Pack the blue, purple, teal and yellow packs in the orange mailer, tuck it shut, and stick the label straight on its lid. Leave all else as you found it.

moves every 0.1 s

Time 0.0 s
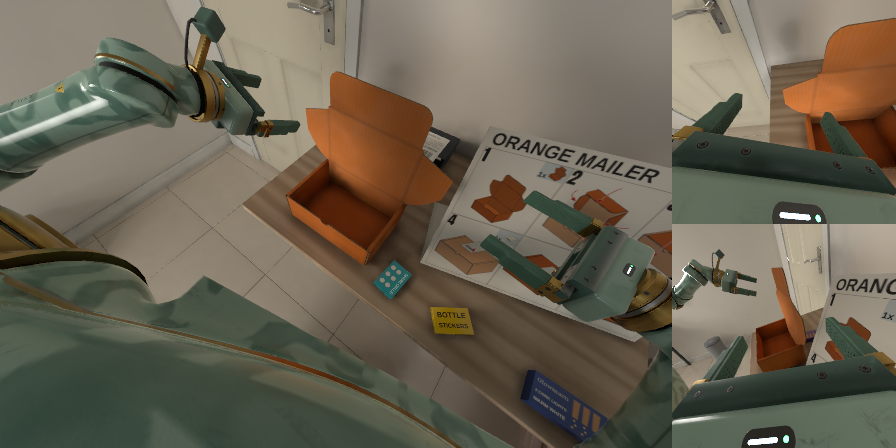C560 R564566290438507578578504562110e578609196 L474563354552550569564530430110e379550291

hold
R500498499e503497498 L500498499
R500493499e510491493 L500493499e498489499
R499488499e514483490 L499487499e497478499
R499483499e514476488 L499482499e497469498
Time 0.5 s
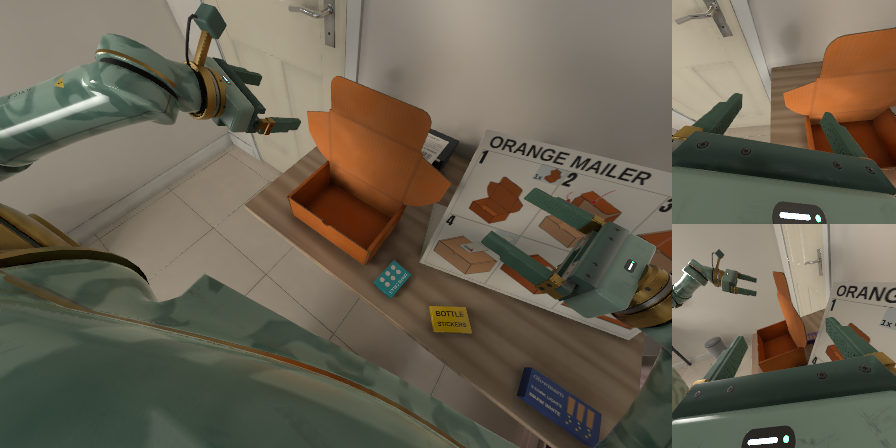C560 R564565292438507578578504562110e582609196 L475562355552550569564531430110e379549292

R500478498e513471489 L499478499e497463499
R500474499501500500500e514469491 L500474499501500500500e497458499
R500473499e515470494 L500472499e498457499
R500475500e511473496 L500475499e498459499
R500478500e507475496 L500478499e499459499
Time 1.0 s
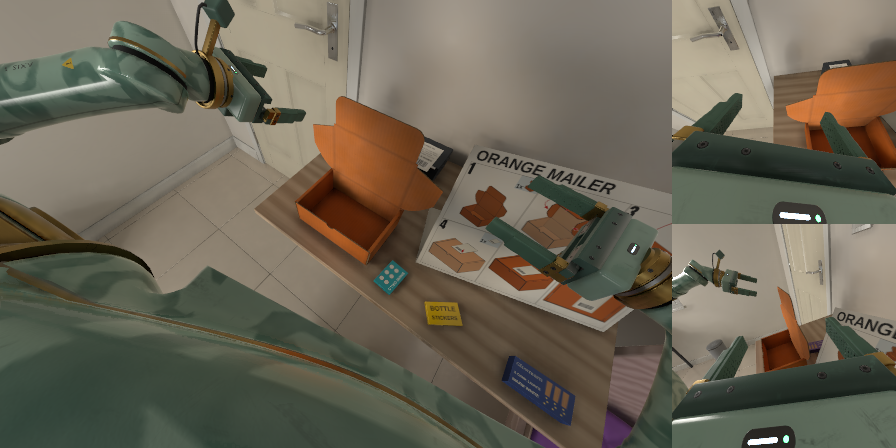C560 R567564296438507578578503562110e592605196 L477560359552549570564531430110e380539296

R500480499e505475495 L499480500e500453498
R500480499e505475495 L499480500e501444498
R500481499e505475496 L499481500e503444498
R500482500e504476496 L500482499e504451499
R500480500e505475497 L500480499e505455499
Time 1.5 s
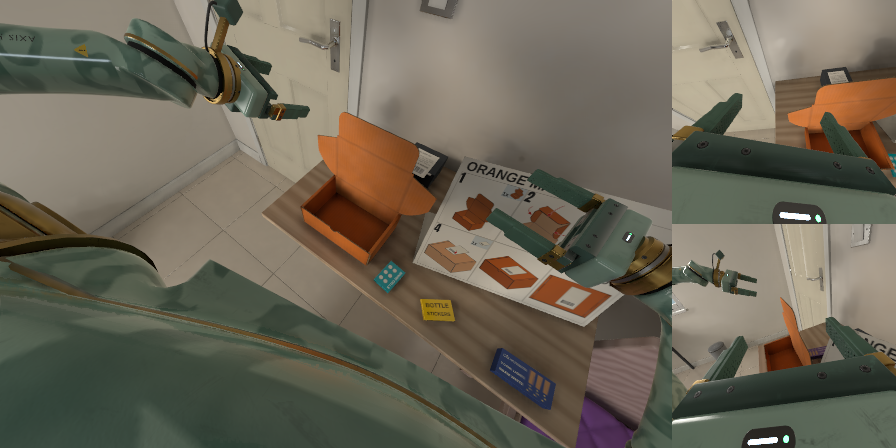C560 R568564300438507578578503562110e596603198 L479561363552549570564531430110e383523299

R500479500e505475497 L500480500e505459499
R500479499e505475497 L500480500499500500500e505461499
R500479500e505475497 L500479500e506462499
R500480500e505475497 L500479500e505464498
R500481500e505475497 L499480500e505466499
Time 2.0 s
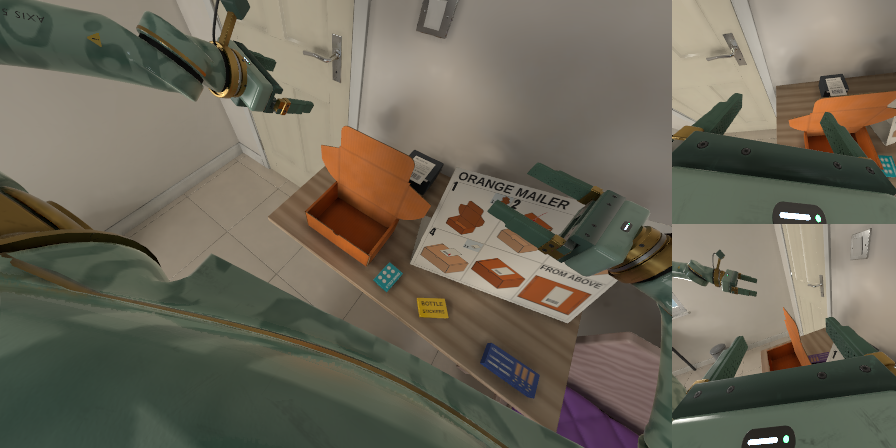C560 R570564303438507578578503562110e601600199 L481561367552550569564531430110e388513302

R500481499499500500500e504475496 L499482499e505468499
R500480499e505474496 L500480499e506466499
R500479500e506473496 L500479500e508464499
R501480500e506473496 L500480500e508465499
R501483500e505474495 L500483500e507469501
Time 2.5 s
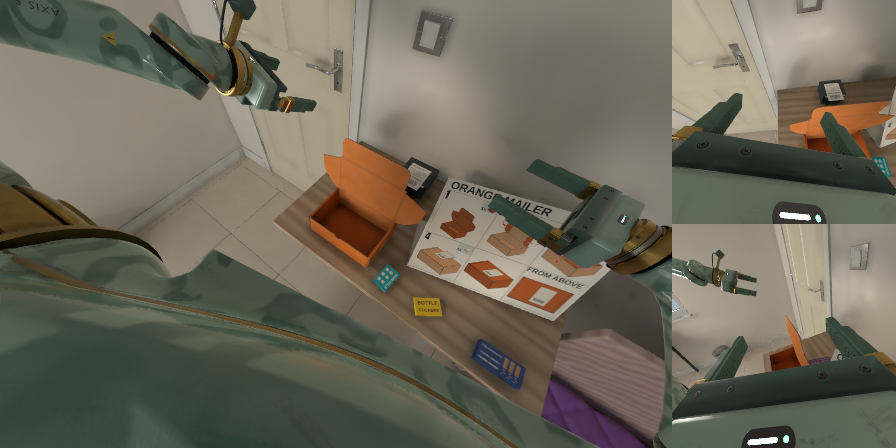C560 R572565306438507578578504562110e605597200 L482562370552549569564531430110e393506304

R500487500e504476494 L500487500e507474502
R500493500e505482494 L500493500e507480502
R500498500e505491497
hold
hold
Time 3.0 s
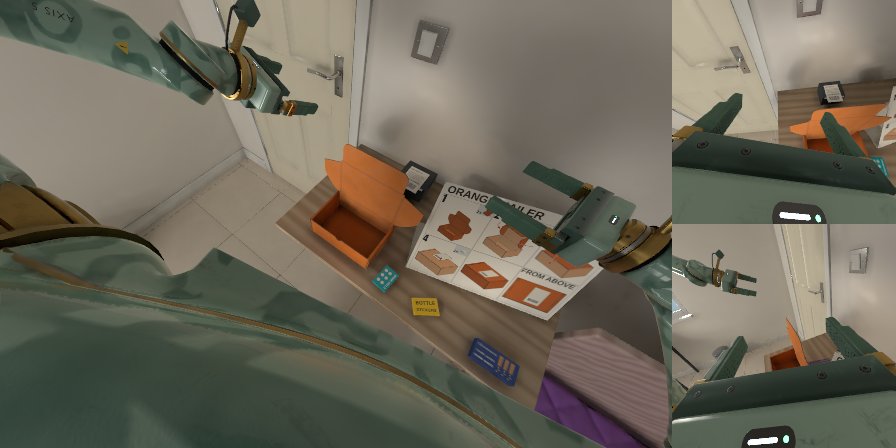C560 R572567307438507578578504562110e607594199 L482564371552550569564530430110e395502306

hold
hold
B500500499
B500502493
B500504485
B500505477
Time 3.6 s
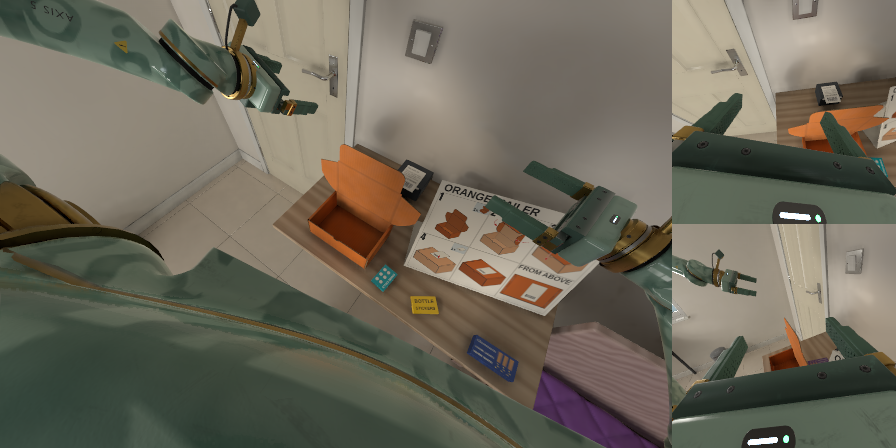C560 R572567307438507578578504562110e608594200 L482564370552550569564531430110e395502305

B500507469
B500509461
B500511453
B501512446
B501514439
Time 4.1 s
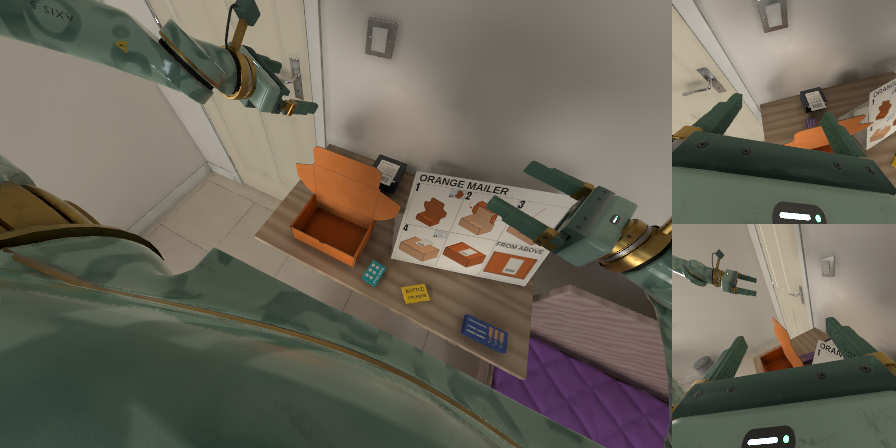C560 R572567307438507578578504562110e609594201 L482563371552549569564531430110e394502303

R500500500 L500500500 B501515434
B501516430
B501518425
B501519422
B501519419
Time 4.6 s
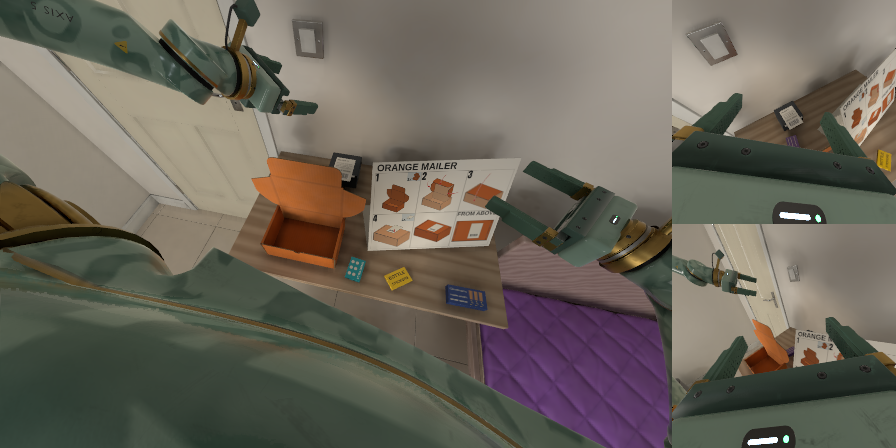C560 R572567307438507578578504562110e609594202 L482564371552550569564531430110e394502302

B501519417
B501519415
B502519416
B502519418
B501519418
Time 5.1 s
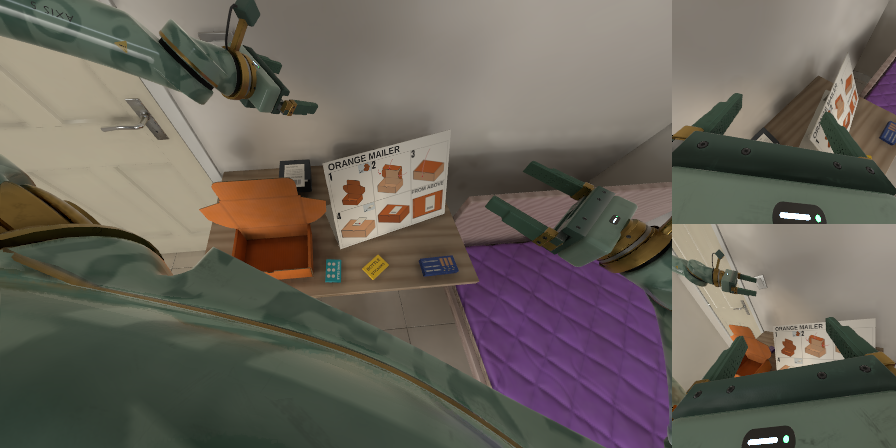C560 R572567307438507578578504562110e609594202 L482564370552550569564531430110e394502302

B501518421
B501517424
B501517429
B501516435
B501514439
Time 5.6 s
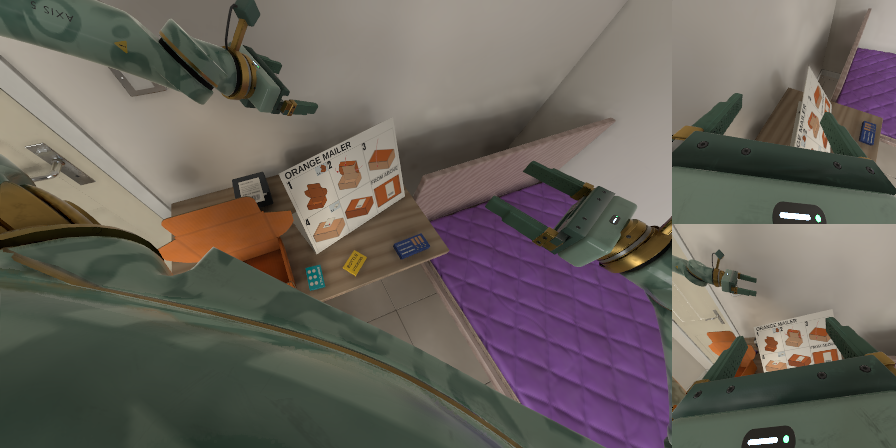C560 R572567307438507578578504562110e609594201 L482564370552550569564531430110e395502303

B500512446
B500511452
B501509460
B500508467
B500506477
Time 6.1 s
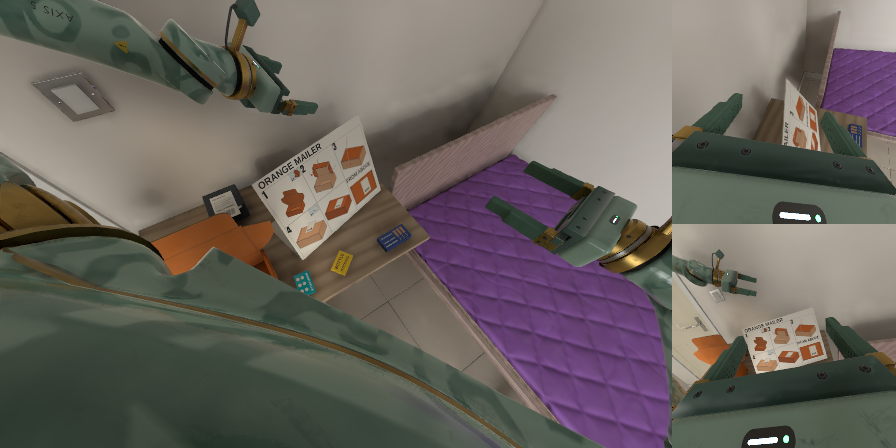C560 R572567307438507578578504562110e608594200 L482564370552550569564531430110e395502304

B500503485
B500501493
hold
hold
hold
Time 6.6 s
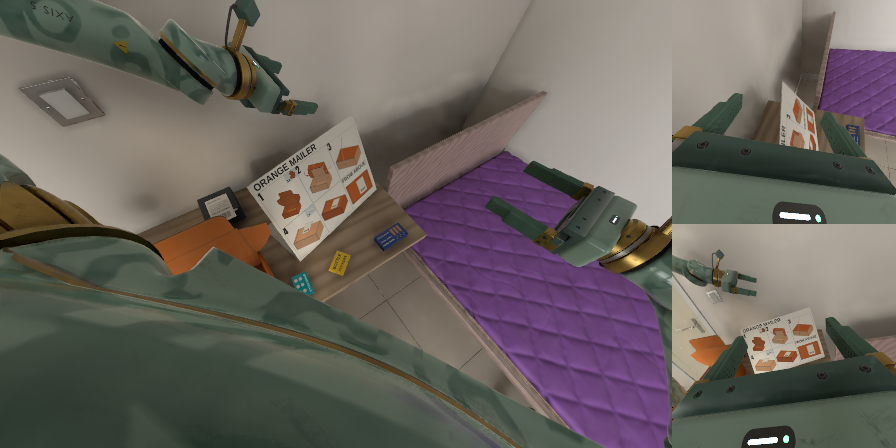C560 R572567307438507578578504562110e608594199 L482564370552550569564531430110e395502306

R500504496504496506500 L489508504497496499500
R503509492509494513470 L477517508494491499500
R508513491510496517500 L464527511490486498500
R510514493509500518500 L458531510488484497500
R506510496506501512500e485508492 L471521506492489498500
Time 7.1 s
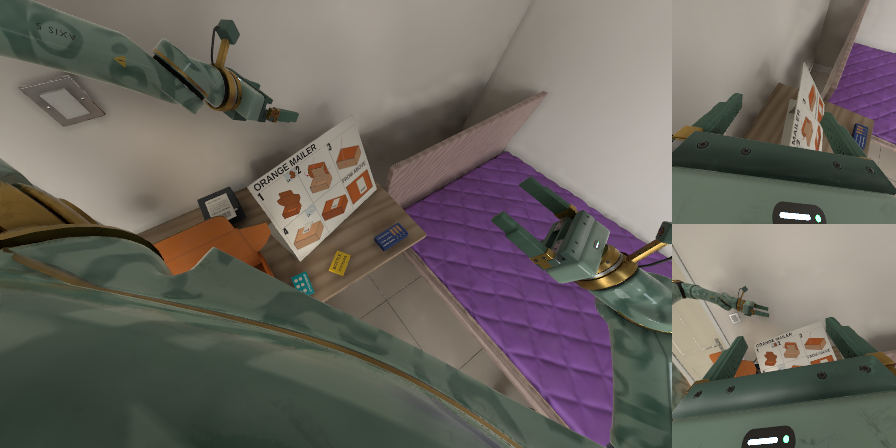C560 R575573303436481574573513567110e595602195 L467575375540558571578518440110e392505304

Re511492491 L489508502497495500500
Re525483491 L499501500
R502500499e526481493
R503504499500502503500e516487492 L494505499498498500473
R511514499499507509500 L474520500492490499500
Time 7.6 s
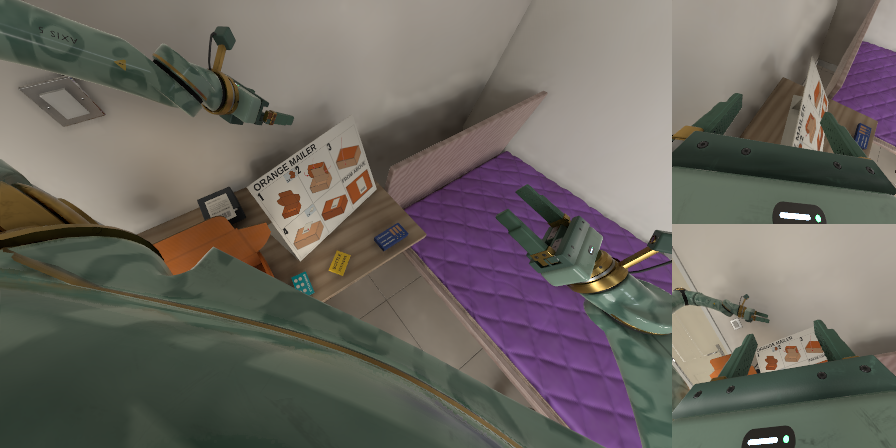C560 R576574303438477575574516565080e604596191 L464578375537561570581516444096e392505304

R519525498498512514500 L457535498486483497500
R522532498494516513500 L451542493484481497500
R522535499490517509500 L452543487484480498500e494506496
R521536499487517505500 L455544482484481498500
R520536499485516503500 L458545477484481498500
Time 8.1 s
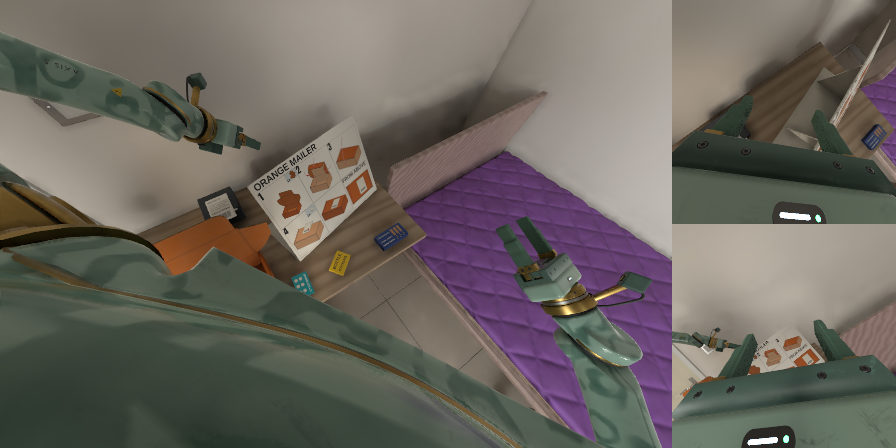C560 R588592302467482593585538537080e592601182 L439601370517578560596499473083e389509302

R518536498484515500500 L461545473484482498500
R516536496483513498500 L464545470484483499500
R515536495481511497500 L467546466484484499500
R514536494481510495500 L470546464484485499500
R514534492481509494500 L473546464485486500500
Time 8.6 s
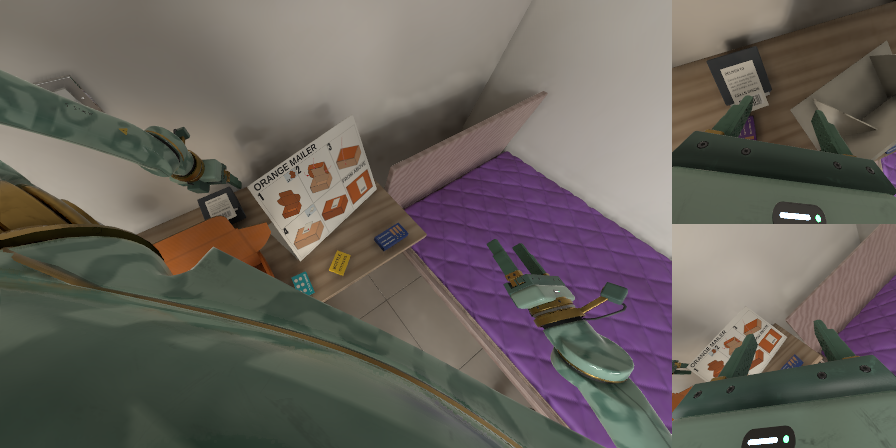C560 R596611300488515598592540505080e605589176 L421626353505592538600493504083e387515303

R514534490481508493500 L475547464486487500500
R515534488480507492500 L477547463486488500500
R514533486479506491500 L479547463486488500500e489538491
R514533485479505491500 L481547464487489500500e486544484
R512532484479504491500 L483544467489490501500
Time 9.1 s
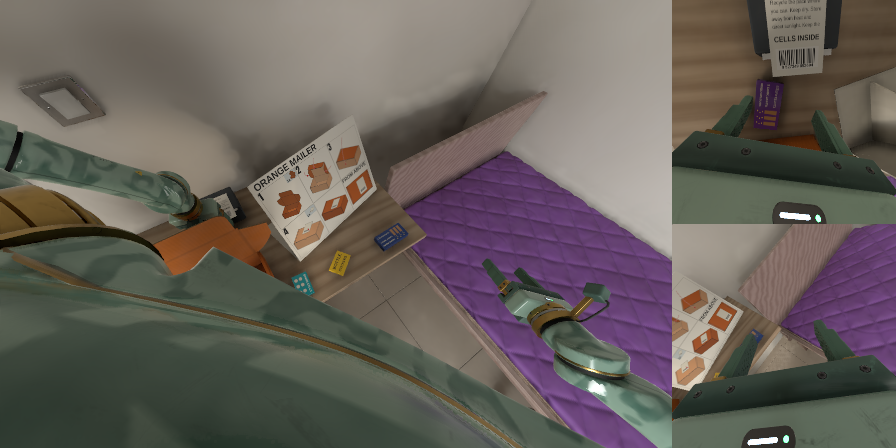C560 R604629294504549587596523482080e624570185 L409652333499599514596497528083e382534300

R511531484479503490500 L488534475492493501500
R511529484479501490500 L493523484494496501500
R511526484480501491500 L497511492497498500500
R508520486483501493500 L499503497499499500500
R504511492490500496500
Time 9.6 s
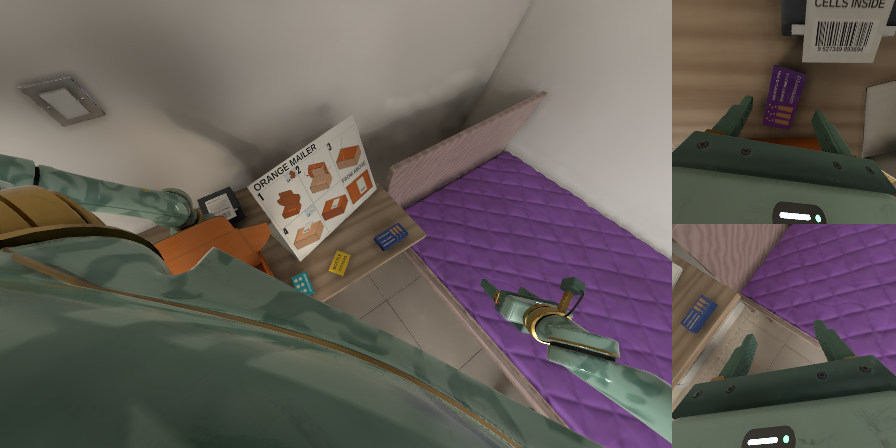C560 R609642286516573567597502476080e627567192 L406660327498600507594500534083e380545294

L500500500
R500500499
hold
hold
L499511502
L499522504500501500500
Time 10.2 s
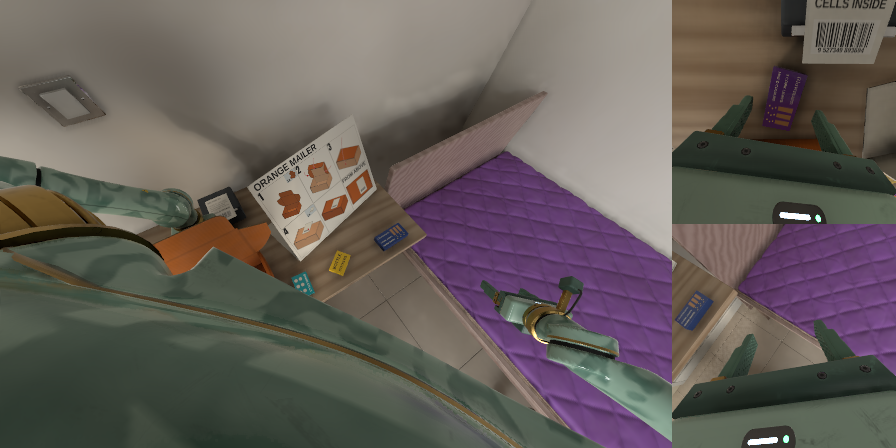C560 R609642286516574565597500476080e627567193 L405662327498600507594500534083e379548292

L500526504
L500524503501501500500
R500500500 L501521501
L501517500
L500510500e503514493
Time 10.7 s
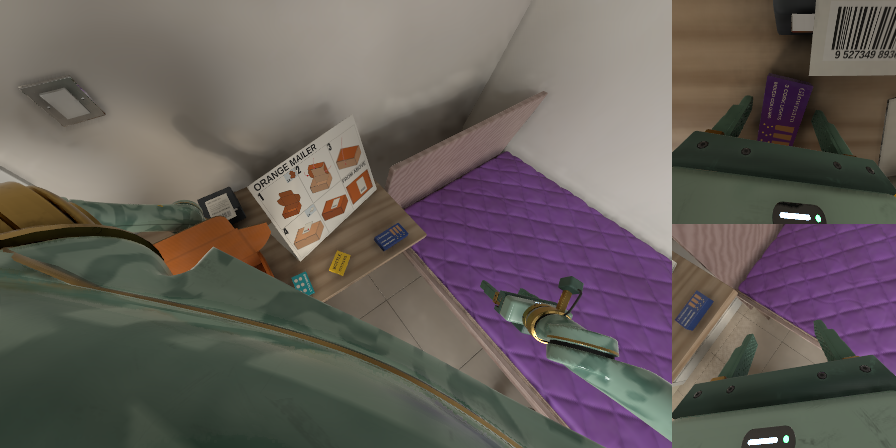C560 R609642286516574565597500476080e627567193 L406674328498600507595500533083e381564286

L500504500500500500460
hold
hold
hold
hold
hold
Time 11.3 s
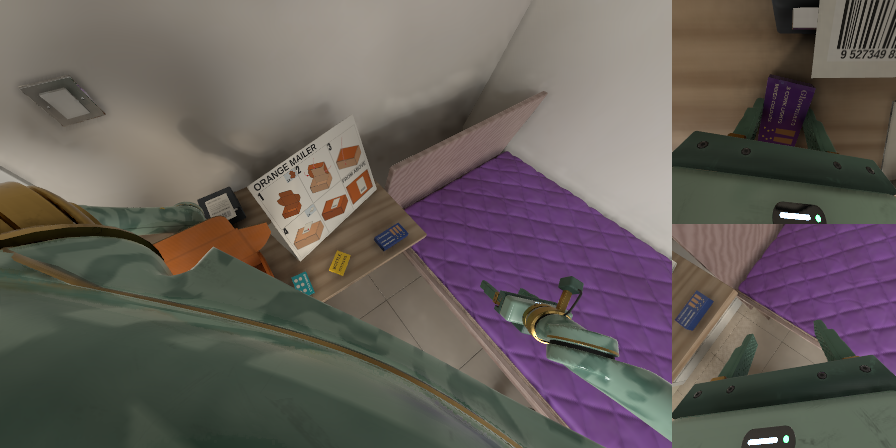C560 R609642286516574565597500476080e627567193 L406675328498600507595500533053e382566285

L499486497
L499472495
L500461495501501500500
L501454496501503500500
L505451500503505498500
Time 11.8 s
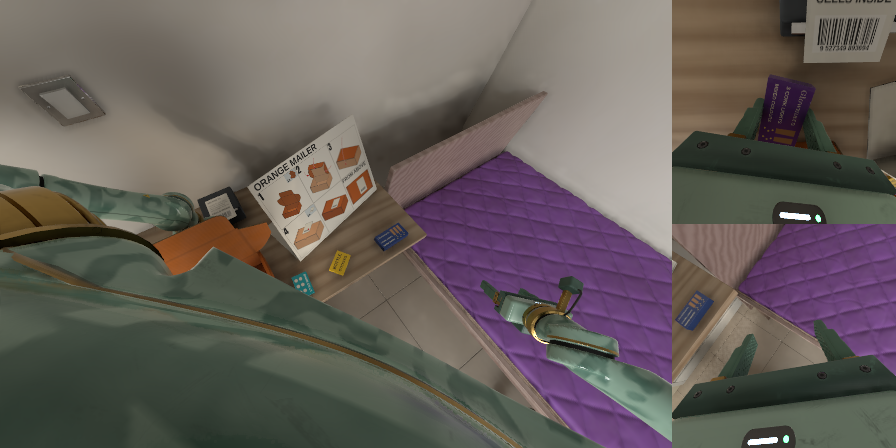C560 R609642286516574565597500476080e627567193 L406660327498600509595499531053e380545294

L508451504505508497500
L511447511508512495500
L512443518512515494500
L514442522514517494500
L517443524515518493500
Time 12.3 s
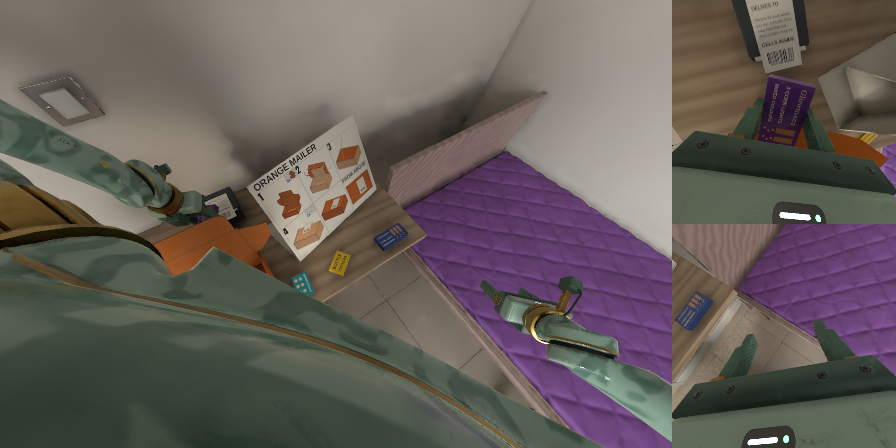C560 R609642286516574565597500476080e627567193 L412632334510596526599488507053e387512301

L521444526515518493500
L525445525514517494500
L530447524513517494500
L535448524513516494500
L538451523512514495500
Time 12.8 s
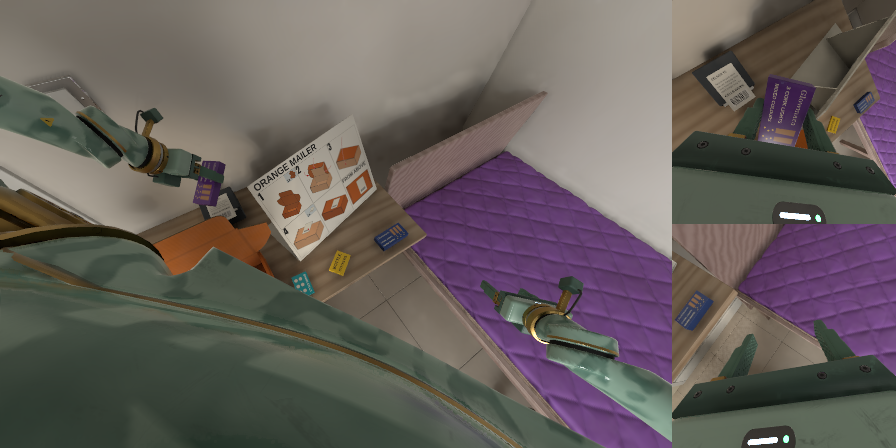C560 R609642286516574565597500476080e627567193 L424606346529587541595481475053e389495290

L541454521511513495500
L546459517510512495500
L551464514510511496500
L555472510509510496500
L559478506507508496500
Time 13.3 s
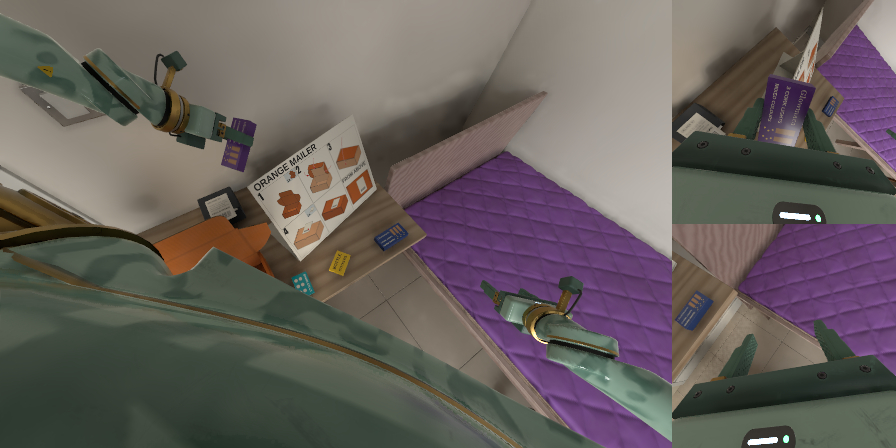C560 R609642286516574565597500476080e627567193 L452583356546575548584481449053e394489292

L561486502506507497500e509509525
L562492498505506498500e511514531
L561498495504504498500e516518536
L561501494503504498500e524517539
L562502494503504498500e533515540
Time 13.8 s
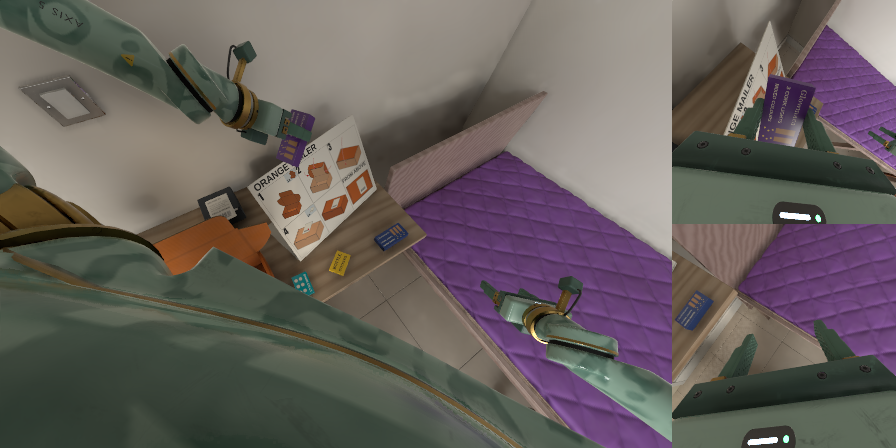C560 R609642286516574565597500476080e627567193 L486579354553569549578483440053e404495309

L561501494504504498500e541511537
L560502493504503497500e547508533
L558502493503503497500e547511529
L545501494502503498500e534511520
L531501496e523510513
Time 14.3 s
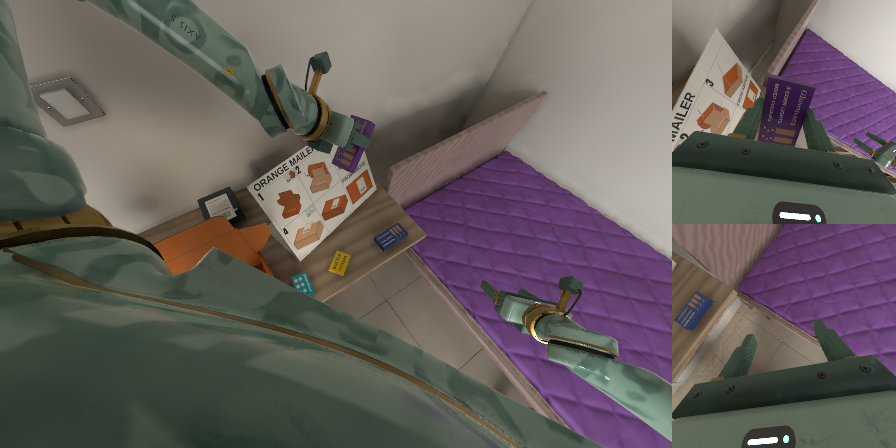C560 R609643286516574565597500476080e627567193 L516581351558565549573484434053e427499325

L515500498501501499500e512505506
L505499500e505502502
hold
L500500500
hold
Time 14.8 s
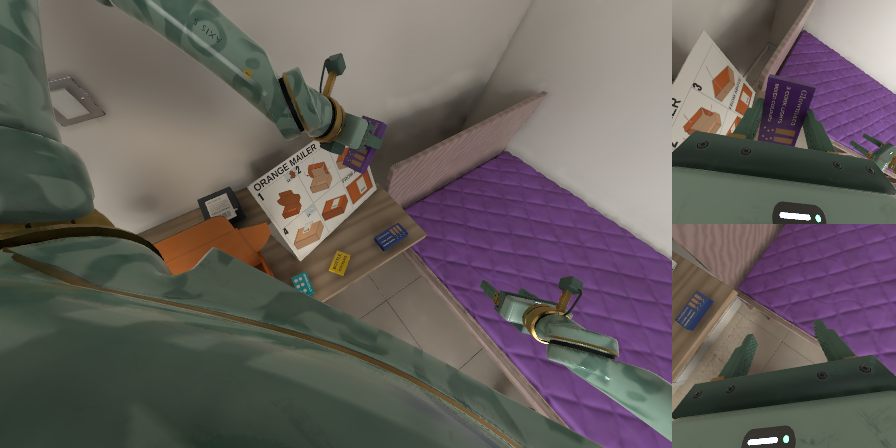C560 R609642286516574565597500476080e627567193 L521581350559564549573484433053e431500327

hold
hold
B499501504
B498502511
B497502520
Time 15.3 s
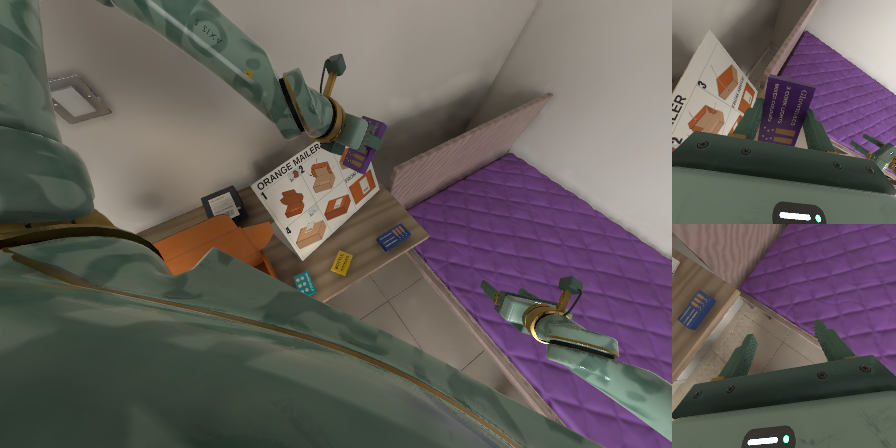C560 R609643286516574565597500476080e627567193 L521581350559564549573484433053e431500327

B496503528
B494504536
B493505544
B491506552
B490507558
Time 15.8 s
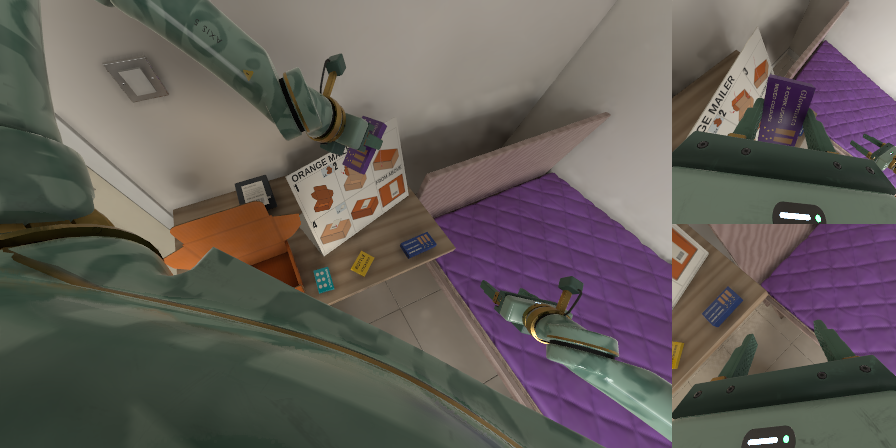C560 R609643286516574565597500476080e627567190 L521581350559564549573484433053e434500328

B490507564
B489508569
B488508574
B487509577
B486509581
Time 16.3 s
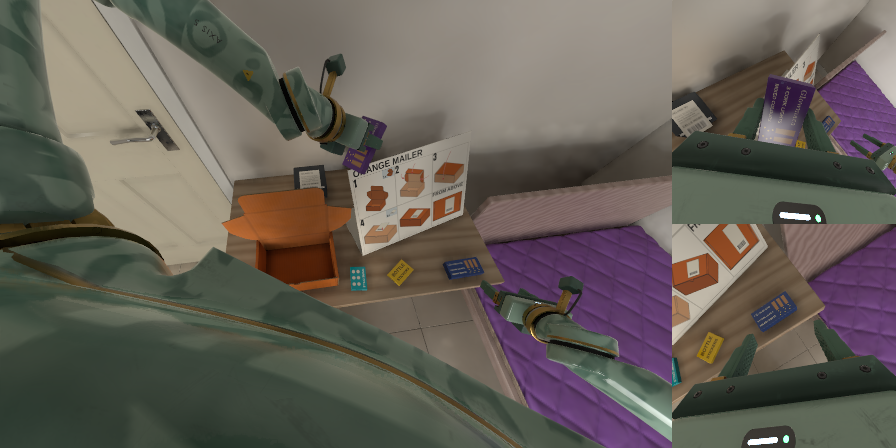C560 R609643286516574565597500476080e627567189 L521581350559564549573484433053e435500329

B486509583
B486509584
B486509583
B486509583
B487509581
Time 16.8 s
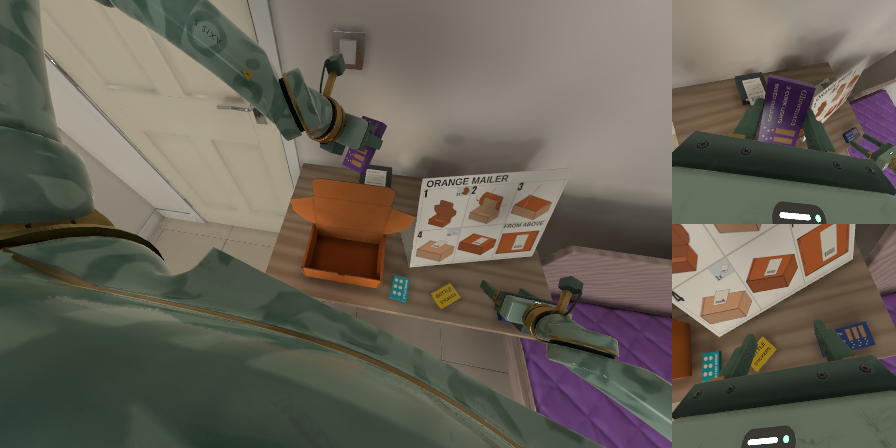C560 R609642286516574565597500476080e627567189 L521581350559564549573484433053e435500329

B487509578
B487509575
B488508572
B489507567
B490507561
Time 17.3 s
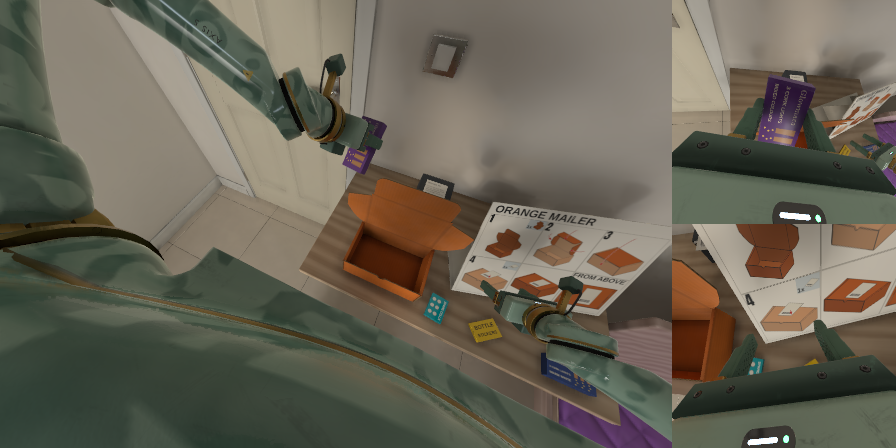C560 R609642286516574565597500476080e627567190 L521581350559564549573484433053e434500328

B491507555
B493505548
B494504540
B495504533
B496503524
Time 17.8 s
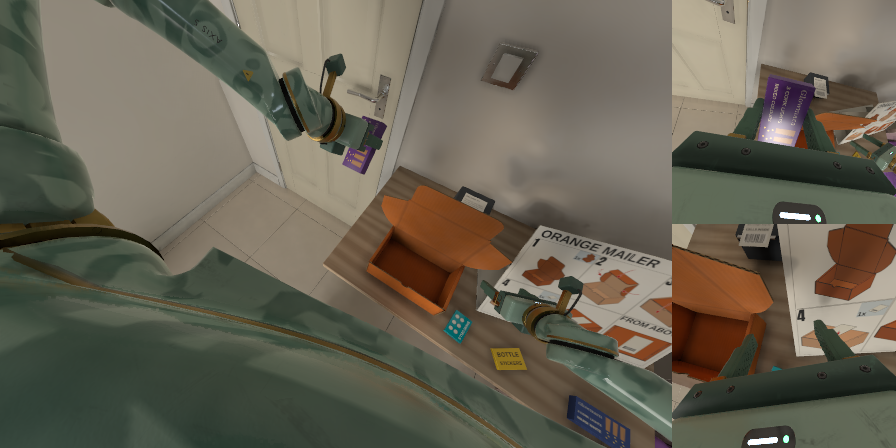C560 R609642286516574565597500476080e627567192 L521581350559564549573484433053e432500327

B497502516
hold
hold
hold
hold
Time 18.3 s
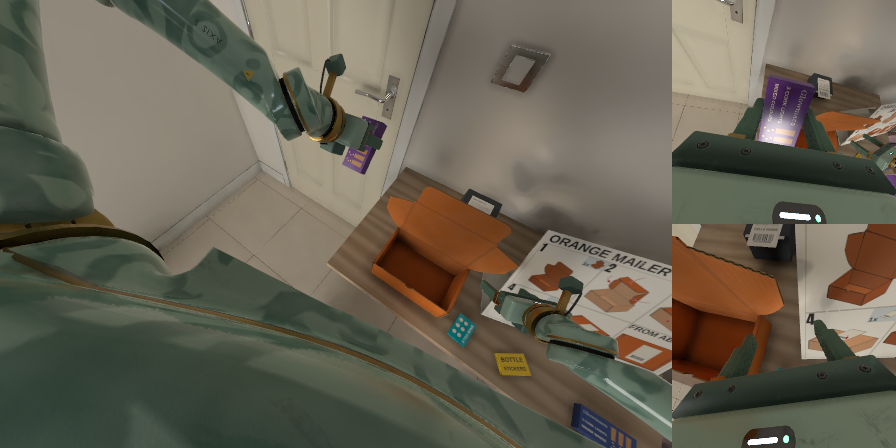C560 R609643286516574565597500476080e627567193 L521581350559564549573484433053e431500327

hold
R506501486500508500500 L486501497493496492500
R514504471500518500500 L473502495485491484500
R524506459500528500500 L462503493478487477500
R534508452500536500500 L458504492473485472500
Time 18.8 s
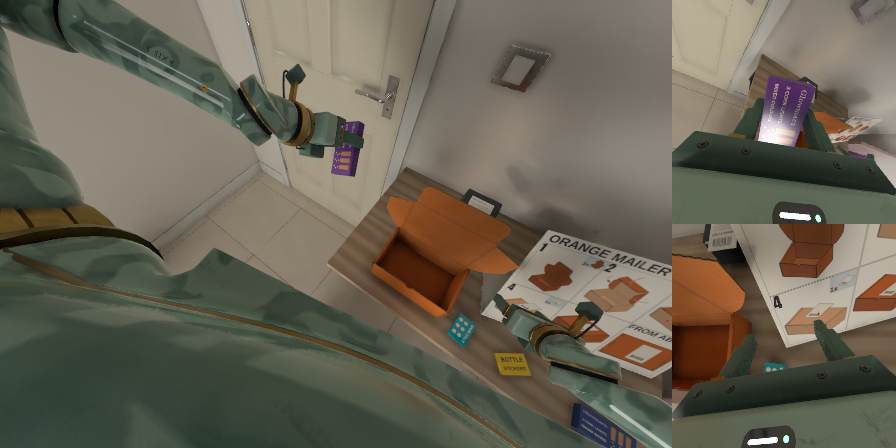C560 R615644275531575559589500454080e626567187 L511582349566561544574457448053e412511323

R539510449500540500500 L459504492472484470500
R540510448499541500500 L463504492472484470500
R540510447499541500500 L465504492472484470500
R539510447499540499500 L468505492472484470500
R537511446499540499500 L472507491472484470500e473547446
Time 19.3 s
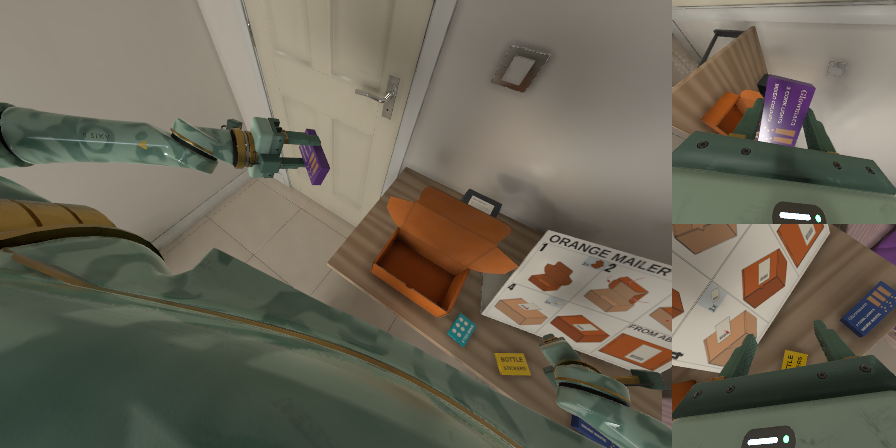C560 R637650245563575519528501404080e625566180 L489585344584538540537408510053e381538298

R537512445499541500500 L477510488471483471500
R536512446499540500500 L488515484470483473500
R536512446499540500500 L498523479469483477500
R535515446499540500500 L517529474474486487500
R533519450499536500500 L533533471480492499500
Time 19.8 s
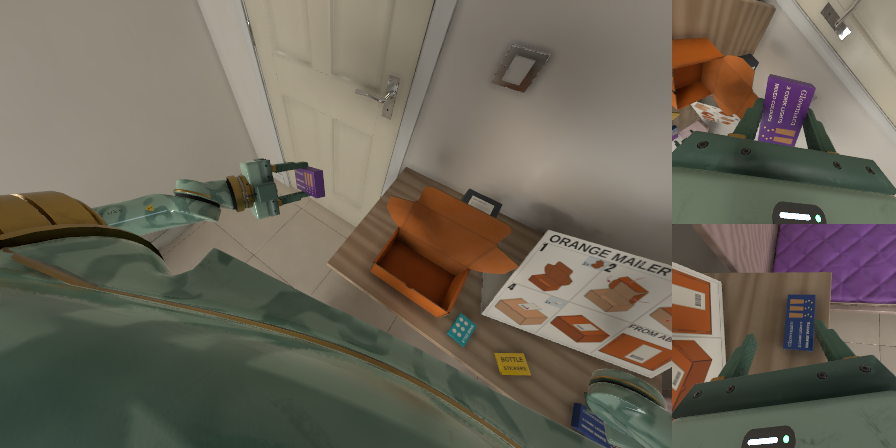C560 R656657216560575472457501410080e624566179 L489597333582528549491421560053e379567273

R525522463499525500500 L544534471485497508500
R516522479500514501500 L547534473489500514500e542553510
R508514491500506500500 L548535475492503518500e552553513
R503506497500502500500 L549534476494505520500
R501501499 L548534478494505522500
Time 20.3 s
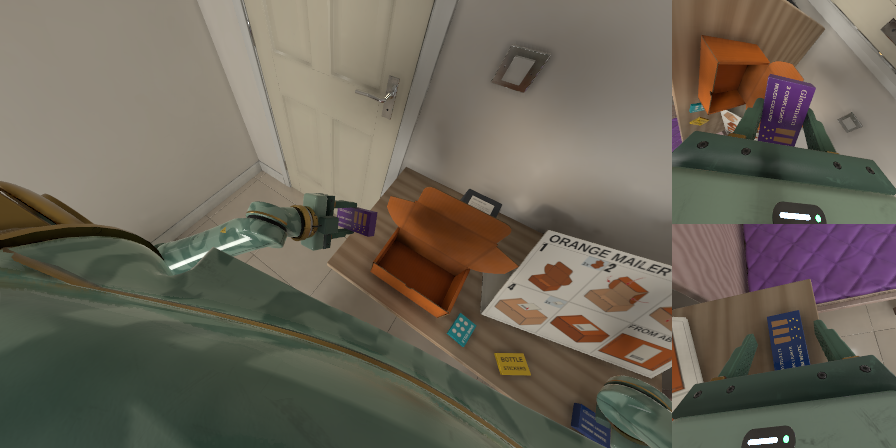C560 R662665207553576461441500419080e622571181 L515616319571558541513433573053e404597277

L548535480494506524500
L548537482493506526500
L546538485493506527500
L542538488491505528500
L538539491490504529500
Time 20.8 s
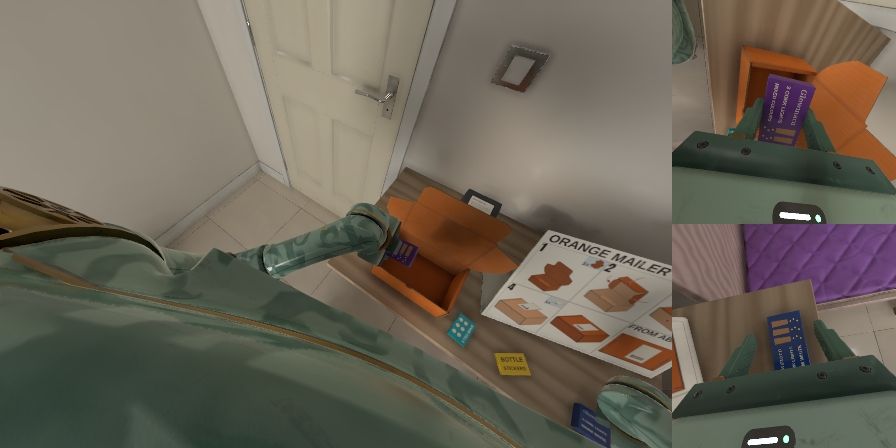C560 R662665207553576461441500419080e622571181 L540637311537590523548460578053e448609283

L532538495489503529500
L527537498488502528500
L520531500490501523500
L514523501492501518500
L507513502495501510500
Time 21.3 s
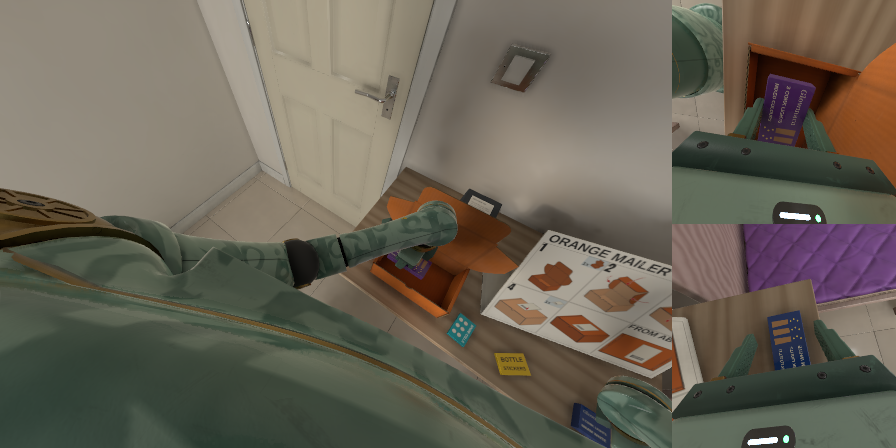C560 R662665207553576461441500419080e622571181 L552653310496600505561499580053e483599286

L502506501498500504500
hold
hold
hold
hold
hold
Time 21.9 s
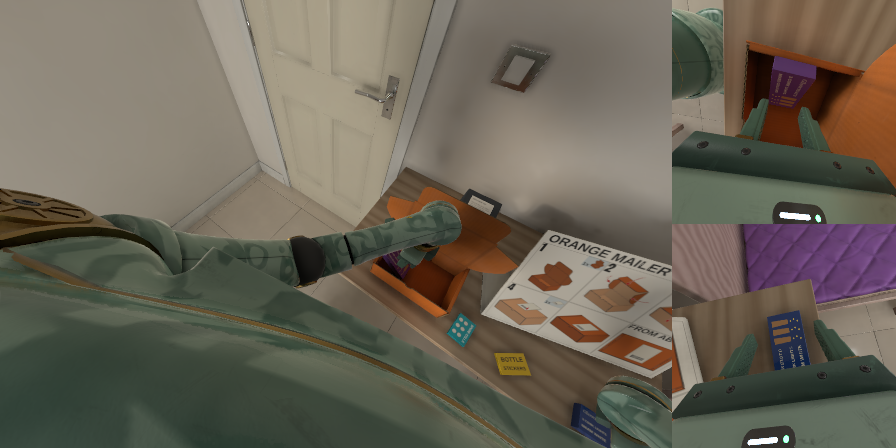C560 R662665207553576461441500419080e622571181 L552654310494600504560500580043e486597286

hold
L500500500500500500528
hold
L500499500
hold
L498502501501500501500
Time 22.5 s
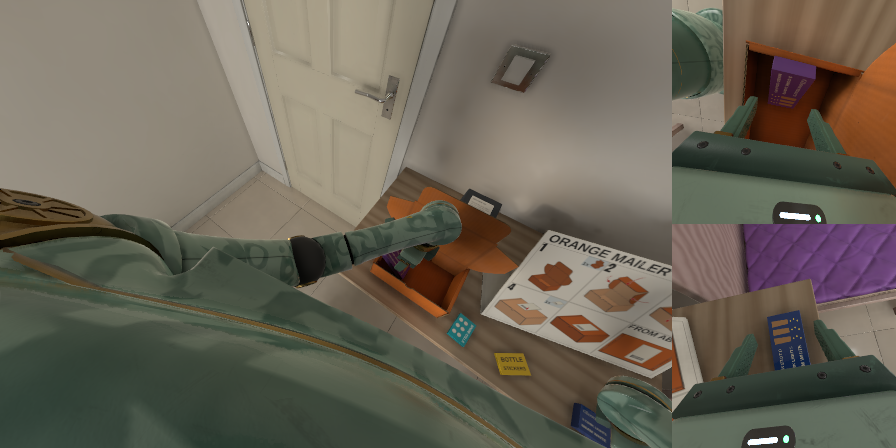C560 R662665207553576461441500419080e622571181 L552654310494600504560500580071e486597286

L495510504505500506500
L492517507507500509500e509492506
L493519508506500508500e507491509
L493518507504500505500e505493506
L495516504502500502500e503497502
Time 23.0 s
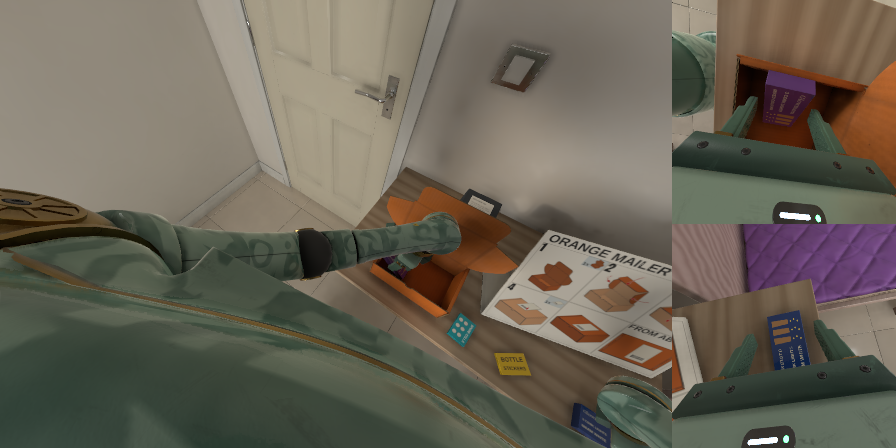C560 R662665207553576461441500419080e622570181 L549661313483598513560500580071e489594289

L497513502
L499508501
L500503500500500500472
hold
hold
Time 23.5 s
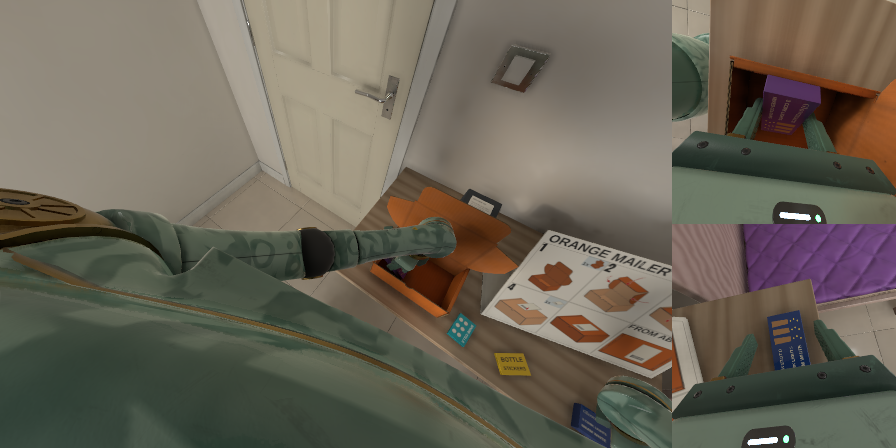C560 R662665207553576461441500419080e622571181 L548666314482597514560500580053e490593289

hold
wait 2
R503508497 L506500496495500492500
R507516495 L513501491489500485500
R507519496 L515505490486500481500
R505517497 L514509491485500481504
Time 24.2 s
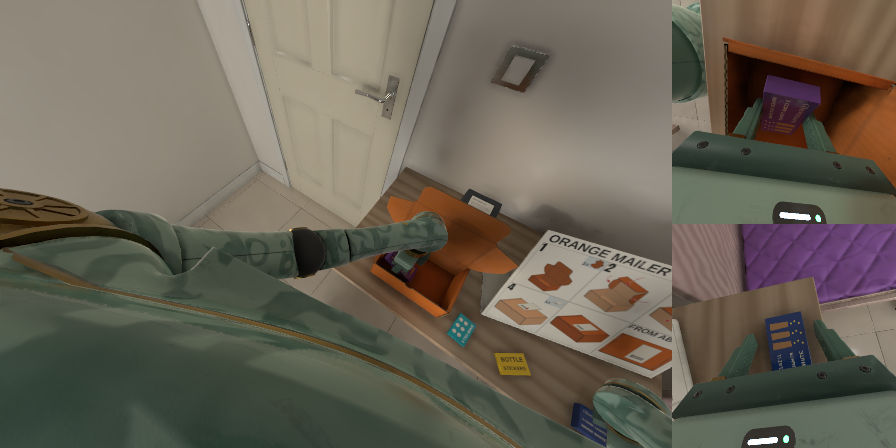C560 R664671206553576461441500419080e620575182 L552667311499600501560500580053e485596290

R502510498 L508511495490500486500
R500504499500500499463 L503512498495500492500
L498513501
L496513503
L496513503
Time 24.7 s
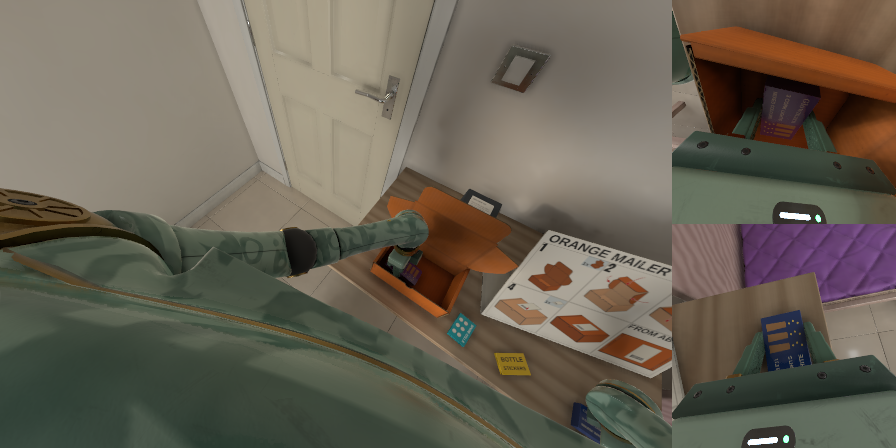C560 R665674205553575461441500419053e619577184 L554673310514599490560500580054e482598291

L497512502
L497509501501500501500
L498504500501500501515
L499502500
hold
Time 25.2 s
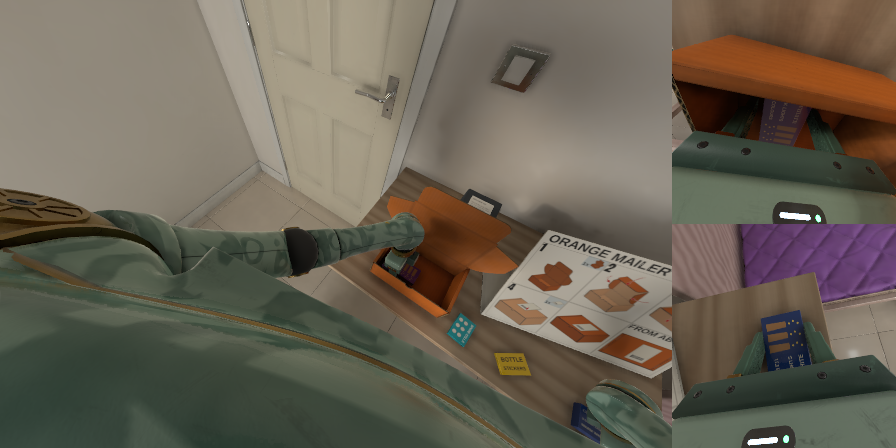C560 R665674205553575461441500419053e619577183 L553677311513599490560500580069e483597291

hold
hold
hold
R496488504500498501500 L499485501501501500500
R491476510500495501500 L498468503502504499500
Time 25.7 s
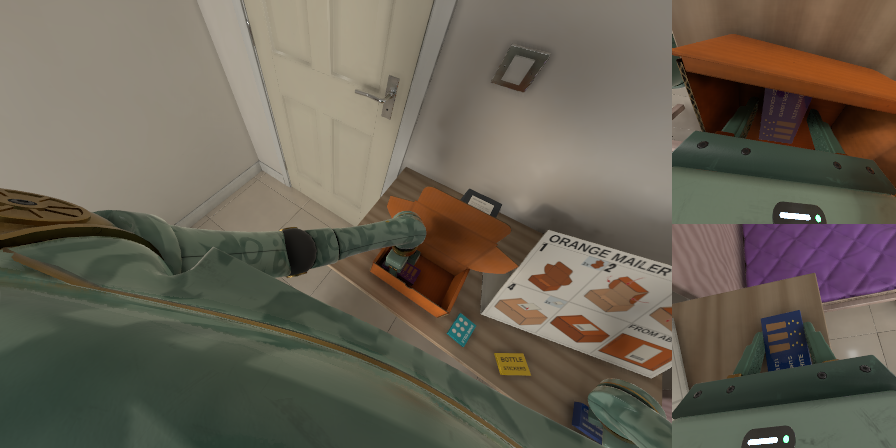C560 R664670207553576462443500418053e620576183 L553672311513599492561498579069e481598291

R481472521500490501500 L497453509508513498500
R471475532500485501500 L496445515514523498500
R465480539500482501500 L493447520519532497500
R463485542500480501500 L491455524522537496500
R461487543500480501500 L488461526523538496500
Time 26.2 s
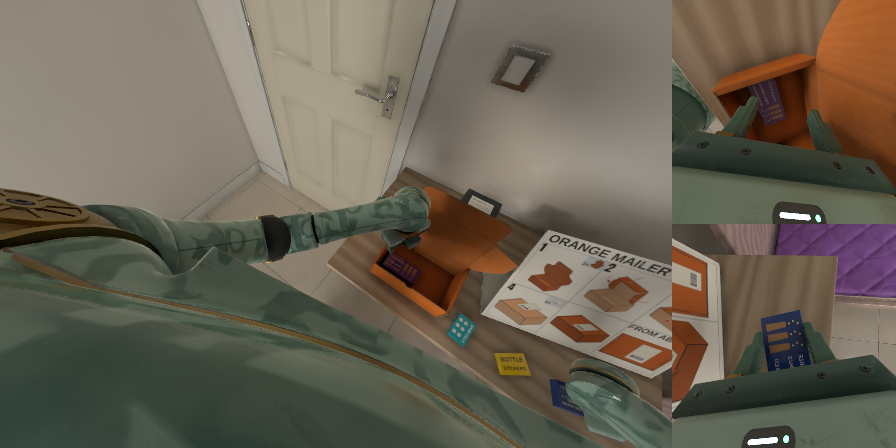C560 R647660225561577480470499405053e622571181 L550647321521597514590475535069e469599299

R461487544500480502500 L486465526523539496500
R461487544500480502500 L485468527523539495500
R460487544500480501500 L485470527523539495487
R460487543500480501500 L487473526523538495500
R461487543500480502500 L490475526524538495500
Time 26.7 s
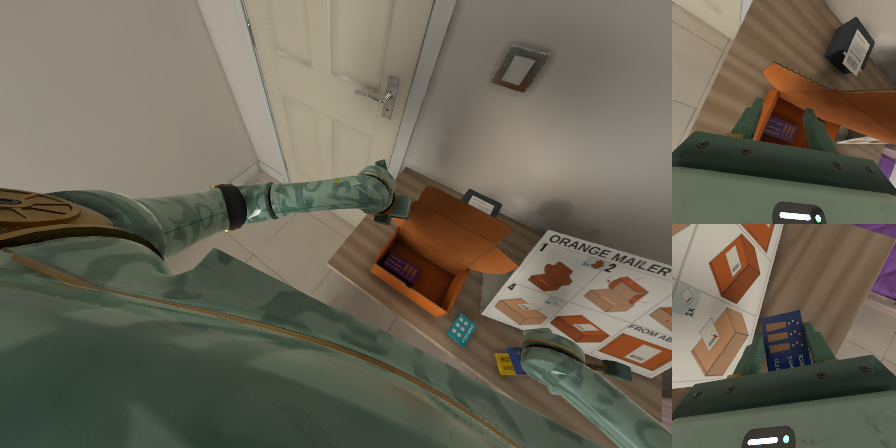C560 R626653249562579502507498400053e619579186 L543630336546584529584469455056e448591313

R461487543500480502500 L492476526524538495500
R461487543500480502500 L494478526523538495500
R460488543500480502500 L496481525523538494500
R460489543500480502500e492513527 L499485523521536494500
R459491543500480502500e492512530 L503495516517527496500
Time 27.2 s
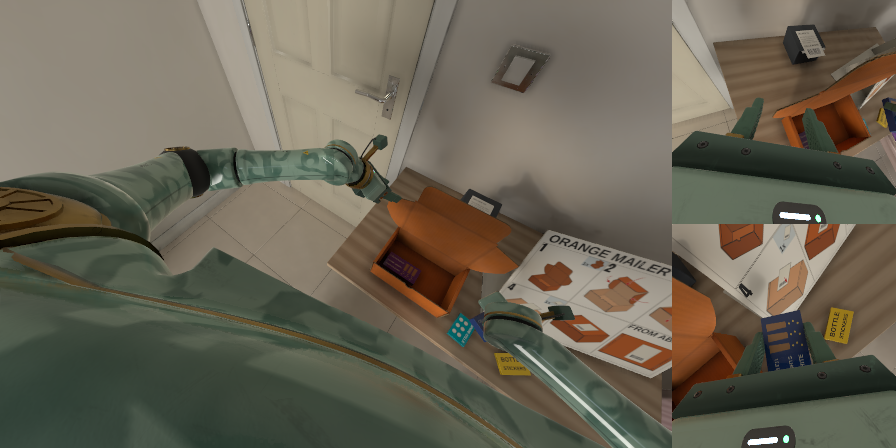C560 R605647272554581523542497409053e614588198 L541621349571567521533494406056e432577322

R459492543500479503500 L506505508511517497500
R459496543500479503500 L505507502505508498500
R459499543500479503500
R460505543500480503500
R464511541500481503500
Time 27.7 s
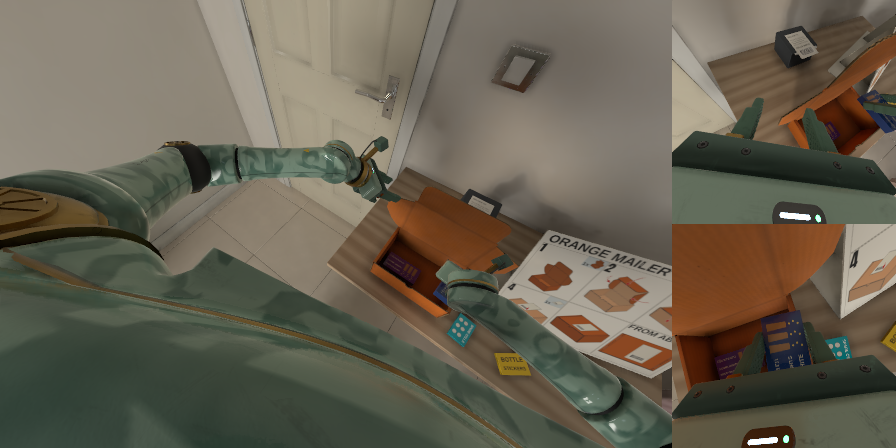C560 R586646294540583539570499429053e608593216 L543622350575564517522500403056e433575324

R478515532500486502500
R491516522500492501500
R498512511
R499506503501499501500
R500502499
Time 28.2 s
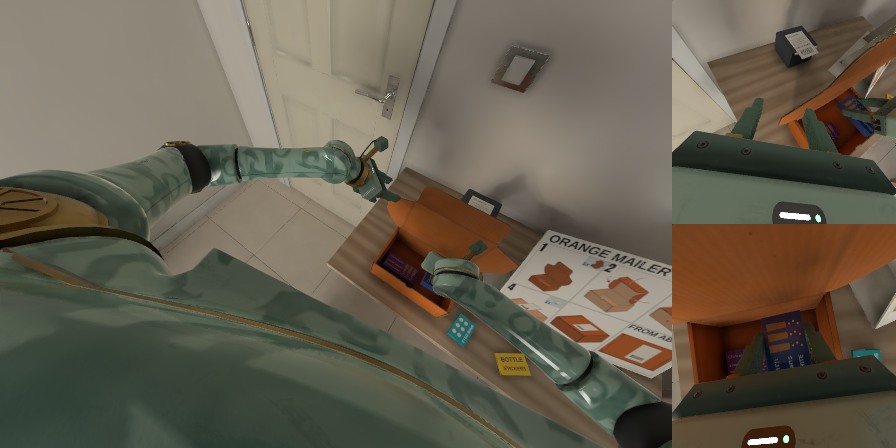C560 R579653304533584544580500440053e605594224 L543623350575564517523500403056e433575323

hold
hold
hold
R502509501499501500500
R505519503
R506526505500501500500
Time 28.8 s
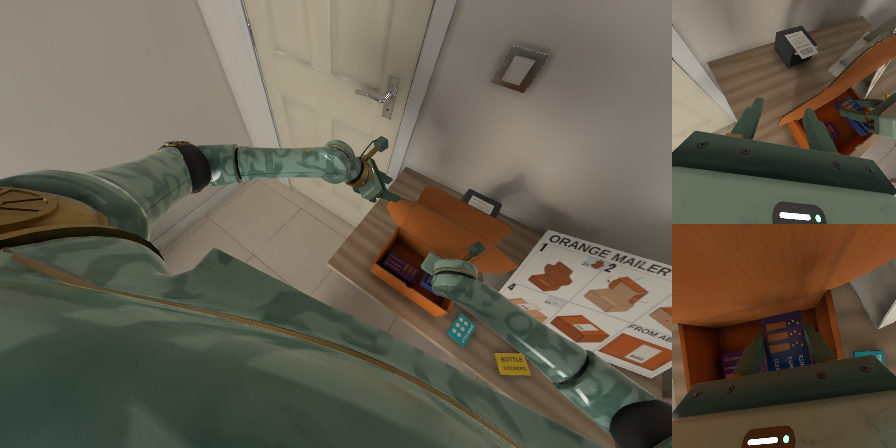C560 R580656305533584543579500439053e604594225 L543623350575564517523500403056e433575324

R506528505500502500500
R504525503
R503521502
R501518501
R500515499
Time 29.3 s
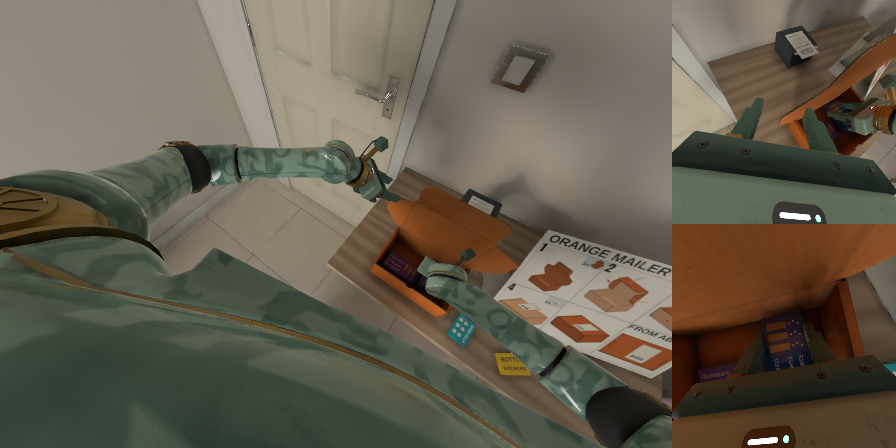C560 R583670307534584542578500438053e600596227 L543623350575564517523500403056e433575323

R499509499
R500503500500500500516
R500500500
hold
hold
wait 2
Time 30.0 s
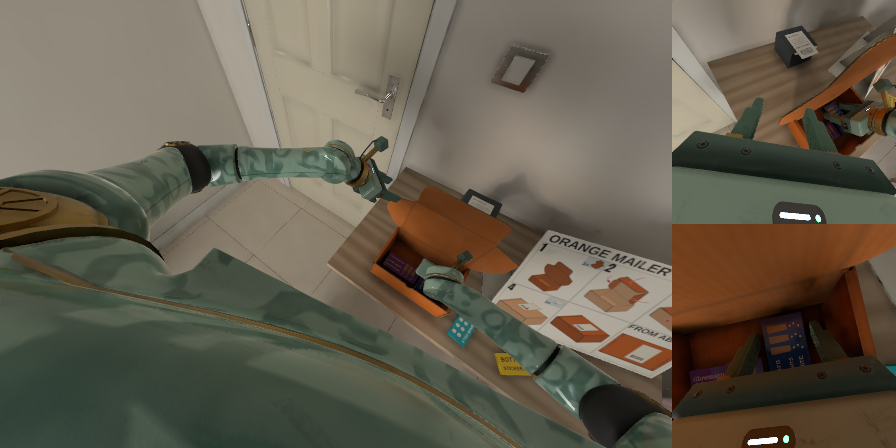C560 R583672307534584542578500438069e599597228 L543623350575564517523500403056e433575323

R500486498500501500500
R499470495500502500500
R501457488501506499500
R506451480501511497500
R514457468501517495500
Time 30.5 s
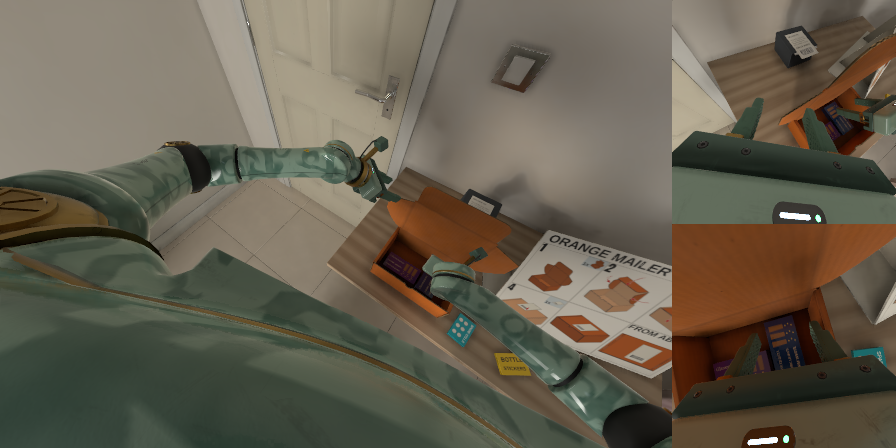C560 R583656302539583540573499431069e603595222 L543623350575564517523500403056e433575323

R522470459502521495500
R530488450502522495500e505502466
R534502446502522494507
R536511444502522494500
R534516444502522495500
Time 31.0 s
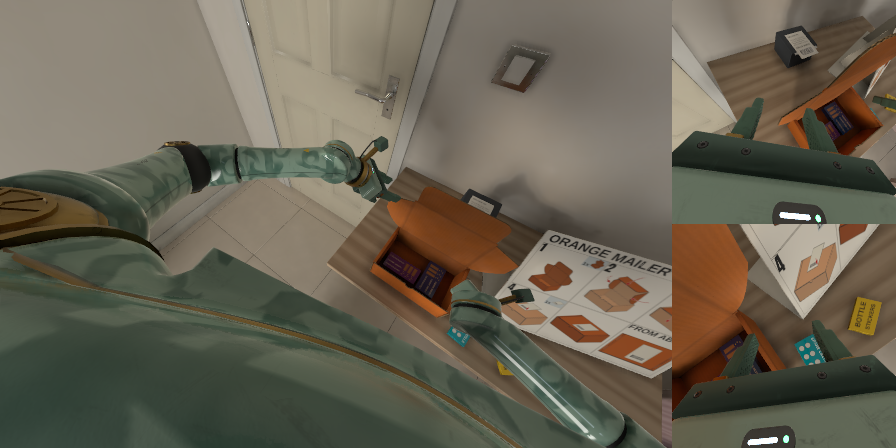C560 R598650276558577525541498409076e606596204 L543623350575564517522500403056e432575323

R534519444502523496500
R533521445502523496500
R532525448501521496500
R530528454501518497500
R524527470501512498500
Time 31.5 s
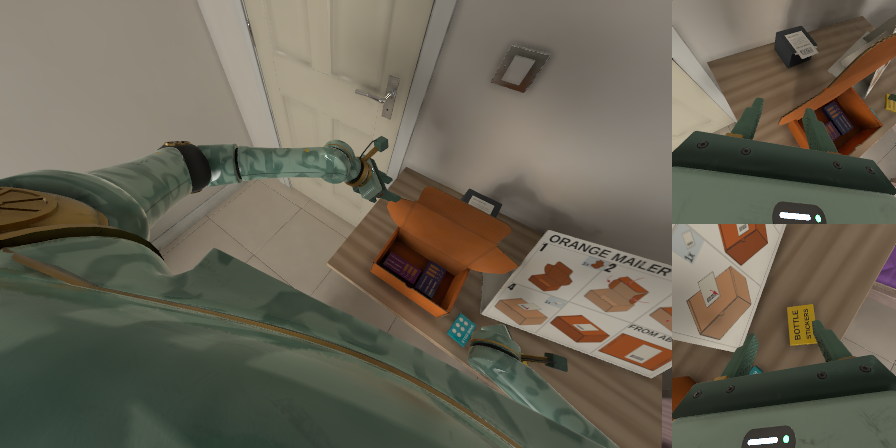C560 R616663248569573503504500400076e607593188 L543622350575564517523500403056e433575324

R517522485501506499500
R508513495500502500500
R502506498
hold
hold
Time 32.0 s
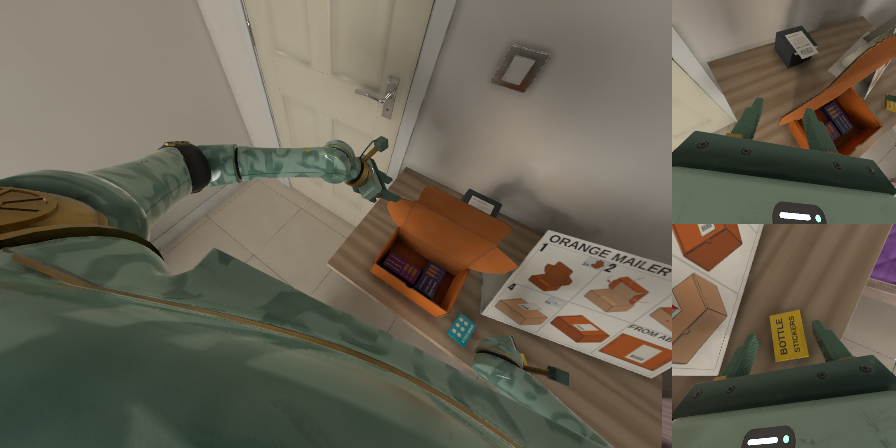C560 R620669244569572499499500400076e607593188 L543622350575564517523500403056e432575323

hold
R505505499e503498504
R510511498
R509512498500501500500
R505511499
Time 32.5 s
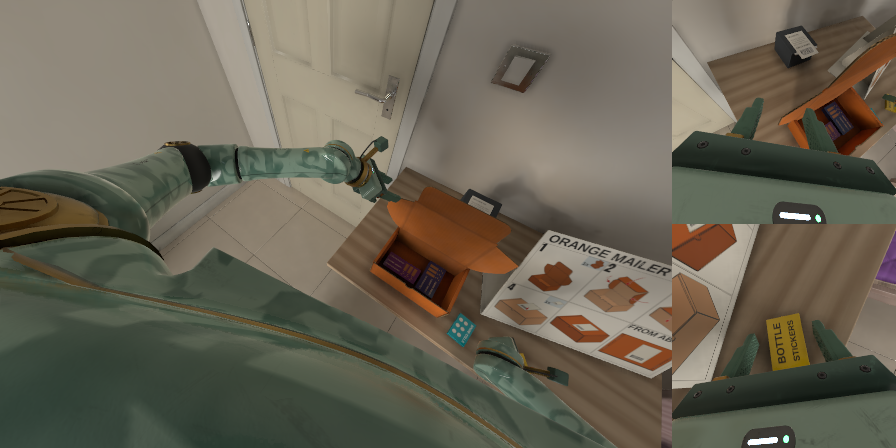C560 R623674244569572498498500400076e608592190 L543623350575564517523500403056e432575323

R502506500
R501502500500500500462
hold
hold
hold
hold
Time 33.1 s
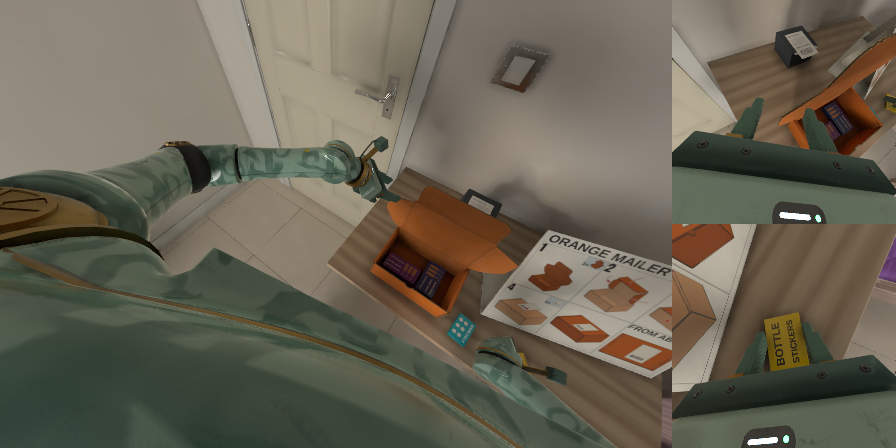C560 R624675244569572498498500400049e607593190 L543623350575564517523500403056e433575323

hold
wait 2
R498487502500498500500
R494475507500496500500
R484469519500491500500
R474469530500486501500
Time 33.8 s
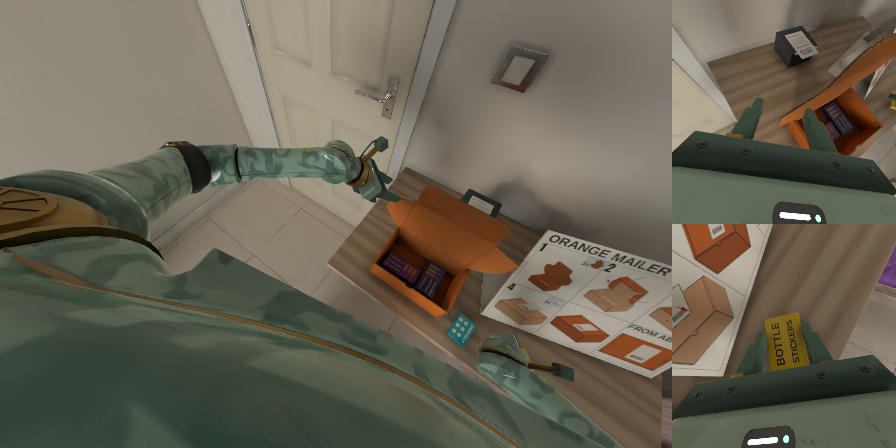C560 R621667248569572503505500400048e609591189 L543623350575564517523500403056e432575324

R467472538499483501500
R465476541499481501500
R463477542500480501500
R463478542500480502500e498505524
R463481543499480502500e498505528
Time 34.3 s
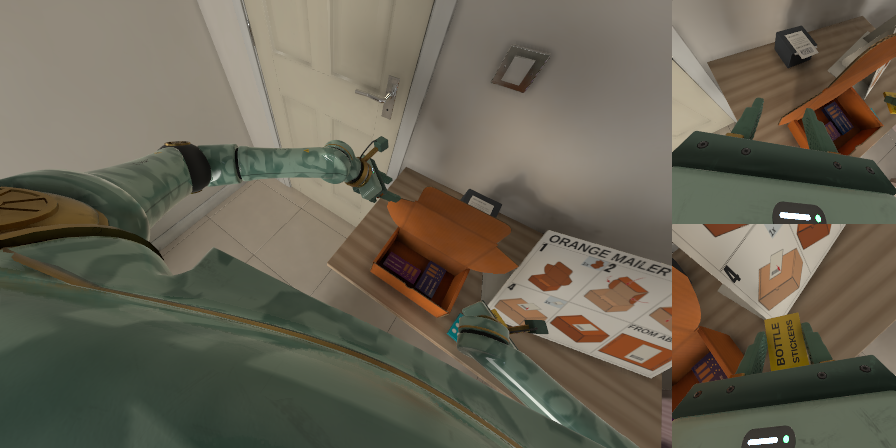C560 R602653269562574525538499408048e608594198 L543623350575564517523500403056e433575324

R462484544499479502500e496505531
R460488545499479503500
R460492544499479503500
R463498543499480502500
R469504540499482502500
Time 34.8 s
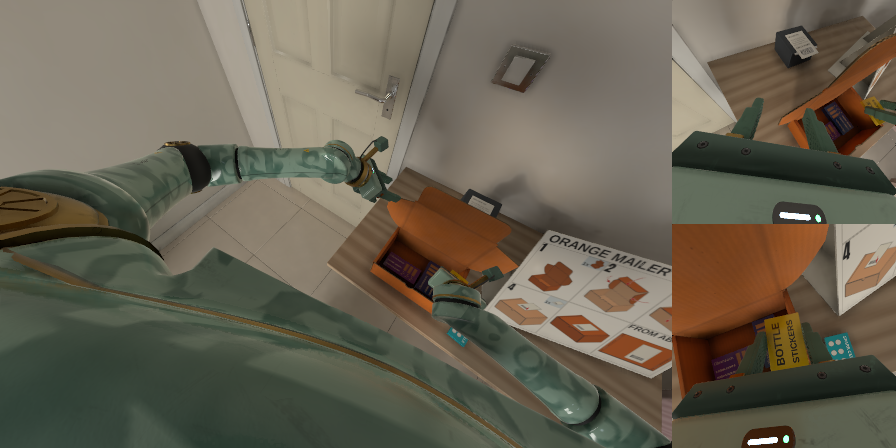C560 R582648293546577544570499428048e604597216 L543623350575564517523500403056e433575323

R481511531499487502500
R493515521500493502500
R500511510500497501500
R501505502500499501500
hold
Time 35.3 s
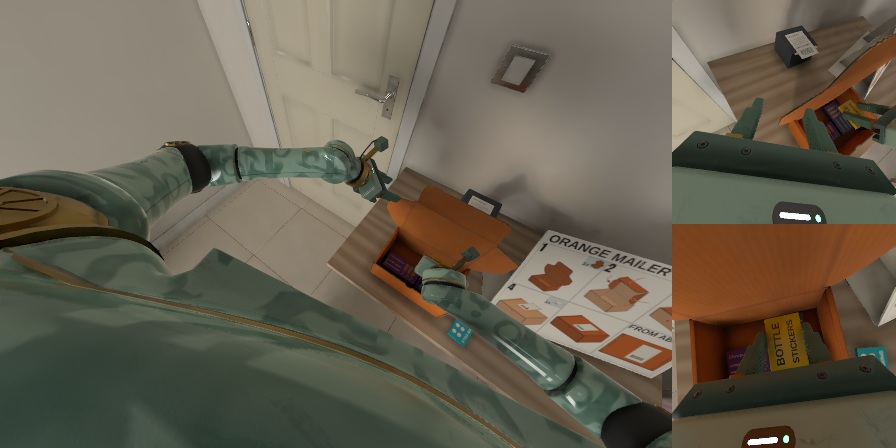C560 R577653303539579548579499438048e602596223 L543623350575564517523500403056e432575323

hold
R500500500
hold
R501502500
R503510502
R505519505
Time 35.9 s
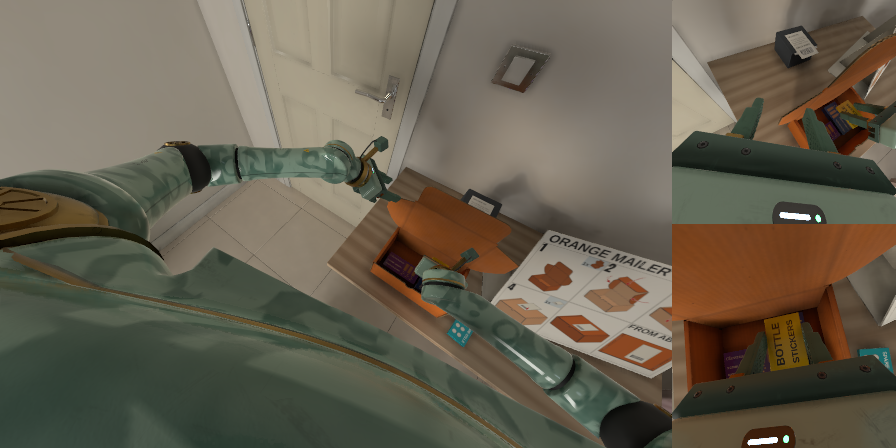C560 R578657304538579548578500438048e602596224 L543623350575564517523500403056e433575324

R505523505
R503523504
R501520502
R501517500
R500510499
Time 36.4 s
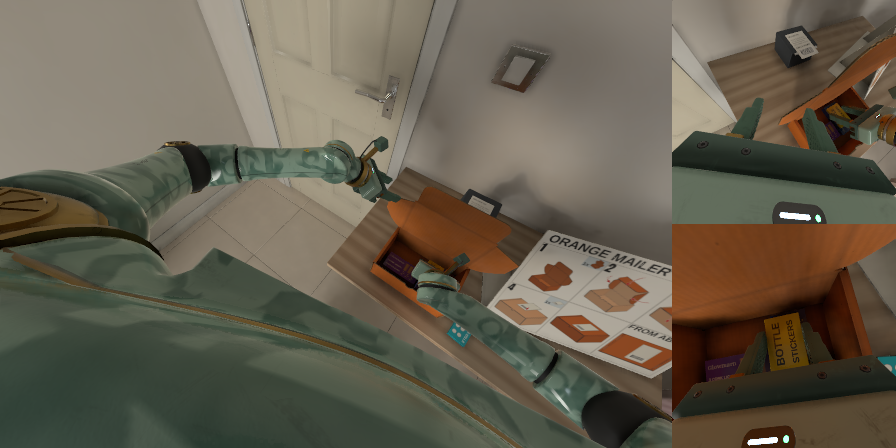C560 R579668306538579548579500438048e599597226 L543623350575564517523500403056e433575323

R500504499500500500516
hold
hold
hold
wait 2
R499486498
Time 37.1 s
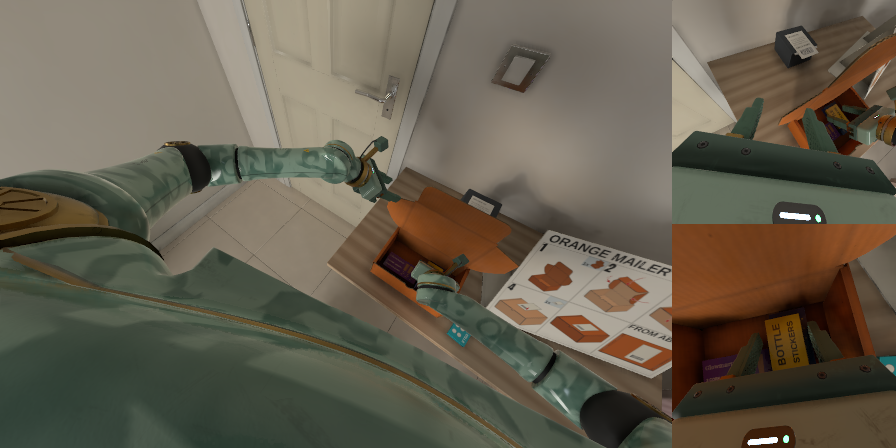C560 R579668305538579548579500438064e599597226 L543623350575564517523500403056e433575323

R498472494501501500500
R499462487
R503459478501502499500e516493482
R510467465502503498500
R517480455502504498500
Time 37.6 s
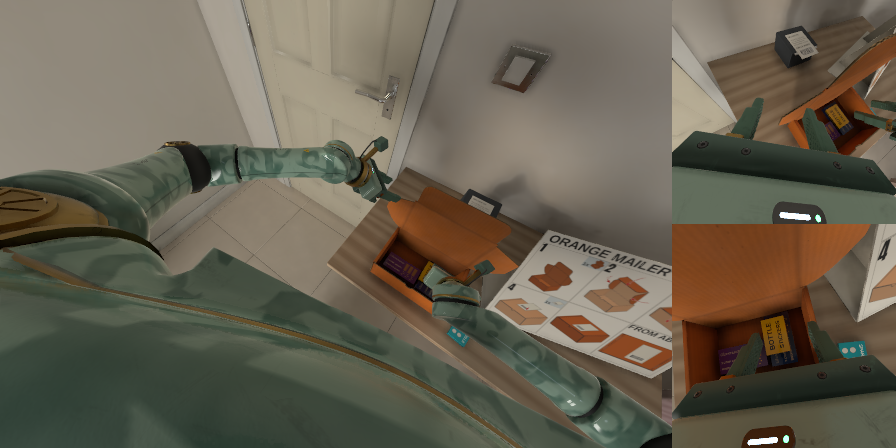C560 R580650296540577549577501436064e606594217 L543623350575564517523500403056e433575323

R523491448502504498500
R526500446502504498512
R523510448502504498500
R517519454502504498500
R507531467501503498500
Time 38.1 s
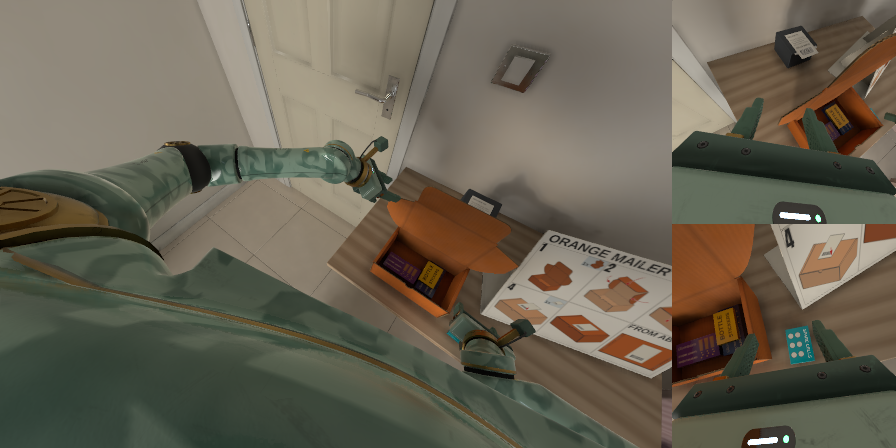C560 R591652270546574549572501431076e615587195 L543623350575564517522500403056e432575324

R500540480
R499538492500501499500
R501529500
R501516502
R501506501e501500505
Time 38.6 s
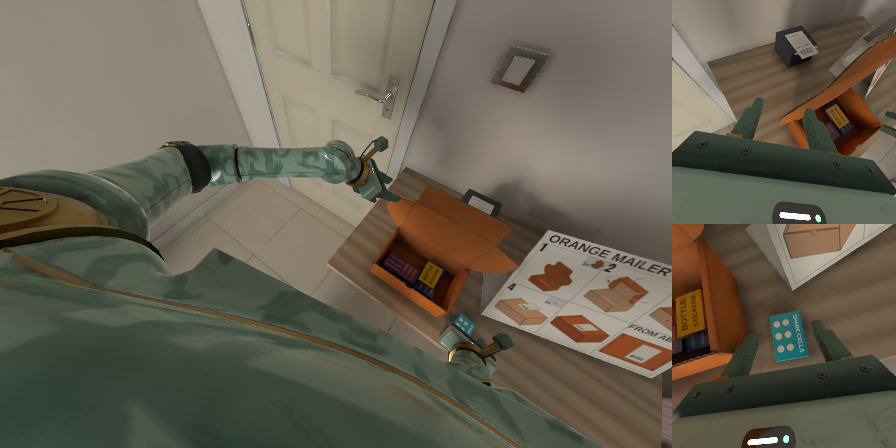C560 R592669265548573549571500430076e610591195 L543623350575564517523500403056e433575323

hold
hold
hold
R504505503
R508511506500499500500
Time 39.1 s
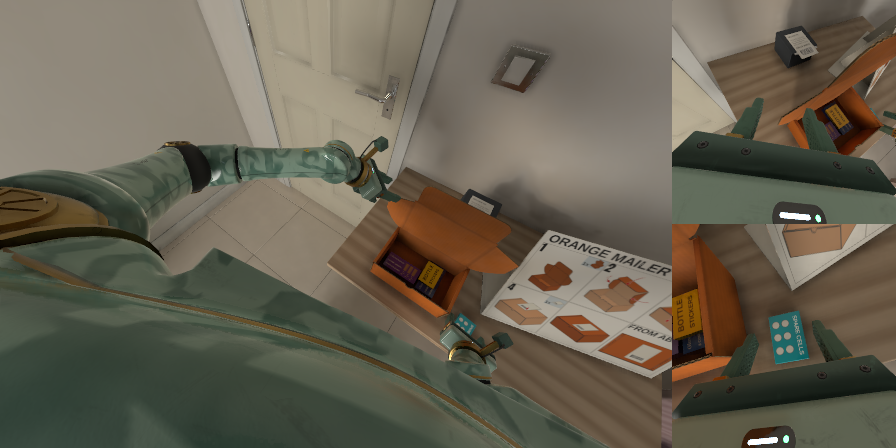C560 R594671266548573549571500430076e611591197 L543623350575564517523500403056e433575324

R507513506
R505511504
R502507502
R500503500500500500462
hold
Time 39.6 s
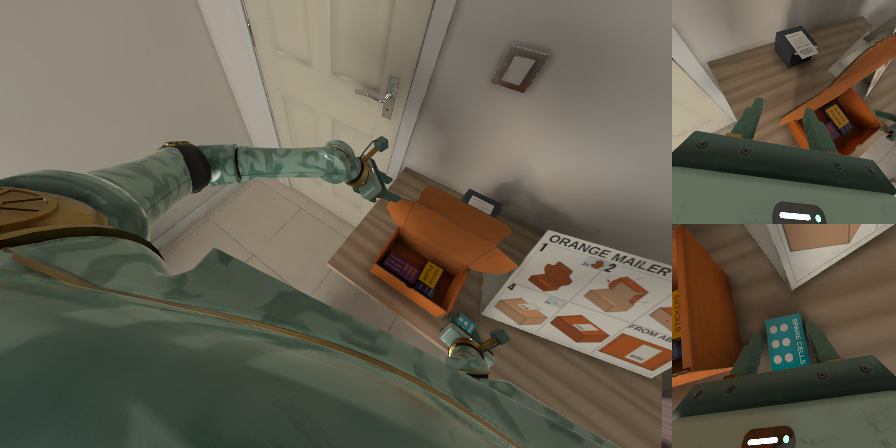C560 R595675268548573549572500430048e610592199 L543623350575564517523500403056e433575323

hold
hold
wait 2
R500486500500498500500
R500471502500496500500
R499457505500489500500
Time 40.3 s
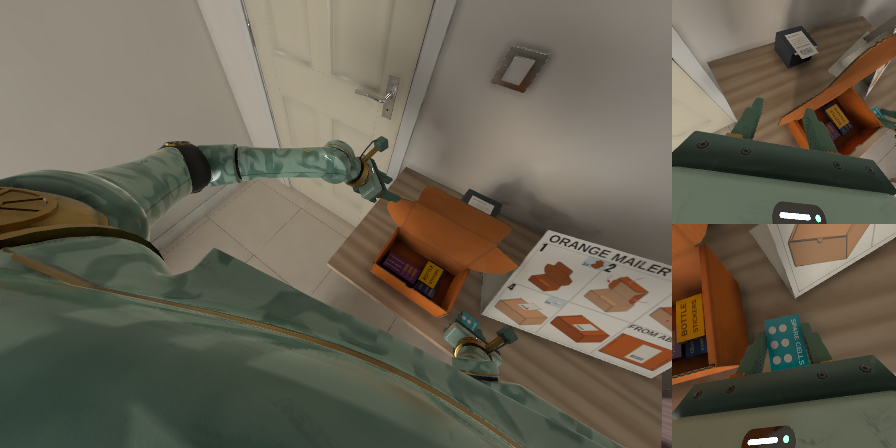C560 R595667268545573551575500434048e613589197 L543623350575564517523500403056e433575323

R495450510500480499500
R486453518501472499500
R477462526501467499500
R467475532500464499500
R461486536499463500500
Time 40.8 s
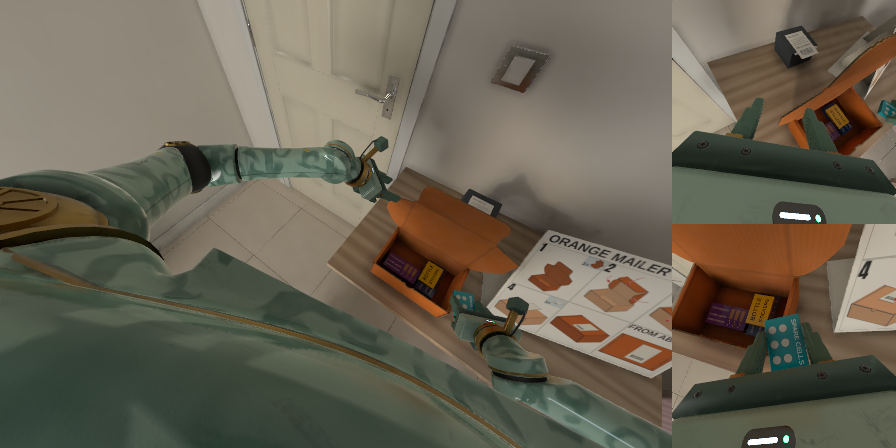C560 R585648279517573567597498477048e624575199 L543623350575564517523500403056e433575324

R457494538499462500500e507490538
R455499538499462500500e504490548
R456502537498462500500
R457503536498463500500
R460505535498464501500
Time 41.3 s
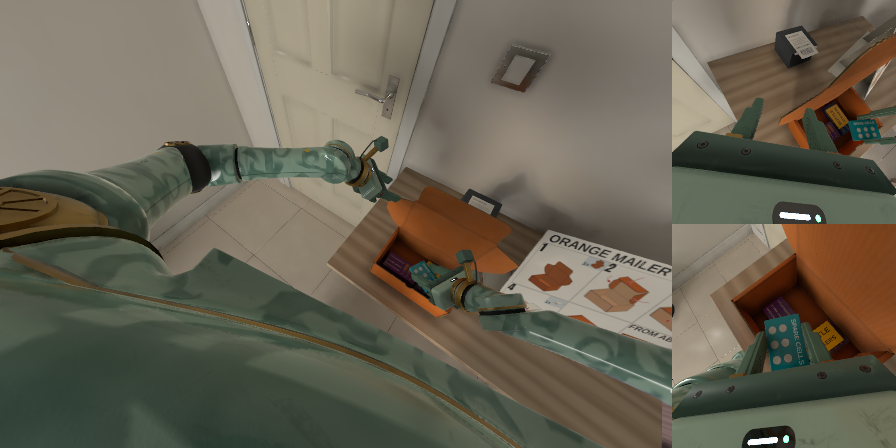C560 R560648301468574558587499550048e624569225 L543622350575564517523500403056e432575324

R466508532497468500500
R481512527498478499500
R495514520499488499500
R500510510500494500500
hold
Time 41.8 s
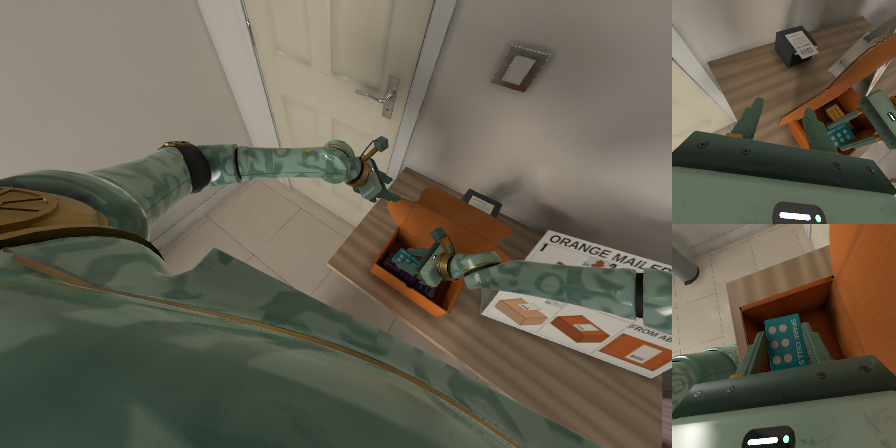C560 R553654311452576545569501573048e615560252 L543622350575564517523500403056e433575323

hold
R500500500
hold
hold
R500510502501500501500
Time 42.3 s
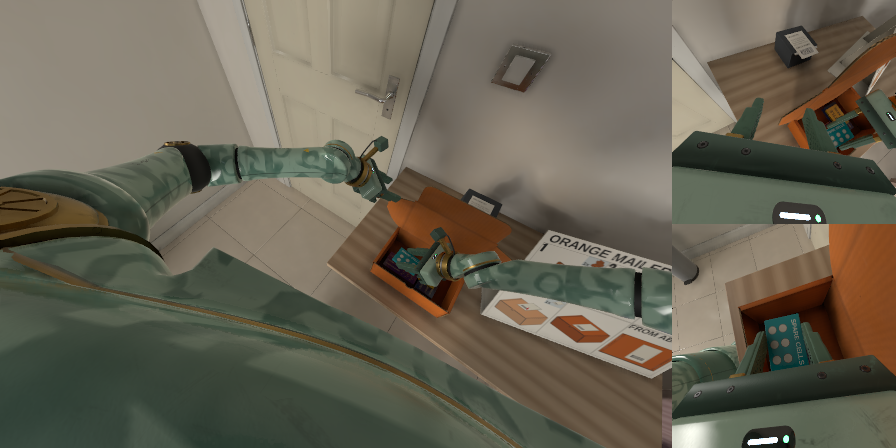C560 R553654312452575545569500573048e615560252 L543622350575564517523500403056e433575323

R501520505502500502500
R502524506502500502500
R502523504502500501500
R501521502
R500517500
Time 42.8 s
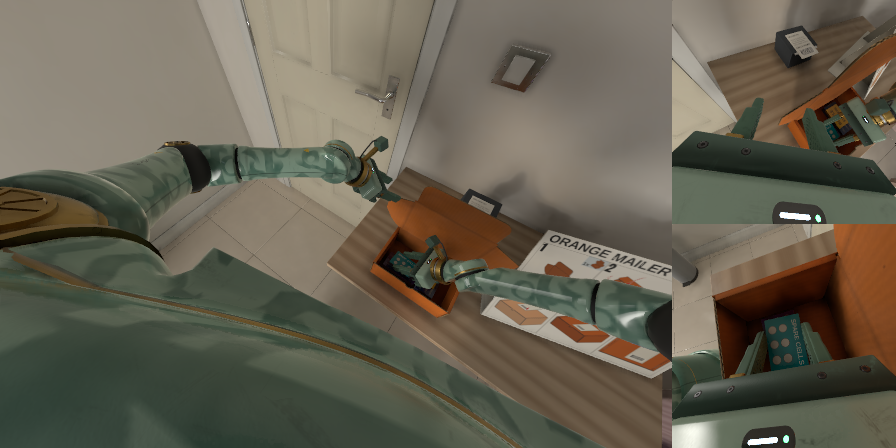C560 R553667314450573547568500573048e609570251 L543622350575564517523500403056e432575323

R500510500
R500504500500501500516
hold
R500500499500500500500
R499499499
hold
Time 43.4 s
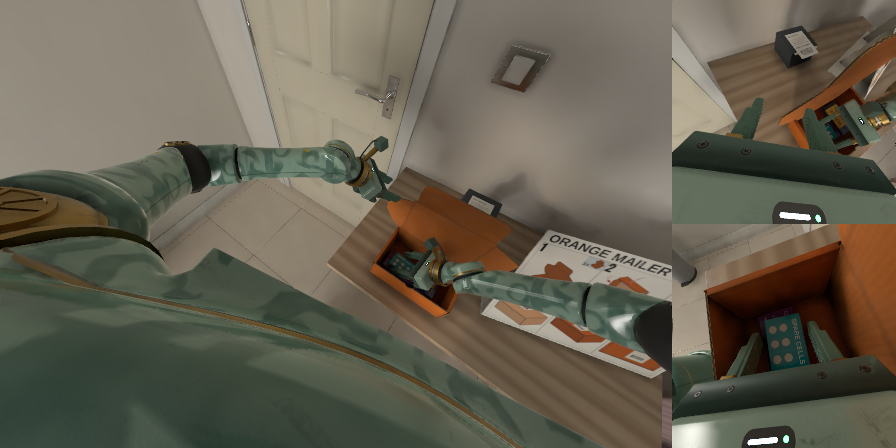C560 R553669314450573547569500573064e608573251 L543622350575564517523500403056e433575323

hold
hold
R503486498
R508471496
R516458491501502500500
R523451485501504501500
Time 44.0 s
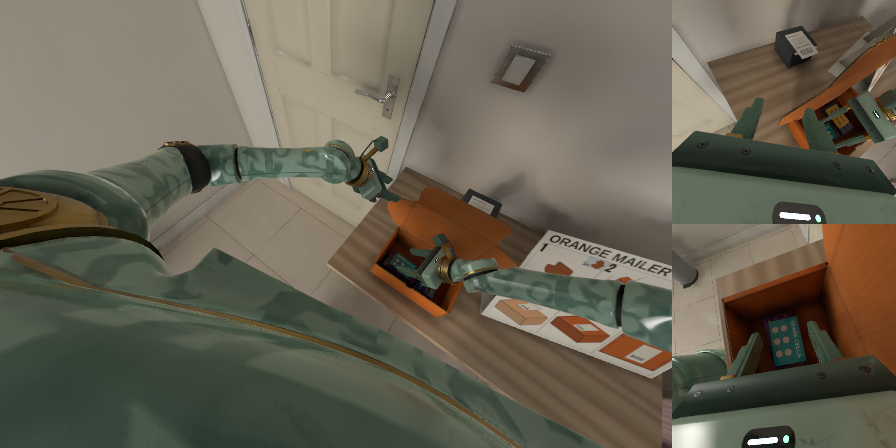C560 R557658312451573548570499572064e616565248 L543622350575564517523500403056e433575323

R530449479501506501500
R534452475501507501500
R535454473502508502500
R535454473502508502500
R539456476502509502500
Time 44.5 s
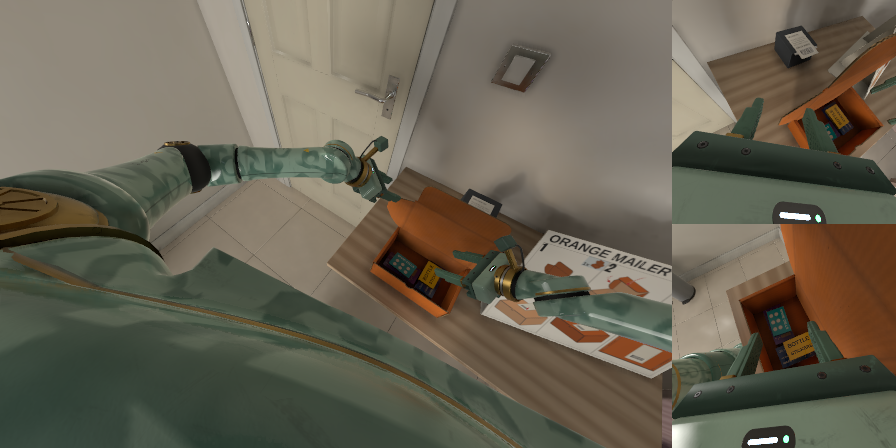C560 R573635300456571556578499563064e632545225 L543622350575564517522500403056e432575323

R544459483502510502476
R550466495502512502500
R555474506502513502500
R552484511502516502500
R542494511502517502500
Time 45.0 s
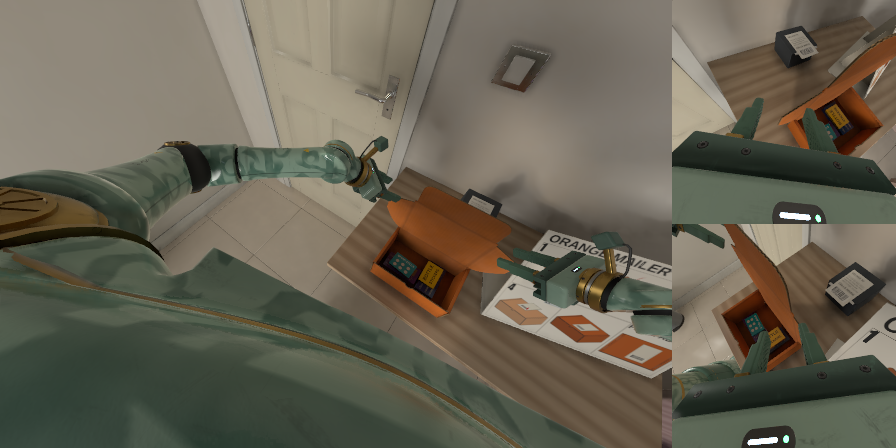C560 R599616296467567567589499545040e635531208 L543622350575564517523500403056e433575324

R526507506502514502500e500526482
R513515501502509501500
R506512498501505500500
R503504499
hold
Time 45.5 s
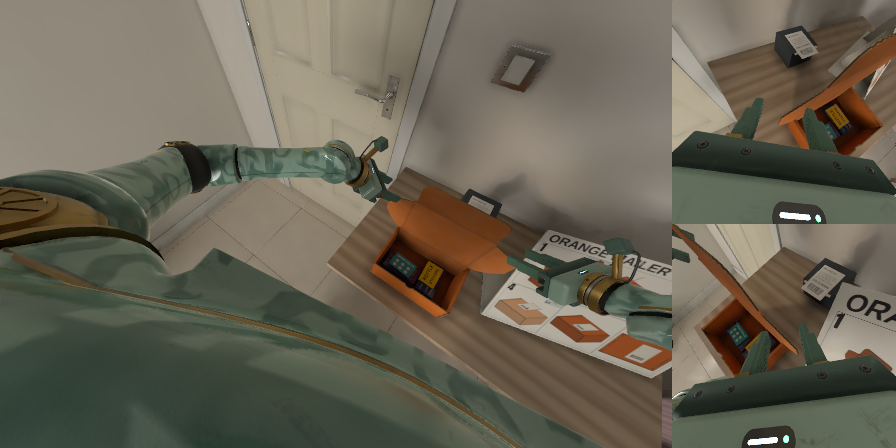C560 R608620298479564573596500528040e635541202 L543623350575564517523500403056e432575324

R499500500
hold
hold
hold
hold
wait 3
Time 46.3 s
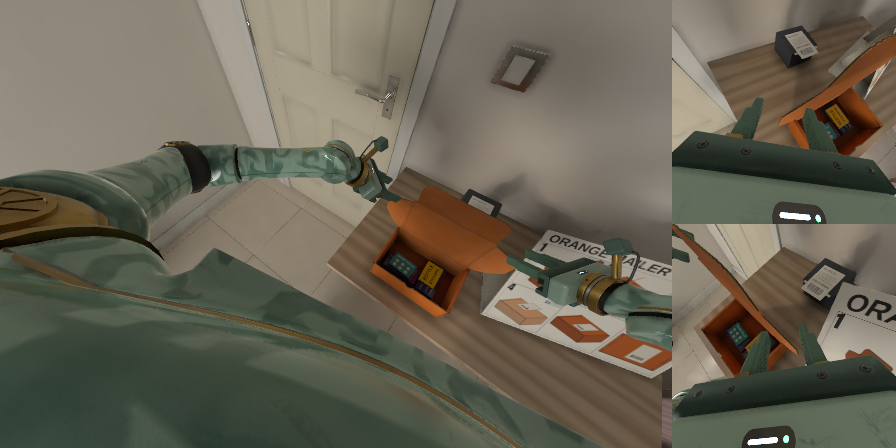C560 R609620298479564574596500528040e635541202 L543623350575564517523500403056e432575323

R498509501
R497520502 L500501499
R497526503 L503509497
R497526503 L507517496
R497525503501499500500 L509523494
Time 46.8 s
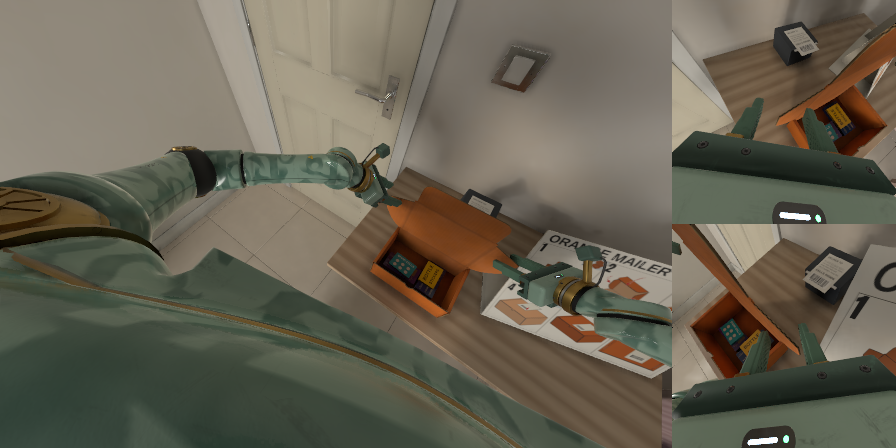C560 R607632300478564573596500528040e634550205 L545628348575564517523500403056e434577323

R497521502501499499494 L509524494e513506498
R496512499 L509522494500501501500e513502501
R495503496500500500487 L506518495500501501490e511500502
R494499494 L501511493500500500500e504500501
R492499493500500500492 L496503492500499499479e496500499
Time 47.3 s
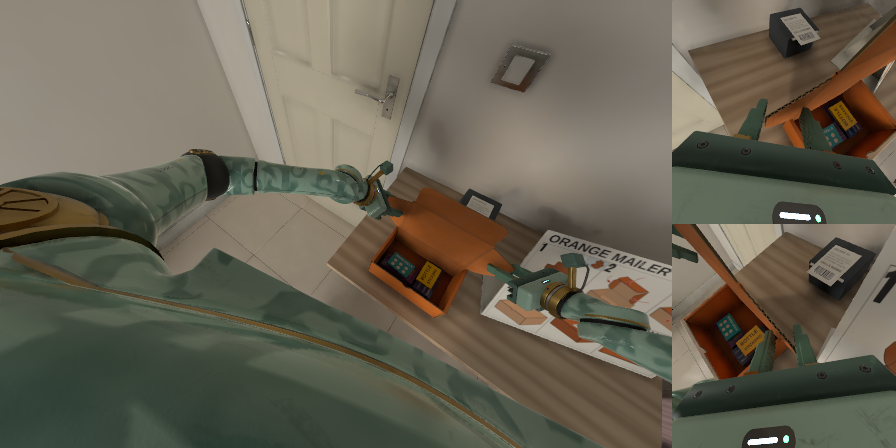C560 R605636299478564574596500529019e632556204 L547637345574565517522500402036e440579322

R492499493 L494500489500500500500
R490499494500500500492 L495500486500500500490
R490500497 L498499484500500500487
R490500498500502500488 L499499485500500500490
R490500499500509500500 L501499486500500500489
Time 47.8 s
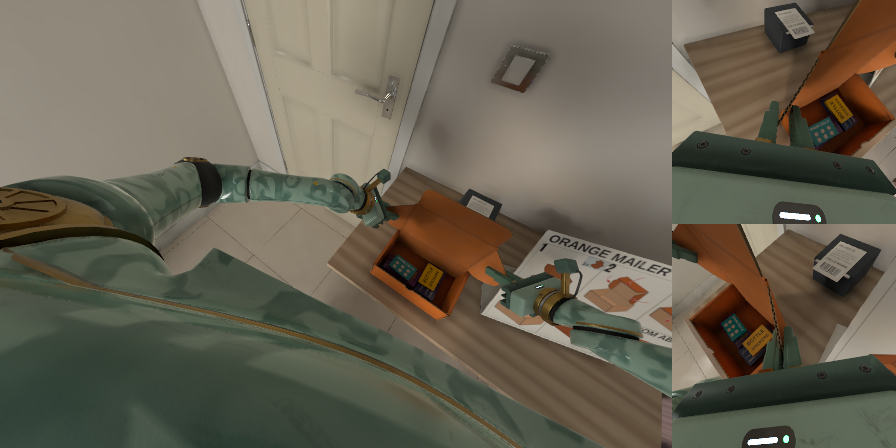C560 R601636296481565574597499526002e632558201 L545637339574565517522500403013e436581320

R490500498500518501500 L502499487500499499492
R489501499501524501500 L503499488500492499488
R488501499502528500500 L503499490501483499500
R488501500503529499500 L504500490502476497500
R487502501504528499500 L505500490502473496500
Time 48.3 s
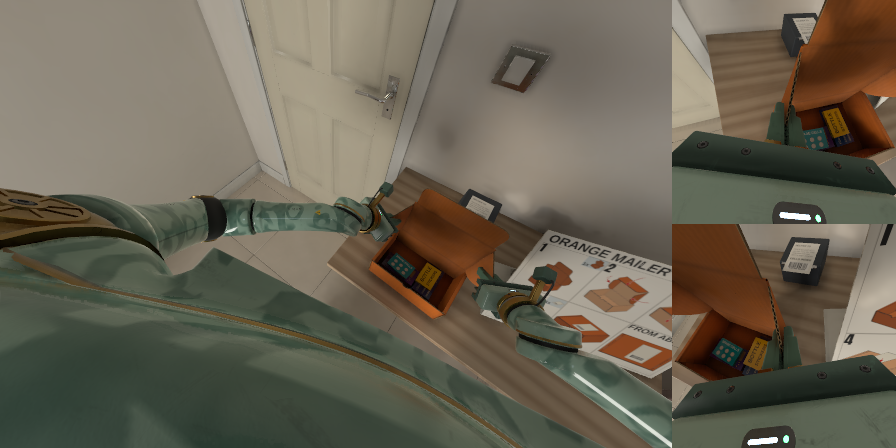C560 R596637295519562576597498478002e624575196 L546638333568563539549502413003e437594308

R486503501506527499500 L505500489503473494500
R485504501508526498500 L504502488505474492500
R484506500512523496500 L502504486508477489500
R484509498515520494500 L500507485511480487500
R485513494518514492500 L497510485514487485500
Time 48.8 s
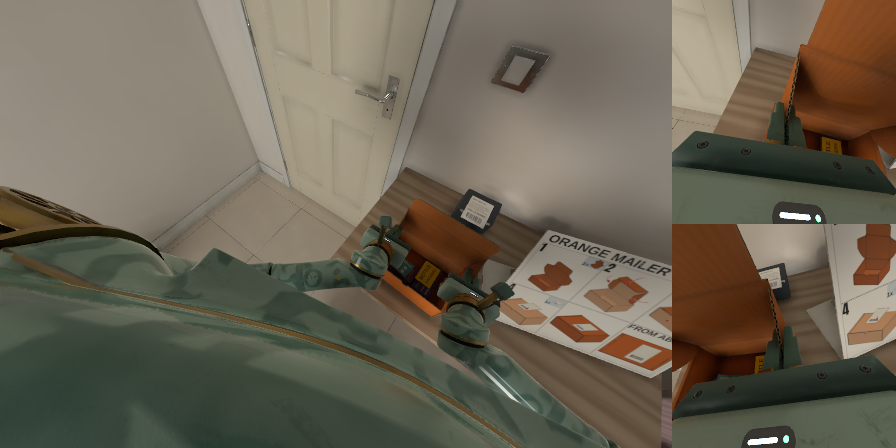C560 R590639294557543570577500436002e602599199 L546641327551543575583499444003e447610279

R486516492520508489500 L496514485516493484500
R487519491520503487500 L495517486518498485500
R489521491518501487500 L495519487518500487500
R491520492516500489500 L497518489516501489500
R492518494513499491500 L499516490514502491500
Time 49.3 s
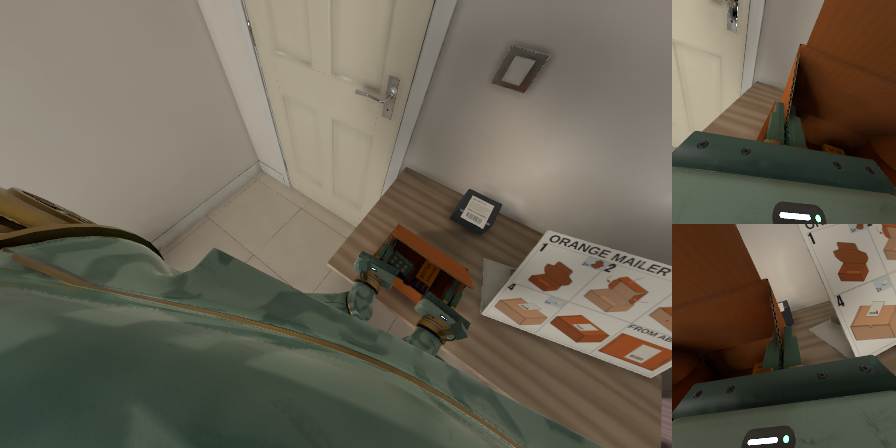C560 R585647289567498575575506434003e585608199 L543649322553500585584494447003e451612270

R494512497506499496500 L501510493508503495500
R495507499
hold
hold
R496504500498498501500 L504501497499502502513
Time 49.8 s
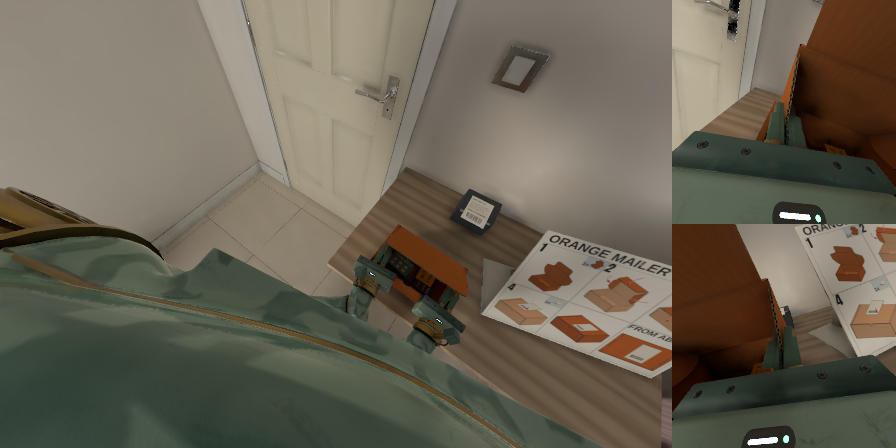C560 R585649289567493574574506433002e581609201 L542650321554494584584493446003e454612269

hold
hold
L500500500500501502500
L496500495
L490500484
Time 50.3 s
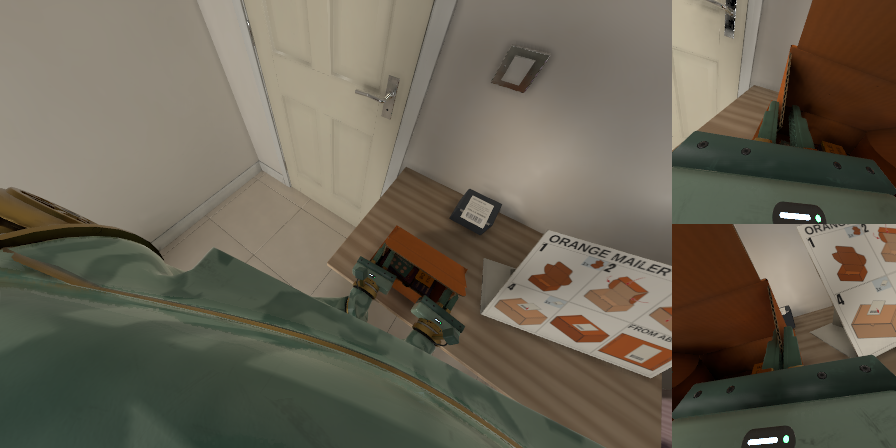C560 R584649289566492575575506434002e581609201 L542651319555495584583494445016e453612269

L482497473498502502500
L476492466496505505500
L475486470493508509500
L480477482490511513500e446490507
L487469493488513515500e451486518
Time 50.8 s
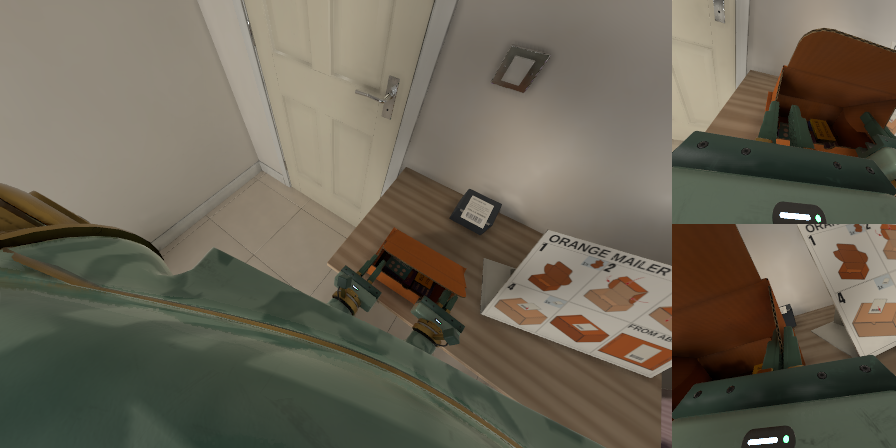C560 R584649289565493575576506435002e581609201 L531643306565516575576499435016e431610266

L492465500487515516500e461484526
L494463502487516517500e471483535
L495462500487516517500e483482543
L497462498487516518500
L505462497488516520500
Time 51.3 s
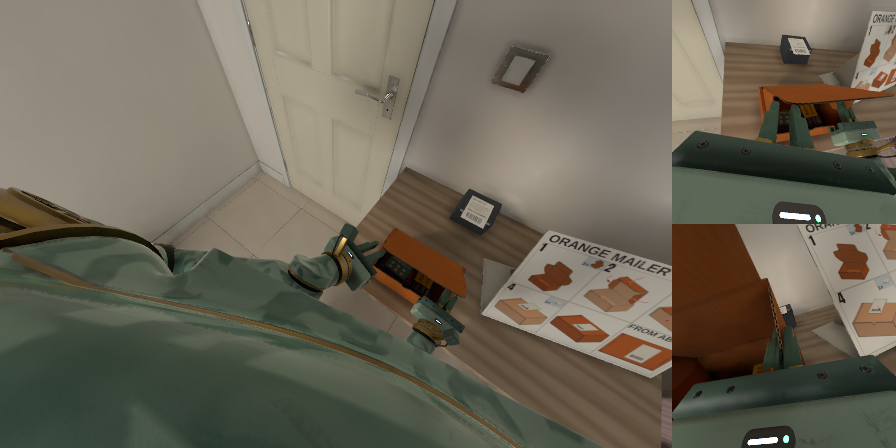C560 R584649289565493575576506435002e581609201 L528625306572549549557500418016e418601285

L515465495488515520484
L531471495490514519500
L544478495491512519500
L552489496493510518500
L550499494495508515500
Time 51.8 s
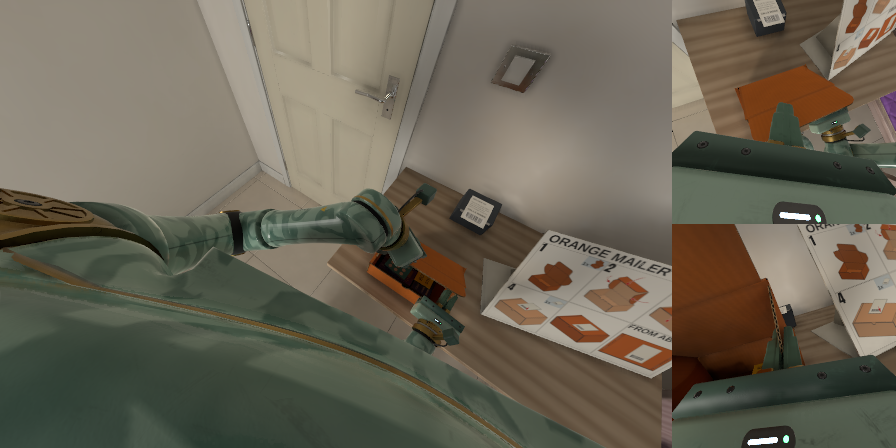C560 R584649289565493575576506435002e581609201 L549612302556580520534500406000e450599302

L535509493497505510500
L518517492498502506500
L503520491
L494520489e491509489
L490520489e486510489
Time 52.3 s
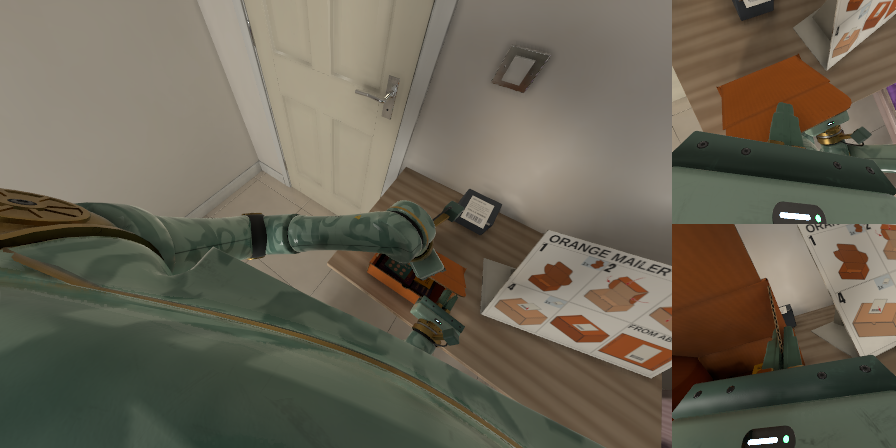C560 R584649289565493575576506435002e581609201 L554621297550585516531500405000e461599301

L491522490e486508491
L494524493e487506493
L496526496e489505494
L500528501e493503496
L504528506500500501500e497501498
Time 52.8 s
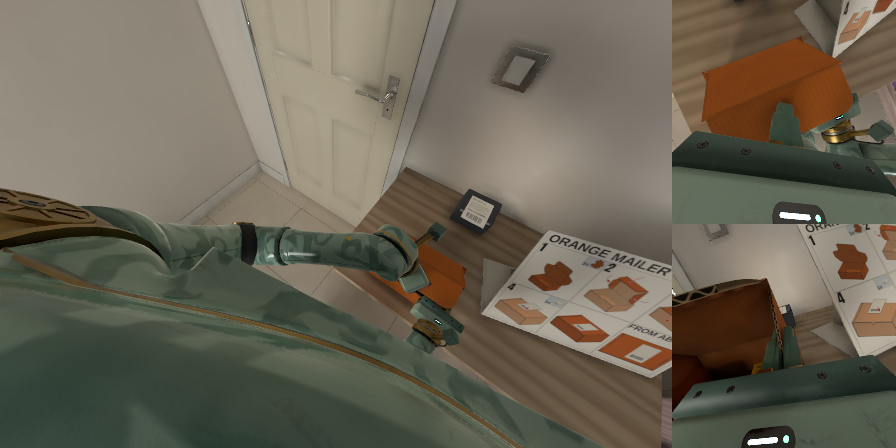C560 R584649289566493575576505435002e581609201 L552632295551585516531500405000e455602298

L507525509
L508519509
L503501504
L500486502
L504472505499500501500
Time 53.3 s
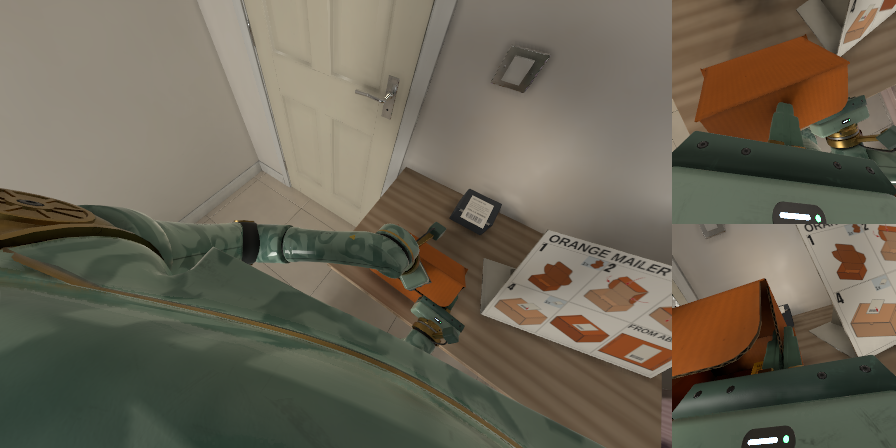C560 R584649289567494574575505433002e581609201 L553633297550585516530500405000e456602298

L511466511499500504500
L520477520497502512500
L526492527495503519500e555475513
L528505528494503519500e553474507
L525515526496503515500
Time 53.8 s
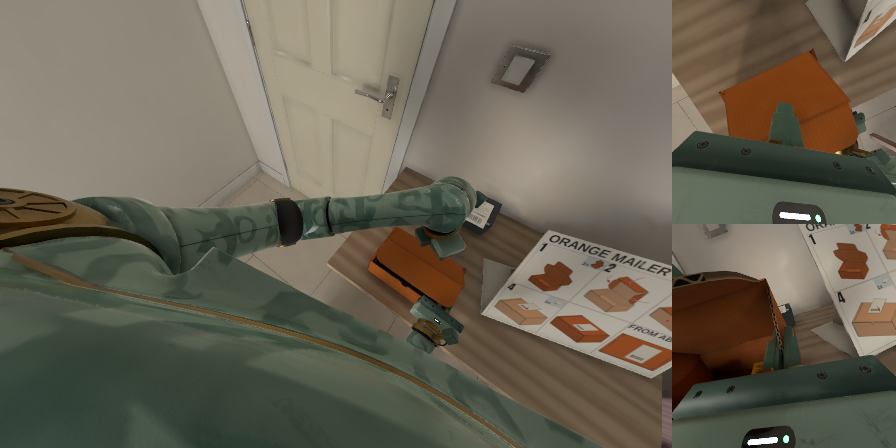C560 R584649289566494575575505434002e581609201 L565628308527596507526500404000e477592304

L520523524498502508500
L516528520
L511525514
L507519508
L503515504
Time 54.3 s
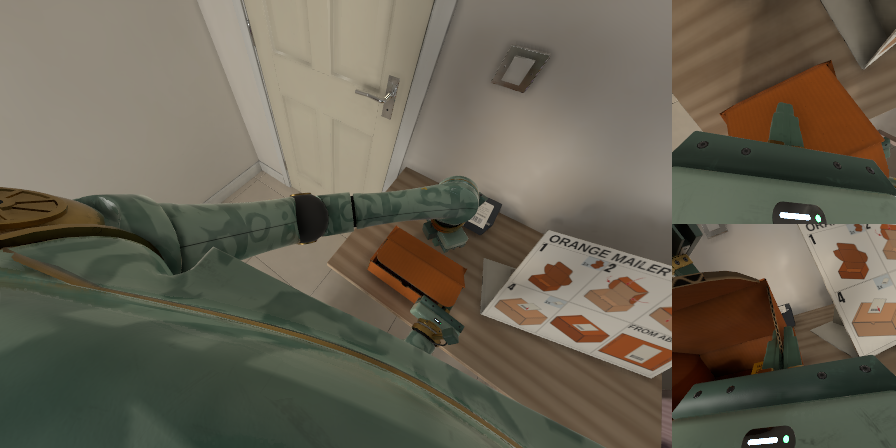C560 R584649289566494575575505434002e581609201 L572640316523597505525499403000e488586303

L500513501
L499508499
hold
hold
hold
L494504498500497500500
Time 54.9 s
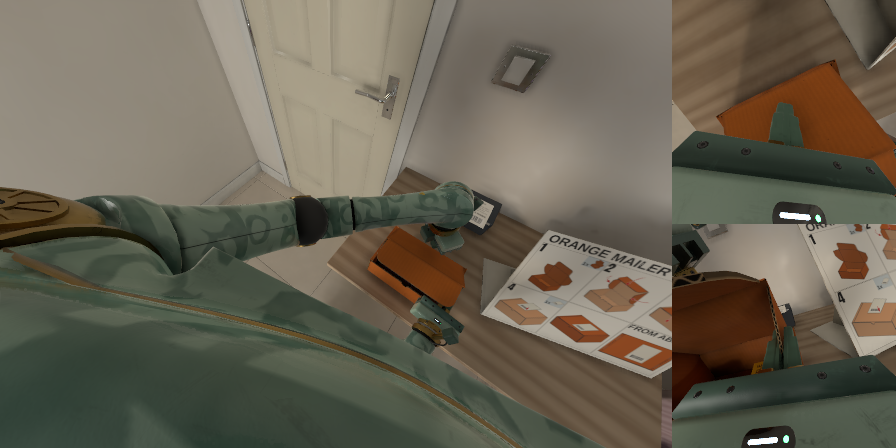C560 R584649289566494575575505434002e581609201 L572643316523597506525500403000e488587302

R500501500500500501512 L490508496500495500500
L492506497
L497502499500499500500
hold
R498500498
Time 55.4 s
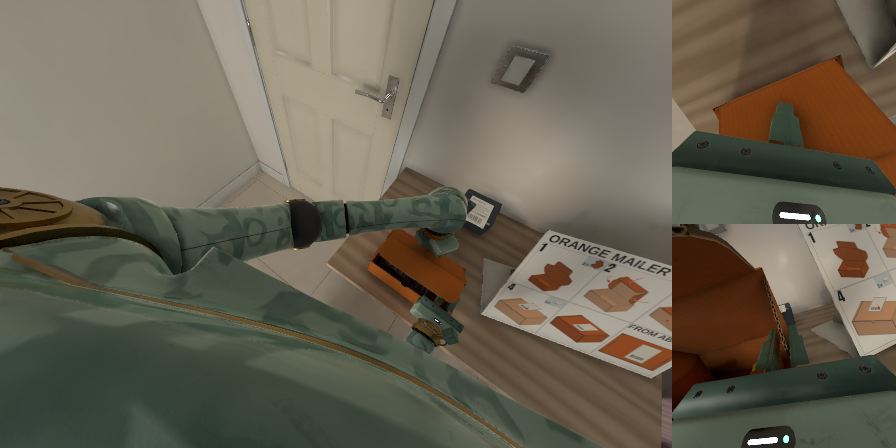C560 R584650289566494575575506434014e581609201 L569645315523597507530500405000e484589302

R490500489
R480499477500499501500e497500486
R468495467499496501500
R461488462497493502500
R460475468495488504500
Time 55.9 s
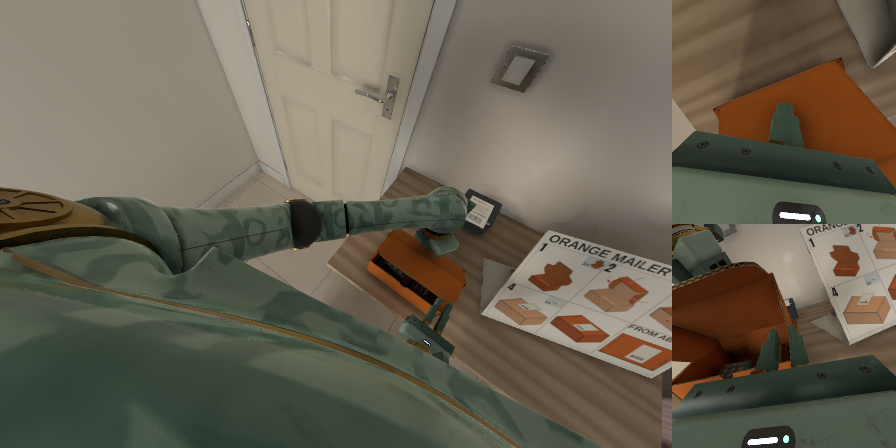C560 R571647276562498579579506439014e580608191 L569645315523597507530500405000e484589301

R465462479492484505500
R473452494490481505500
R481449507488481505500e545478502
R494458520486481504500
R504472527486482503500
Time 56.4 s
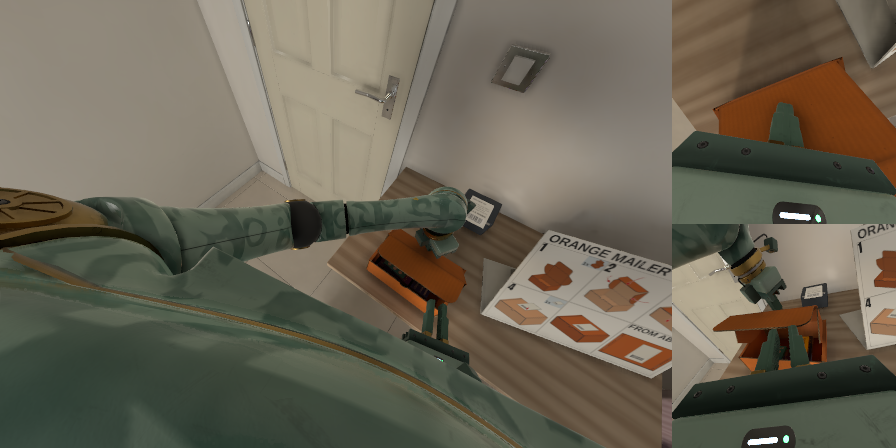C560 R559625275533521592594505465014e600598187 L569645315523597507530500405000e485589302

R505485519492489502500e529482518
R501494507497496501500e515491515
R500499504498498500486e510494514 L499501499
R504502516492494500500e516488520
R505503528486490501500e521484527
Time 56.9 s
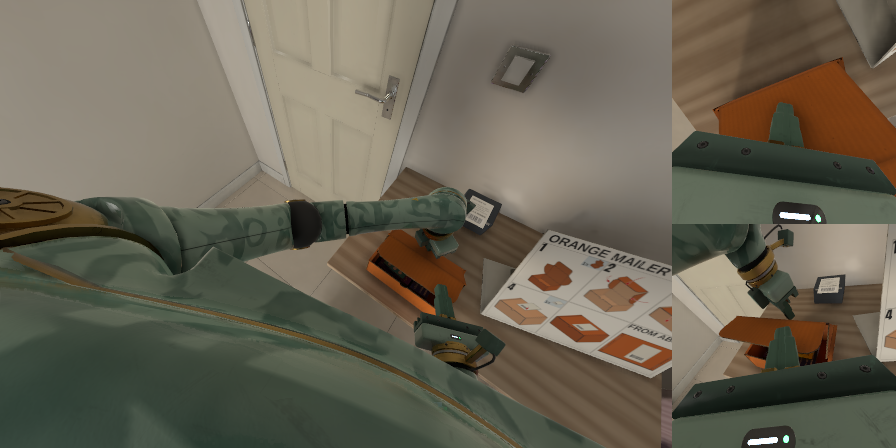C560 R561622283520534592597503478000e611591196 L569646315523597507530500405000e485589302

R491500526485491501500
R475497517487494500500
R472498512490497499500
R479504509494499499500e484513522
R488517504497500500500e490508513
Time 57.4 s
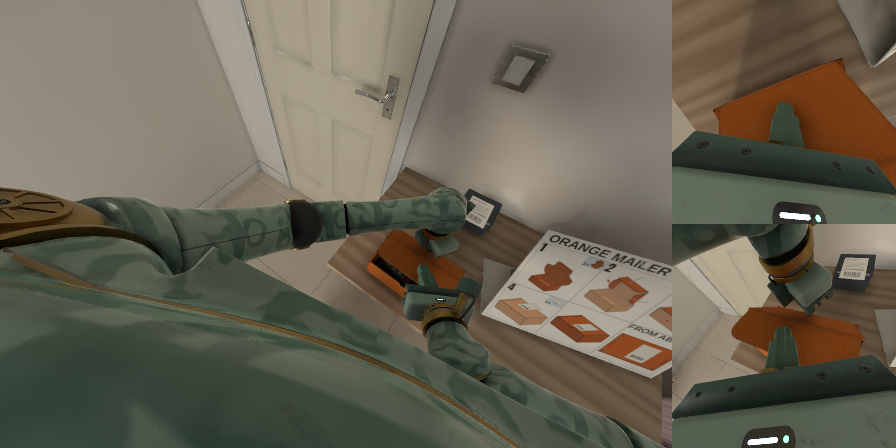C560 R552623292512552585599499487000e608594210 L569646315523597507530500405000e485589301

R494528499e493505503
R498528498e496503498
R500523500e498501500
R503520504 L499500499
R506519507 L498501498
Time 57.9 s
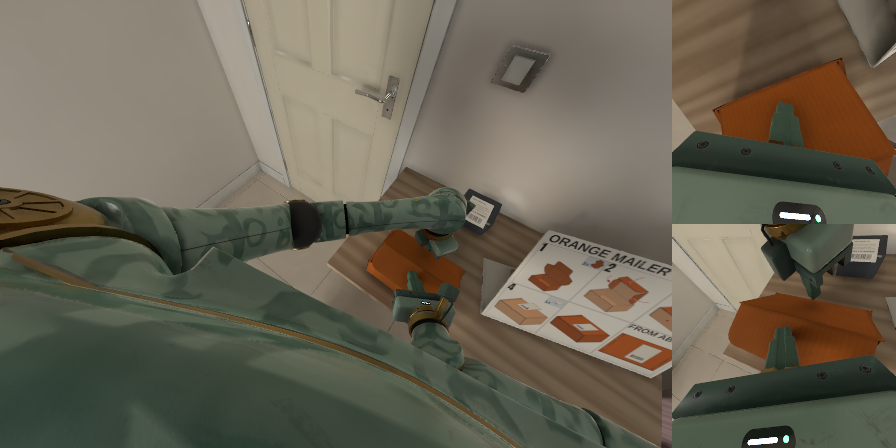C560 R551636293512553584599500486000e606596211 L568646315523597507530500404000e484589301

R508517509 L497501497
R509515510 L497499496
R508515510 L496500494
R506515508 L495502493
R503510504
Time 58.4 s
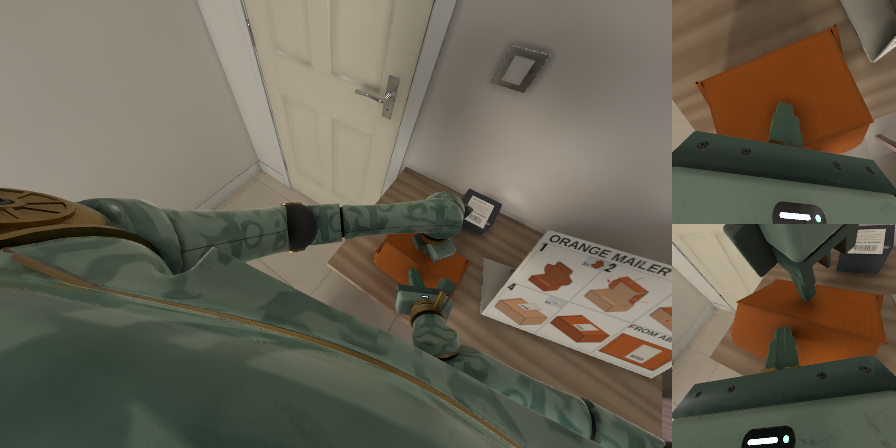C560 R555644298512553584599500487000e606595213 L566646312523597507530500405000e482591301

R501504501
hold
hold
L501502507500505500500
L502504514500510500500
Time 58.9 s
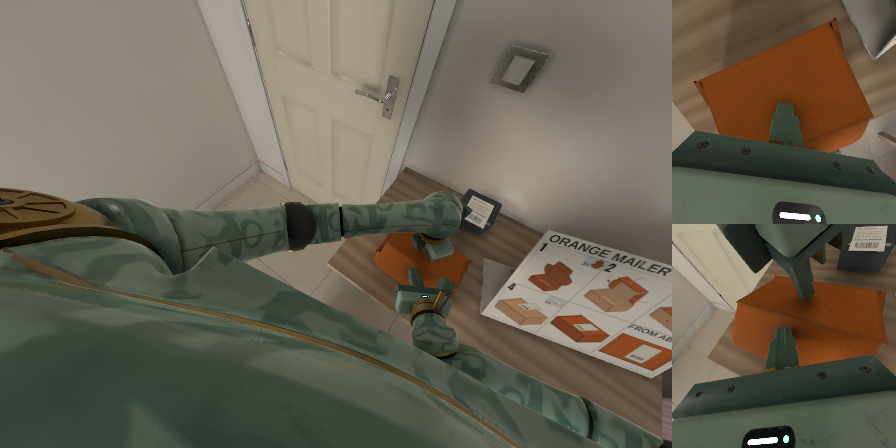C560 R555645298512553584599500487000e606595214 L567647314523597506525500403000e482591301

L502506517500510500500
L501506514500508500500
L500506507
R500500501500499500500 L500504502
R501495501498492497500 L500503500
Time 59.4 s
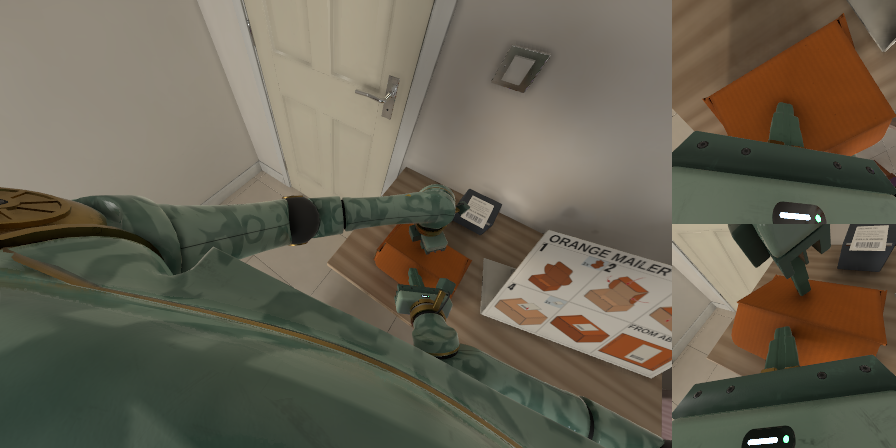C560 R555645298510553584599499489000e606595214 L567650319524597504516500401000e484589303

R502490501496485494540
R502491501494479492540
R503494501493476492540
R503497501493475491536
R503500500493474491500
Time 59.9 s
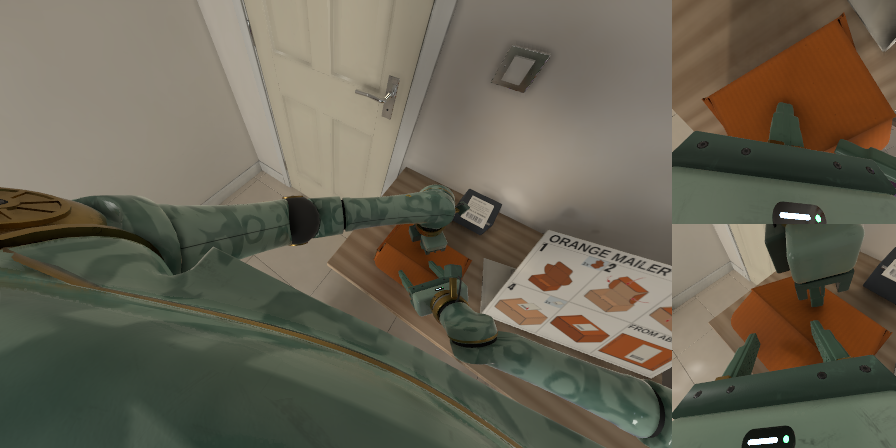C560 R556642299486562577594485529072e619581220 L567650319524597504516500401000e484589303

R503503499493476492500
R504505499494479493500
R502507499495485495500
R501507500497492497500
R500504500499497499500
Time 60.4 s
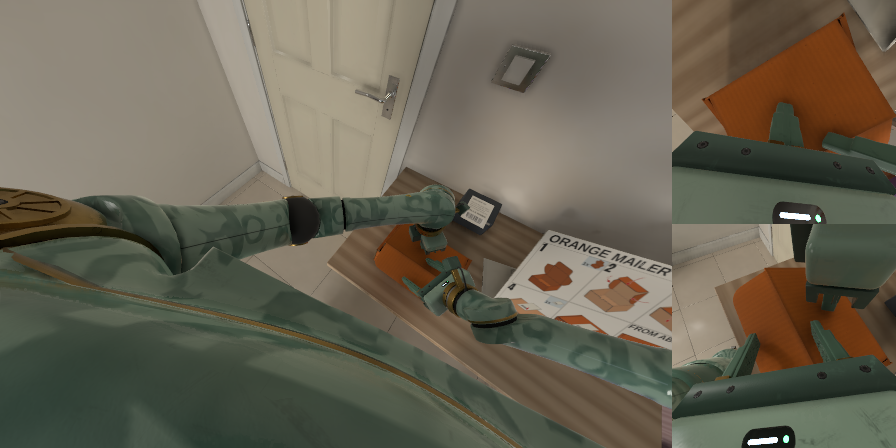C560 R557645299473570566581480555072e624570227 L567650319524597503516500401000e484589303

R499502499
hold
hold
hold
R500499500500499500500
L500500500
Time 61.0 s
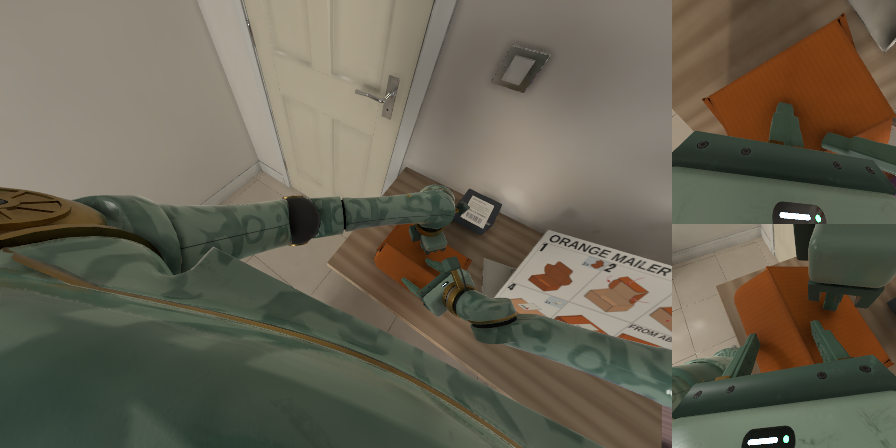C560 R557645298472570565580480556072e624569227 L567650319524597503516500401000e484589303

R501499501 L504496505501500499500
R501498502 L509492510501498497500
L516497516502493493500
R500499501499499500500 L520506521504489488500
R500498501 L523511524505487485500
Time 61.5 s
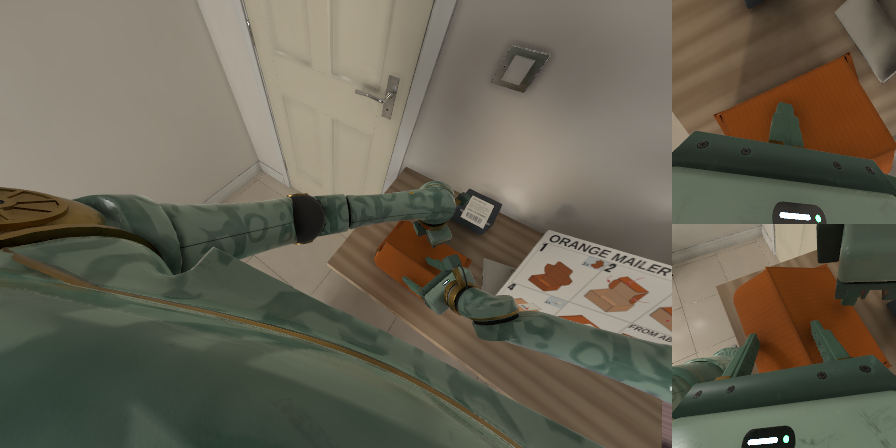C560 R557644299471571565580481557072e624568228 L574650326535593511527501404000e486587303

R501495501498500502500 L523512524505486484500
R501493501498501503500 L521511522505487485500
R501494501498500503500 L518511518504489487500
R501494502 L511512512503493492500
R502494502499500501500 L505513507
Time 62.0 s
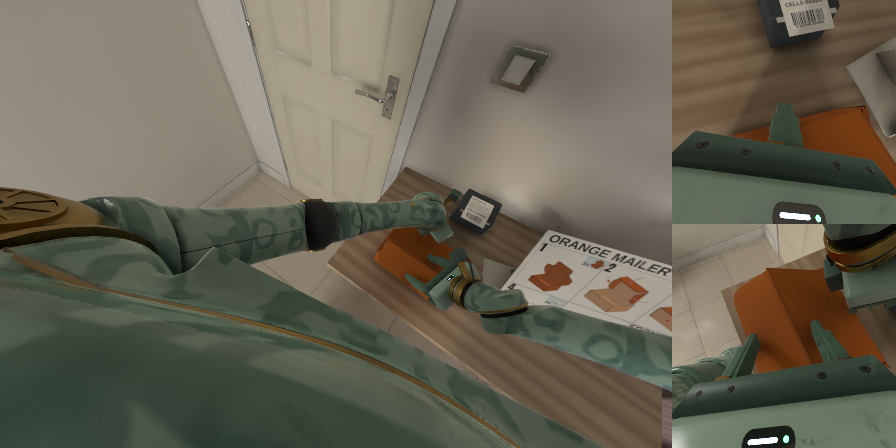C560 R558641300468571563581486557072e625565229 L583657336549584524544500410000e492585299

R502494502499500501500 L503514503500499499500
R502495502499500501500 L501514501500499500500
R501495501 L498509497500499501500
R499495499 L495503494499500502500
R497497498502500497500 L493500493499500503500
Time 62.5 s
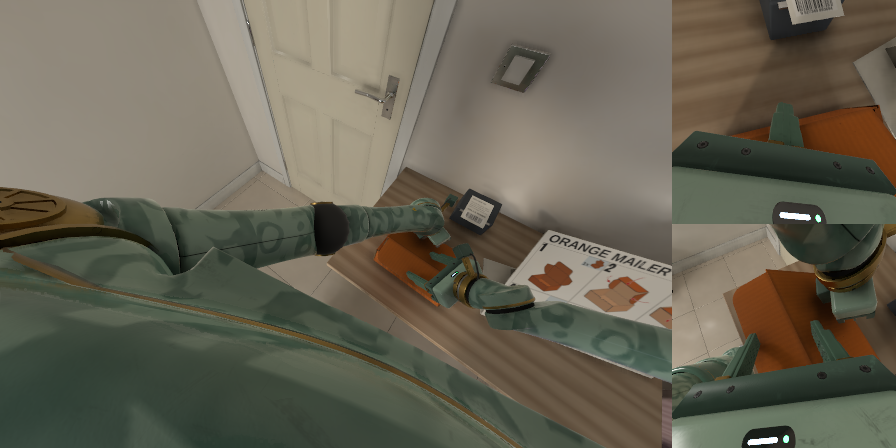C560 R558639300467572562581487557072e626562230 L583662335548584524545500411000e497584296

R496500496504499494500 L492500492499500503500
R495501495506499492500 L493500492498500504500
R495502496508498490500 L493500492498500504500
R494502497509498487500 L494500492498500504500
R494503497511498484495 L494500492498500504500
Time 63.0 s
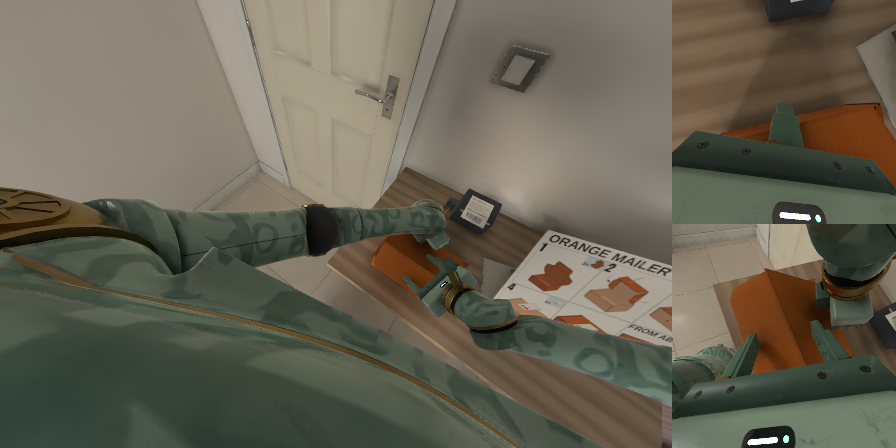C560 R556639298479568570574464556072e624568229 L579662331541589521545500411000e493587297

R495503497511497483500 L494500492498500505500
R496503498511497484494 L494500493498500505500
R497503500511498486500 L495500493498500504500
R498504501510498487496 L495500493498500503500
R499503502509498488500 L495500494498500503500
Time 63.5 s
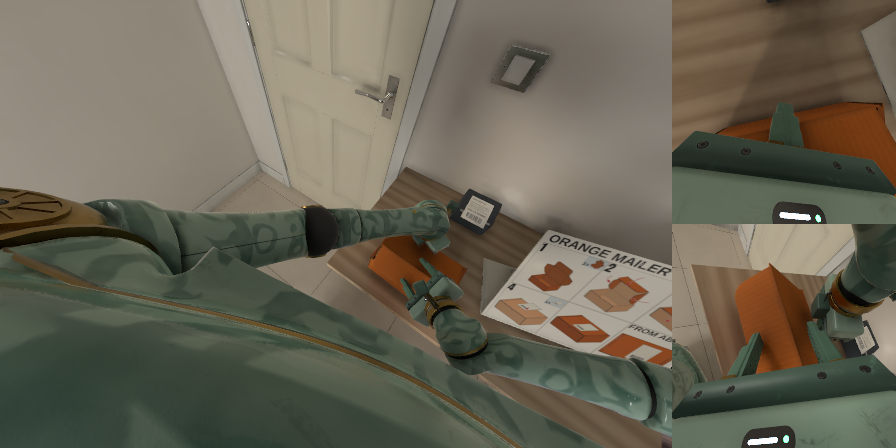C560 R553641297492557582558436550062e618577228 L576662327535592518545500411000e492587297

R501504503508498489495e492508504 L496499495498500503500
R502504504506498492500 L497499496
R503505505504498494496 L498499496499500501500
R503505505503499495500 L498500497
R503504505502499496500
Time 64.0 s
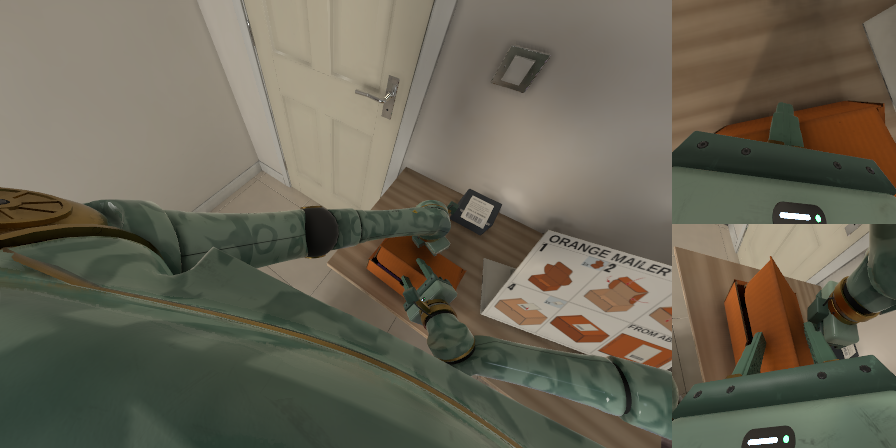C560 R554643299496551586548425546054e616580230 L575662326532593517545500411000e492587296

R503503503501499497500
R502502502501500498500
hold
hold
hold
R500504501498501502496
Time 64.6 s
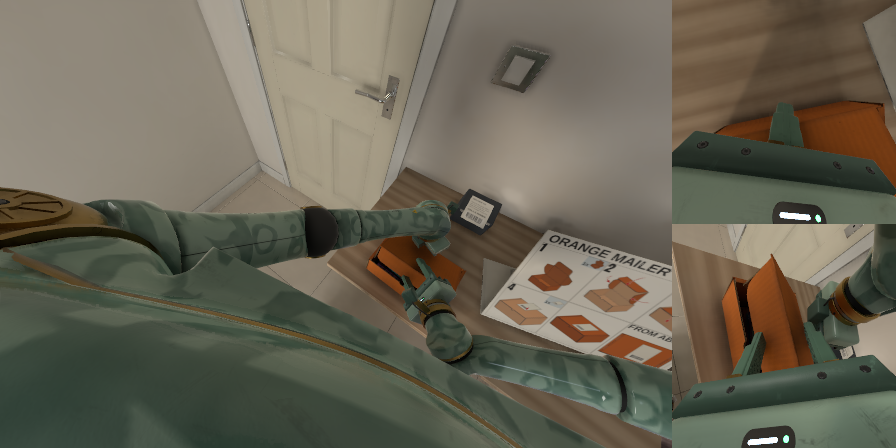C560 R554644299497550587546424546054e615581230 L575662326532593516545500411000e492587296

R499509500495502505493
R499512500494501505500
R499513499494500504495
R499512499495500504500
R498511498495500504507
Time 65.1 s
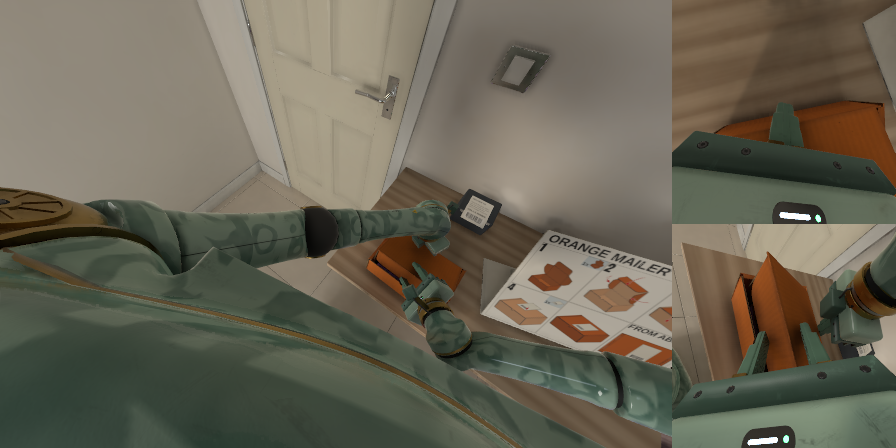C560 R553649299493557582553432551044e615581231 L575662326532593517545500411000e492587296

R494508493493500505500
R491504489492500507508
R491504489493500507500
R493507492494500506500
R495511494497500503500
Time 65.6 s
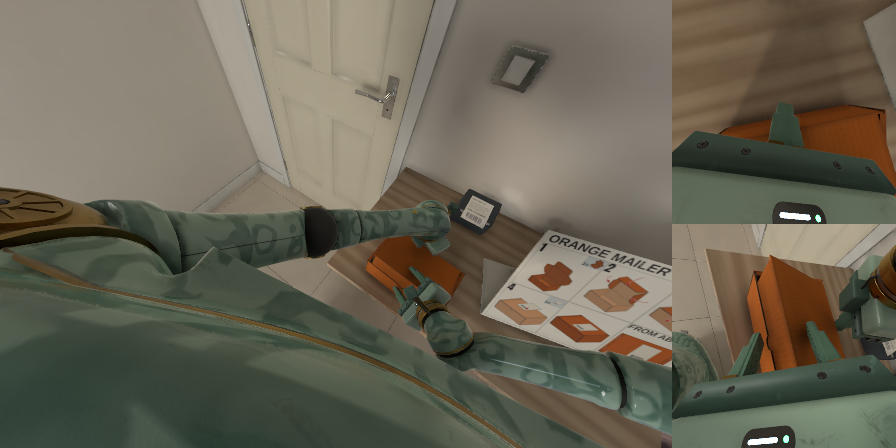C560 R550652295487565575559444558061e615580231 L575662326532593516545500411000e492588296

R497514496500500500500
R498515497502500498500
R499515498502500497500
R500513499502500498500
R500511500502500498500
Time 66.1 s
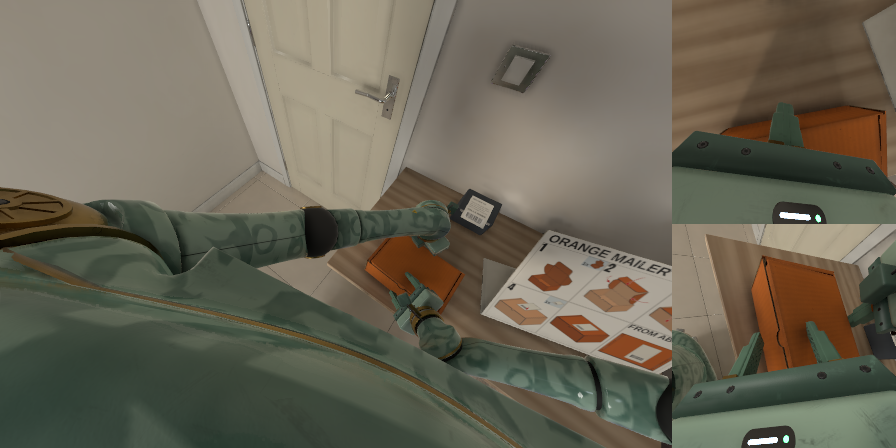C560 R549659294489563577558441556060e612585230 L575662326532593516545500411000e492588296

R500509500
R500506500
R500504500
R500503500
R500500500
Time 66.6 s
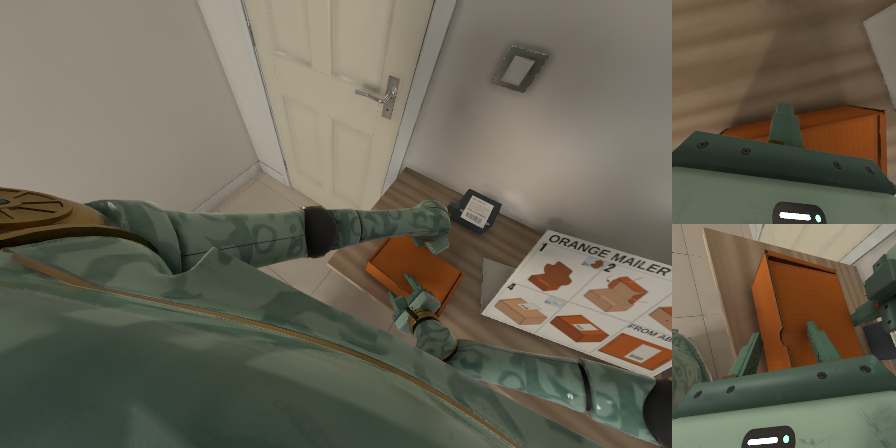C560 R549661294490561578556439555061e610587230 L575662326532593516545500411000e492588297

R500496500
R500492500
R500490500
R500493500
hold
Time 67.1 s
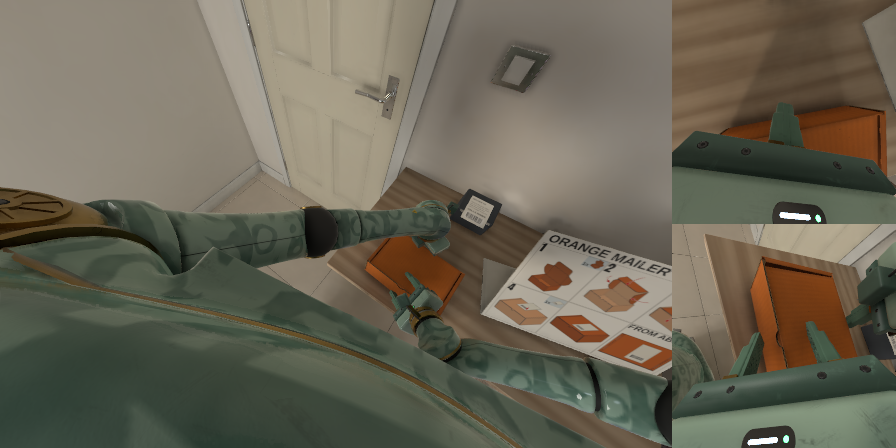C560 R549658294490562578557440556060e612585230 L575662326532593516545500411000e492587296

R500499500
hold
hold
R500486500 L496490503
R503473502500501499500 L491480506500500500526
R511469509500503496500 L484473506501503497500
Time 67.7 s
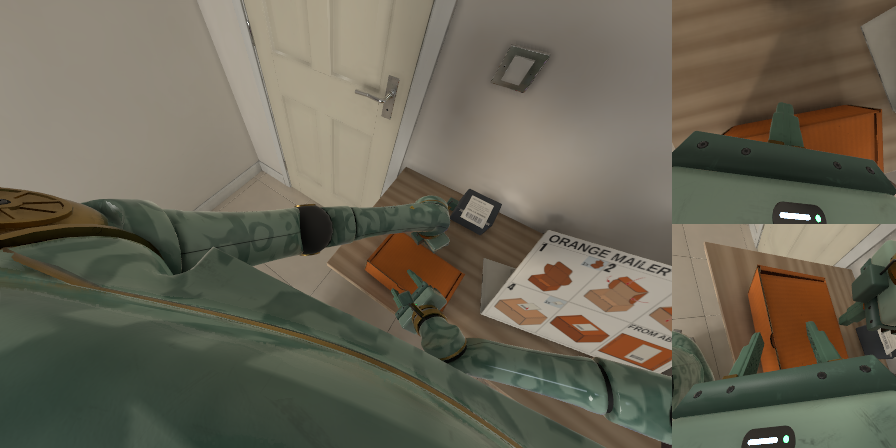C560 R550652294490562578557439556060e614582230 L573658327532593516545500411002e488589299

R522473518501504494500e510483508 L478470503502507494500
R535483529502506490500 L473474498503511490500
R545492538502509487481 L470480492503514487500
R550496542502510485500 L468482488504516485500
R551495542503510485500 L469483487504516485500
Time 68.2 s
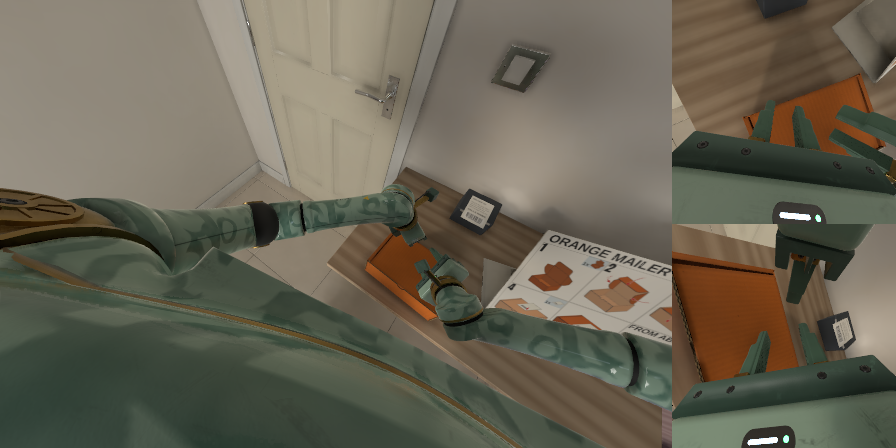C560 R569644310512560579551428547041e617575235 L559645326553584514526499403026e459596306

R551495540503509486500 L474486489503513487500
R552495539503508486500 L481489492502510490500
R553499538503508485500 L490494495501506495500
R552505535504509484500
R547517529505510482500
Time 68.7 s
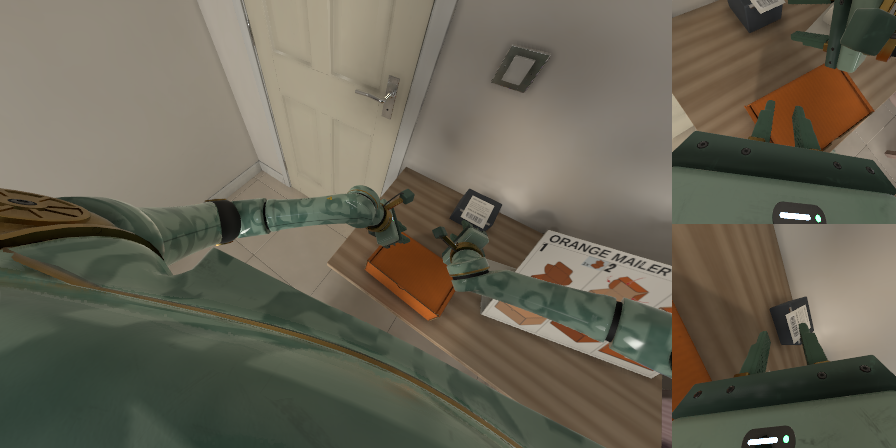C560 R597644331540548578535413536041e613574244 L551640323566575508511500401026e444596307

R541528523505511482500
R528527518504508487500
R517519515502503493500
R508511509
R502505502 L500499499
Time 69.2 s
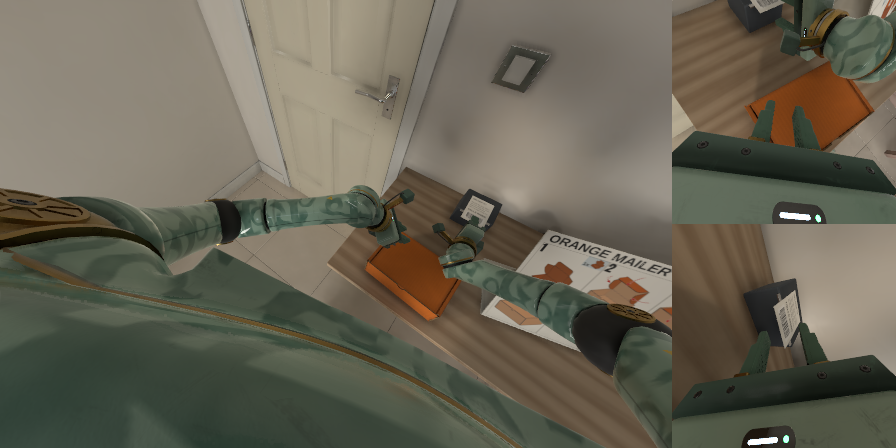C560 R612655340557534575521406527041e597583252 L551640323566575508511500401026e444596307

R500502499
hold
R499500500500501500500
hold
R499500500500500500500
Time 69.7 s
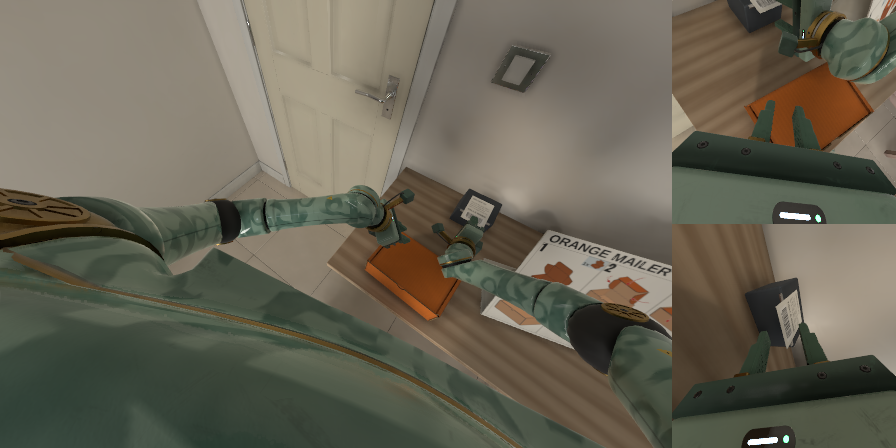C560 R612655340557535575521406527041e596584252 L551640322566575508511500401026e444596307

R501500500
R505502503
R510503507500501500500
R511503510
R509501511500501499500
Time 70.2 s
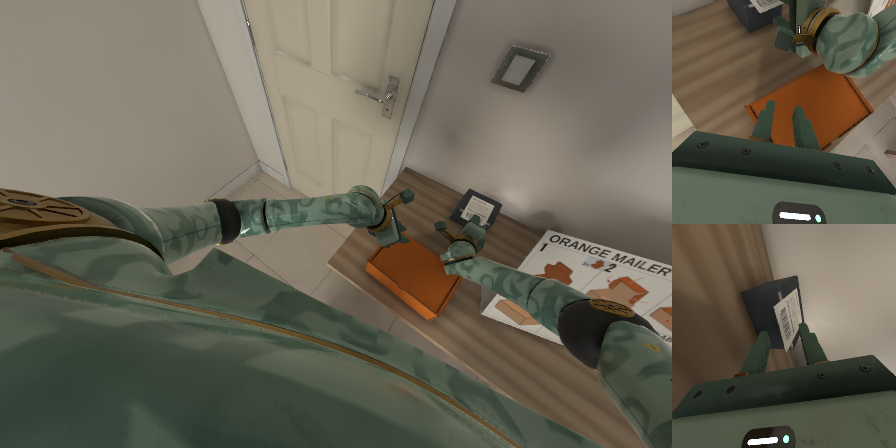C560 R615657343557535574521406527041e593584254 L551640323566575508511500401026e444596307

R508500510
R507499509500500500460
R504499505
hold
hold
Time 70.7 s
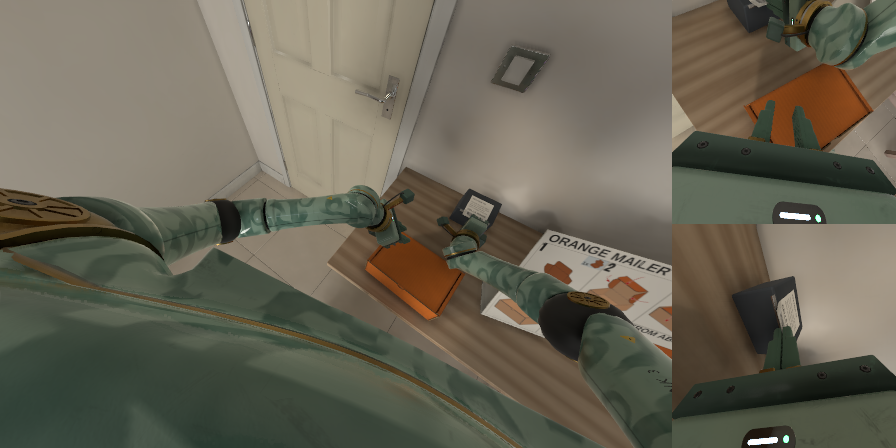C560 R618656347558534574521406527000e589585257 L551640323566575508511500401026e444596307

hold
hold
hold
R499490498
R495477494500500500500e533482494
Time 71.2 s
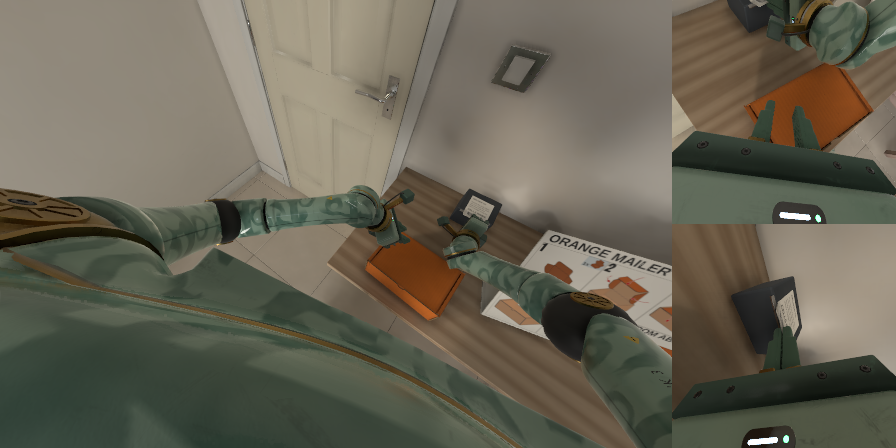C560 R618655346558534574521406527000e591584256 L551640322566575508511500401026e444596307

R485468484501500499500
R478467476502500498500
R471475471504500497500
R467487468505501496500
R464493465505501496500
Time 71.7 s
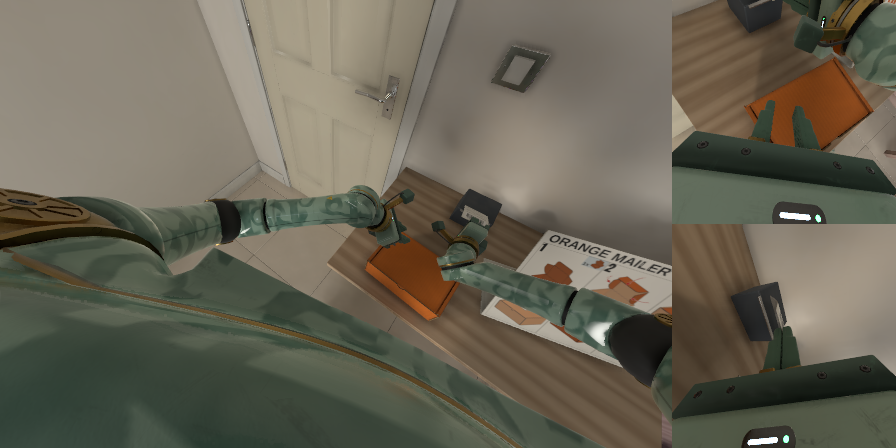C560 R605642334559529575518404523000e605580247 L551640323566575508511500401026e444596307

R463494464505501496500
R463495464505501495500
R463496465505501495500
R461496467506501496500e484522485
R460497468506502496500e479523486
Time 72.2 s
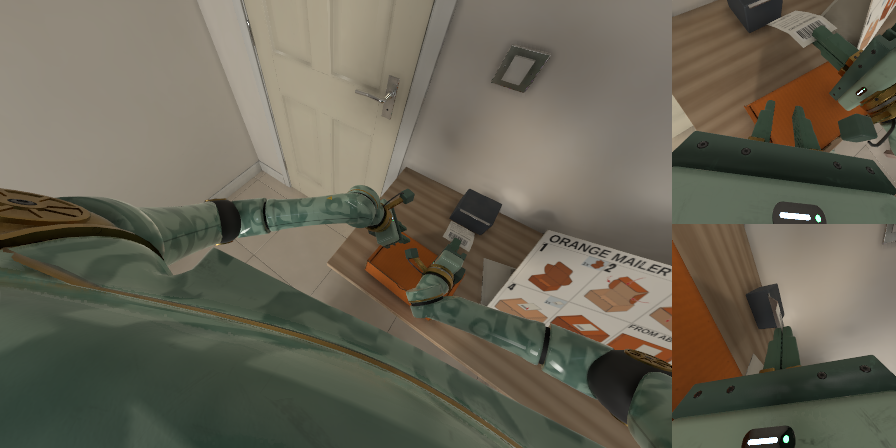C560 R586640316562518576511402515000e601591238 L551640323566575508511500401026e444596307

R459498468505502496500
R459498469504502497500 L501500499
R459498470504502497500 L509502494500500499500e507498504
R462500471504502497500 L519504489e516497505
R471507477504501498500 L528507483
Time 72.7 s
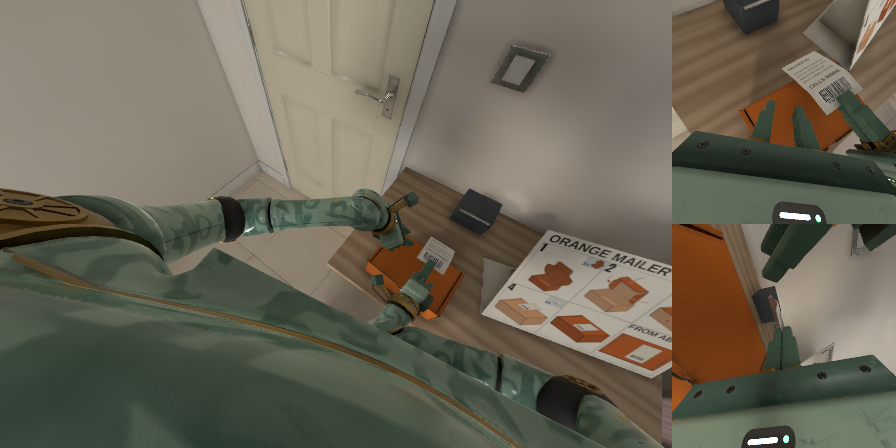C560 R564640300565509575506400507000e587603229 L555641320566574507511500401026e447595308

R482515485502501499500 L534508479
R491518492 L534509479
R495516497 L530509482500501499500
R498515499 L521512487e521498497
R498514498 L514515492e515497499
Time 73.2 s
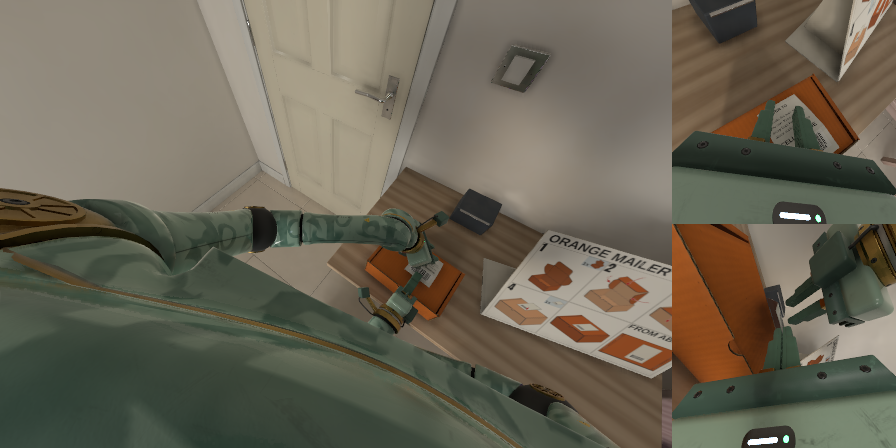C560 R559648296566507575505400505000e578607227 L571647311567574507510499401026e463597304

R499514498500500500500 L507517496e510497500
R499513498 L502516497e506497502
R499507499 L500510499e503497503
R499503499 Le501499501
L500501500
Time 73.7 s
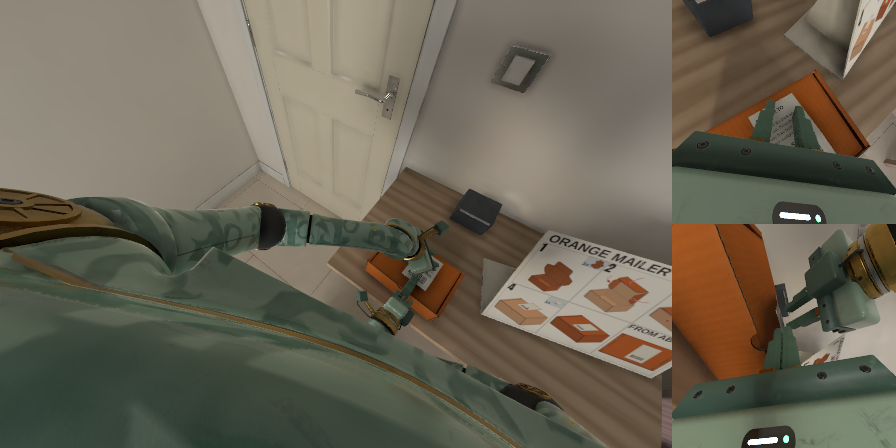C560 R559653295566507575504400505000e575608227 L573653309567574507511500401026e466596304

R500500500
hold
hold
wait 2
R500499499
R499499497500499500500
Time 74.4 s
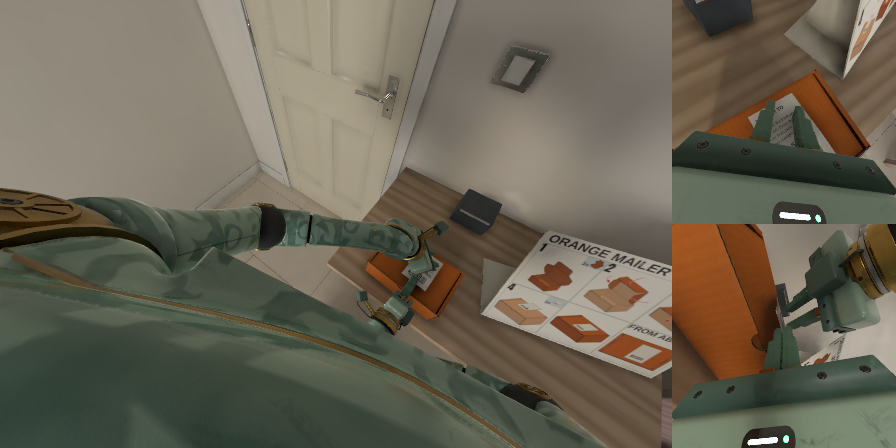C560 R559653295566507575505400505000e575608227 L573654310567574507511500401026e466596304

R499500496 L499501500
R499500496 L499503500500499500500
R499500497 L499504500
L500504500
L500505500501499500500
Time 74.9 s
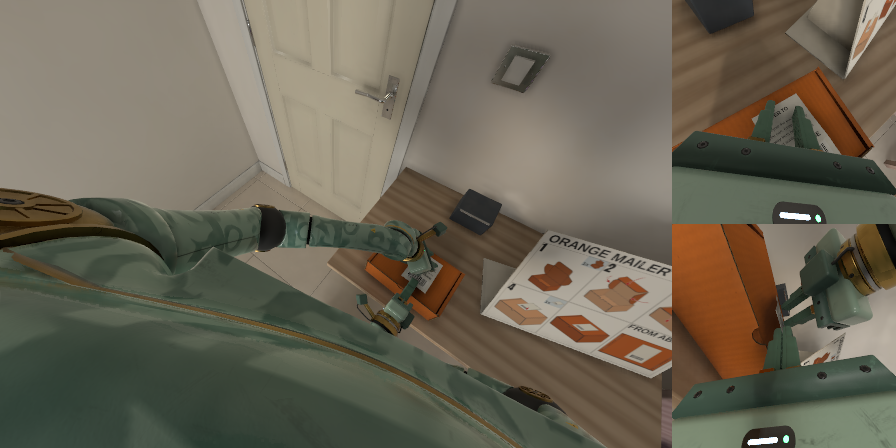C560 R558653294566507575505400505000e575608226 L573655310567574507511499401026e466596304

L500505499
L499505499
L500499500
hold
hold
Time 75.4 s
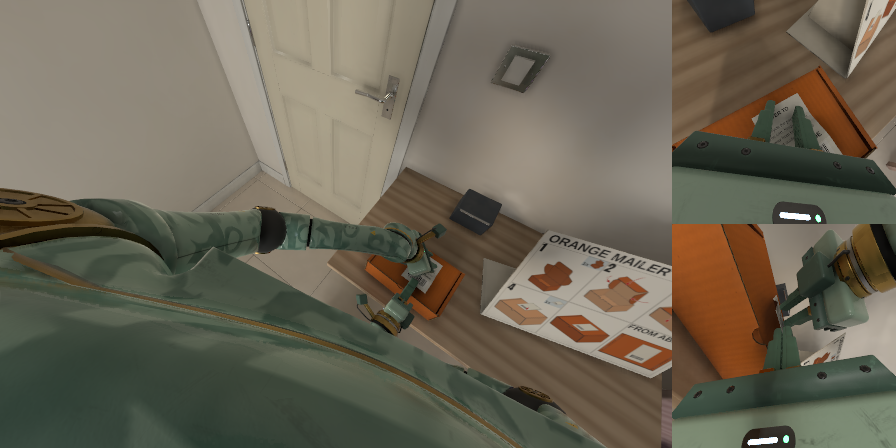C560 R558653294566507575505400505000e575608226 L573656310567574509512500401026e466597303

hold
hold
hold
L500501500
R500500500500500500513 L500502500
hold
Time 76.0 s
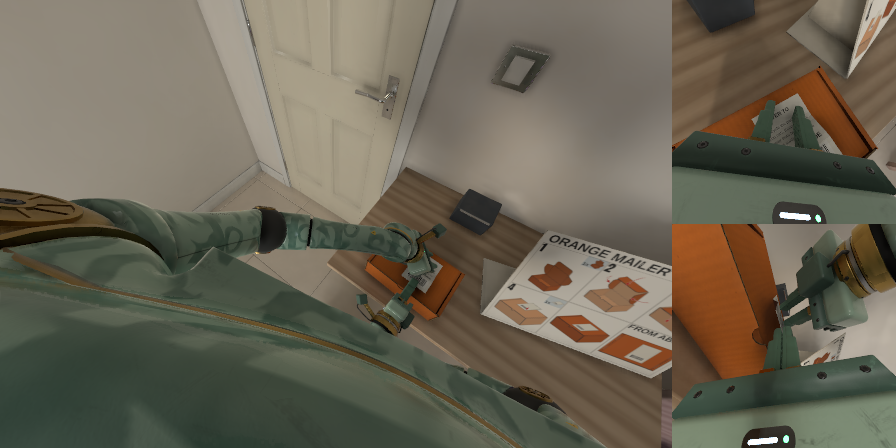C560 R558653294566507575505400505004e575608226 L573656310567574509512500401026e466597303

hold
hold
hold
hold
R496497494500500500506 L499504499499499501500
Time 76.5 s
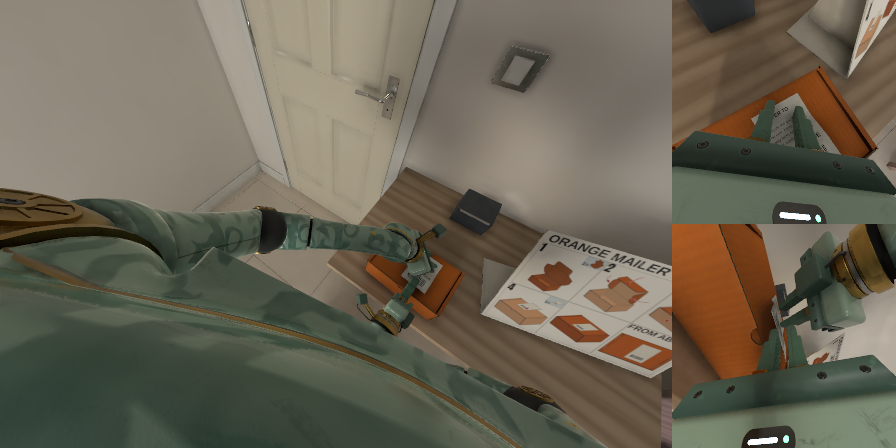C560 R558653294566507575504400505011e575608226 L573656310567574509512501401026e467597303

R492493488 L499506499
R490490481
R493487476 L499505502
R511483476 L498499500
R526480475500500500523 L496493498
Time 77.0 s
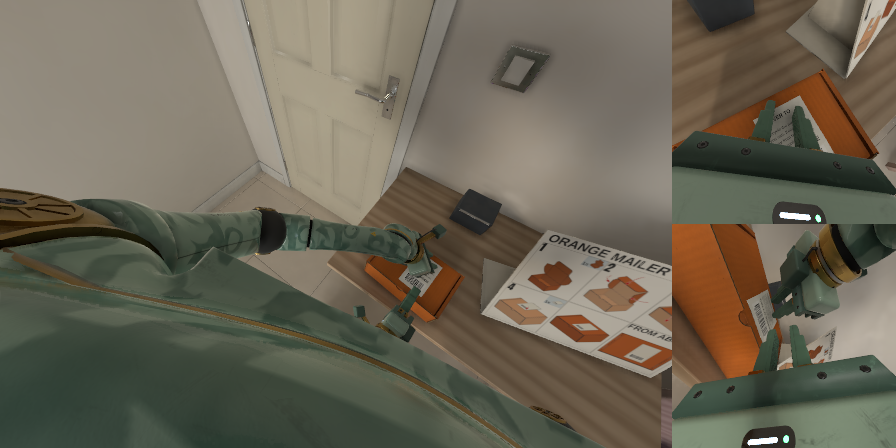C560 R557647284565507575505400506017e580609218 L573656309566574509513500401026e466597303

R536481474 L490492488
R540484473 L482497479
R542488473 L485504482
R542491475 L492510491
R536493481e527482485 L498510497
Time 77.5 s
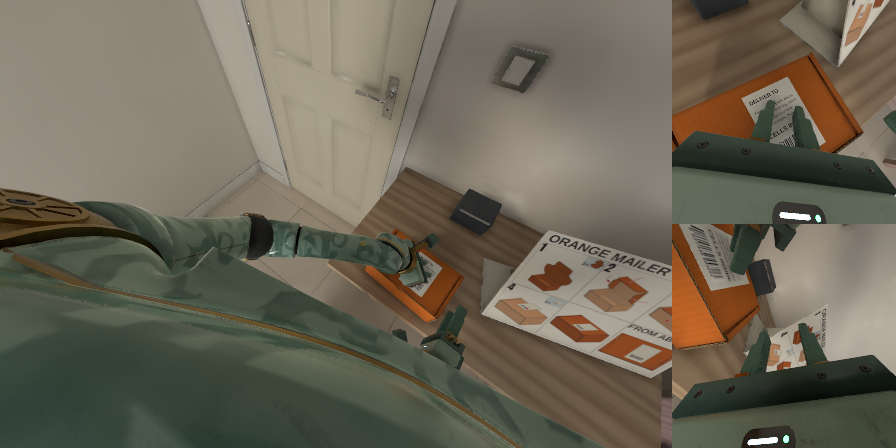C560 R578639270565508576505400506040e601600205 L567656303566574509513500401026e460600301

R526495487e519486491 L500506499
R514497493e509493495 L500506499499500501500
R505499497500501500500e502499498 L499505499
L499499498
L497493496
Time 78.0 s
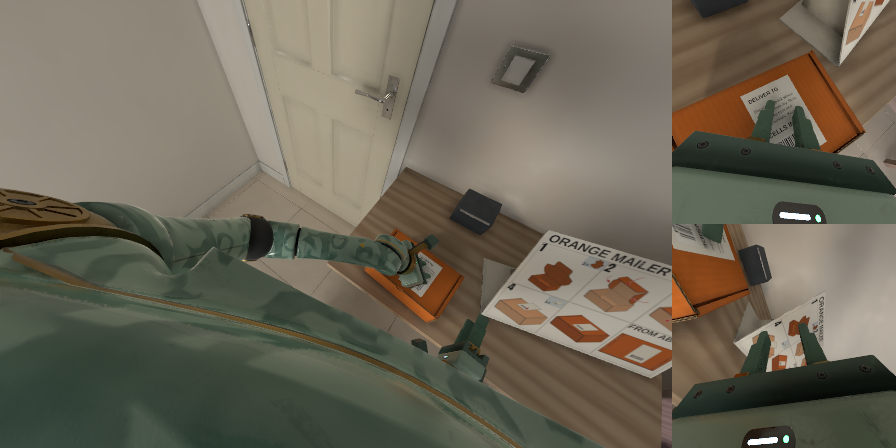C560 R584638266565507575505400506040e606596203 L566656302566575509513500401026e459600300

L489491486
L481496478e480509488
L484504481e484509487
L492510491
L499510497
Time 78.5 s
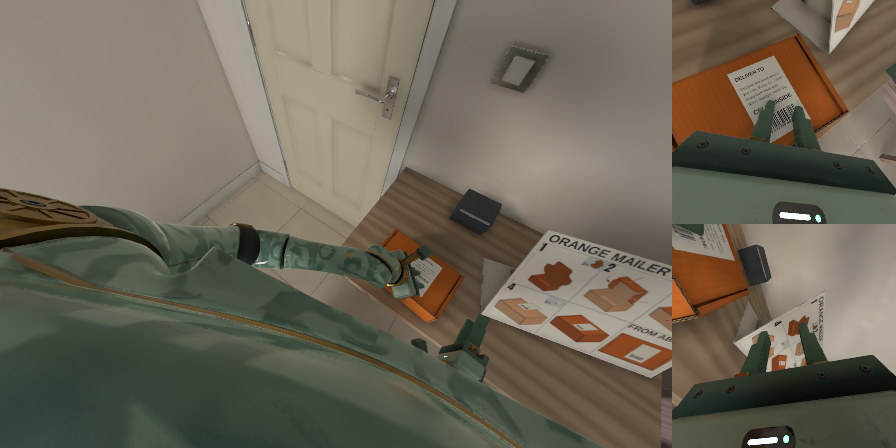C560 R584638267566507575505400506040e606596203 L560656295566575509513500401026e453603297

L500507499
hold
hold
hold
hold
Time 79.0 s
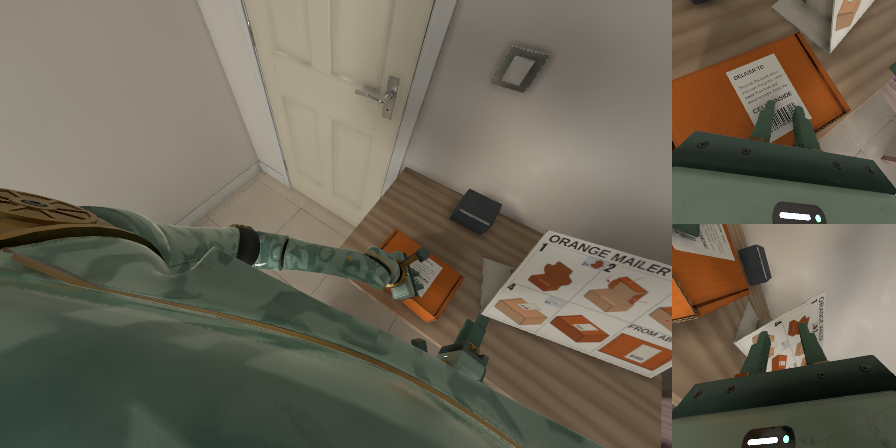C560 R584638267566507575505400506040e606596203 L560657295566574509513500401026e453603296

hold
R501501501
hold
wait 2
L499491500
L497477501499500501524
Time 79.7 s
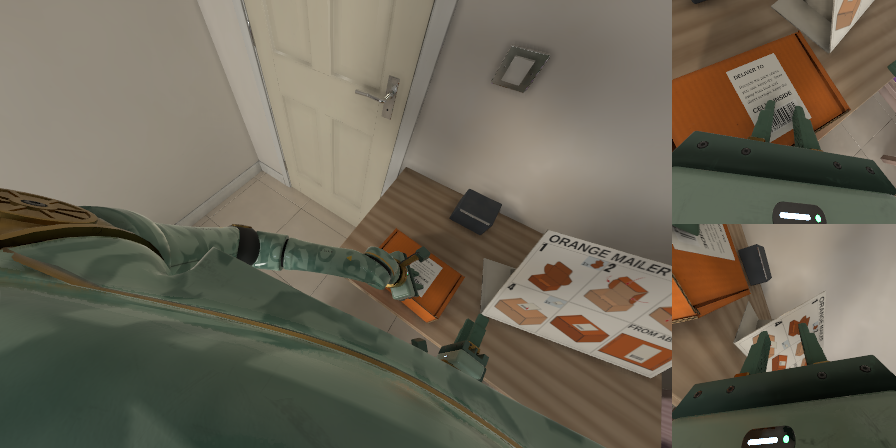C560 R585638267566507575505400506040e606596203 L560656295566575509513500401026e453603297

R500499500 L487467509
L473467518
L462474524e462484519
L457481528e456482517
L455486529
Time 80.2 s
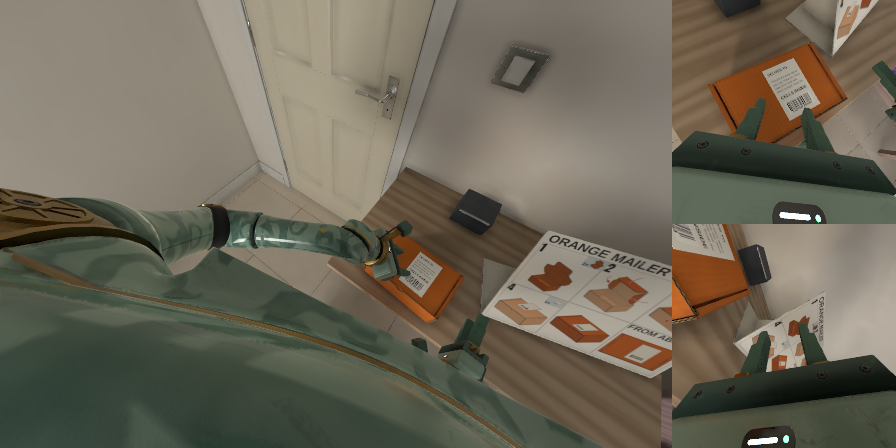C560 R585638267566507575505400506040e606596203 L545641304566575509513500401050e437596306

L457487528
L464489523
L474492517
L486496510
L495498504
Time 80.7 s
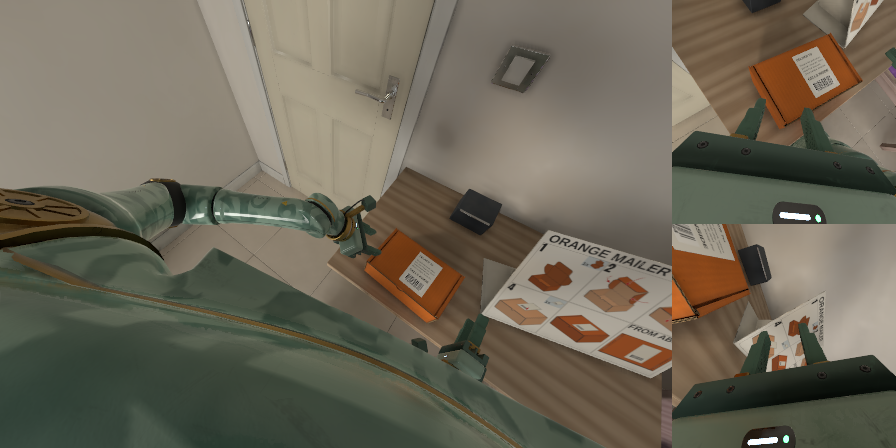C560 R585638267566507575505400506040e606596203 L529636315566575509513500401050e421585311

hold
hold
hold
hold
hold
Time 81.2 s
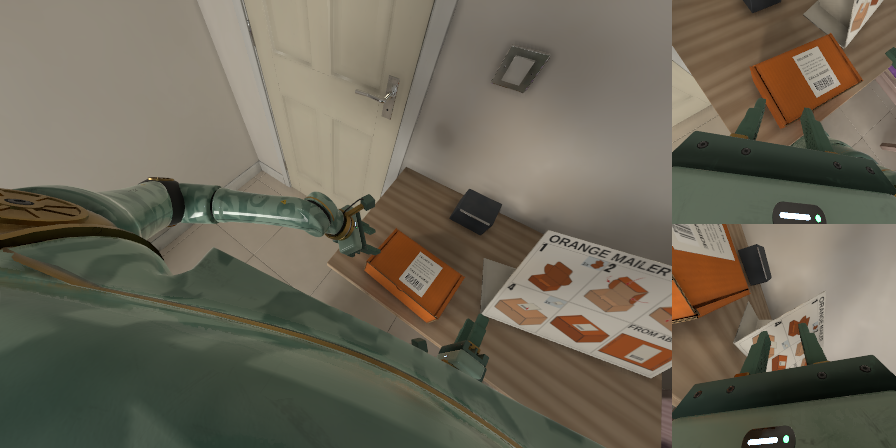C560 R585638267566507575505400506040e606596203 L528636315566575509513500401050e421585311

hold
hold
hold
hold
hold
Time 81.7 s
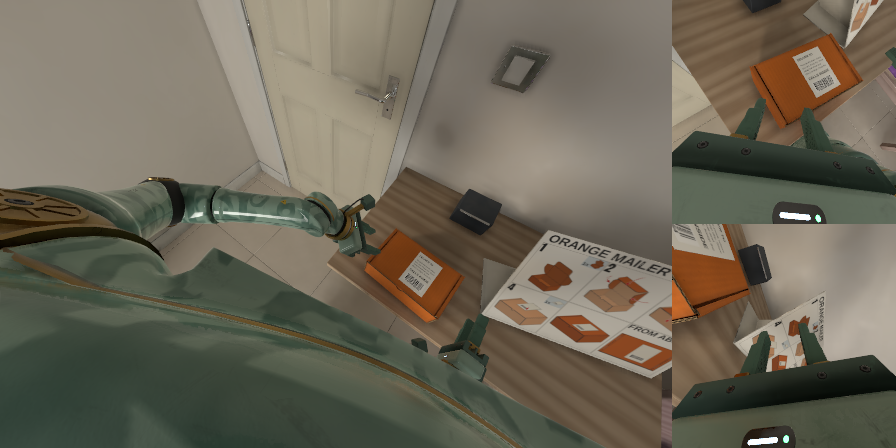C560 R585638267566507575505400506040e606596203 L528636315566575509513500401050e421585311

done
